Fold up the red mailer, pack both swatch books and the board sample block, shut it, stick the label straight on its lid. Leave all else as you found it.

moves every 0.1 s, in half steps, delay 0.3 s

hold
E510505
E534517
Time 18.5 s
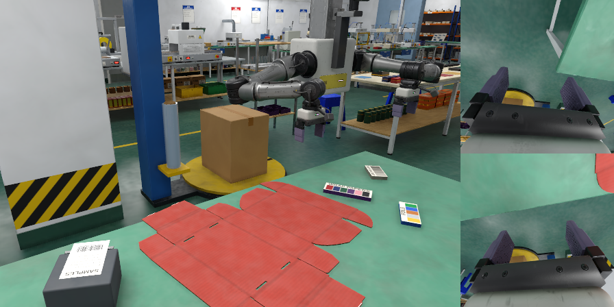C521 R573599553500600500418500443094e508562601 L684589603500600500418500443094e737552664

E562531
E578539
E572536
E547523
hold
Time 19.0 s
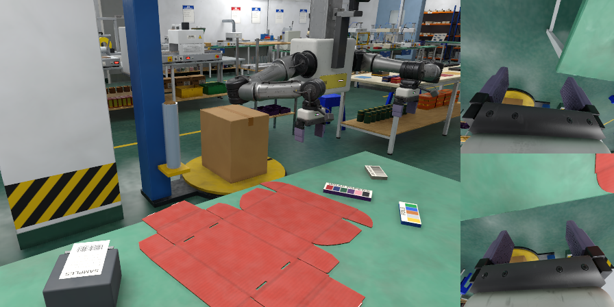C521 R573599553500600500418500443094e508562601 L684589603500600500418500443094e737552664

hold
hold
hold
hold
hold
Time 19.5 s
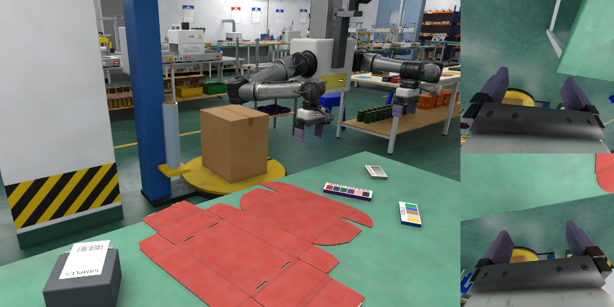C521 R574599553500600500418500443094e508562601 L684589603500600500418500443094e737552664

hold
B500497500
B500492500
B500486500
B500480500
B500474500
B500469500
B500465500
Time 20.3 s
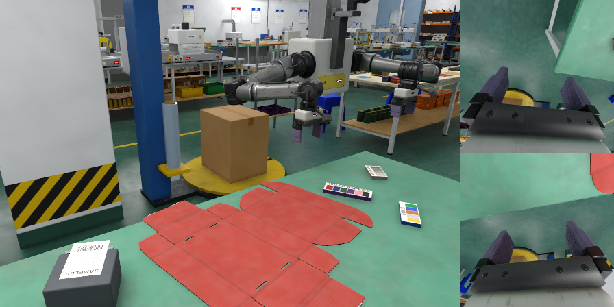C521 R570599550500600500418500443094e505562599 L680589601500600500418500443094e734552662

B500460500
B500456499
B500451499
B500447500
B500444500
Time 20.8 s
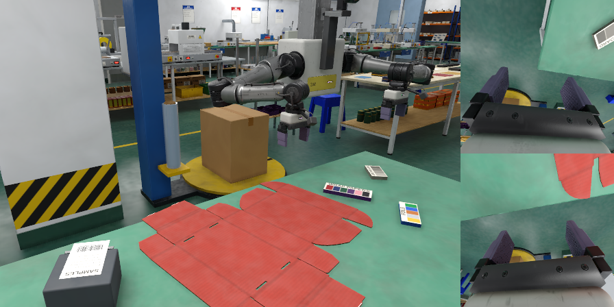C521 R554599540500600500418500443094e491562589 L665589590500600500418500443094e720552652

B500441500
B500437500
B500434500
B500432499
B500430499
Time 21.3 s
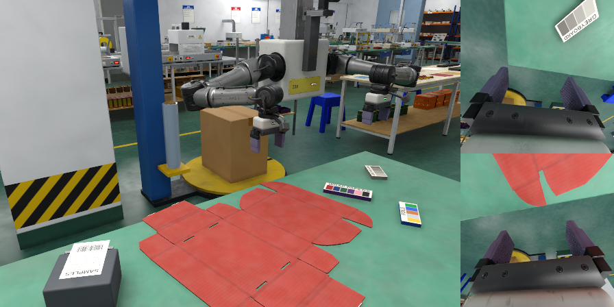C521 R529599522500600500418500443094e466562572 L639589572500600500418500443094e695552635

B500429500
B500428500
B500428500
B501427500
B501427500
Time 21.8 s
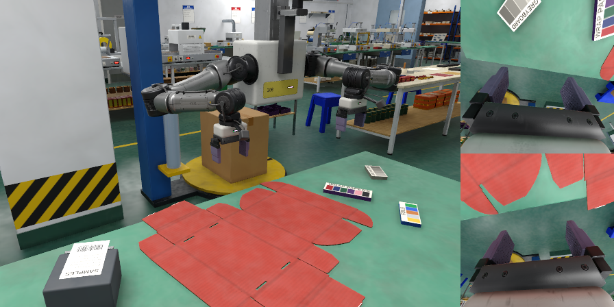C521 R500599503500600500418500443094e434562551 L610589552500600500417500443094e664552613

B500428499
B500430499
B500431500
B500433500
B500435500
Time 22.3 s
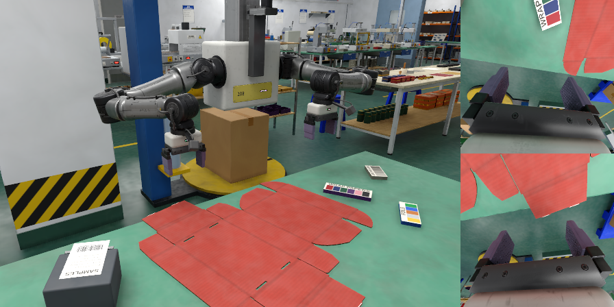C521 R463599477500600500417500444094e401562528 L574589527500600500417500444094e631552590

B500438500
B501441500
B501444499
B500448499
B500452500
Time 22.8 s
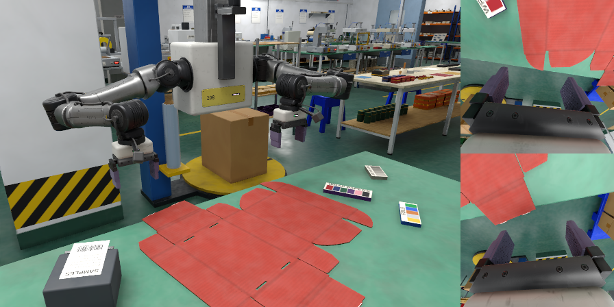C521 R433599457500600500417500444094e371562507 L544589507500600500417500444094e600552570

B500456500
B500461500
B500466500
B500472500
B500477500
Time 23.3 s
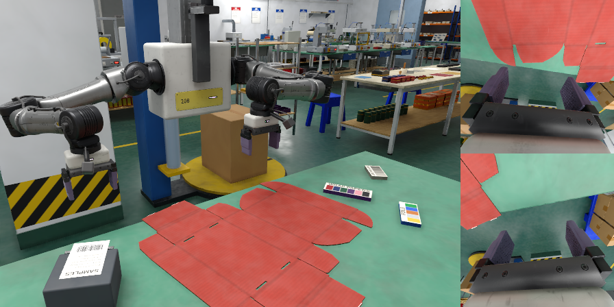C521 R411599442500600500417500444094e348562492 L521589491500600500417500444094e577552554

B500482500
B501487500
B500493500
hold
hold
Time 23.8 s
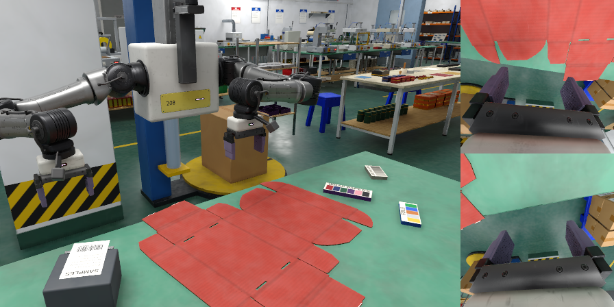C521 R400599434500600500417500444094e335562483 L510589484500600500417500444094e565552545

hold
hold
hold
hold
hold
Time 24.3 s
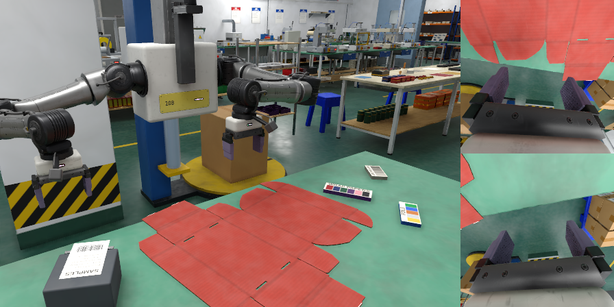C521 R399599434500600500417500444094e334562482 L510589483500600500417500444094e563552544

hold
hold
hold
R544502489494478501460 L491516484498488503460
R592502475488456499460 L484530467494476505460
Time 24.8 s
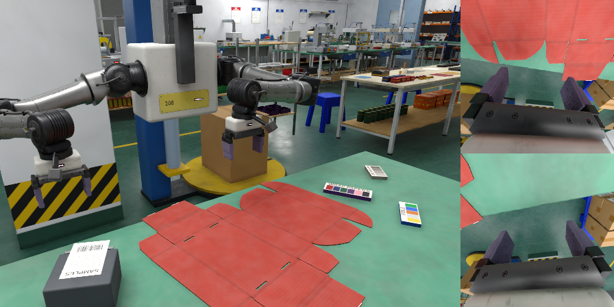C521 R399599434500600500417500444094e334562482 L510589483500600500417500444094e563552544

R617502470486448500460e590558445 L484534460493472507460
R614500471484448502500e585532449 L484534460493474507500
R608500472486448500460 L480536462493474507500
R607502474486448500460 L480536462493472507460
R612502474484448499460 L481536463493472507460
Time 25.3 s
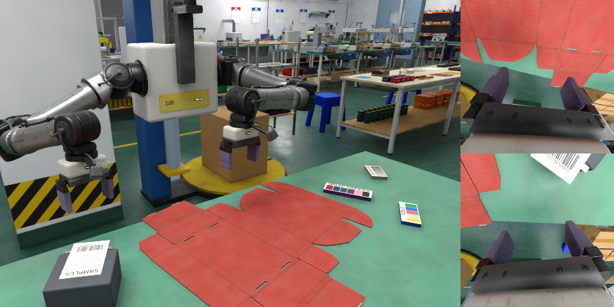C521 R415600430501600493435495424092e347574474 L507594478497600497426496433094e560556542

R612502474484448499460 L483534462493472507460
R610504473486448500460 L481534460493472507460
R610508470486448500460 L480534462493474507460
R608514469484448499462 L481536463493474507461
R606520468484448499500 L483536462493472507500
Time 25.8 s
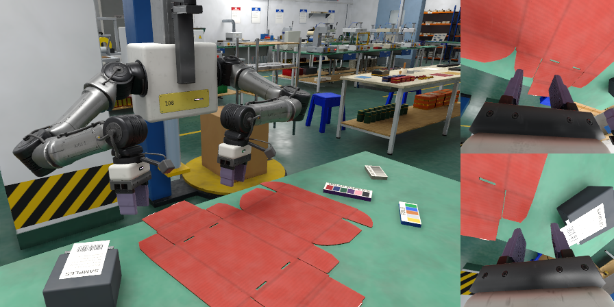C521 R445600422507598481478483404047e372580464 L502604467492599489447487416049e553563538

R605528467486448500500 L481536463493474507500
R603532466486448500500 L482536466493476507500
R600536464487450498500e583508503 L487542472494480505500e477518491
R598542463487450498500 L492544480496486502500
R597546464484450499500 L497542491
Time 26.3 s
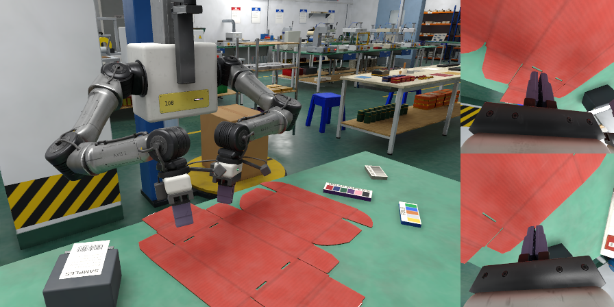C521 R475604414518595474527470408002e395581459 L496614456489598481471479407004e545570534

R591548465484454499500 L497534498499498502500
R567564476489466498500 L500518500
R541572486494478498500
R514552493
hold
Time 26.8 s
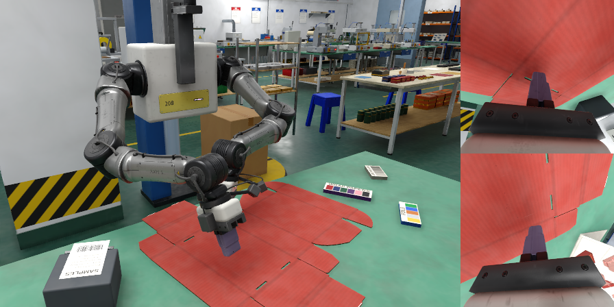C521 R504617403531591474566459437000e420581461 L494626452489597477482475405000e540575533

hold
L501500498
R500504500500500500500 L502502501
R499514502 L499512504
R498524503 L498524503
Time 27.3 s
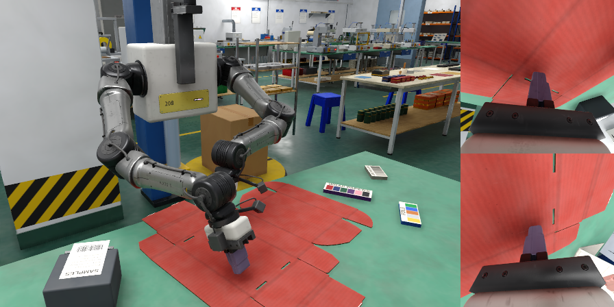C521 R507625402534591474570458443000e427582463 L494626452488597477482475405000e540576533

R497528505 L497530505
R491526506500502500500 L494526505498502499500
R470516509503508499500 L485516512499508497500
R442516514507514497500 L472514520499516497500
R424516519509518497500 L465516527499520497500
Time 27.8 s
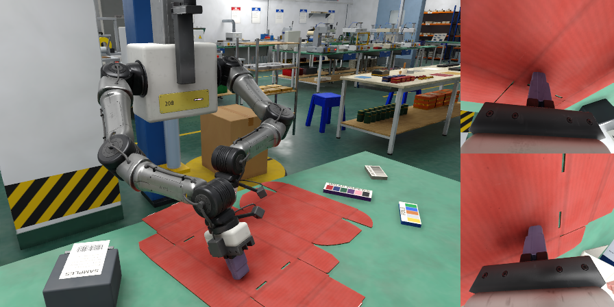C521 R507630402534590474570457443000e427584464 L494630452489597477482475405000e540578534

R420516521509522497500 L466516528498522496500
R432514519513524499500 L479514524499522494500
R439514519516524501500 L488514521501522496500e503496499
R443516520518524505500 L495514521503524492500
R449516521520526506500 L502514518506526492500
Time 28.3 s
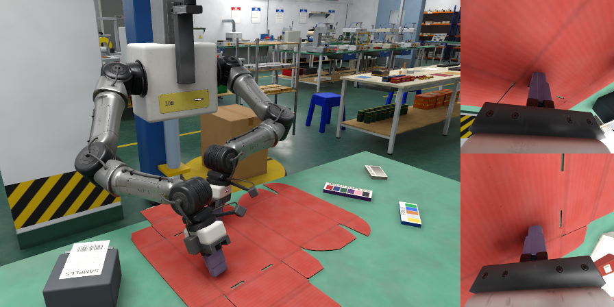C521 R493630405534590473559458431000e411589463 L488630456489596475465473410000e540579535

R457516524520526506500 L512514518508526491500
R465516527519528508500 L524514518507528490500
R473516533519530508500 L535514519508528488500
R483516536519530508500 L544516520508528488500
R489518541518530510500 L551516520508530488500
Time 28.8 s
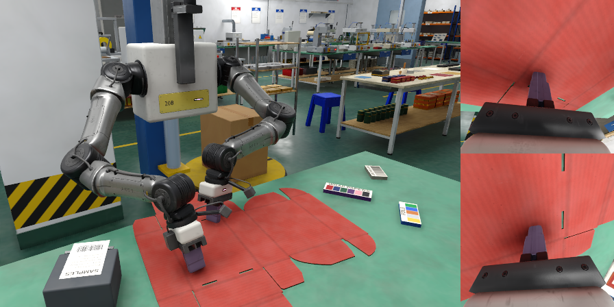C521 R481630408526595480541470414000e402591464 L488630459490598481443478421000e541576534

R496518548518530510500 L560516522508530488500
R503518555518532510500 L565516525508530488500
R509518562518532510500 L567516529510532490500e530488516
R513520567518532510500 L567518533508532491500e532488517
R516518573517534511500 L567518536508532491500
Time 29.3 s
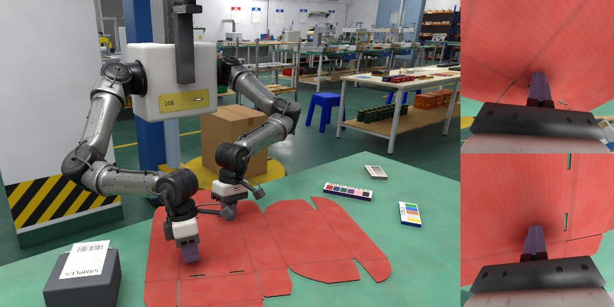C521 R478630416514598488516485402000e402592465 L500630463494599489421489439000e546574536

R518520580514534512500 L568518539510532492500
R518518584512532511500 L564518541510532492500
R514518587509532504500e507526519 L557518541506532495500
R509518586507532500500 L549518538502532497500
R504518583504530501500 L540518534501530498500
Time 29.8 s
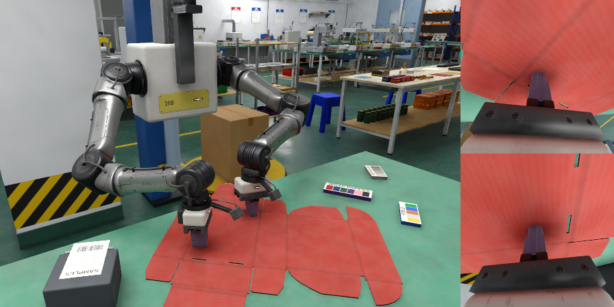C521 R482630432501600497486497401000e407596467 L517630469498600498406498465000e555570541

R499518579503530499500e483518510 L533518530501530498500
R493518575503530499500e473504501 L523518523500530500500
R484518569504530501500e473504501 L510518517500528500500
R479518563504528501500e470504501 L502518511501528498500
R477518559503528499500e468502500 L496518507501528498500
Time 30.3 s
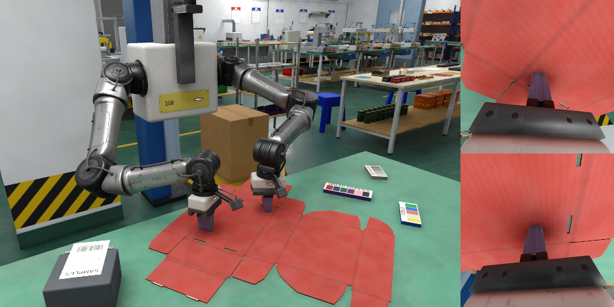C521 R484630450500600498458498409000e406601471 L528630476500600500400500495000e563568548

R476518554503526499500e470498499 L493518503500526500500
R478518550503524499500e472496498 L492518502500524500500
R481518550503524499500e478494497 L492518502500524500500
R483518549503524499500e484496499 L492518502500522500500
R491518549503522499500e492506504 L495518504500520500500
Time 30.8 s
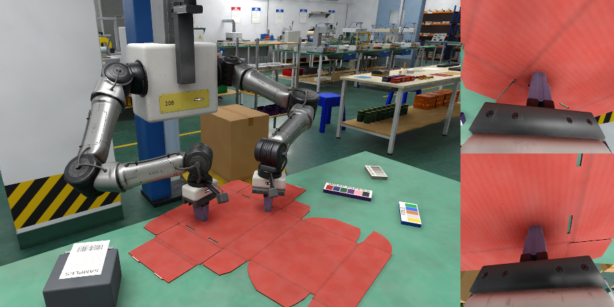C521 R479630463500600499436499423000e399600470 L529630476500600500402499521000e564567548

R496518548503518499500 L500518507500518500500
R500518536503510499500 L500518507500512500500
hold
hold
R499512509 L483484518493504493540
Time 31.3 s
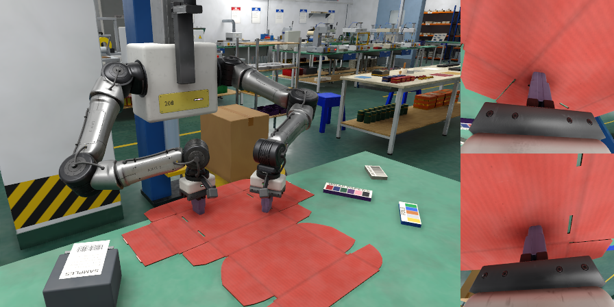C521 R476630472500600499423499436000e396599469 L528630475500600500408500538000e563567547

R499508502e496488492 L463458530487510484540e515464503
R500506500e496482488 L441462544480518477540
Re498486492 L427484554475524469540
L420498564474526468540
L417500565474526468540
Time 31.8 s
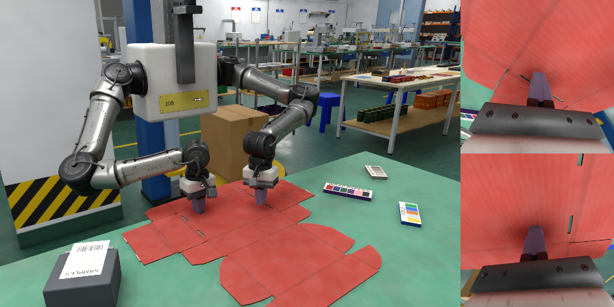C521 R476630472500600500422500437000e396598468 L524626478506600495410507543000e565563548

L418500563472524466540
L418498563472524466540
L418498563475526466540e428512446
L421502560475524466540e412512440
L436514541474522470536
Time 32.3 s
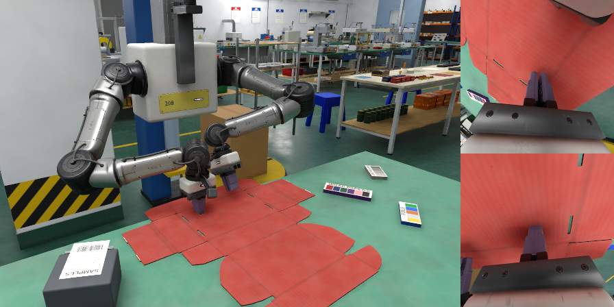C521 R476630472500600500422500437000e396596467 L500624497533587463433549556009e560560542

L456526519480518477500
L486528495490510486500
L509528480497504493500
L521528473
L520524475502500501487
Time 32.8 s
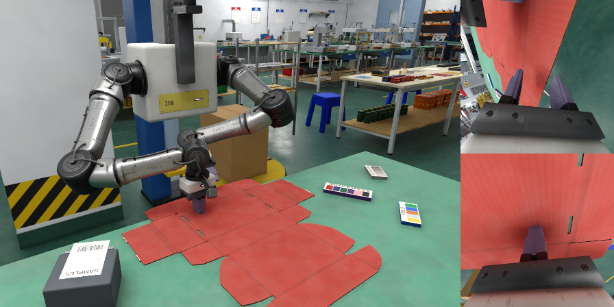C521 R476630472500600500422500437000e396596467 L483627507544565438462576552054e539565529

L512502486
L505480496500500500472
L501472498
L501474498500500500460e502478497
L503476495
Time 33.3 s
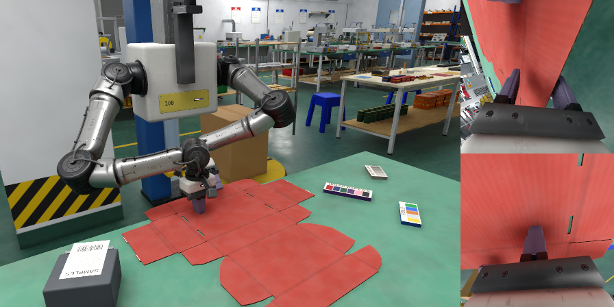C521 R476630472500600500422500437000e396596467 L487631502544564437463576553058e540566530

L503480492500500500464
L502488494
hold
hold
hold
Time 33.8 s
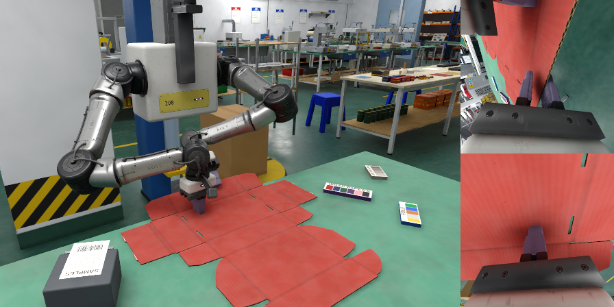C521 R477630472500600500422500437000e396596467 L488625501544565438463576553014e542561530

hold
L496508502502498504500
hold
hold
R486462495500502500540e491470482 L501504498524498518500
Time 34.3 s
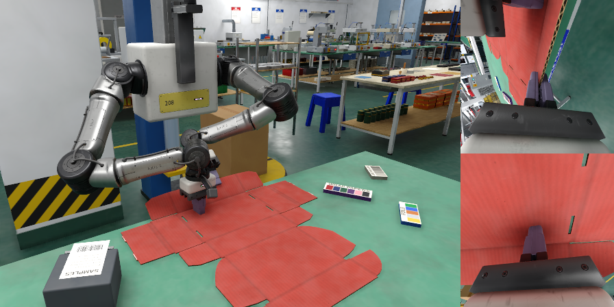C521 R477630472500600500422500437000e396596467 L488623500545562436465578552003e541560529

R471418490500502500540e478426458 L503500495542498531500
R451406484501502498540e453414459 L507498490549498535500
R428424485503502499540e430436479 L508500488549498535500
R406452489504504498540 L507504490549498535500
R395472494502504497540 L507508490547498537500
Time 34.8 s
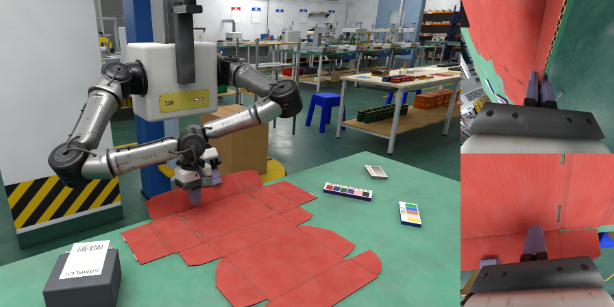C521 R473619470501600500422500438000e393589463 L489622499537577448457564564004e546557532

R390482495502504497540 L506512492544498535500
R394492493504504498540 L503516495539498531500
R416522496503504499540 L502518497534498528500
R442550500503504499540 L500520500531498526500
R469558503503502499540 L497522505521498519500
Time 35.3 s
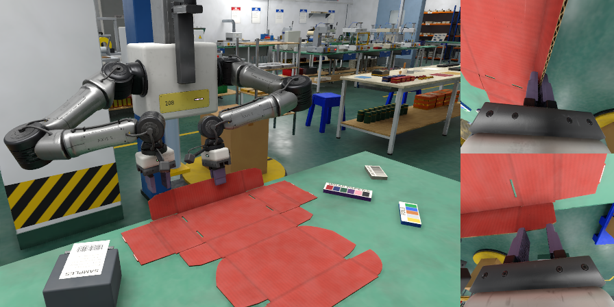C521 R446609467504600502419504441037e367575464 L492619495514597482445522580004e556554538

R488550504500500500534
R497530505
L491524513507498507500
hold
hold
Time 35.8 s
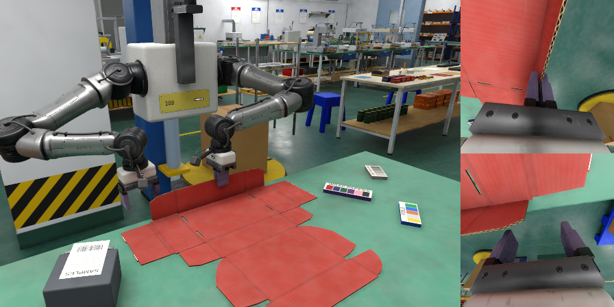C521 R436620466504600503418505442082e352573470 L493618493503600497443505582003e558555540

hold
hold
R496502507
R492502509
R492502509
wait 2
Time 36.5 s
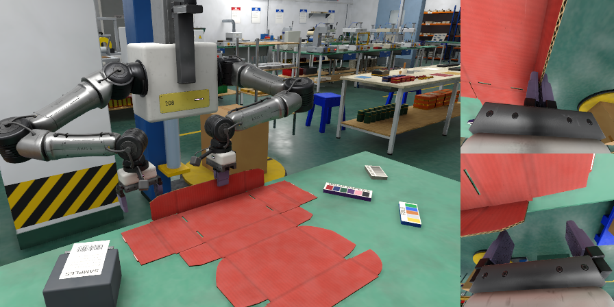C521 R436621466504600503418505442094e352573471 L493618493503600497443504582003e558556540

R502502468500502500500 L493520510
R510502432 L497514505507500507500
R527500424502502501500 L500510500
R548500436 L501506498505500506500
R569500460 L500506500
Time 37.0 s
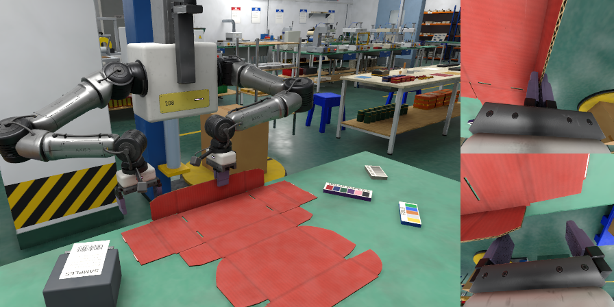C521 R437621461505600503418505443094e352573470 L493618493503600497443504582003e558555540

R581500487 L500506500
R583502517
R574502541
R553500558
R532500563
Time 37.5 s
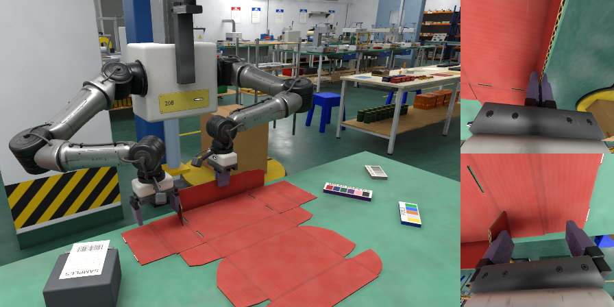C521 R453621451504600504418505443094e369579464 L494618492501600500443501582002e558556540

R513502545
R501502523
R497502512
R498502513
hold
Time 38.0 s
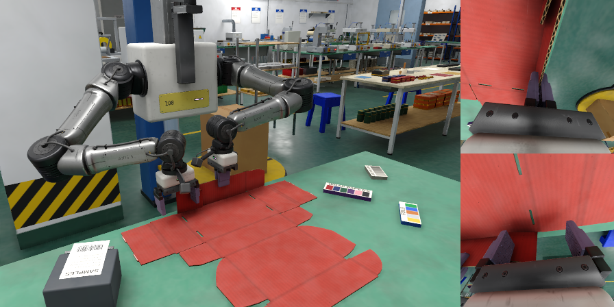C521 R463621463504600503417505444093e380584463 L494618492501600500444501583002e558556540

hold
R500502507
hold
R503502499501498498500
R519498465503498495500
R537492424507500490500
R541486397511502481500
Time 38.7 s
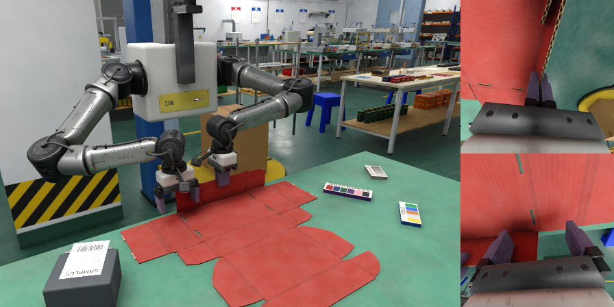C521 R463621464504600503417505445093e380585463 L494618492501600500445500583002e558556540

R533486394516502472500 L498504499
R520484395522500464500 L499504502500502500500
R512482397525500459500 L498502503
R509484409523502462500 L499500504501502503500
R508490428520502467500 L501498503499502504500
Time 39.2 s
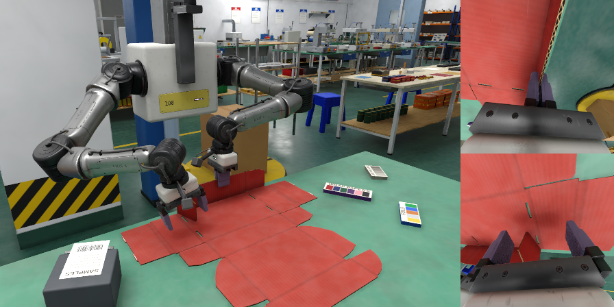C521 R472618442521597514419526447094e385584462 L494618492501600500444501583002e558556540

R507500454513500477500 L502496504498502506500
R506510477507500486500 L502494504496500509500
R505512486505500489500 L502494504495500511500
R503512488504500491500 L503494502495500511500
R505510486506500492500 L503494502493500510500
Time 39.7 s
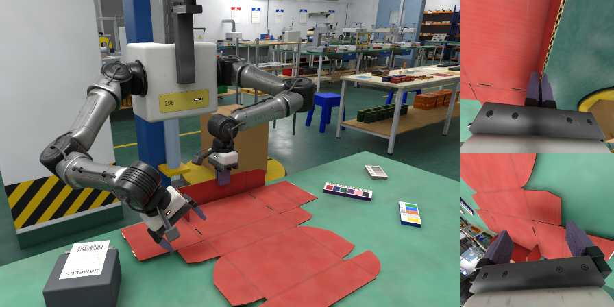C521 R475616423547583531431556455094e390584461 L494617493499600498445501583002e559556541

R508510491506502492500 L503494502492500512500
R528504509
R544498528500500500500 L500504500498500506500
R547484530498500503500 L497508501501500503500
R538474523496500507491 L496510499503500499500
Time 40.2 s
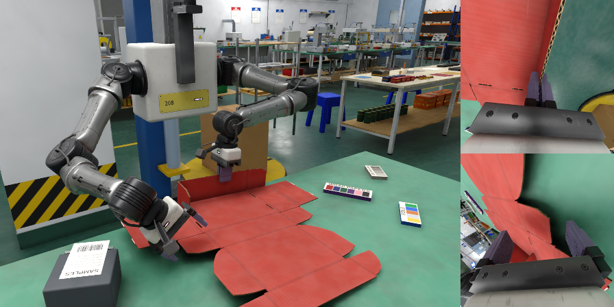C521 R476619420554577535436564458094e393586462 L495615493493600494445501583002e563556544

R530476520493500510500 L493512496506500495500
R528486519490500515477 L492514494507502493500
R531492521488500518500 L492510497504502493500e482494483
R536496525485500522474e534478489 L496506499503502495500
R543504529484500528500 L498504499
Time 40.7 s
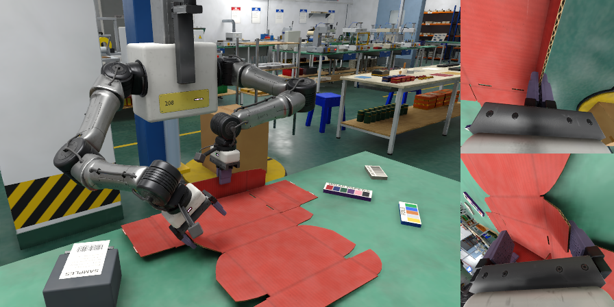C521 R487614426550580532433560456093e399586461 L495616493496600497444501583002e561556543

R547516530483500529481 L500502500503502499500
R546530529482500526500
R538542526483500525491
R527550521485500522500
R520552513489500517500
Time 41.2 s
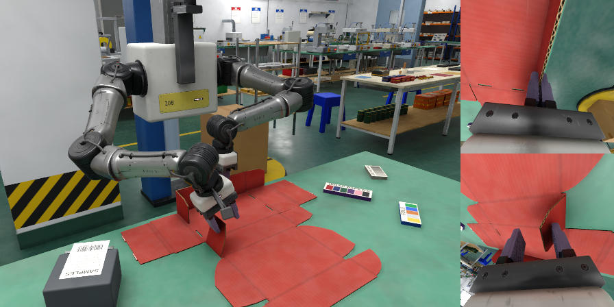C521 R497615433530593520422536449050e410581459 L494618492500600499444501583002e558555540

R512540508493500510500
R504524505
R501514503499500502500
R498508499
R488482492497500505500
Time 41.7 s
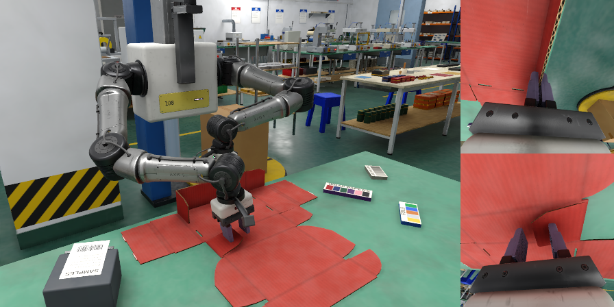C521 R505627438512599508417515446041e422582462 L494618492500600499444501583002e558555540

R475454483496500509496
R464452475502500511500
R459472475510498514489
R458498476520498521500
R461516476527498528487
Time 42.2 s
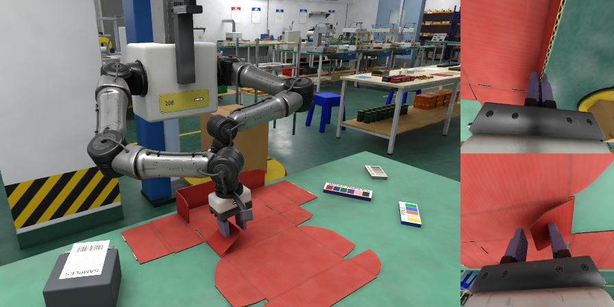C521 R501622436507600506416509446041e421580461 L494618492500600499444501583002e558555540

R464522475529498529500
R464520478527498528500
R477512487516500518500
hold
hold
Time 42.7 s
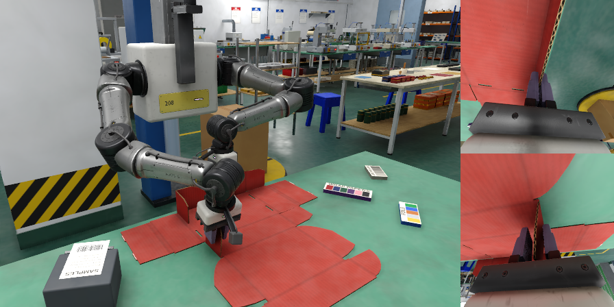C521 R490623429485595527416502446022e427575461 L494618492500600499445501583002e558555540

hold
hold
hold
R501500498
R502500497
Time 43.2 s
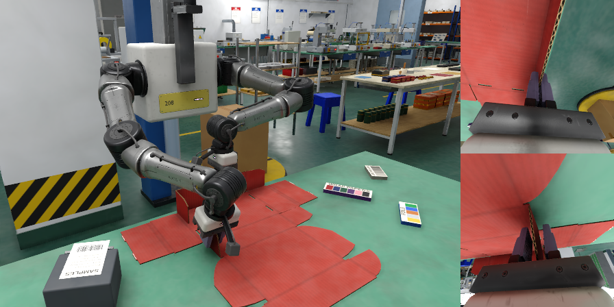C521 R488624428480593531416500446022e433574462 L494618492500600499445501583002e558555540

R502500497
hold
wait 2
R501510503500498500500
R499518509
R488502525505498503500
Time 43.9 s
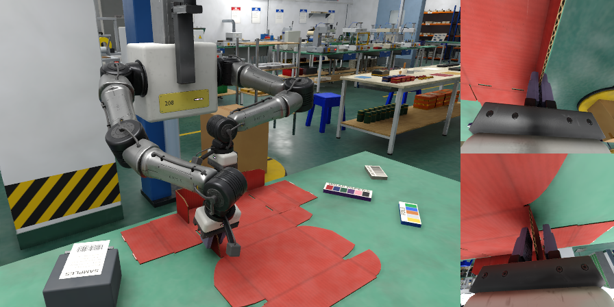C521 R489624427480593531416500446022e434573462 L494618492500600499445501583002e558555540

R472486544510498507500e450504485
R463484555508500506500e434494477
R460488555507500504500e431488477
R461494558503500502500e430486479
R461502561498500499500e427486482
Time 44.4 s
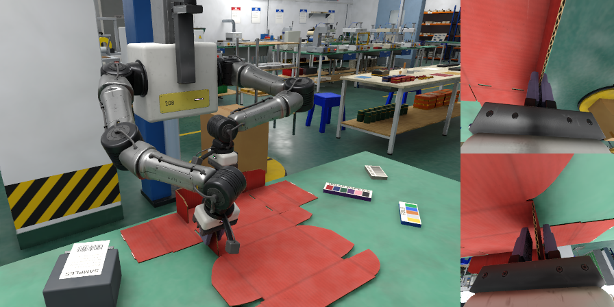C521 R487623432477591534417500444022e429574461 L494618493500600500446500584002e558555540

R460514560490500493500e422488486
R462524556485502487500e421496492
R466534550483502486500
R468542544483500489500
R476540532488500492500
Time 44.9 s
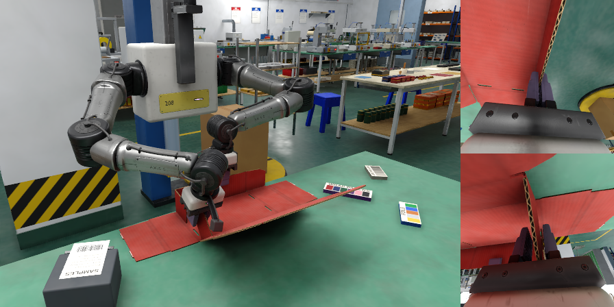C521 R478620444477592533417499444022e409569455 L494618493499600500447499585002e558555540

R484534520493502496500
R492524509
R497516505
hold
R499510502
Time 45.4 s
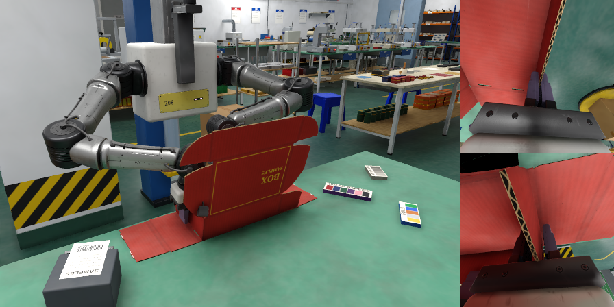C521 R471626454489598515417499444022e395571456 L493618492500600499446501584002e558555540

R500510500503500502500
R501512498495500497500
R504516498488502489500
R504516498482502488500
R502514497482502488478
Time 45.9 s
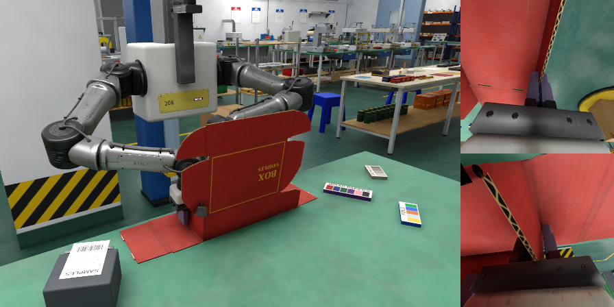C521 R471627455490598514417499445022e395571456 L493618492500600499445501584002e558555540

R501510498490502493500
hold
hold
hold
hold
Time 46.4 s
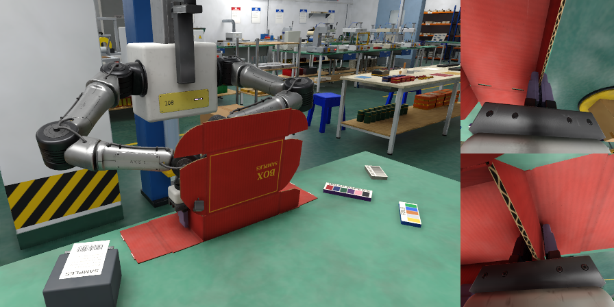C521 R472628453500600500416500446019e391572456 L494618492500600499445501584002e558555540

hold
hold
R501506503500500500500 L501502503501498498540
R500506500 L504502505501498498540
L522510515503500499540
L541518528502500501540
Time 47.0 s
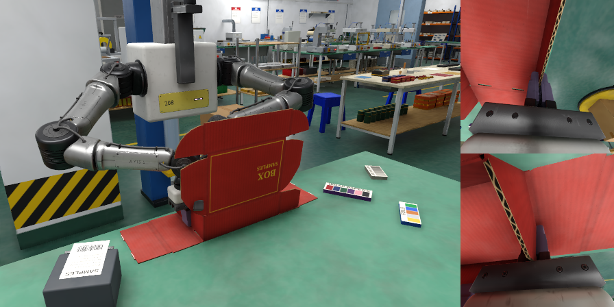C521 R472628453500600500416500446003e390572456 L494618492500600499445501584002e558555540

L558518539497500505540
L565514547494500508535
L571512553494500513500
L575508553493502514500
L581506545491500513500e560496596
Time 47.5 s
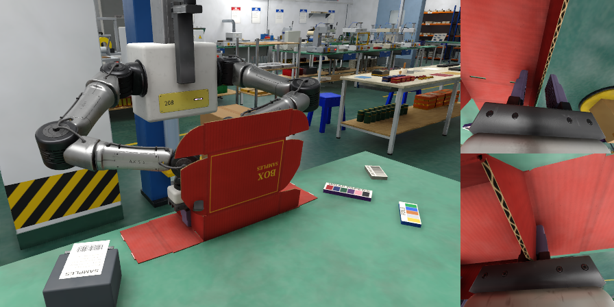C521 R471628453500600500416500446003e390572456 L502621498499600499445501584034e565557547

L577506526492500512500
L564504481494500508500
L546502439
L522500421502500497500
L499500420504500493500
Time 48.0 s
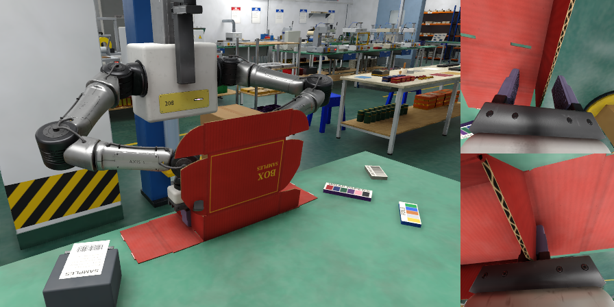C521 R472628453500600500416500446003e390572456 L522623509487599491446500584060e582557572

L464500432506500492500
L438500448505498489500
R498504503 L439500473506498487500e453490434
L450500495506500487500
L459500506507500490500
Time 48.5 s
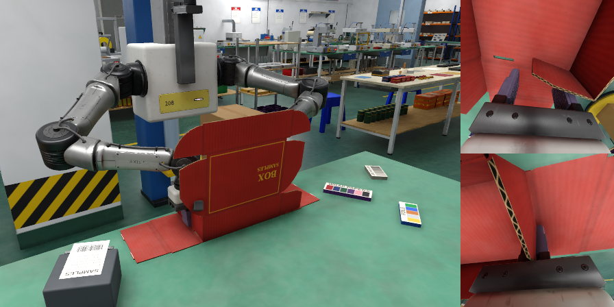C521 R472628453500600500416500446003e390572456 L524623490490599494446499584060e575558560

L463500509506500492500
L477500506503500495500
L498500506500500500500
L542502506493500510500
L584502511487500520500
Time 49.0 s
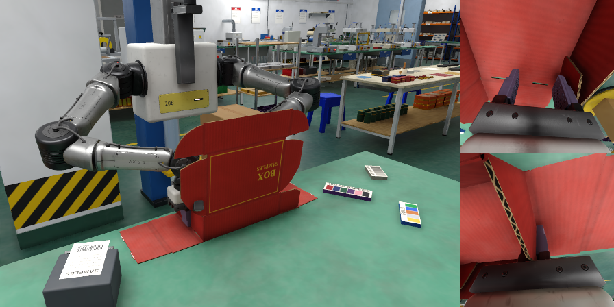C521 R471628453500600500416500445003e390572456 L512623488500600500446500584060e566556547

L601502525481500531500
L597500539477500538500e573522627
L593500544475500541500e564522638
L592500538473500540500e546526628
L589502515478500533500
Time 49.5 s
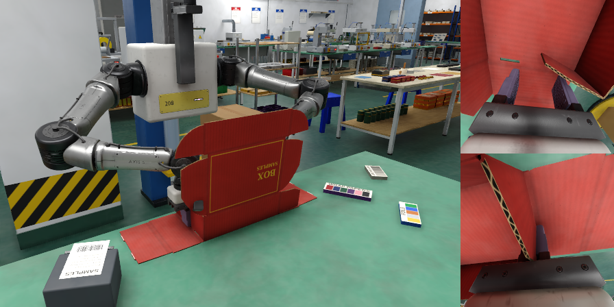C521 R471628453500600500416500445003e390572456 L529623492482598489446500584060e576559562

L583500484483500525500
L570500451490500515500
L548500433494500508500
L498500431
L454500447e480498443
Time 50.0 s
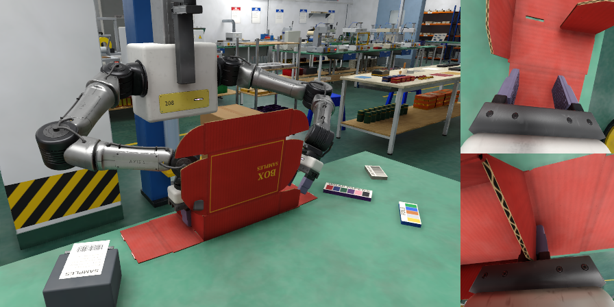C521 R472628453500600500416500446003e390572456 L551623497455584471446500584060e586566588

L429500481503498495500
L423500513506500492500
L425500536507500490500
L425500539509500487513
L423502513516500477500
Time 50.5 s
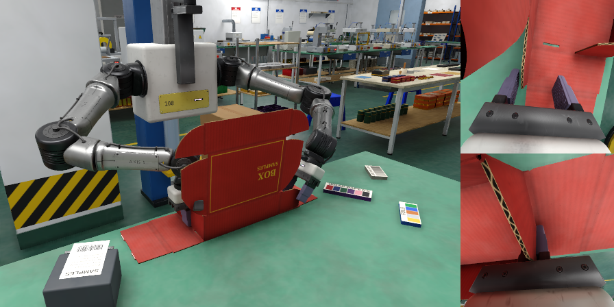C521 R472628453500600500416500446003e390573456 L546623483453583470446500584060e582568576

L426502481520500467524
L437500462517500464500e450462399
L449500458513500463521e444462404
L462498460506500463500
L473498465498498464500
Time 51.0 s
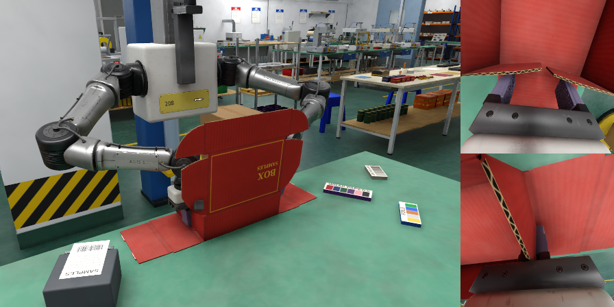C521 R472628453500600500416500445003e390572456 L526624486473594481445501584077e579562567

L486500478497498476500
hold
hold
L502500501
hold
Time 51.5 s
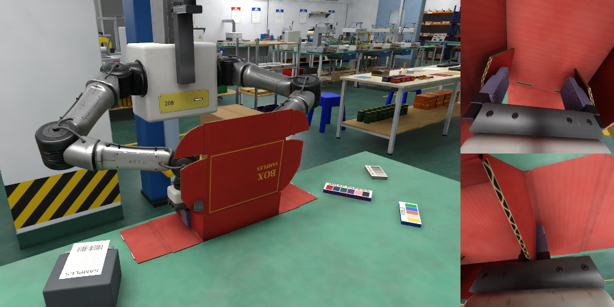C521 R471628453500600500416500446003e390572456 L518623477500599483446514583094e566554548

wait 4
L533498537507502514500
L565494571511500527490
L583492581503484531460e577506610
L577490572493466532460e570502618
L567492558496454531460e554508609
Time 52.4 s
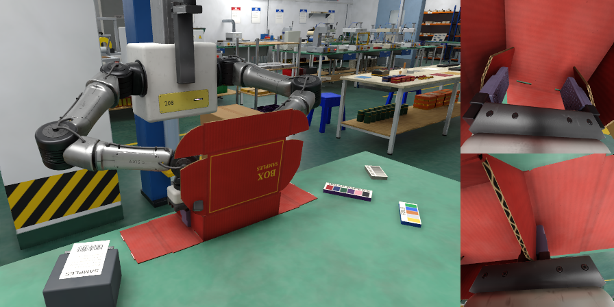C521 R471628453500600500416500446003e390572456 L521623480496599485446510584094e569555551

L560496548505446532460
L553498539514442533460
L549498535520442535460
L548498533520442538460
L548498533520440538460
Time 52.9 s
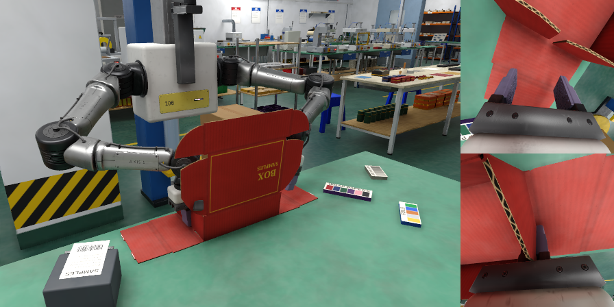C521 R472628453500600500416500446003e390572456 L539621497475595480425494565067e585557580

L549498531520440538465e511502556
L549500531520442538500
R498502499 L549498531521442536500
L547500530520444535500
R498502499501500498500 L538504523515456527500
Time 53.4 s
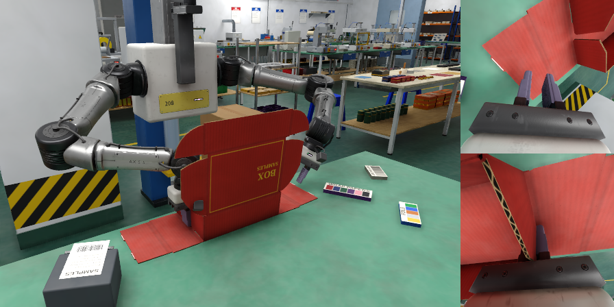C521 R471628453500600500416500446003e390572456 L553620506455586476411457511022e589560596

R498502499503500495500 L526510515509472518500
R498502499506500492500 L514514507503486509500
R498502499507500490500 L507520504
R498502499508500488500 L501522503500500500500
R498502499508500488500 L497520498
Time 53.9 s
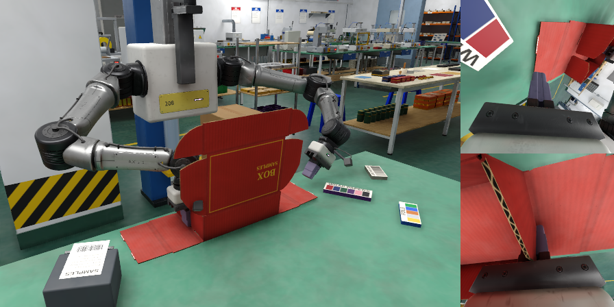C521 R471628453502600500416502446003e389573456 L565621514444575464436434461000e590562608

L477512484
L456500472500500500514
R500502500499500502500 L449482468498500503500e499494473
R500502500497500505500 L454466471494500508539e500490478
R502504501494500508500 L460450473490500515500
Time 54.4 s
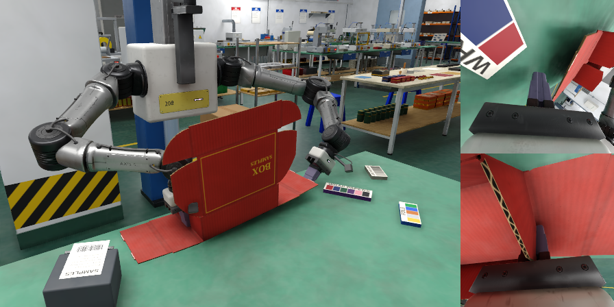C521 R471628453510599506417511446003e385573457 L564626513444574464438433460000e590565607

R505502503494500508500 L456440475487500520540
R504502505496500507500 L451444472486502524540
R504502505497500505500 L446452468484502528540
L444464465484500523540
L444472465487500520540
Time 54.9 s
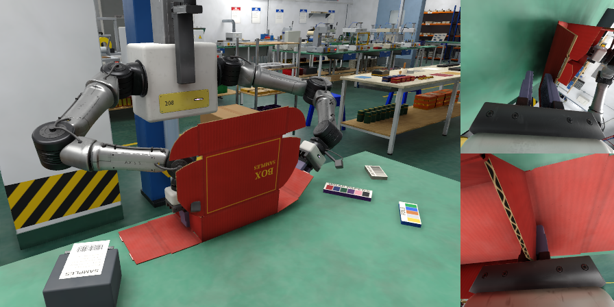C521 R471628452503600502416504445003e388573457 L554617506438567459444426463018e589564603

R502502501 L446476466489500517500e491516470
L449480468491500513500
L453484470494500508500
L453490470499500502500
L453498470504500493500
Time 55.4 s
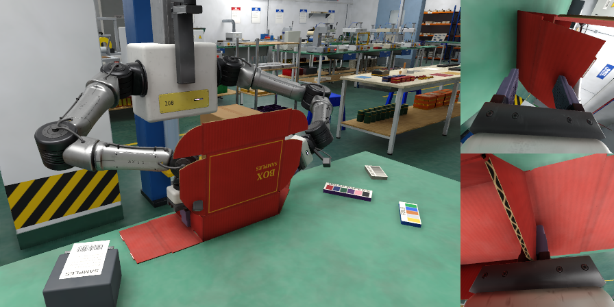C521 R471628453501600500416500445003e390573456 L538605496425545452462411475068e587570597

L454504471509500487500
L462510477514500476500e497440440
Re504494498 L474516485522500464500
L485518490526500458503
L487520494529502457500
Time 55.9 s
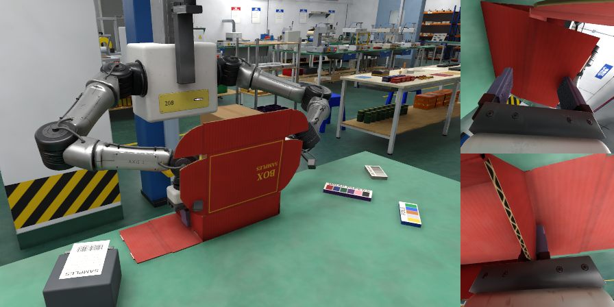C521 R471628453500600500416500445003e390573456 L526603488425545452462411475081e585568586

L489524495529502457500
L492526497528500456500
L494526498529500454495
L497530498530500455486e442446422
L500536500529500457500
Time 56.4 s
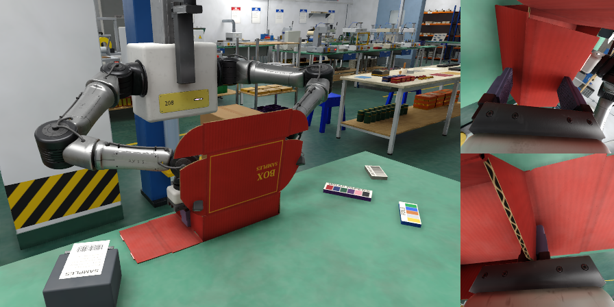C521 R471628453500600500416500445003e390572456 L520609484450580468433440456084e581545567

L507538504526500457476
L512536508522500464500
L513528509518502474483
L510514510510500485500
L505508506503500495500
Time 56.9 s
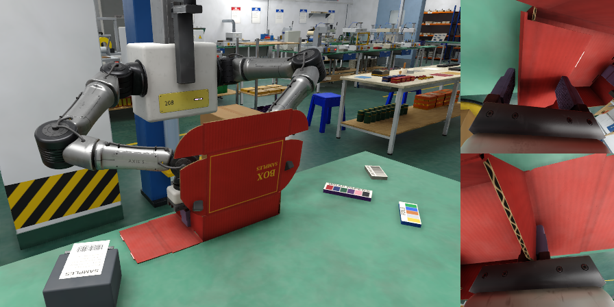C521 R471628453500600500416500445003e390572456 L519617484488599492417485446069e566533547

L502518504
L502530504500500500481
L505524506
L512510508501502498477e504498505
L515500510e505492506
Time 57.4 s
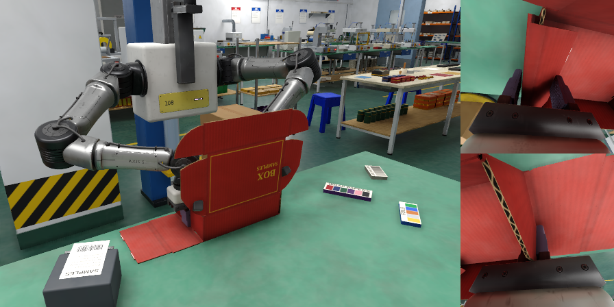C521 R471628453500600500416500445003e390572456 L521622485500600500416500446052e561533543

L513496509500500500490e507494507
L512498508500500500490
L507500504501500498491
L502498501501500498493
L500498500500500500494
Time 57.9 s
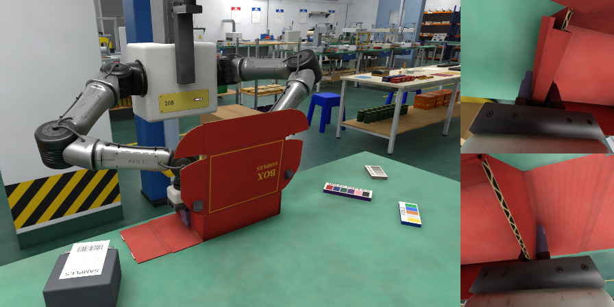C521 R471628453501600500416500445003e390572456 L524624487500600499416499446020e563534544

L500500500500500500494
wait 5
R498502499500500500521 L500510500500500500508
R497494501 L500520500
R495456504 L499528502
R491412506501500498519 L499538502
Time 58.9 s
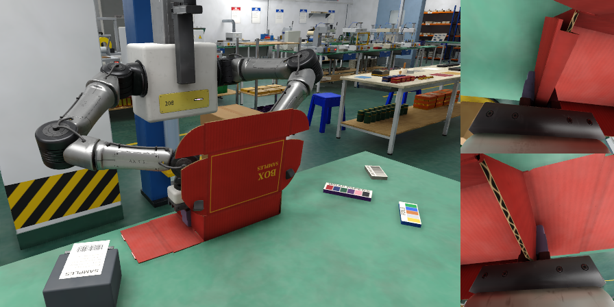C521 R472628453500600500416500445003e390572456 L525624487500600500416500445012e563534544

R478402497503500495500 L499546502
R465420488508500488497 L499540502
R444462469515500478500 L499538502
R427500451520500470497 L499534502
R420518443522500467500e400498534 L499518502
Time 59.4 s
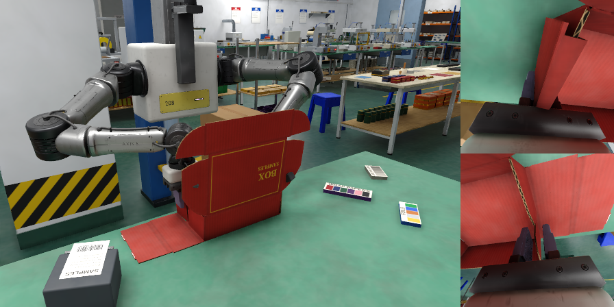C521 R470613454502600500416502446022e386566455 L525627487500600500416500446013e563536544

R421518442522500467497e412492534 L499504502
R423516443522500467500 L499500502
R429514447520500467497
R456510468511500481500
R486504488504500493497
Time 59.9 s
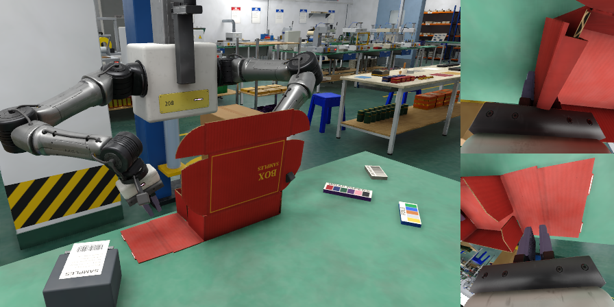C521 R449612439531593520422537450011e362563462 L525627487500600500416500446013e563536544

hold
R502500501
R499500502499500502500
hold
R502510511504500493500 L520502513500500500490
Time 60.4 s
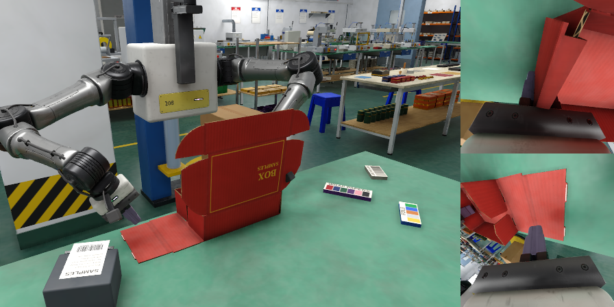C521 R442613433543586527428551453000e354564466 L525627487500600500416500445013e563536544

R508524532512500482500 L558502539e547510549
R510534543516500477500 L578502553499500502500e560510568
R507536539515498478500 L571502548498500503500e551504564
R501530520509498487500 L546502529497500505500e535504548
R495524504503500495500 L518502510494500508500
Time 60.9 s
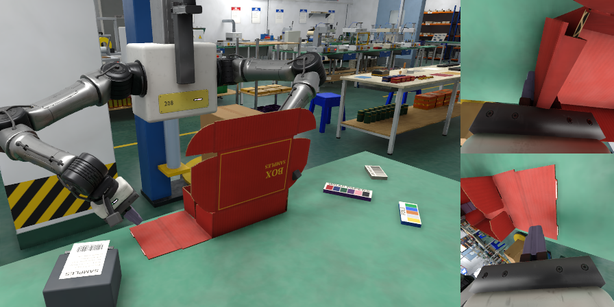C521 R442616437549581532432559456000e353565467 L533627492500600500416499446013e568537549

R496522499 L503502502492500512500
R497522501 L502502501492500512500
R512518508 L502502501493500510500
R534508521
R551494528501500498512 L500502500500500500500
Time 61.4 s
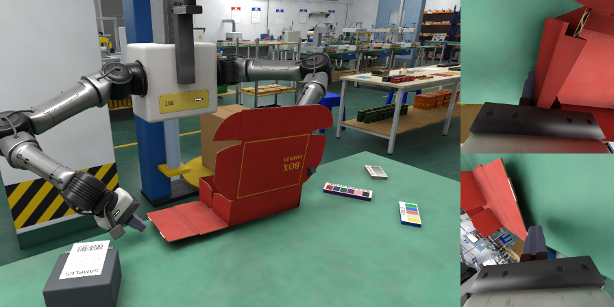C521 R442624441556575537438567459000e351569469 L541627498492600495416491446012e577538561

R556478521504500493500 L498502499502500497500
R552462506507500490533 L498502499504500493500
R554448498510500485500 L492502497504500493500
R555444504512500479540e525502488 L488502497503504495500
R554446520515502474540 L489502498503506495500
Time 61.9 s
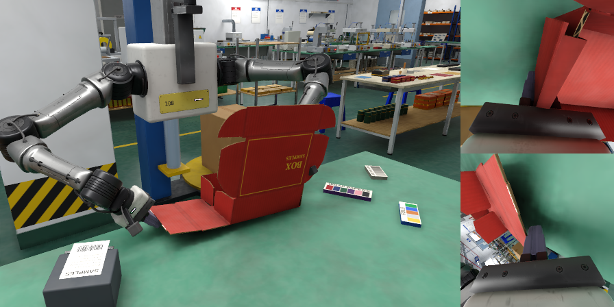C521 R453622446558572538440569461000e356572468 L542627498493600495417491445012e578539563

R555454533517502475540 L491502499502508497500
R555466537516500477540
R556474535513500480540
R554478534511502483537
R551480532508502488500
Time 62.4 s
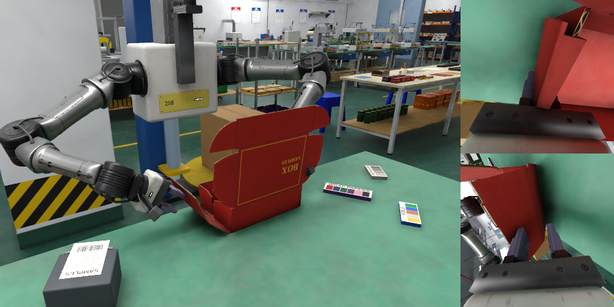C521 R467608450570554547455584471039e361574465 L541627498499600500417499444012e575537558

R546484531506500492500
R546490531501500498500e529502489
R546500531496500507500
R543508526489500517500
R533512522482500526500
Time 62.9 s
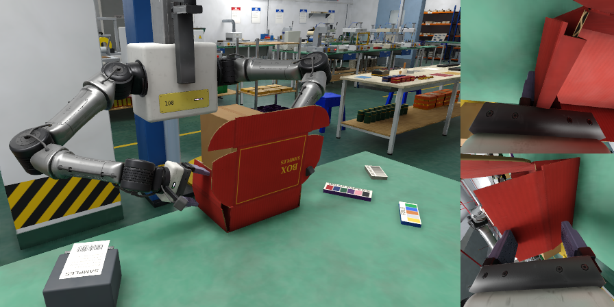C521 R481603459576541550465591478081e369579464 L541627498499600500416499445012e575537558

R525516517476500535500
R517518514473498540503
R512520511472498544500
R507522507472500544500
R507524504471500543497
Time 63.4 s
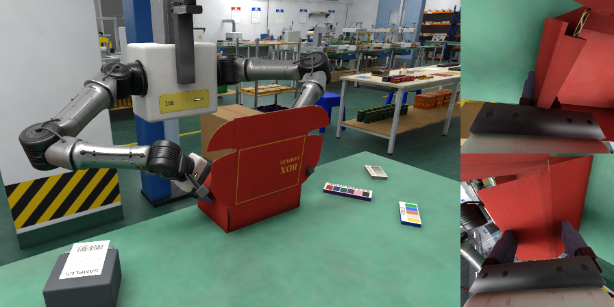C521 R491606466564564542446577465081e379574459 L541627498499600500416499445012e575537558

R507526504470500545500e571462485
R503530502471500546488
R497538498471500546500
R491542496474500542488
R486538493476500535500
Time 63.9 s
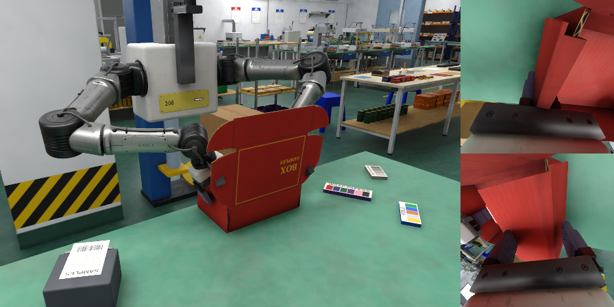C521 R493612467531593520422537449077e395563454 L541627498499600500416499446012e575537558

R486526493483500525489
hold
L498502499500500500500
hold
R497510501
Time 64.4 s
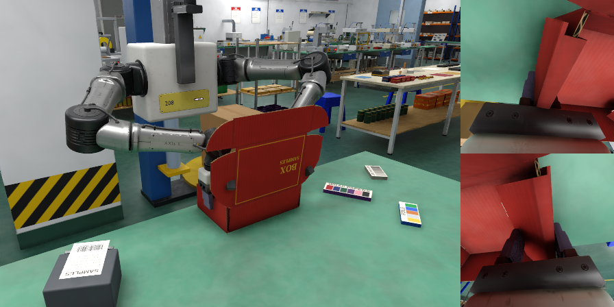C521 R491621466501600500416501446052e411560453 L541627498500600500416499445012e575537558

R496526499 L499502502
R492530497499498502481
R490516493
R487504491500500500468
R483496489
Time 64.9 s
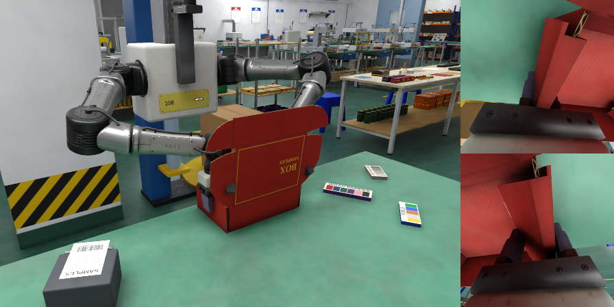C521 R491624466500600500416500445052e411561454 L541627498500600500416500445012e575537558

R485494490500500500460
R493496496500500500460
R498498499500500500463e501492498
R498500499
hold
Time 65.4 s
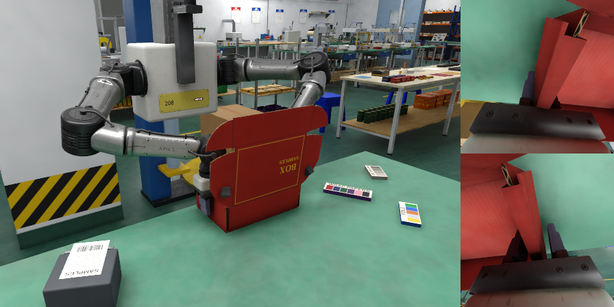C521 R487624463500600500416500445037e408562453 L540627498499600500416499445012e575537558

hold
hold
hold
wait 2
R501512503500500500508 L499502502500500500508
R501522503 L498502503
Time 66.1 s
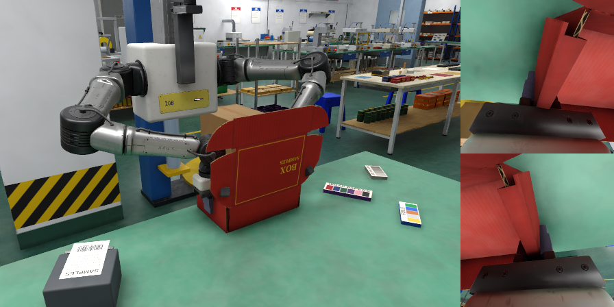C521 R487624463500600500416500445012e408561453 L541627498500600500416500445012e575537558

R501532503 L498504503
R501540503
R501538503 L498506503
R498538503
R498538503 L498510503
R499536504 L498516503500500500500
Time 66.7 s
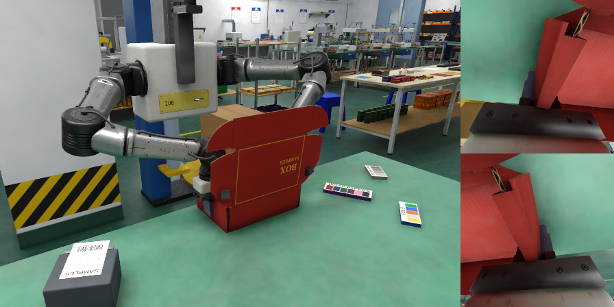C521 R487627463500600500416500445013e408562453 L541627498500600500416500445013e575537558

R498528506 L498526503
R498520506 L498536503
L498538503
R498518506
L497536505
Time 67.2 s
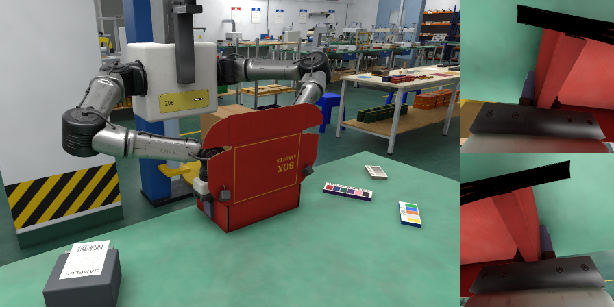C521 R488627463500600498416499445013e408562454 L541627498500600500416500445013e575537558

hold
R498518503503500499513 L497534505501500503513
R498510503 L497518505
R498502503503500499517 L497504505501500503517e500500500
R498502503 L497502505e498492499
L498502503e500496500
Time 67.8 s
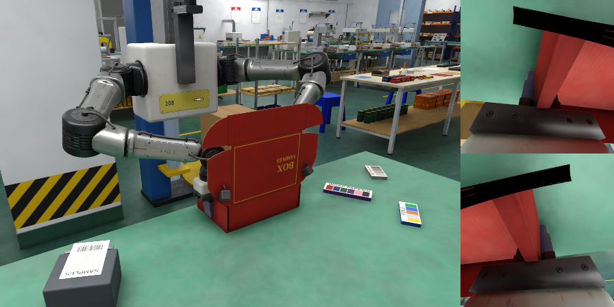C521 R488627463500600499416499445013e408563454 L541627498501600500416501445013e575537558

hold
R498496503 L498496503
R499456502 L499456502
R500412500500498500500e494448491 L502412501500500500504
R498396492498490496500 L511398505500508500500
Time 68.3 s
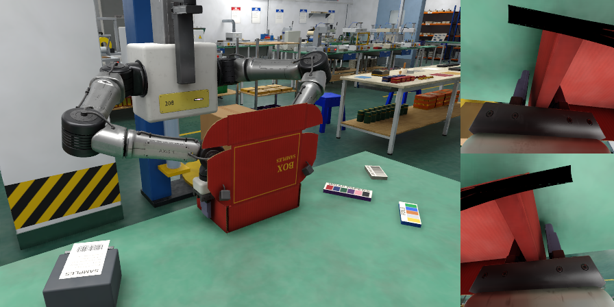C521 R487627463500600500416500445030e408562453 L540626498500600500416500445030e575537558

R490408486497480491500 L526410515500520500518e516448545
R480446479498464482500 L551448539500540500500e528470562
R471484471496446473500 L575486561500560500521e538494579
R469500467494438469500 L588502567503568499500
R468500469494438469500 L590502566501570498519
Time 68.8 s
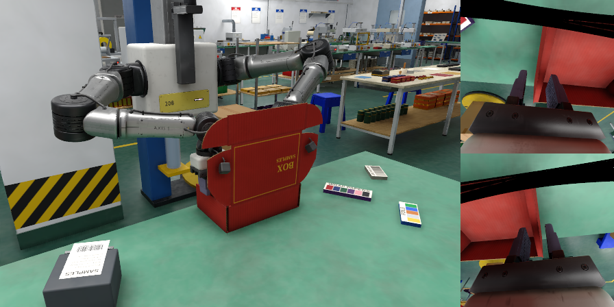C521 R487608462503600499419501441030e404552452 L542608499500600499414500449037e578525565

R468500466494438469500 L589504565500572500500
R469498467492438468500 L586508566500572500510e524514586
R468498469492438468500 L578512560501574498500e518520577
R465498469494436469500 L568514553501576498500e515536571
R465498469494436469500 L556518545500572500500
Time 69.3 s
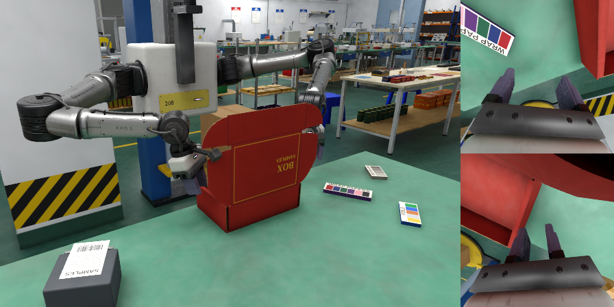C521 R478603453531595504468514406030e382553454 L566604517500600500401500512076e588527590

R465498469492438468500 L545516538500566500500
R465498469494438467500 L541516535501562498500
R467498473494442469500 L540518534501562498500
R481500485495462482500 L540518534500562500500e501508534
L538516533500558500500e500508532
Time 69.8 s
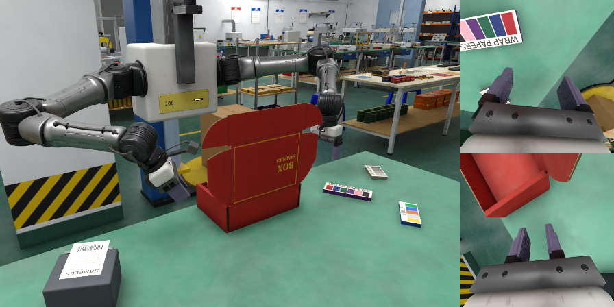C521 R469602445550583524530509405030e368558458 L583608531499600500431500572081e591534608

R501500498 L524510521498536499500e500504522
R500502500500500500500
hold
hold
hold
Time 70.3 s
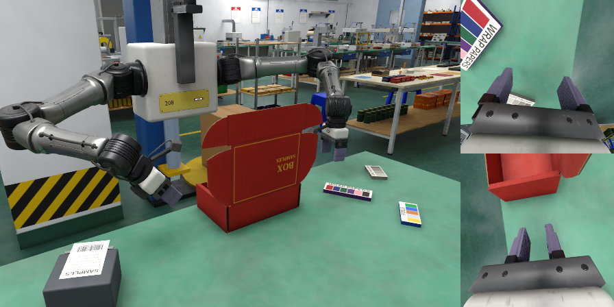C521 R464602441553577536556500417030e366560460 L593612540500600500475500597081e591536616

hold
R500500500 B500502497
L500500500 B500509489
B500519477
B500530464
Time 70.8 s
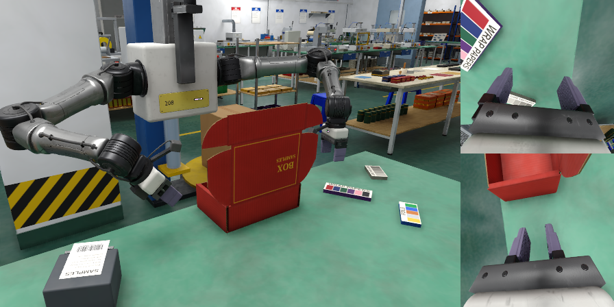C521 R464602441553577536556500417030e366560460 L593612540500600500475500597081e591536616

B499539453
B496547444
B494554437
B491559431
B487562427
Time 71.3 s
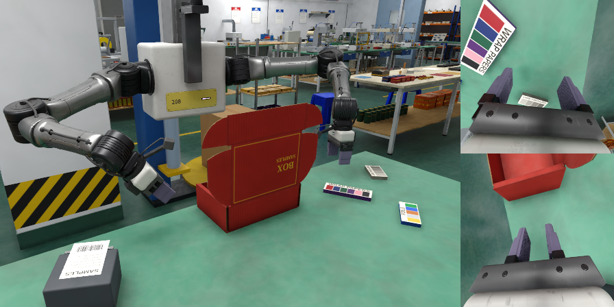C521 R459602446557577530547500412030e363560475 L597612531500600500485500599081e604536607

B483563424
B480561425
B477557428
B475552432
B476546438
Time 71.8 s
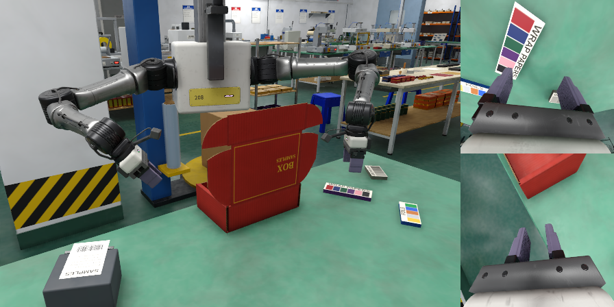C521 R449602466562577516525500403030e363560523 L603612516500600500509500600081e629536586

B477539446
L498498496500500500500 B479530455
L498500498 B484522466
B490514478
B495506490
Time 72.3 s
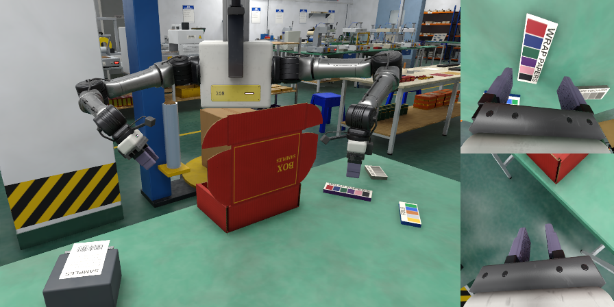C521 R439602497564577499499500400030e369560572 L601612505500600500535500594081e643536567

hold
hold
L498500500
hold
hold
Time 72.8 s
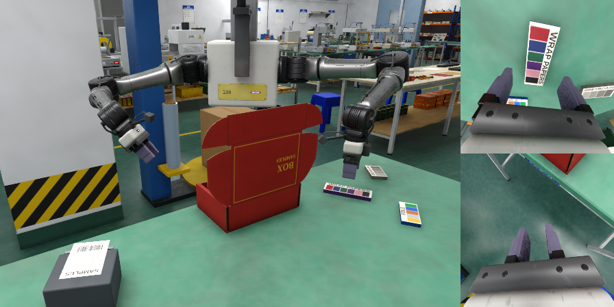C521 R436602510564577493490500401030e372560587 L598612503500600500543500590081e645536562

hold
hold
L502538502
L504574504500498500500
L503572506
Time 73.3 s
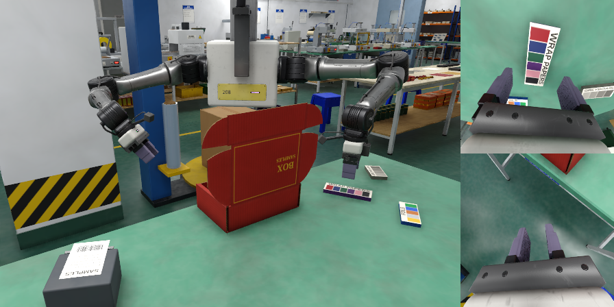C521 R436602510564577493490500400030e372560587 L597612503500600500543500590081e645536562

L500552502e497530494
L500540500e497526494
L500532500e496518496
L500518500
hold
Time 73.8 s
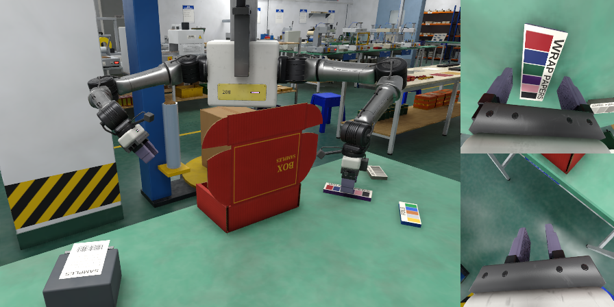C521 R436602510564577493490500401030e372560587 L598626503500600500542500591081e644543560

L500500500
L500500500500500500460
L500500500500500500460
L500500500500500500460
L500500500500500500460
L500500500500500500460
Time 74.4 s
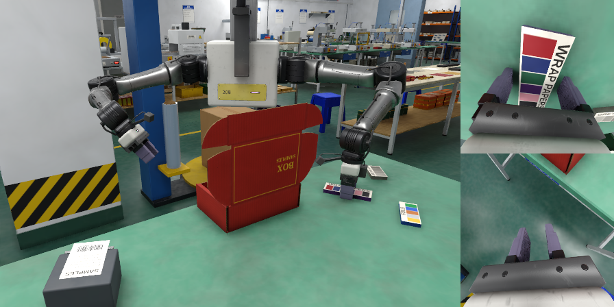C521 R436602510564577493490500400030e372560587 L598631503500600500543500590081e643545559

L500500500500500500460
L500500500500500500490
L500500500500500500490
L500496500500500500490
L500472500
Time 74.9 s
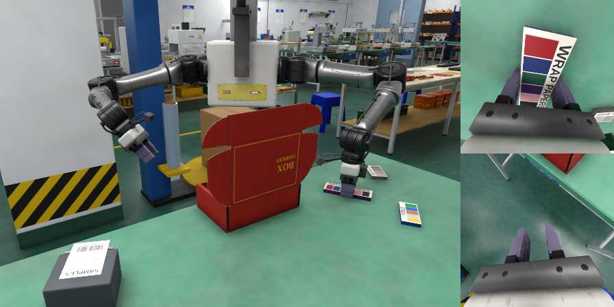C521 R436602510564577493490500401030e372560587 L598631503500600500543500591055e643545559

L500444500
L502432500
L502436500
L500460500
hold
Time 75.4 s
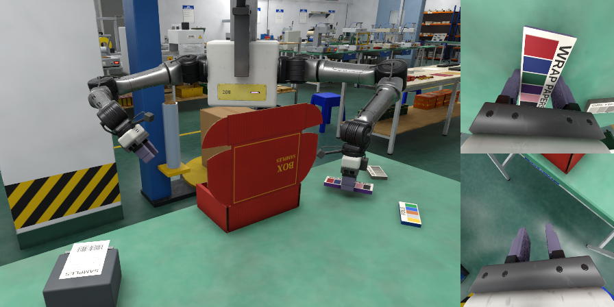C521 R436602510564577493490500401030e372560587 L598623503500600500543500590054e645543561

hold
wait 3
L498500498
hold
hold
L500498500
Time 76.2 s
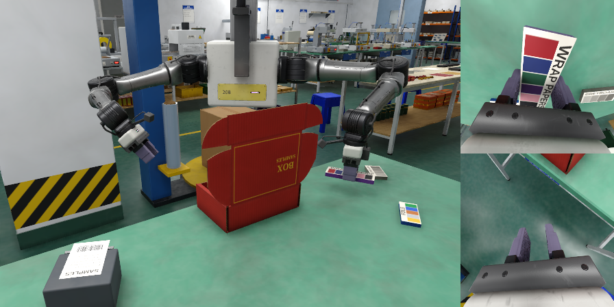C521 R436602510564577493490500401030e372560587 L598616503500600500543500590054e646541563

hold
hold
L476470523500486500500
L450444545500470500500e505474510
L432452545500452500500e496474496
L421474536502436500500e479484474
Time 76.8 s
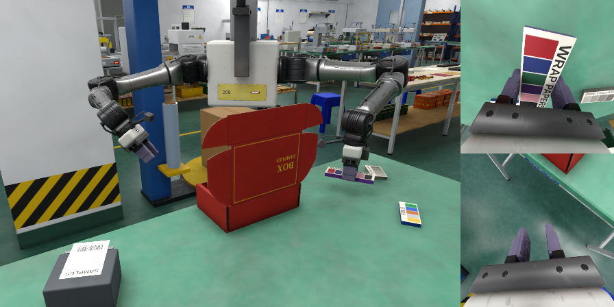C521 R436602510564577493490500401030e372560587 L597615504500600500541500591054e646541563

L411484529502428500500e470488461
L406486522500430502500e455484450
L403492498500444502500
L401494474500460500500
L401496454500474500500
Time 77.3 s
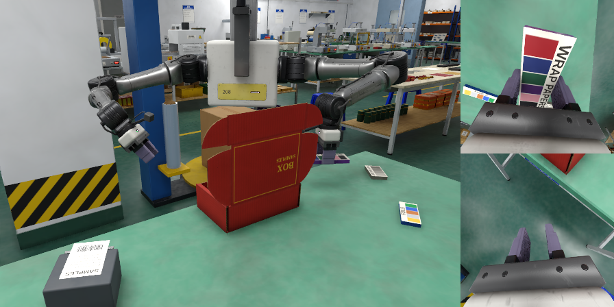C521 R436602510564577493490500400030e372560587 L579606514500600500495500600054e643535559

L404498444500484502500
L407500439500488502500e409500441
L409500439500488500500e406500447
L409498437498488500500e403502454
L407500437498488500500
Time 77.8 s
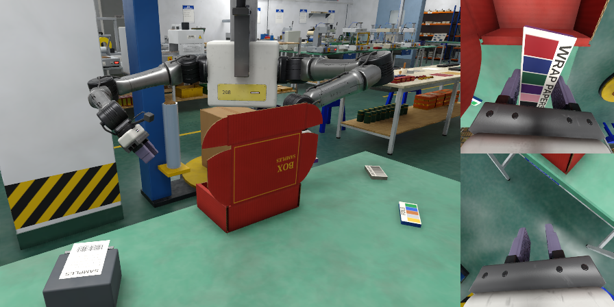C521 R436602510564577493490500400030e372560587 L552604506500600500460500592054e622534540

L407500437498488500500
L411504441498490500500
L426528449500492500500
L446554461498492500500
L472580479e453544495
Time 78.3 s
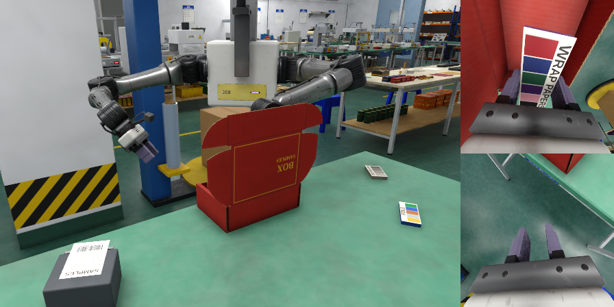C521 R436602510564577493490500400030e372560587 L524604487500600500449500586054e594536528

L493590493
L504578498
L506556499
L504536498
L502524498500500500517
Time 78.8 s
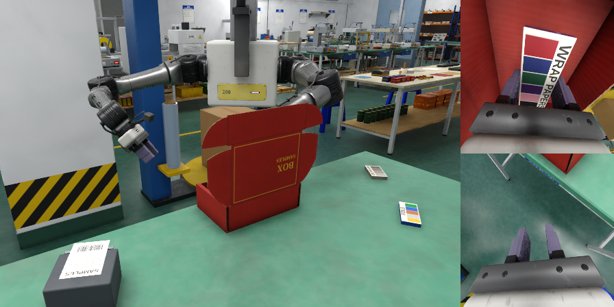C521 R436602510564577493490500400030e372560587 L513620481500600500445500583054e577547525

L502512500
hold
hold
L500500500
hold
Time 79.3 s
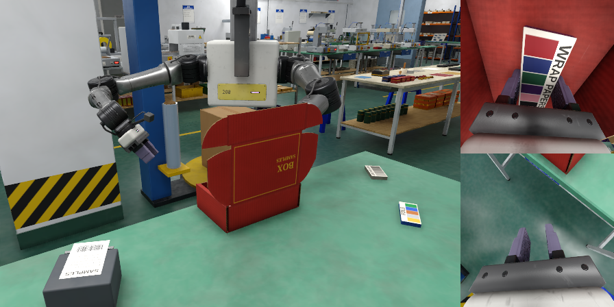C521 R436602510564577493490500401030e372560587 L514630480500600500445500583055e575554525

L500492500
L500452500
L502410500e516442496
L508392503e524428500
L519398512e537434504
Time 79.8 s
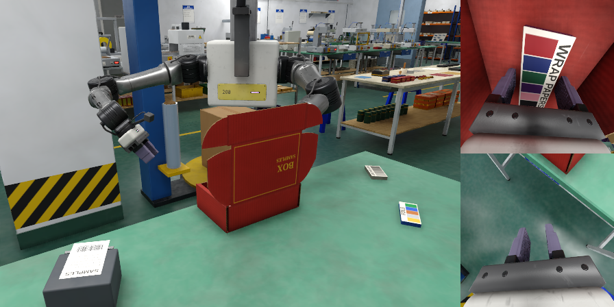C521 R436602510564577493490500401030e372560587 L514628481500600500445500583071e576553525

L547430531502496500500
L576470551502492500500
L593490561500490500500
L595500563500490500503e604484534
L593504561502490500500e596484538
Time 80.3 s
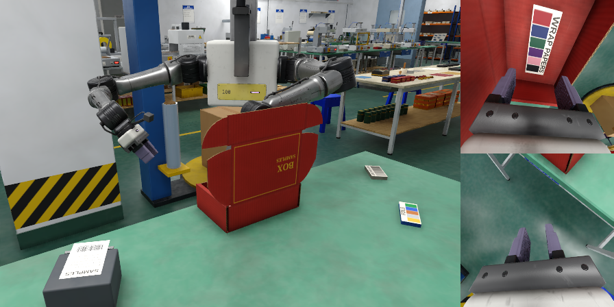C521 R435602510564577493490500401030e372560587 L521604485500600500443500582071e586537526

L591502561502490500500
L593502563502490500500
L595504563502492500504
L595504561502492500500
L596504556502490500500e586502570
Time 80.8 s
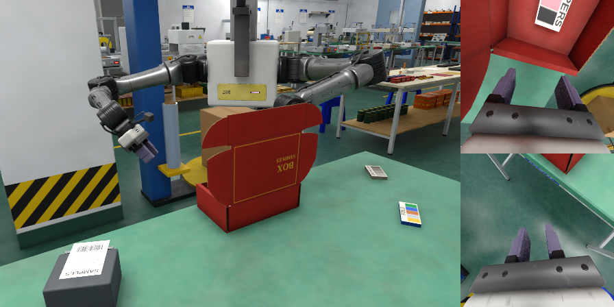C521 R436602510564577493490500401030e372560587 L544604500500600499436501577071e614533536

L600504538500488500500e580504574
L604506513500486500500e572510573
L598510478502484500500e548510553
L589512447502484500500
L581510431500484498500
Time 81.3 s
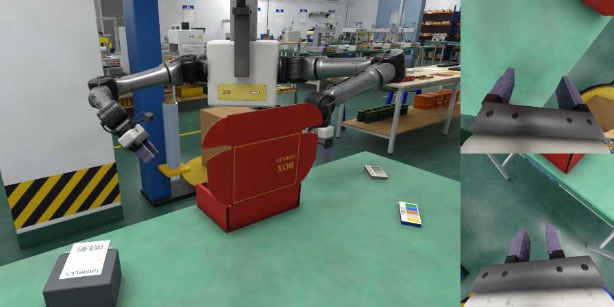C521 R436602510564577493490500401030e372560587 L573605515500600499428500570075e638533554

L579508428500484498500
L579512426500484500500
L579512426500484500500
L577512426500484498500e484502480
L577510424498484498500
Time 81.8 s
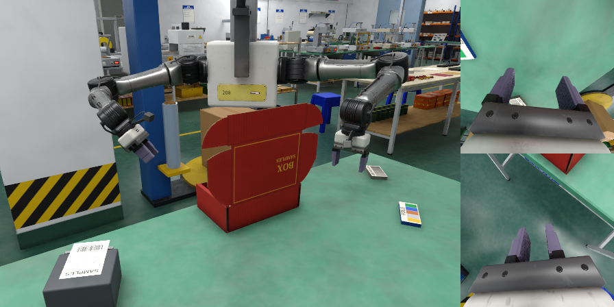C521 R436602510564577493490500401030e372561587 L597607500500600500419499558075e645537562

L577510424498484500500
L577512426500484500500
L577512426500484498500
L569512431498486498500
L542508456498492498500
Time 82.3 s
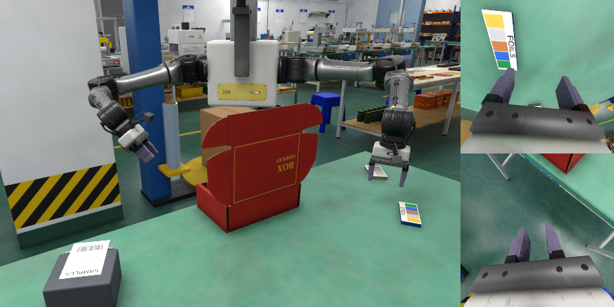C521 R436602510564577493490500401030e372560587 L619610480499600501411499545075e641539556

L514502484
hold
hold
L506538495500498500500
L513574493e476538482
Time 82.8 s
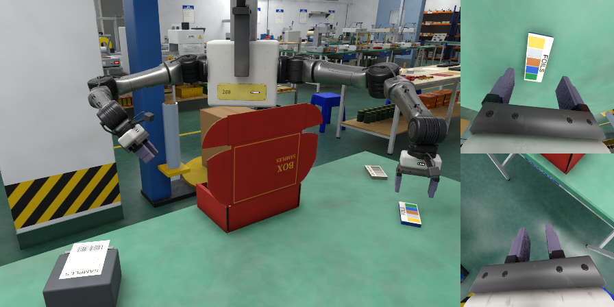C521 R436602510564577493490500400030e372560587 L631612468500600500407500537075e632545547

L510574495500498500500
L504554498
L502542498
L502534498
L500520500
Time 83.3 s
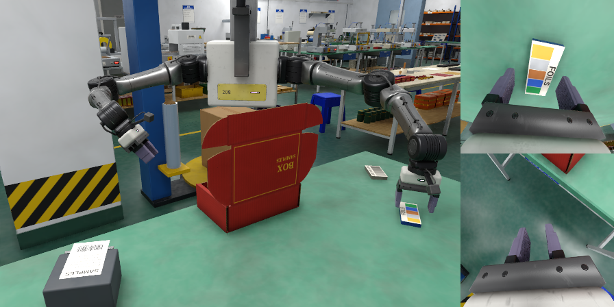C521 R436602510564577493490500401030e372560587 L633623467500600500407500536075e628551544

hold
hold
L502500500500500500460
L500500500500500500460
L498500500500500500460
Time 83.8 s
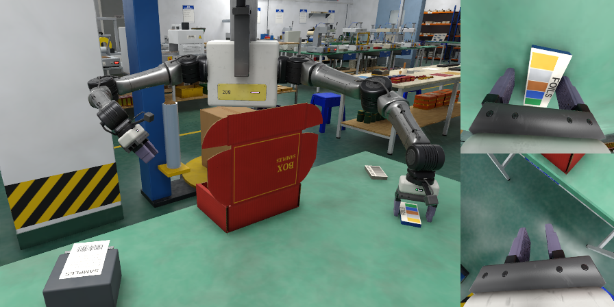C521 R436602510564577493490500400030e372560587 L633631467500600500407500536075e626556543

hold
hold
hold
hold
L500500500500500500460
L500500500500500500460
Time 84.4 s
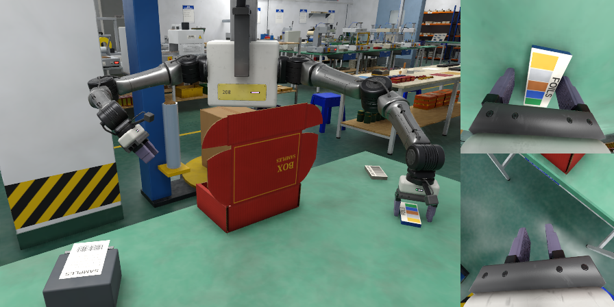C521 R436602510564577493490500401030e372560587 L633631467500600500407500536075e626556543

L500500500500500500460
L500500500500500500490
L500500500500500500490
L500496500500500500490
L500472500
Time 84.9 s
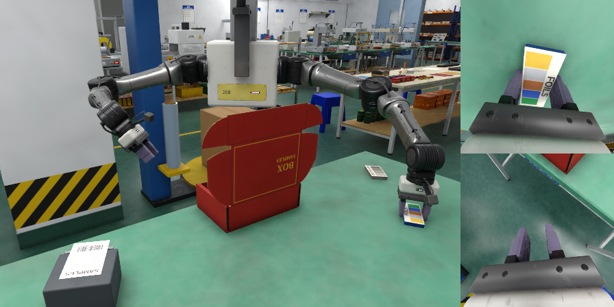C521 R436602510564577493490500400030e372560587 L633631467500600500407500536049e626556543

L502444500
L502430500
L500434500e515462507
L498462500e506474503
L498488500
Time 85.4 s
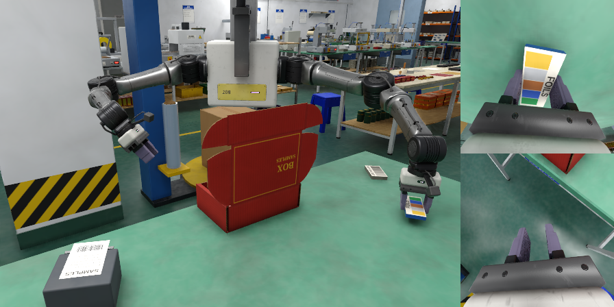C521 R436602510564577493490500401030e372560587 L634623467500600500407500536049e628552544

L500500500
hold
L494500505
L467494530500508500500
L437486557500516500500
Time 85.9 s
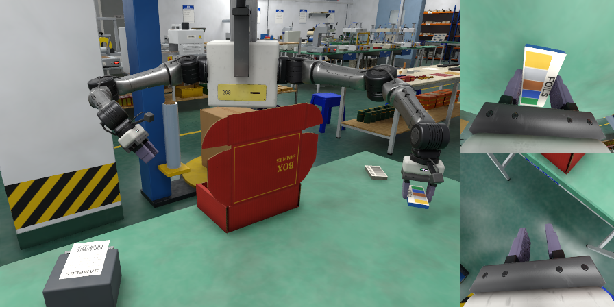C521 R436602510564577493490500401030e372561587 L633616467500600500407500536049e630547546

L423484572500518500500
L419484577502518502500e538474540
L419484575502518502500e530474535
L419484573500518500500e523482528
L417484575500518500500e519486524
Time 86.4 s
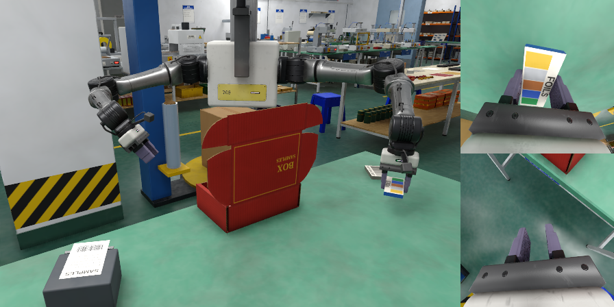C521 R436602510564577493490500400030e372561587 L620613480501600499411501546049e639542554

L417484577502518502500e514490519
L419484575502520502500e509490513
L419484573502520500500e502490504
L417486573502518500500e493490493
L412484567500518502500e486486485
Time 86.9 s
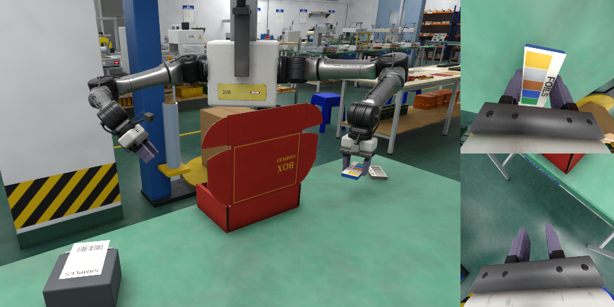C521 R436602510564577493490500400030e372560587 L600609498500600499419501559049e645537561

L406488542500518502500
L399490510502516500500
L395492475502512500500
L401498452500508500500
L404500444500506502500e410496431
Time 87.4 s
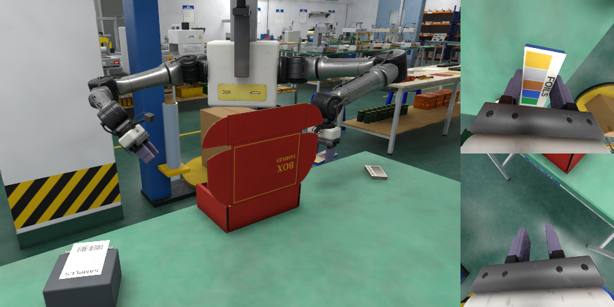C521 R436602510564577494490500400030e372561587 L574605516500600500432500574049e642534558

L407500441500506502500e409496439
L407500437498508500500e406498445
L407500437498508500500
L407498439498506500500
L409500439500506500500
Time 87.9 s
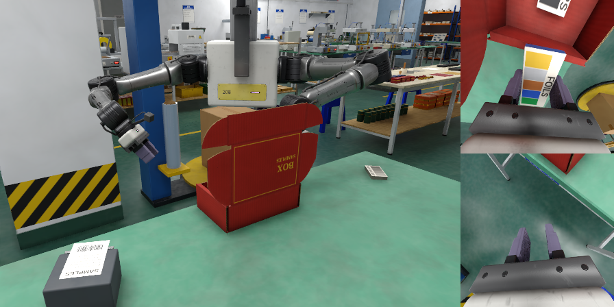C521 R436602510564577493490500400030e372560587 L547604502500600501438499578049e618532538

L409500439500506500500
L409504441498506500500
L427530451498506500500e408530483
L448560463e427540491
Re500500500 L474582481e453550497
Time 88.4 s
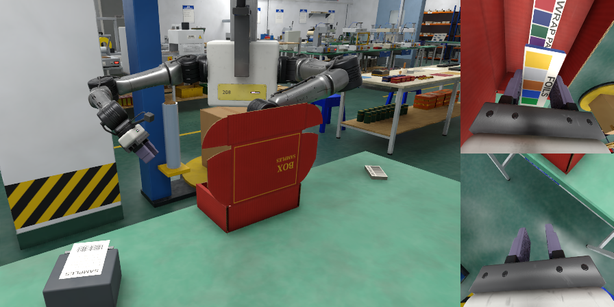C521 R436602510564577493490500400030e372560587 L524604487500600501443499582049e591536527

L493590495e474554499
L504572498
L504546498498500500517
L502520498
hold
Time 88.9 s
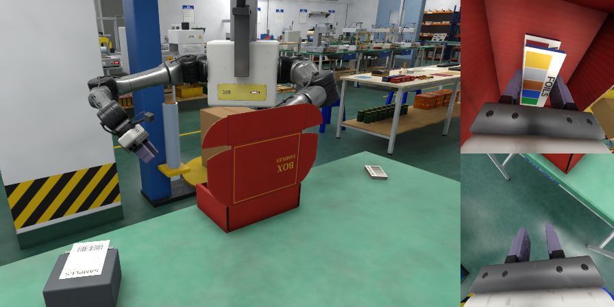C521 R436602510564577493490500400030e372560587 L511623479500600501445500583049e573548525

hold
hold
hold
L502494500
L500458500
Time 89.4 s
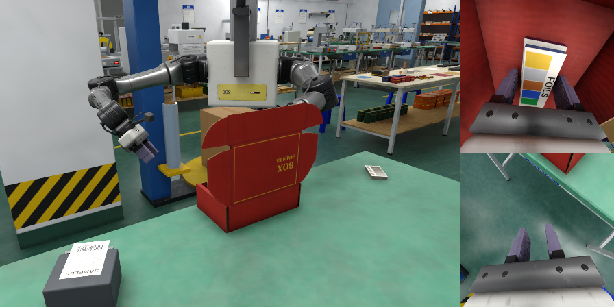C521 R436602510564577493490500400030e372560587 L511627479500600500445500583065e572552525

L502414502
L517398508500498500500e534434501
L534408521502496500504e553432507
L560442538502492500500
L582478554500490500506
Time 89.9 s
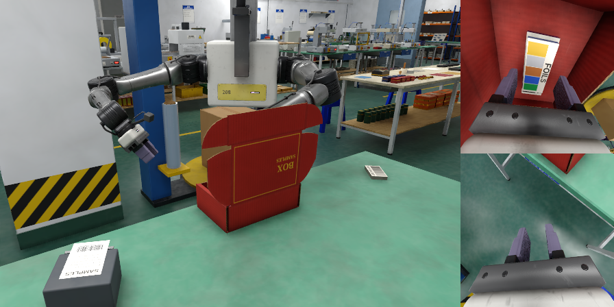C521 R435602510564577493490500401030e372560587 L512614479500600499445500583066e575546525

L593498561500488500500
L595502563502488500500e604482534
L593502563502486500500e598486538
L593502561502486500505e597490544
L595504561502488500500e591494549
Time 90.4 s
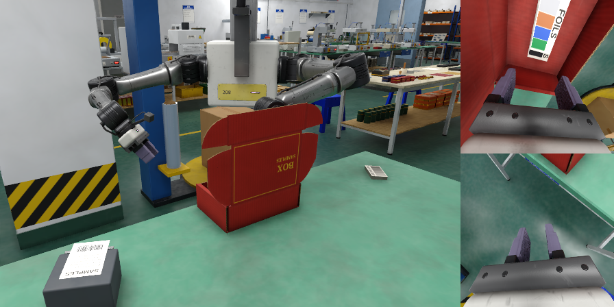C521 R436602510564577493490500401030e372560587 L529604490500600499439501579072e597534529

L595504563502488500500
L593502563502486500500
L595502561500486500504
L596504558500486500500
L598506554502484498500e579510582
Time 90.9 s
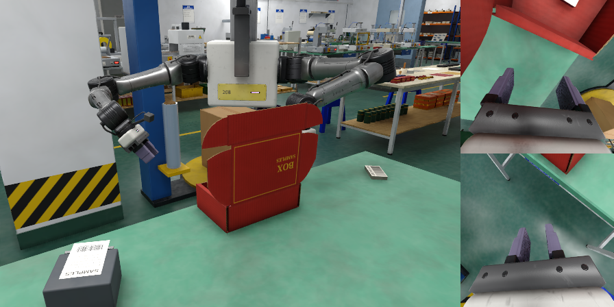C521 R436602510564577493490500401030e372560587 L557604509499600500429500570077e624532542

L597508548502480498500e571510585
L597510542502478500500
L594512537500476500500
L590514533500476500500
L587512529502478500500
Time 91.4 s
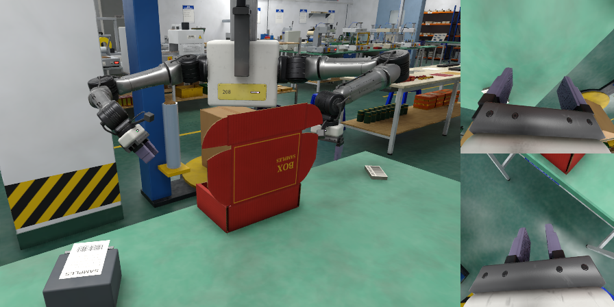C521 R436602510564577493490500401030e372560587 L583605523500600499418500557081e647535564

L587510529502478498500
L587510529500478498500
L585512529500478500500
L585512529500476500500
L587510529500476500500e511530585
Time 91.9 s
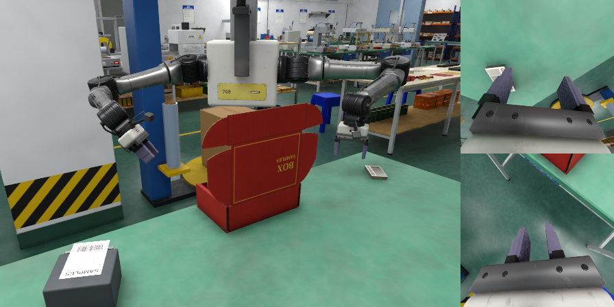C521 R436602510564577493490500401030e372560587 L606608531500600500408500540081e660542589

L587510529500478498500
L581510530500480498500
L552508521500486500500
L519502506
hold
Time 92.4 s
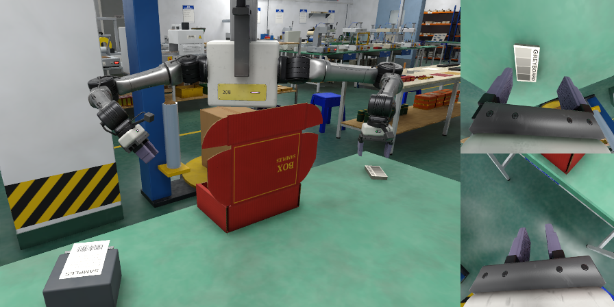C521 R436602510564577493490500401030e372560587 L632611541500600500402500517081e664550612

hold
hold
hold
L498540500500498500500
L496576500500496500500
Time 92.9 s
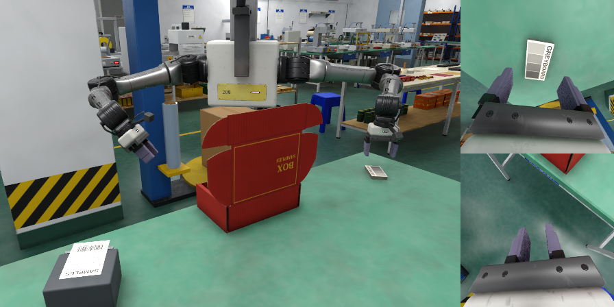C521 R436602510564577493490500401030e372560587 L637612542500600500401500513081e664551618

L498570500500496500500
L498550500
L500540500
L500534500
L500518500
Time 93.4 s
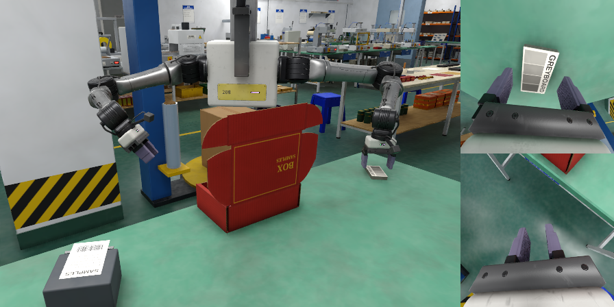C521 R436602510564577493490500401030e372560587 L636625542500600500401500511081e664550614

hold
hold
L500500500500500500460
L500500498500500500460
L500500500500500500460
L500500500500500500460
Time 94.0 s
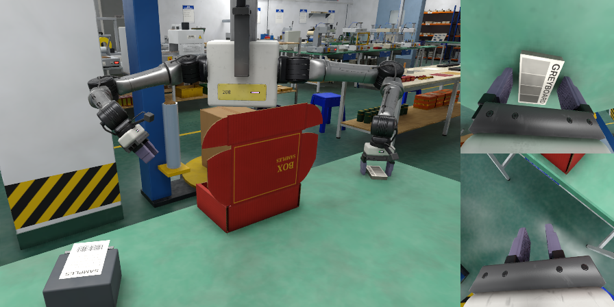C521 R436602510564577493490500400030e372560587 L636631542500600500401500511081e664550611

L500500500500500500460
L500500500500500500460
L500500500500500500490
L500500500500500500490
L500494500500500500490
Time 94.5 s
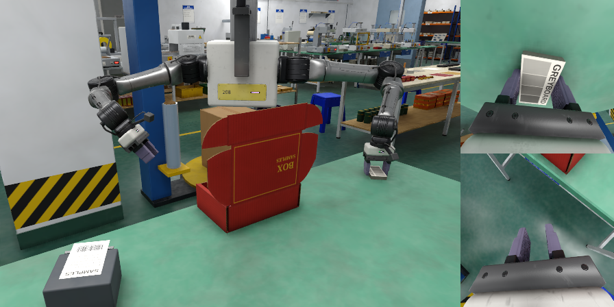C521 R436602510564577493490500400030e372560587 L636631542500600500401500511055e664549611

L500470500
L500444500
L500434500
L502438500
L500462500
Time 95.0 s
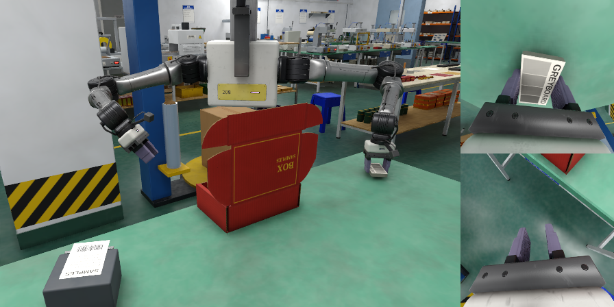C521 R436602510564577493490500401030e372560587 L636626542500600500401500511054e664550612

L500488500
hold
hold
L456492484500514500500
L412484469500526500500
L393480461500532500500
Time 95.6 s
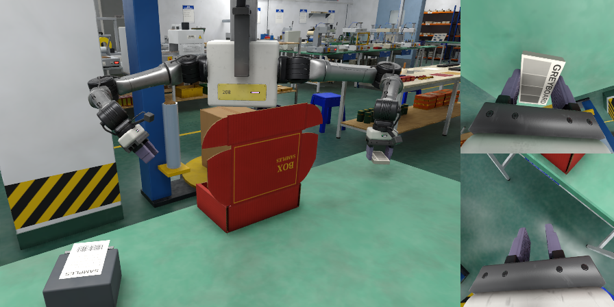C521 R436602510564577493490500401030e372560587 L636616542500600500401500511054e665550617

L394480463500532500500
L398480464500532500500
L398482466500532500500
L396480464500532502500
L398480462500532502500
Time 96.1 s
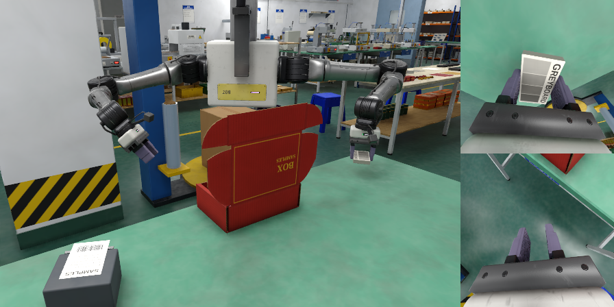C521 R436602510564577493490500401030e372560587 L618612536500600500404500530054e663546598

L398482462500530500500e447474399
L398484462500530500500
L401486456500526500500
L402490450500520502500
L404494446500514502500e421488418
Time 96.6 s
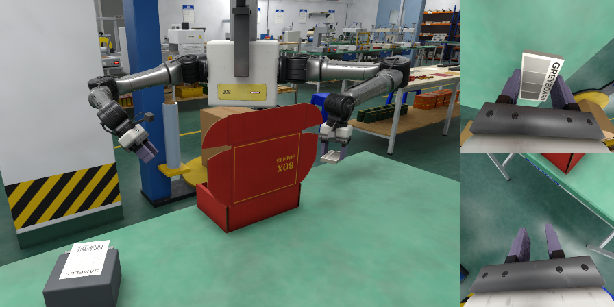C521 R436602510564577493490500400030e372560587 L587607525500600500419500559054e651540570

L408498441498512500500e414488422
L407498439498510500500
L407498439500510500500
L409498441500510500500
L409500439498510500500
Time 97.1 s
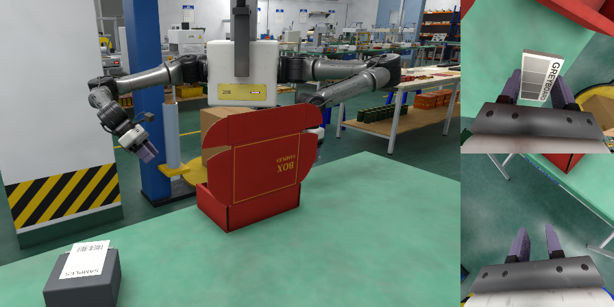C521 R436602510564577494490500400030e372560587 L562605512500600501431500572054e630536546

L409500439498508500500e405504457
L409500439498508500500e400506462
L409500439498510500500e398514468
L411508441500510502500e399520476
Re500502500 L429534453500506502500e412528483
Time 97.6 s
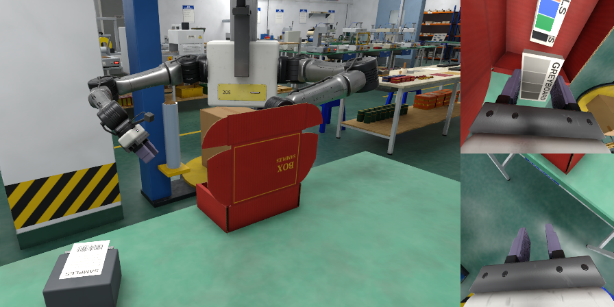C521 R436602510564577493490500400030e372560587 L534604494500600500439500579054e604538531

L452560467498504500500
L478572482
L497572494
L506554499
L504532500500500500517
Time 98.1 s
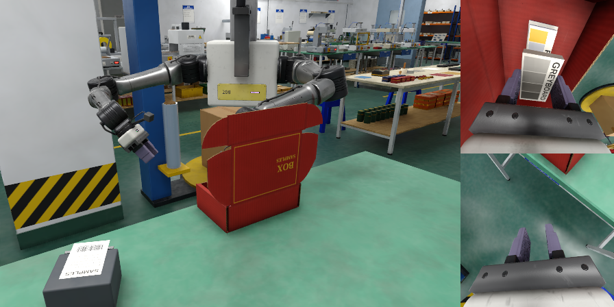C521 R435602510564577493490500400030e372560587 L513611480500600501445499583054e578545525

L502514498
hold
hold
hold
hold
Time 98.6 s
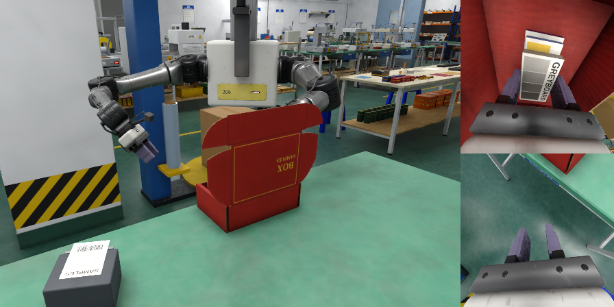C521 R436602510564577493490500400030e372560587 L512622479500600501445500583057e575552525

L500492500
L500452500
L506412501498502502495e522442498
L529410513497510510500
L553432527496518519488
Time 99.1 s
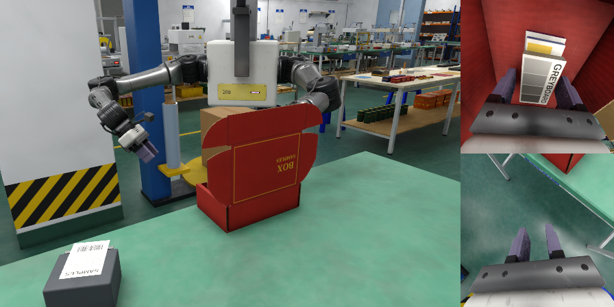C521 R436602510564577493490500400030e372560587 L512623480500600500445500583071e576552525

L572464539494524525500
L579488544493530529493
L581500546493530531500
L581502546493530533493
L581502546493530533500e613522567
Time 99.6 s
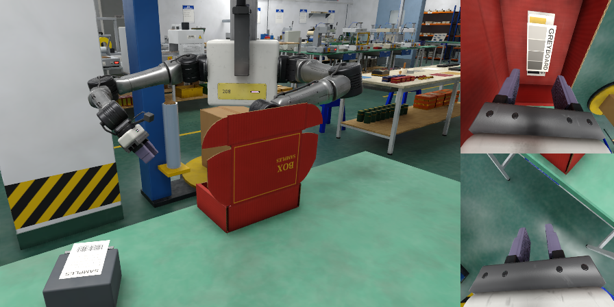C521 R436602510564577493490500401030e372560587 L522604485487599497456497590059e597542528

L581502546493530531493
L581500546493530531500
L581498546493530531493
L581500546493530531500
L577500542495528529500
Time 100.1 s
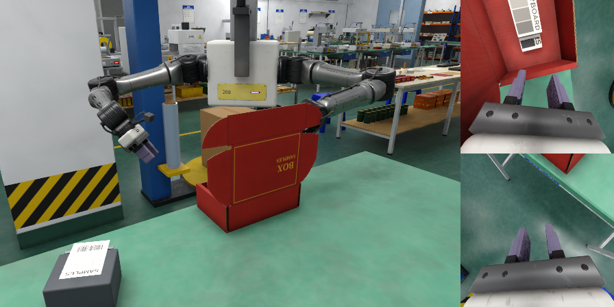C521 R436602510564577493490500401030e372560587 L542604496460592497481495598040e630548545

L547500525496516519500
L515500509499506506500
hold
hold
L500500500 B500499501
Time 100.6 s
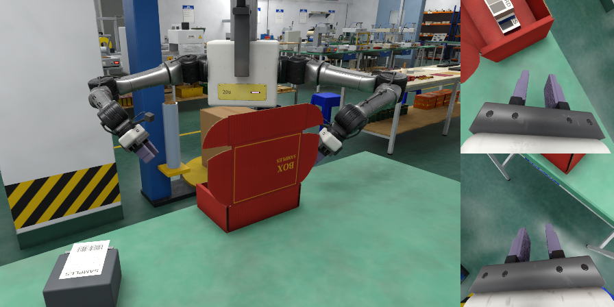C521 R436602510564577493490500401030e372560587 L564603508437577506508500600031e648554565

B503496507
B510489517
B516481529
B522473541
B527465552
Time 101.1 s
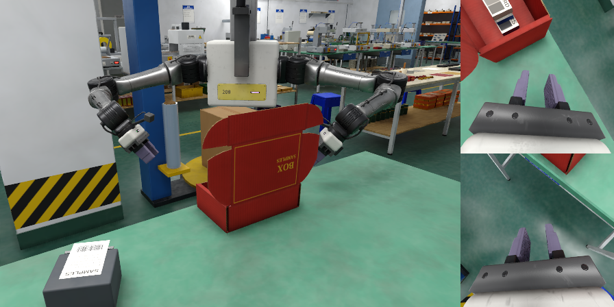C521 R436602509564577494491500400030e372560586 L565603509436577506509500600031e647554566

B530457560
B532451567
B532446571
B529442574
B526440575
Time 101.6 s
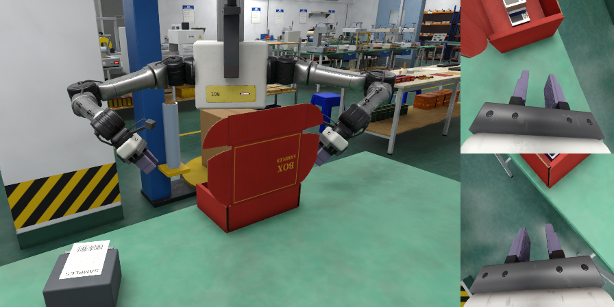C521 R441602486564577505508500400030e365560551 L568603507436577495492500600031e640554578

B523441573
B519443570
B513446565
B509452557
B506461548
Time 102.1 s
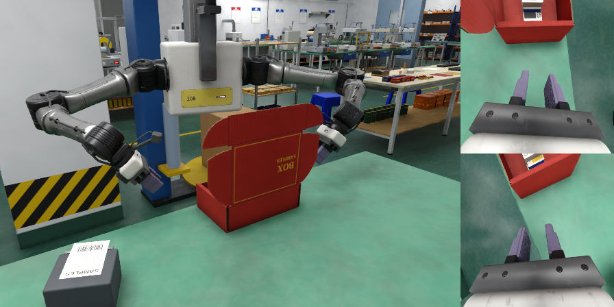C521 R450602459561577521533500405030e361560497 L568603511439577479467500595031e618554599

B503470537
B501479526
B500489514
hold
hold
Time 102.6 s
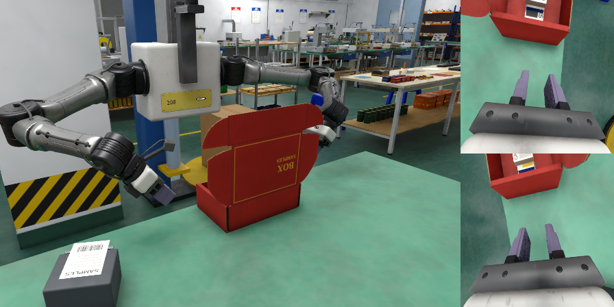C521 R460602442555577534553500415030e364560464 L563603519445576466447500585031e594554616

hold
hold
hold
hold
hold
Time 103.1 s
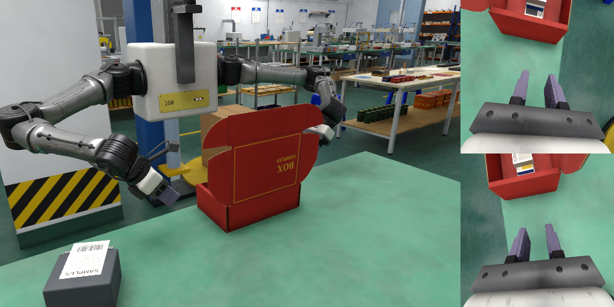C521 R463602441554577536555500417030e365560460 L563603521447577464444500583031e591554618

hold
R500490500e500490500 L500490500e500490500
R500474500e500474500 L500474500e500474500
R500462500e500462500 L500462500e500462500
R500460500e500460500 L500460500e500460500
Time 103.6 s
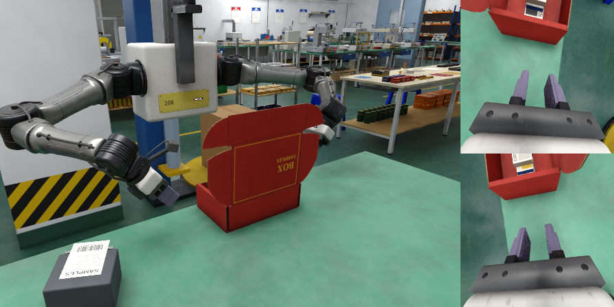C521 R463602441554577536555500417030e365560460 L563603521447577464444500583031e591554618

R500470500e500468500 L500470500e500468500
R500486500 L500486500e500484500
hold
hold
hold
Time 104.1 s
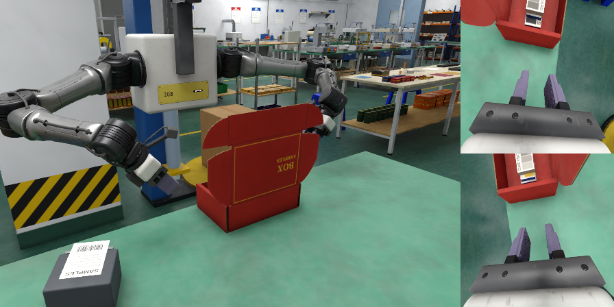C521 R463594441554577535556500417030e365552460 L563595521447577464444500583031e591545618

hold
R521488490517500475500 L510486463483500525500
R544476481534500448497 L520472427467500553497
R551470474541502438500 L526468414461500563500
R550468471541502438500 L528466415459500562500
R548468474541502438500e558584510 L526466417459500562500e470596425
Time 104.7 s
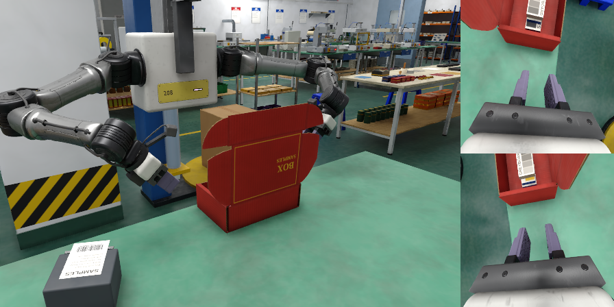C521 R464592440559571539556500417030e365553460 L564593518441570461445500583031e591546617

R550470478539502442500e572596519 L521468418461498558500e457606416
R560482504527502460500e570588525 L487480429473498540497e457592428
R568492531514500483492e561570524 L452490442488500518492e458570448
R564496540506500494500 L442498454e464556464
R554498534501502498495 L448500463499498502495e470544473
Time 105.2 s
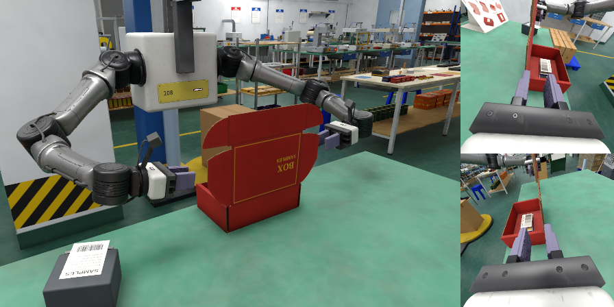C521 R478583433583510555555501416027e379574463 L570583495417510446446499584028e585569598

R548500529 L452498468e471538476
R543500529500500500486 L455498470500500500486e474528478
R528500519 L473502482500500500500
R510500507 L492500494
hold
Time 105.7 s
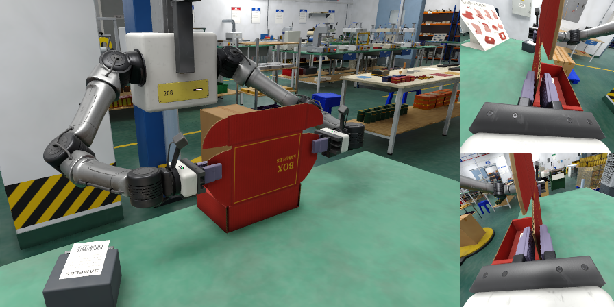C521 R494582442584500554554501416014e391584466 L557582483416500445445499584015e575583587

R502500504500502500500 L496500499500496500500
R501500506500522500500 L494502501500478500500
R502500508500542500500 L492502502500458500500
R498502513500550500500 L488502507500450500500
R501500513500552500500 L488502507500448500500e509504566
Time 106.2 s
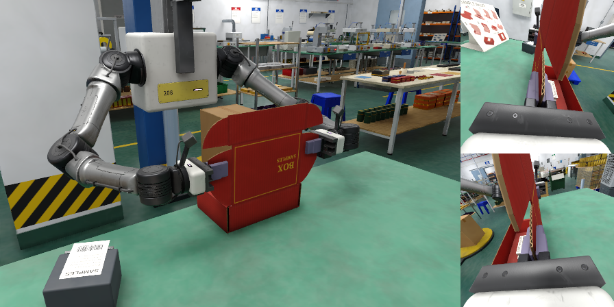C521 R498582444584500554554501416002e392585466 L554582481417500444444499583003e574585586

R503500509502552501500 L489500502502448501500
R503500509501552503500 L490500501502450501500
R502500511500544500500 L487500501500456500500
R503498509500536500500e484412456 L488498499500462500500
R504498508502534501500e500406450 L489498498502466501500e545406482
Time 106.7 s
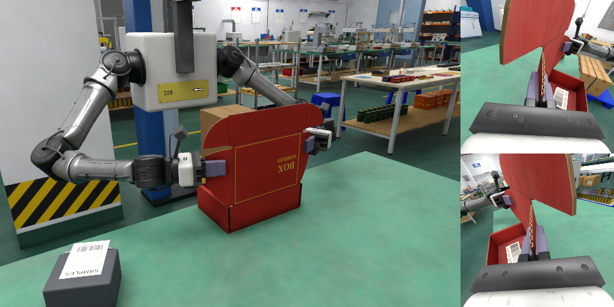C521 R497582445599500511511501401002e376587472 L553582482450500413413499550002e576587603

R506500506502536501500e515430462 L492500497502466501500e528434473
R506502506502536501500 L491502499502464501500
R504500508502534501500 L491500499500466500500
R504500505500524500500 L494500498500476500500
R504500498500488500500 L501498496499510502500
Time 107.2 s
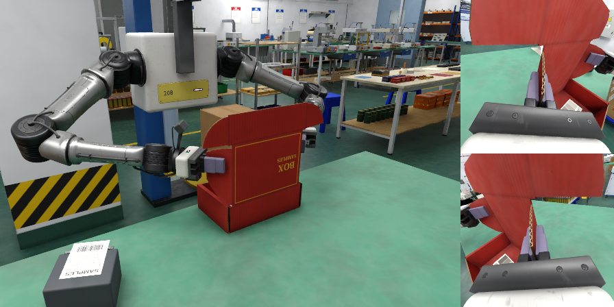C521 R497582447596500472472501404002e372568463 L551582482487501401401500513002e585569604

R503498495501458498500 L503498495499542502500
R501500498500454500500 L502500497499546502500
R503500502500462500500 L498500499499538502500
R503502502502466501500e502590544 L496502499500534500500
R503504502502468501514e517594547 L498504499500532500514e446598502
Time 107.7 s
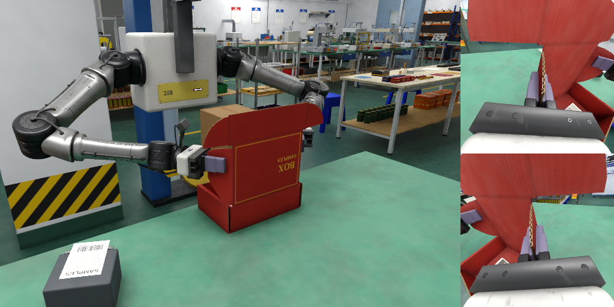C521 R497582447595500470470501405002e373567462 L551582482490501401401500510002e586567603

R502504501501476498500 L498504499499524502500
hold
hold
R500500500500500500500
hold
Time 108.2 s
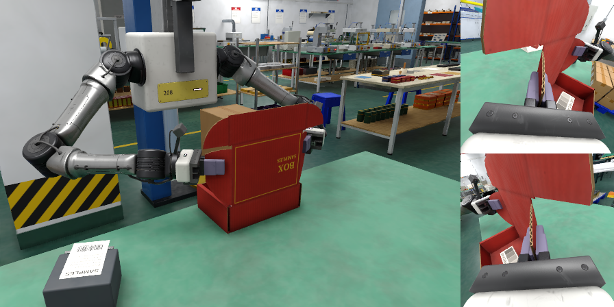C521 R497582446600501499499501400002e373585472 L552582482460501408408499540002e577586606

R497500501500500500516 L501500503500500500516
R466500497500496500500 L516500530500504500500
R422500491500490500518 L540500567500510500518
R417500484500478500500e457508524 L548500568500522500500
R444496472500468500507 L547496541500532500507
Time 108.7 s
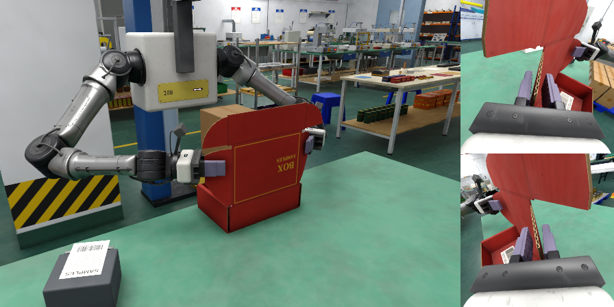C521 R497582446600501500500501400025e373586472 L552582482460500409409499540025e576587606

R485488454501460498500 L548488496500540500500
R517484446499454497505 L542484463498546499505
R533486447499450497500 L535486451500550500500
R532488452500452500500 L532488452500548500500
R521490468500466500500 L522490467500534500500
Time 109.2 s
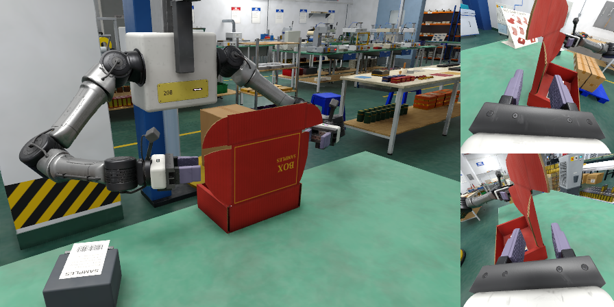C521 R482582440597501523523502403048e370588475 L564582494440501420420499560048e575589610

R508494488
hold
L497506505
L501500498500500500500
hold
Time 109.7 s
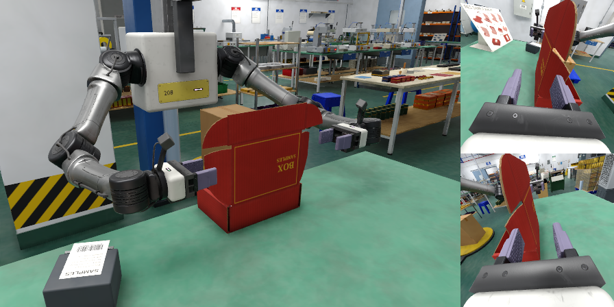C521 R488578429584499555555500416053e394582465 L571578483416500445445499584053e574582583

hold
hold
L498502503
R500500500 L501502503
hold
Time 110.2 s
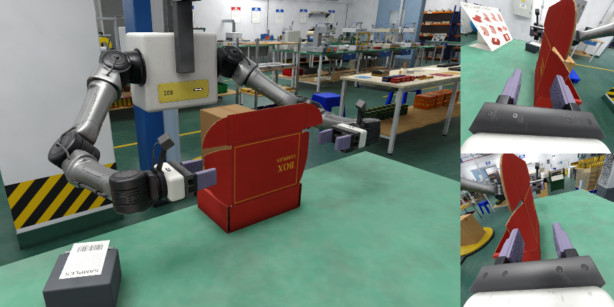C521 R488579430584500555555501416053e394582465 L571579484416500445445499584053e574582583

L499500502
hold
hold
R521502516498498499500 L479500488498500499500e498502499
R537502532497498498500e511506502 L457502481497500498500e496508499
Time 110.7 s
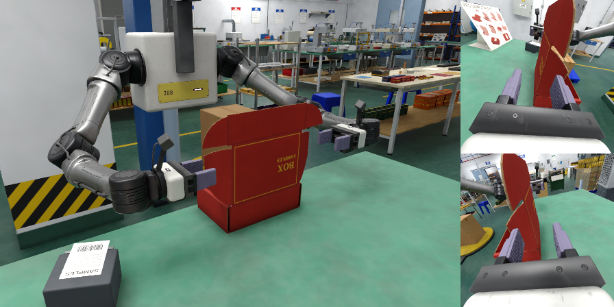C521 R488579430584500554554501416053e394582465 L570579485416500445445499584053e574583584

R531502544 L447502493
R515500550 L448502509
R510504554 L446504512
R517504554 L443504506
R530504549 L442502493
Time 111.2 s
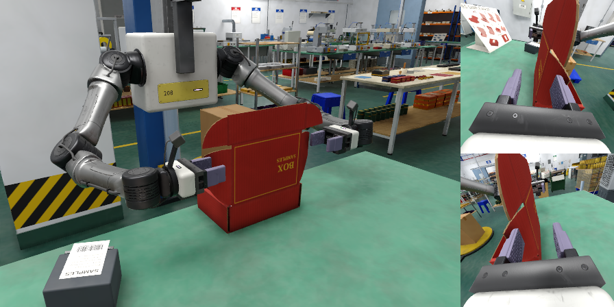C521 R493579436583500555555499417053e394584466 L563579482416500445445501584053e574584584

R535504545497500498500 L445504485496500499500
R521510545487498491500e501512510 L451508498487502491500e489514505
R500516548476494486500 L456516519477504485500e492516519
R483524551467492481500 L461524537468508476500
R474528550459490475500 L464528543462510470500
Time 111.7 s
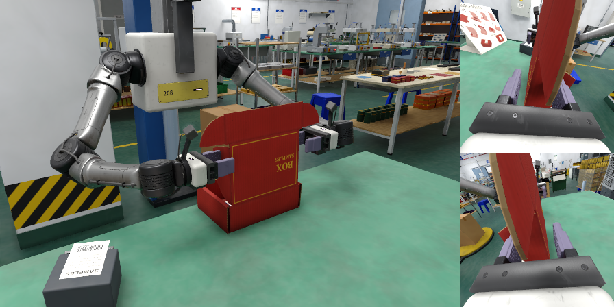C521 R498580449583500555555499417053e393589469 L549580483416500445445501584053e571589587

R471532543454488475500 L472530542461512469500
R474534536455488477500 L477534538461514469500
R477536528454484482500e486506507 L483538532464516467500
R480538523454482486500e491496499 L487540527469518463500e504498508
R484534513457478493500 L493534522476520460500e513486499
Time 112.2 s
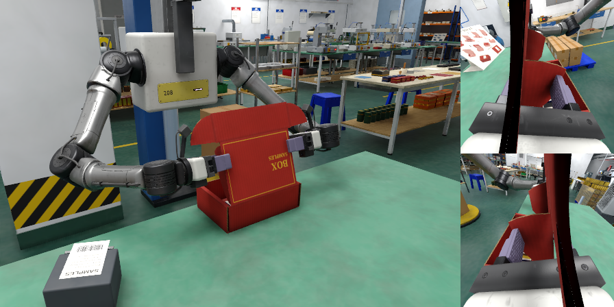C521 R495586463579503562558461428054e388594474 L538586491412504452457539582054e568595594

R486528510458476501500 L498528518483524460500e516480491
R488522504459472511500 L501522513495528461500e520470477
R490516501463470519500 L503516509503530459500
R489512498466470523500 L506512509507530457500
R488512499464472522500 L506514509506528458500
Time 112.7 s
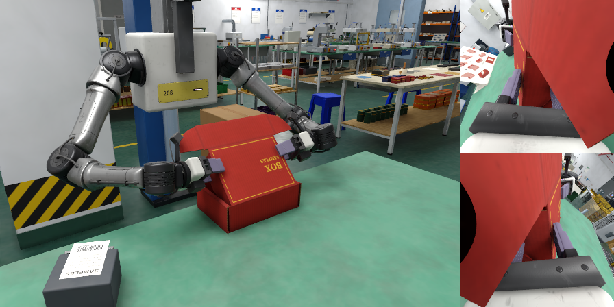C521 R489596468567523570563432463054e386593474 L535596499409524466491569572054e570594595

R489522502460476514500 L502522511497522457500
R488532507455482503500 L498532513485518457500
R489542509452490492500 L496542514474510459500
R492548509452496482500 L495548511467504463500
R496548507457498478500 L496548509465502470500
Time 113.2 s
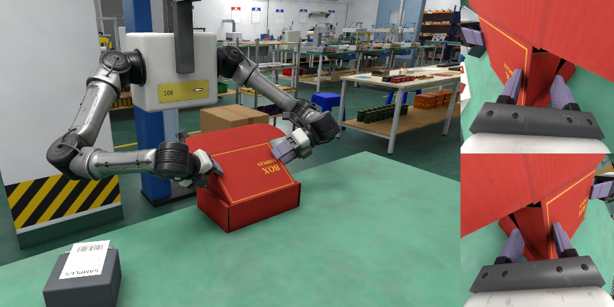C521 R486600468541558570578438506053e392584466 L536600501420559489536562570053e574585587

R498542503466500480500 L498542503465502477500
R499536502473500482500 L500536500472500481500
R502530497478500486500 L502528497480500487500
R512518482488500492500 L512516482488500492500
R523506465 L523506465
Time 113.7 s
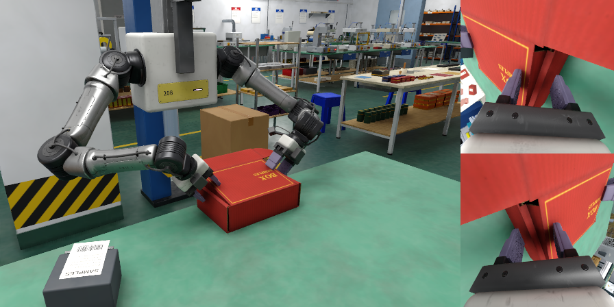C521 R485612470549576543568436536053e383586469 L535612503441576472560564548053e575587596

R530504455 L531504453
R529504457 L529504457
R515504474 L515504477
L504504493
hold
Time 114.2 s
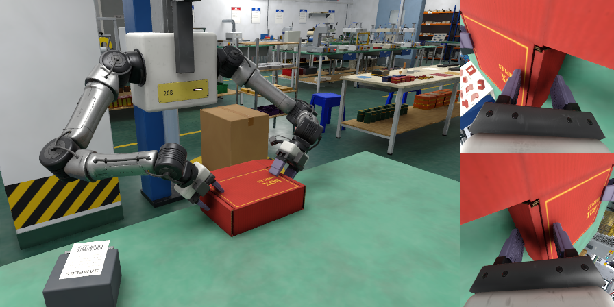C521 R489615464554576536563435542054e385588469 L540616497446576464564565541054e574588595

hold
R500504500 L505468518495498511500
L510432535486498524496e519488551
Re499492497 L512426547477498538500e514496569
L508440553475500546500
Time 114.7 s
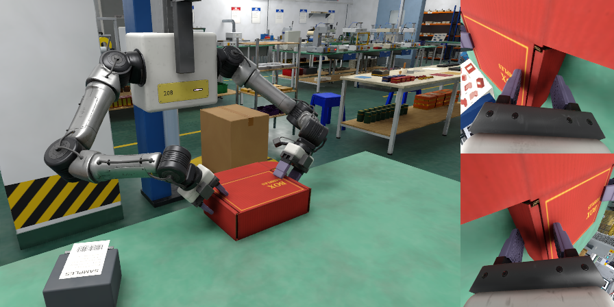C521 R491615460554576536563435542054e388587469 L542616494446576464564565541054e573588592

L487462573484500542500
L469484590496498536500
L465514582501498527500
R497500501 L470536559502500518500
R487476501502500497500 L483540529
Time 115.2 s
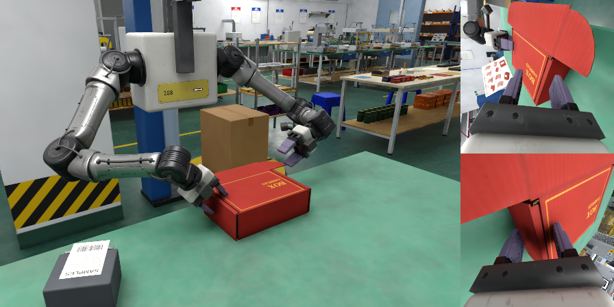C521 R491615460554576536563435542054e388586468 L543600508426548453539587529050e575589611

R476446501507500490497 L493532507
R466428497518500473500 L496518499
R457430503528500461500
R442448529533500464500
R431466550534500474500
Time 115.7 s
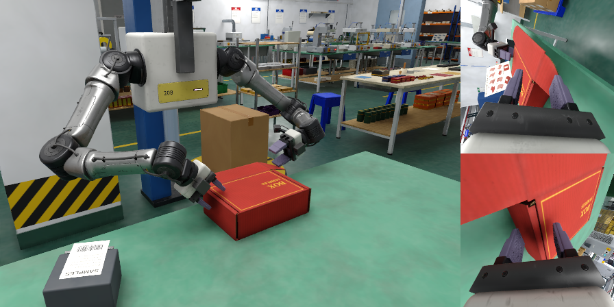C521 R488610461557573537561432541053e384585468 L537607521421538452526592530050e571592625

R429490563530502484500
R436514563525502491500
R464546543516500494500e460514536 L498504499
R496570521e497524522 L495508497
R521566516 L484522487
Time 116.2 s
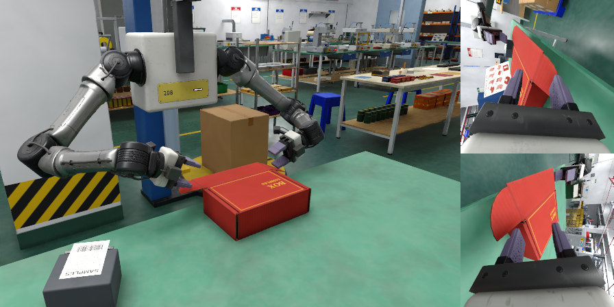C521 R472598469574543552540410518051e364587477 L537608521421538452526592530050e571592625

R530552520502500501500 L474536481e488520482
R530534520 L468532479e487518480
R527522518 L469520482e488516482
R525512517 L472510484499500502500e489514483
R521506516 L480506487
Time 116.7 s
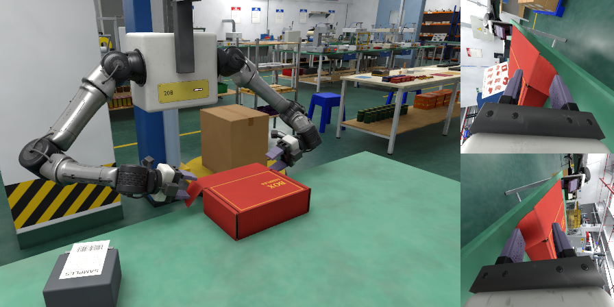C521 R471612477575537555537408512050e361594484 L533613519421538452526592530050e569595622

R512502508 L489502491
R503500502
hold
hold
hold
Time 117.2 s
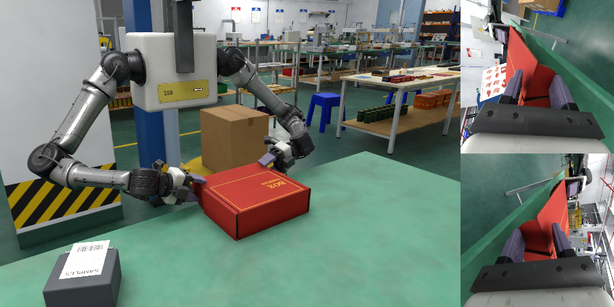C521 R477616481575538555538408511051e366597484 L527616515421538452525592530050e567598618

hold
R503498499 L501500498
R504498498
hold
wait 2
R499502502497500498500 L499502502497500498500
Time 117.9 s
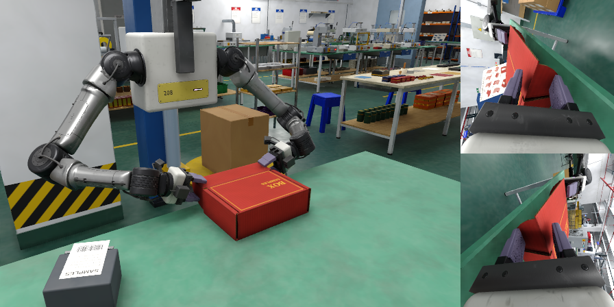C521 R477615481575538555538408511051e366597484 L527616514421538452525592530050e567598618

R500504500492498494500 L497504501493500496500
R501512498487498491500 L498510499487500491500
R502518497482500488500 L502516497482500488500
R502516497486500488500 L502514497484500492500
R503512499497500491500 L501512496491498499500
R502508501503500492500 L499508497494498506500
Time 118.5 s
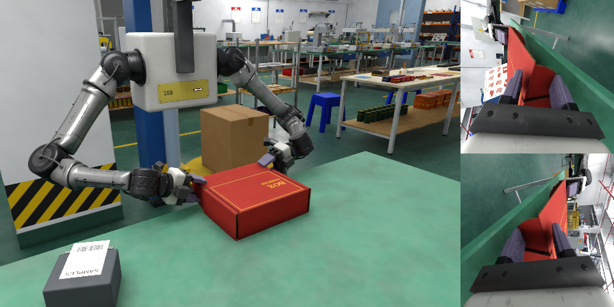C521 R477617481575538554534408517051e366598485 L527617514422538450529592525050e566599619

R502508501506500492500 L498508499493500510500
R503508502509500489500 L498508499494500513500
R503506502509500489500 L497508498495500511500
R504506505 L495506497497500508500
hold
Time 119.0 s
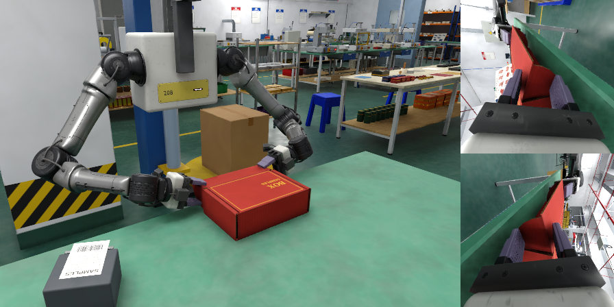C521 R478618480579532552524405522052e366601489 L528618514422531446528595514052e563602621

hold
R502504504494502513500 L497504498509498489500
R501500503487502523500 L497500501516498479500
R501502503491502518500 L500502500513498484500
hold
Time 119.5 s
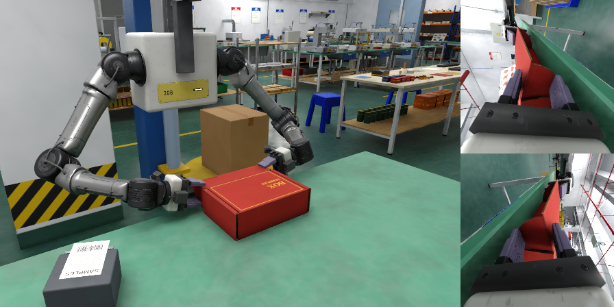C521 R478618480581526553519404519052e367603490 L528618514420526445524597510051e561604621

R499504502
hold
R499506502 L497506501503500499500
R499508502501498503500
R501508503502498501500 L497508501502500501500
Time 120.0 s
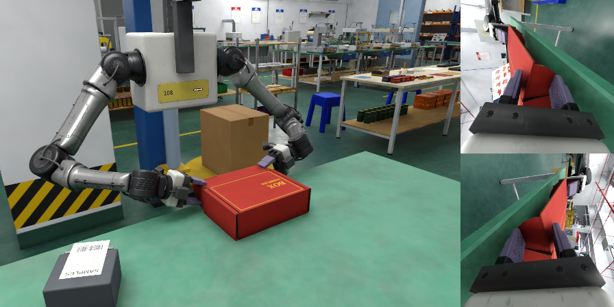C521 R478618480578538550529407524051e365599487 L528618514424537447533593517050e565600620

R501508503503500499500 L497508501501500503500
R501508503503500499500 L497508501501500503500
hold
R497506501492500512500e498482482 L499506502508500488500e518482495
R497506498483502522500 L503506502514500476500
R499508494477502516500 L506508499506498473500
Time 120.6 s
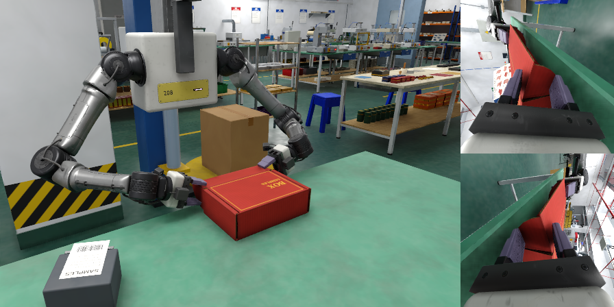C521 R478618480579535551527407523052e366600488 L528618514424535446532593516051e564601621

R502514494475502505500 L505512496495498475500
R502516494478502497500 L503516495489498481500
R504518493480500494500 L504518493487500484500
R506518492481500492500 L507518490486500486500
R507518490481502492500 L507516490487498487500
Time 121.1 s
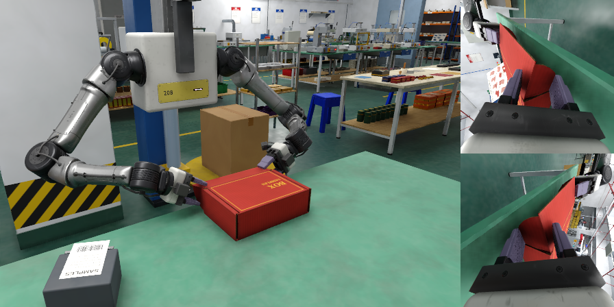C521 R478618479576549543534414537052e365595484 L529619513432549446547586518051e568596620

L504514493494498491500
R502512497496500502500
hold
hold
L499500502505500496500
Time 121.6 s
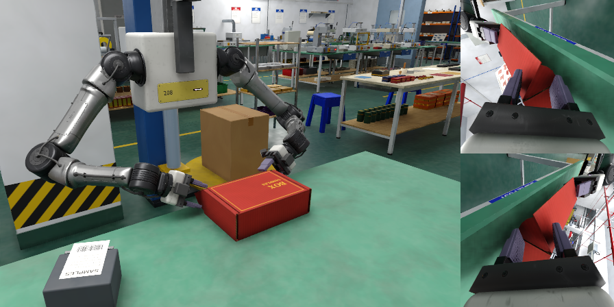C521 R479620477581547535526418551052e364597486 L530620512437547438557582505051e567598622

L498488506508498491500
L502466508524492475500
L509448508539486459500
L517440507548482450500
L517442504548480450500
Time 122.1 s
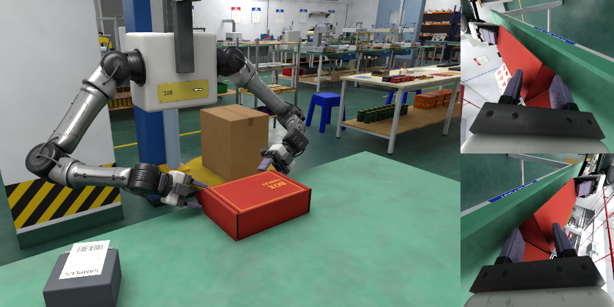C521 R479620477581547535525418551052e364597486 L530620512438549439558581506050e568597622

L508454477543484457500
L499470444538490468500
L490486417532494478500
L484500401524498485500
L480506396522498488500
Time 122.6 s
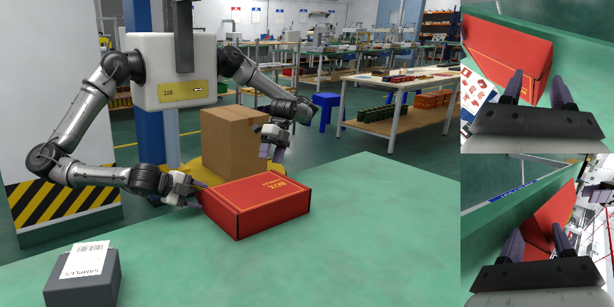C521 R479620477581547535526418551052e364597486 L533605512477589461581540543050e577585601

L482506397521498490500
L482504397521498490500
L482506397521498490500
L483516407518498491500
L487530426514500493500
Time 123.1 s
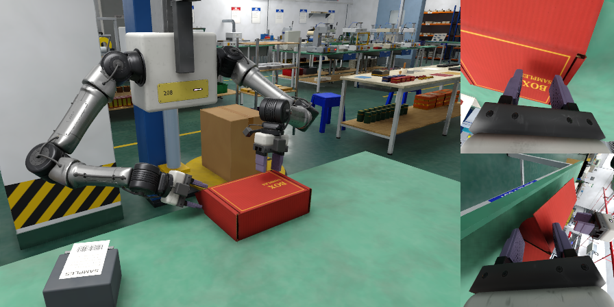C521 R479620477581547535526418551052e364597486 L529604486492598484583515553050e567580564

L492540458509500497500
R500510500 L497542486
R497502505500504507500 L500532500
R493492510497506512500
R491474506487508530500
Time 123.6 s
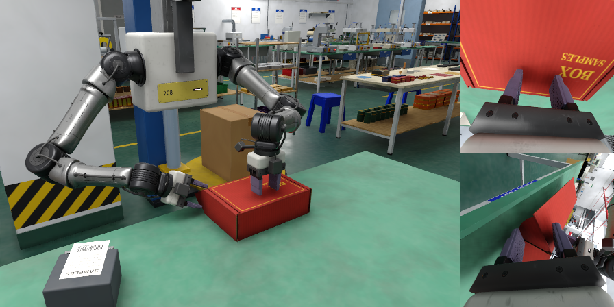C521 R479620477581547535526418551052e364597486 L525609465500600500583500555050e550572542

R489454498478514551500
R488440489473518562500
R487440491471520565500
R504456512471518558500
R527480539475514546500
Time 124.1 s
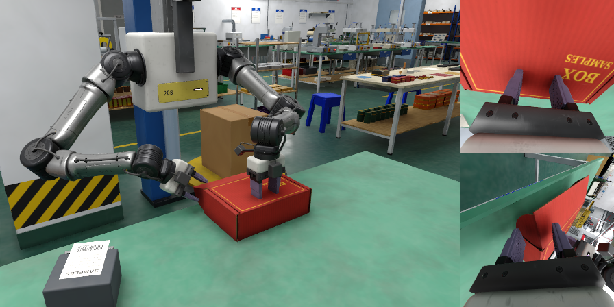C521 R477614478570567525546431556051e364590479 L525611464500600500583500556050e549573541

R546502564480510534500
R555516580482506527500
R559522585483506522500
R562524584483506522500e634494505
R555530570485504519500e618468496
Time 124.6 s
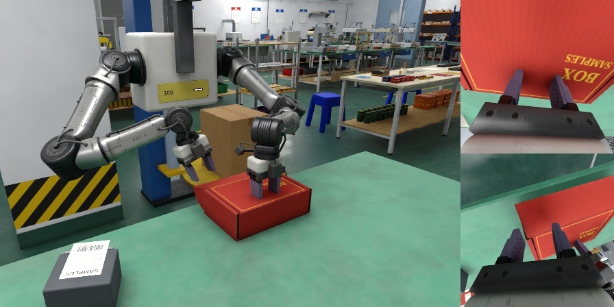C521 R482605484533594496578475558051e390586468 L525611464500600500583500556050e549573541

R543538548488504514500e586468497
R527550520491502506500e547486502
R519554493491500496500
R516552472488500492500
R523546462485500490500
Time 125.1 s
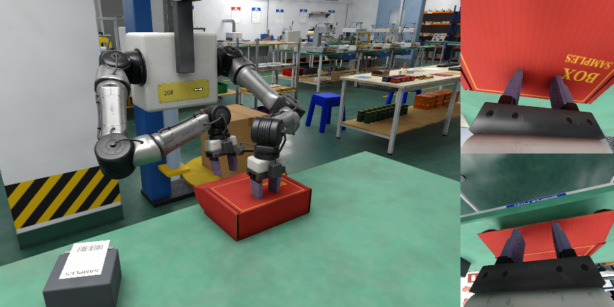C521 R496612502516597481583497556051e423584469 L525611464500600500583500556050e549573541

R525534459487500491500
R524522461490500493500
R522512464493500496500
R517504468495500497500
R511500476
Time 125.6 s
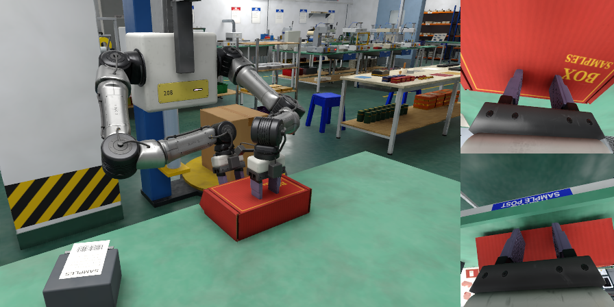C521 R503625497521593469583500556050e423585470 L525611464500600500583500556050e549573541

R506500484497502498500
R504498491
R502498494499500497500
hold
R502500494
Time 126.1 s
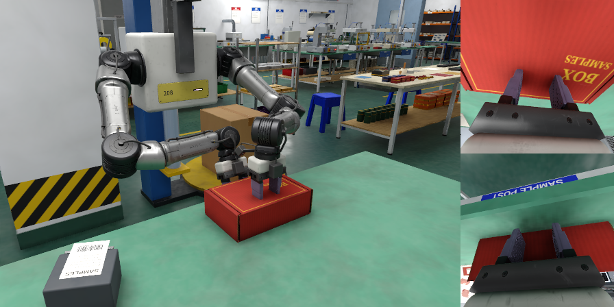C521 R506627492523591465583501555051e424584469 L525611463500600500583500556050e549572541

R501498496500502500492 L497520508502500501497
R485472497505508503500 L507494512502490501500
R465438498513514506482 L519464518500474500489
R456416495519520508500 L531456525499458502500
R457406481519526510480e483446467 L538472533499444502484
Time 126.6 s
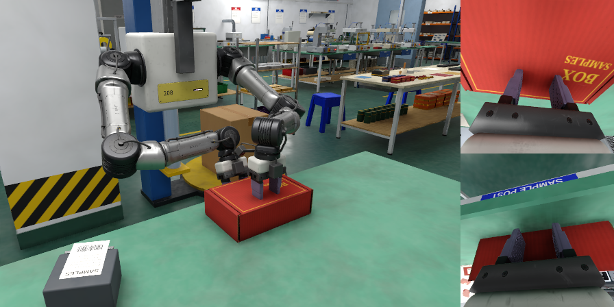C521 R506626492522591466584500554051e424584469 L525611463500600500583500556050e549572541

R455422456516526508500e470428458 L540488541500438500500e538506537
R451446429511524505500e447428457 L537492542500438500492e544494539
R447466410508524503500e433446467 L537492542501438503500e546488540
R449478404506522502500 L538490540501436503492e544484539
R452484403503522502500 L540490541500436500500e541484539
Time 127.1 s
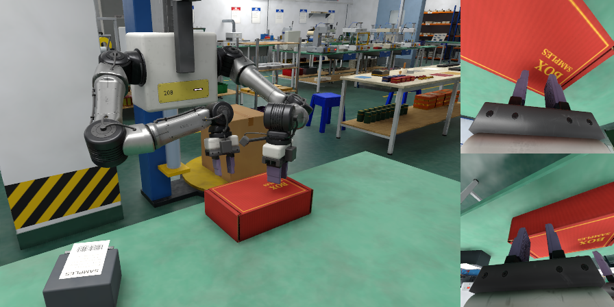C521 R494605485510597476593499536031e418573462 L535603472501600499548500588027e557573548

R453484401502522501500 L542490542500438500494e540484541
R451484400500522500500 L540492541502438501500e534492542
R450486402499522497500 L538490540502438501492e530494542
R443488405498526492500 L537490542502438501500e529494543
R437490410494532487500 L537492542502438501500e532484543
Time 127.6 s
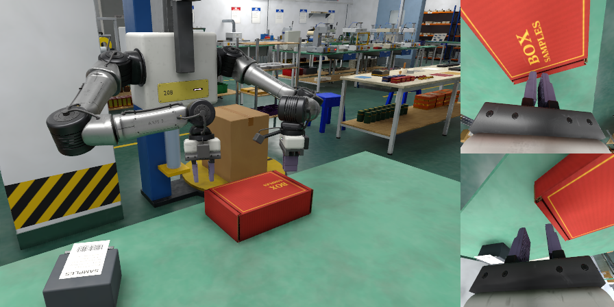C521 R481599458504598478599500515031e400562456 L546601484500600499489501599008e569569559

R433496424488540478500 L524496528500458500500e524480528
R429500436483546467500 L511498509500484500500
R427502451478548461500 L502500501
R428504464476548460500
R431506474477548458500
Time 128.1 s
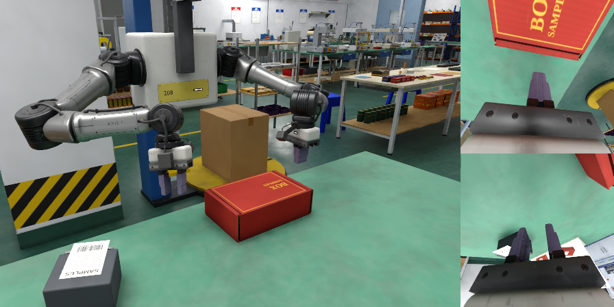C521 R464597435510595471598485484031e381559457 L554598493500600499444501583000e577565570

R431508474475548457500
R429506472474548459500
R429504472476548460500 L498500499
R429504472477548458500
R429506472476548457500
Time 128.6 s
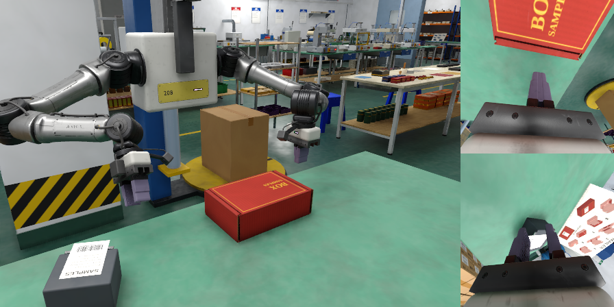C521 R444598425524578443568444452031e355559467 L554598493500600500444500583000e577565570

R434522473478544461500
R444540472481538468500
R465550477487524480500
R489550483
R498534492
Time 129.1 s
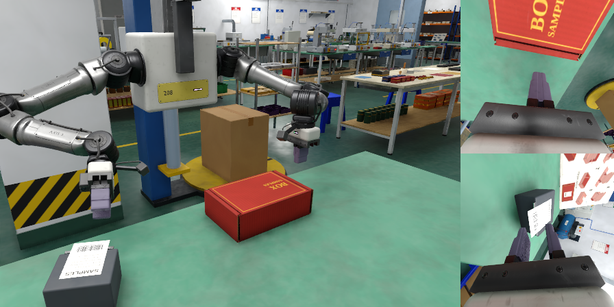C521 R427601418520556420522418448031e340558477 L554598493500600500444500583000e577565570

R501512498
hold
hold
R503502481
R507506461
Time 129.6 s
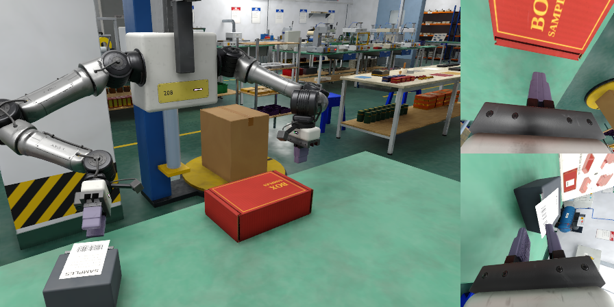C521 R422610414516550415509413451031e341563479 L554598493500600500444500583000e577565570

R509506453
R509504458
R504504476
hold
R500500500
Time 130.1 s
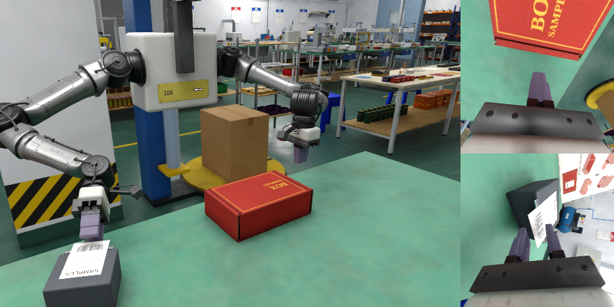C521 R424611406516550415510413451031e344565477 L554598493500600500444500583000e577565570

R500500500500500500497
hold
hold
hold
hold
R500500500500502500497
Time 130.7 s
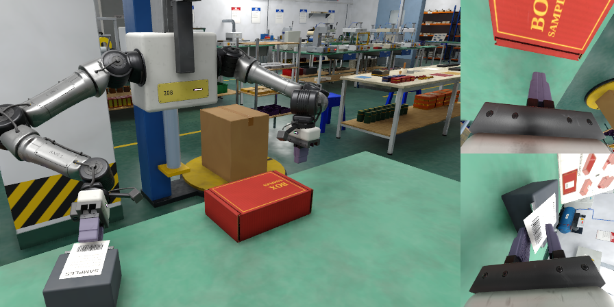C521 R424612404516550415510413451031e345566477 L554598493500600500444500583000e577565570

hold
R500498500500500500497
hold
R500500500500500500497
hold
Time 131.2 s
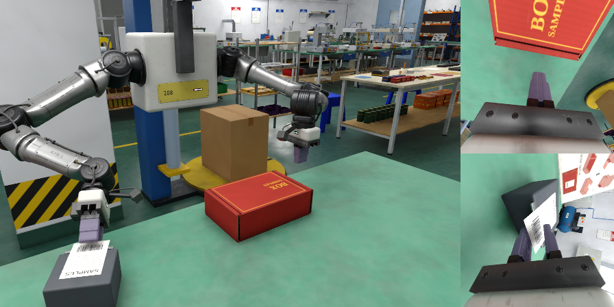C521 R424612405516550415509413451021e345566476 L554598493500600500444500583000e577565570

R500500500500500500497
R500500500
R500500500500500500497
hold
R500500500500500500497
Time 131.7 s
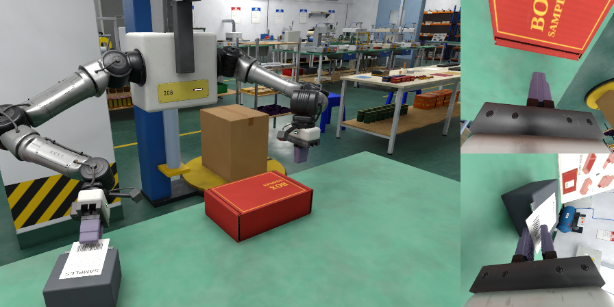C521 R424612405516550415509413451016e345566476 L554598493500600500444500583000e577565570

hold
R500500500500500500497
hold
hold
R500502500e499494497
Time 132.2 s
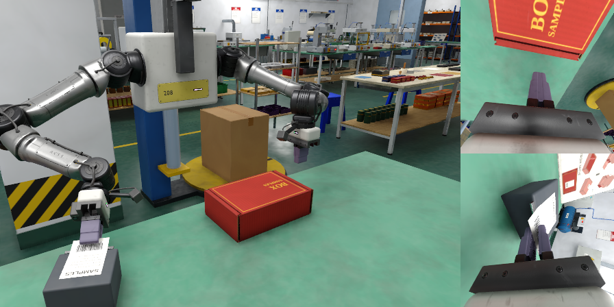C521 R424612405516550415509413451006e345566476 L554598493500600500444500583000e577565570

R500486500e496484495
R499468502
R499456502500500500497
R499452502500500500500
R500448500
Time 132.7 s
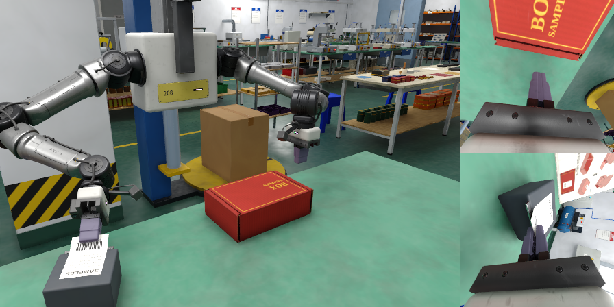C521 R424609404516550415509413451002e345565476 L554598493500600500444500583000e577565570

R501448498
R500448500
R500452500
R500470500
hold
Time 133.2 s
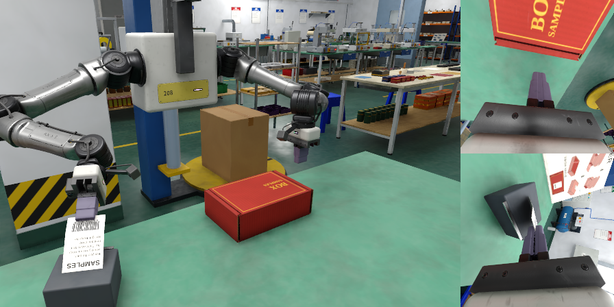C521 R424595404516550415509413451000e343559476 L554598493500600500444500583000e577565570

hold
R500500500
R507500504500498500500
R539498528500494500500
R574498554498490499500
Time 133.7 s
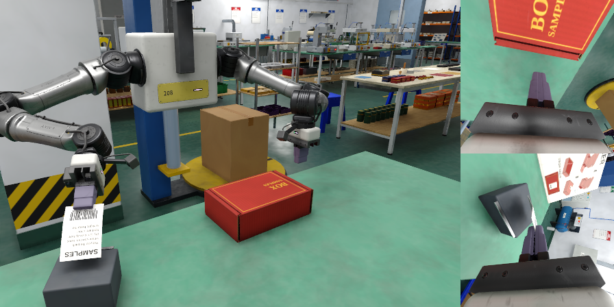C521 R424590405516550415509413451000e342556475 L554598493500600500444500583000e577565570

R591500565498488499500
R593500566498486499500
R590498567498486499500e558536478
R590498567498486499500e565536478
R591496565498486499500e568540480
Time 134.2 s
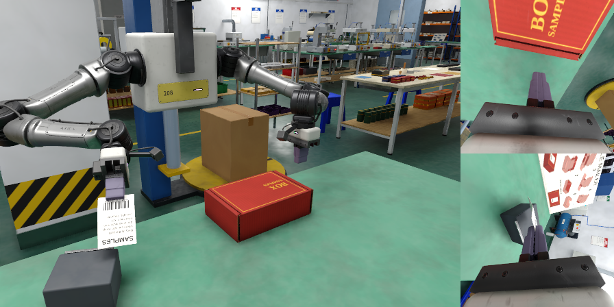C521 R440589416523549416513413452000e348562473 L554598493500600500444500583000e577565570

R592498568498488499500e574542482
R592498568498488499500
R590498567498486499500
R590498567498486499500
R590498567497486501500
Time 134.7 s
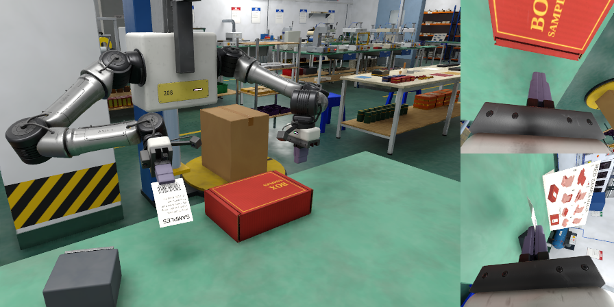C521 R465589435534547419518412456000e366573467 L554598493500600500444500583000e577565570

R590498567500486500500e593524497
R590498567500488500500e595520501
R588500563498488499500e593520509
R583504560498490499500e588518513
R571508552498492499500
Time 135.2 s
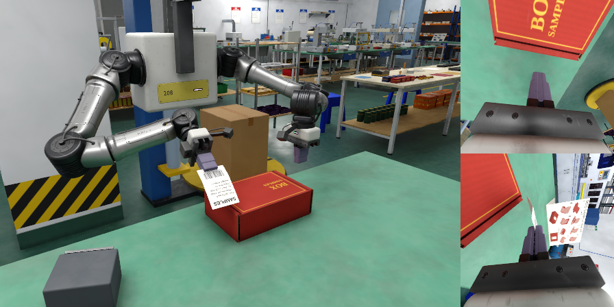C521 R490588454544546423523411460000e390582465 L554598493500600500444500583000e577565570

R561510545
R551512536
R540514527
R522508514
hold
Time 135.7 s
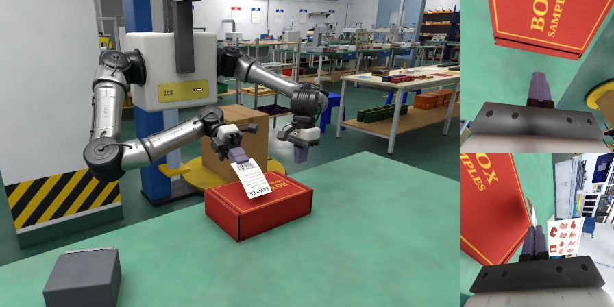C521 R510590468550545426525411463000e413587469 L554598493500600500444500583000e577565570

hold
hold
hold
R498520503
R494538508
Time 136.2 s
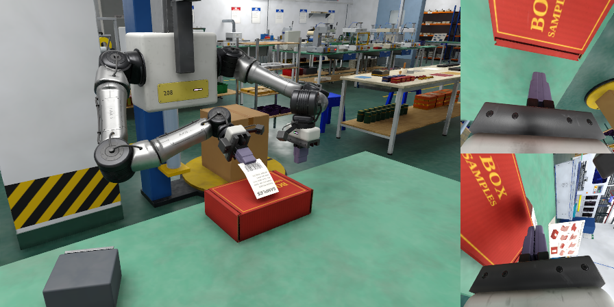C521 R514591471550545426525411462000e419589471 L554598493500600500444500583000e577565570

R491542513
R489538517
R491532513
R492532512
R494528508
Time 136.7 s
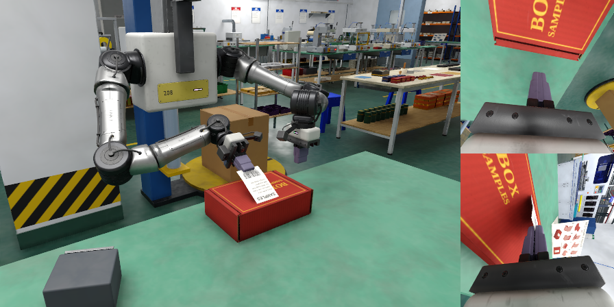C521 R513599473550545426525411462000e417592473 L554598493500600500444500583000e577565570

R496524507502500501514
R498514503
hold
hold
hold
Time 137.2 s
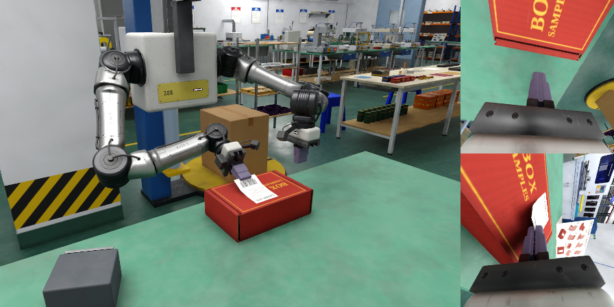C521 R511606475550545426525411462000e415596476 L554598493500600500444500583000e577565570

hold
R499498502
R492498512e498496496
R486498522
R482496527
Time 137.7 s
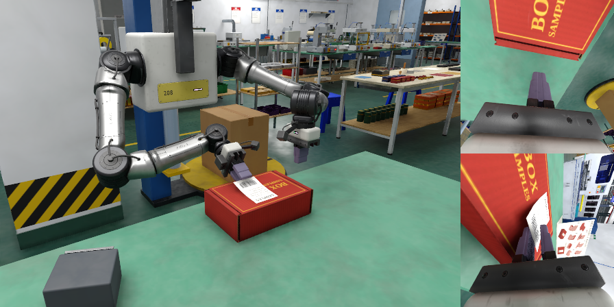C521 R511606476549546426525411462014e415596476 L554598493500600500444500583000e577565570

R482498527
R489498517
hold
hold
hold
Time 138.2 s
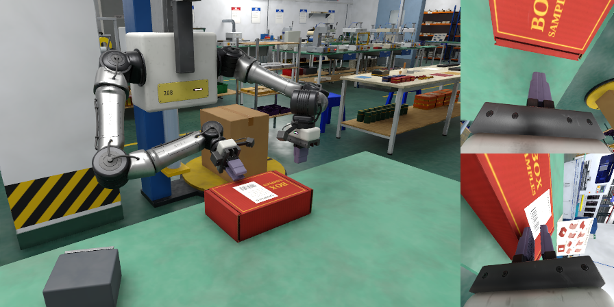C521 R508605481550546426525411462014e414597477 L554598493500600500444500583000e577565570

R487480487513500509519 L463508473
R468462472527500518525 L424514445
R446464452525500517500 L405516430
R431478442520500513531 L407516431
R426488446517500511500 L411518439
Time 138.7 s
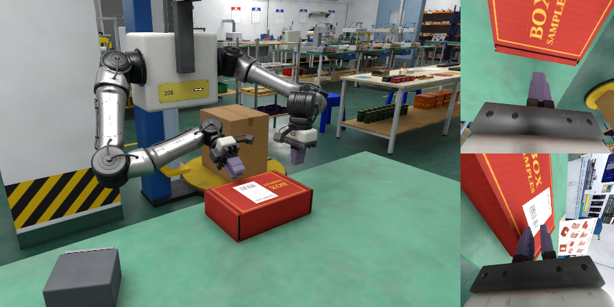C521 R507604481548550428527413458014e413596476 L552599491500600500444500583000e576566568

R426488446515500510524 L418520443
R426486441515500510500 L438528456
R426486441515500510512e417452481 L463536473
R427486444515500510500e419450485 L485536490
R427486444515500510506 L498530499500502500540
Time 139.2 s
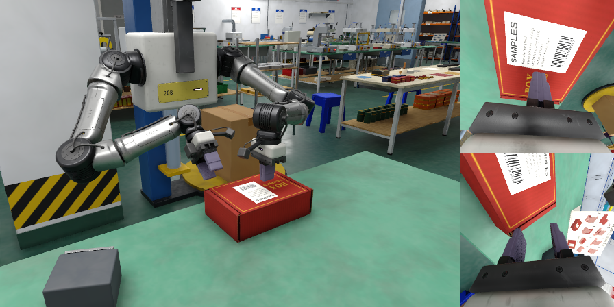C521 R486597465540570441539428442050e395588468 L525605472500600500444500583000e559568547

R428486442515500510500 L502516501500502500540
R426486441515500510506 L500506500500500500540
R423486442514500512500 L500496500500500500540
R429486448514500512500 L495486497500500500540
R458490470 L470484480500500500540
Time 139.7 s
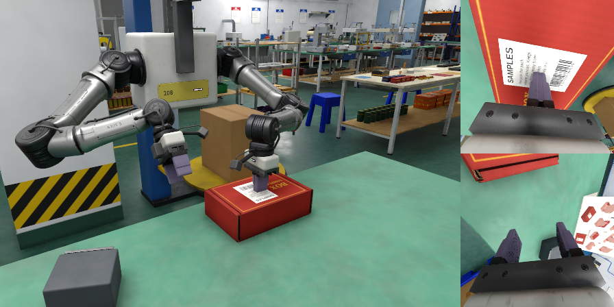C521 R466593449533581452545442432068e373575465 L522611469500600500444500583000e554571544

R488496489503500502500 L449494464500500500540
R499500497 L460510473500500500540
L486520493500500500460
L501516503
L503508502
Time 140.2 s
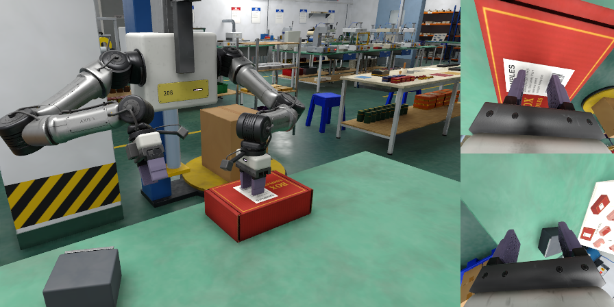C521 R454591440528587459549450428070e361566466 L514609464500600500444500583045e549570540

L503508499
hold
hold
hold
hold
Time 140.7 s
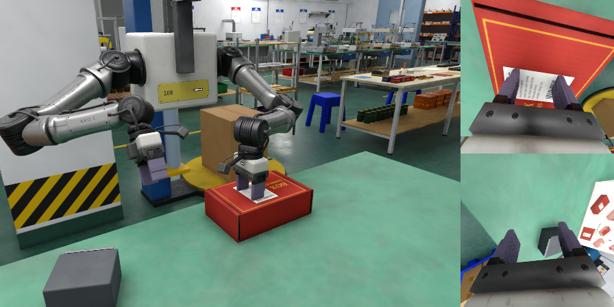C521 R454591440528587459548450428070e361566466 L514611464500600500444500583055e547571539

hold
hold
hold
hold
hold
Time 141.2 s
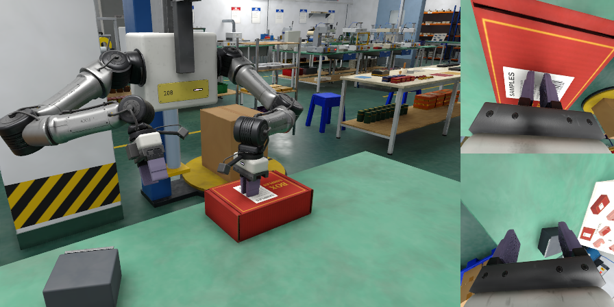C521 R454591440528587459548450428070e361566466 L514611464500600500444500583014e547571539

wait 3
R499502502
hold
hold
R499500502
hold
L502500504500500500521
L509466511499500502500e520484506
L522428522498500503532e539468514
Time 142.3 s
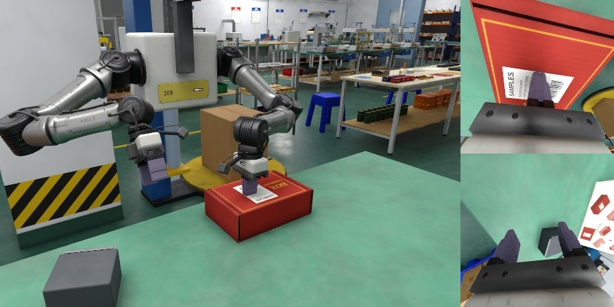C521 R454591440528587459548450428070e361566466 L514611464500600500444500583000e547571539

L547432538497500505500
L569460558496500507540
L576480570496500507536
L575484571496500507536
L576484570497500508500
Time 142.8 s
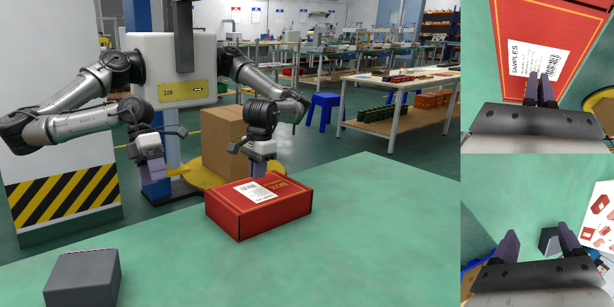C521 R454591440528587459548450428070e361566466 L521599470497600498444500583010e555567543

L577484568497500508528
L577482568496500507500
L576484570496500507519
L576484570497500508500
L571484564497500508500
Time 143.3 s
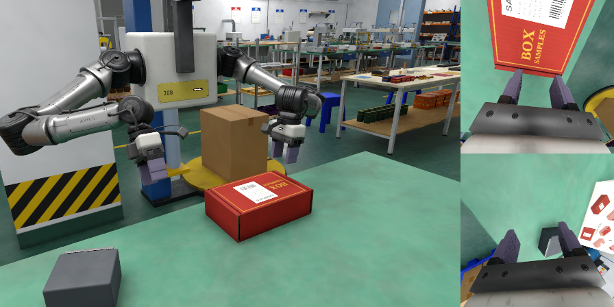C521 R454591440528587459548450428070e361566466 L542594490491599493444500583055e573568565

L544490539
hold
L499502497500500500500
hold
hold
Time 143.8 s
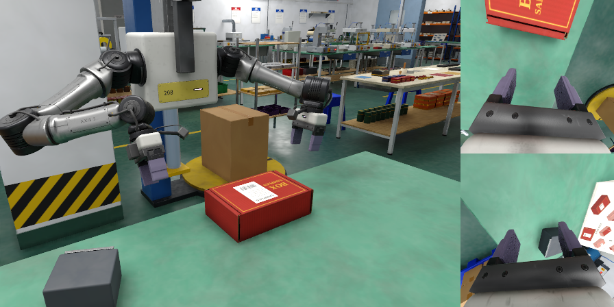C521 R454591441528587459548450428070e361566466 L559591505486598490444500583070e583566586

hold
hold
hold
hold
hold
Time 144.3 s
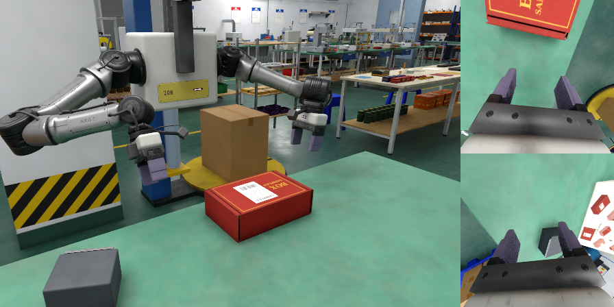C521 R454591440528587459548450428070e361566466 L559591504486598490444500583070e583566586

hold
hold
hold
hold
hold
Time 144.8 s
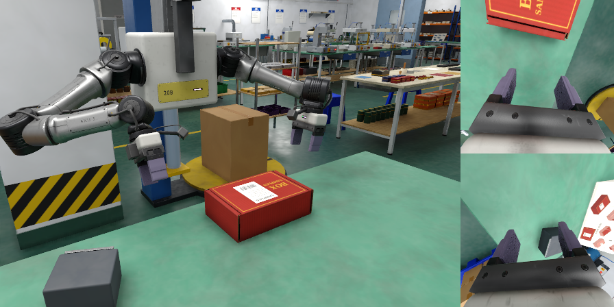C521 R454591440528587459548450428070e361566466 L559591504486598490444500583070e583566586

hold
hold
hold
hold
hold
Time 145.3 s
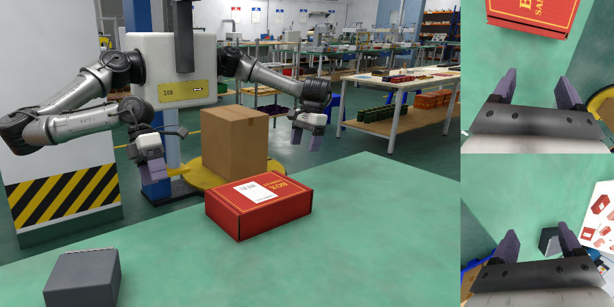C521 R454591440528587459548450428070e361566466 L559591504486598490444500583070e583566586

done
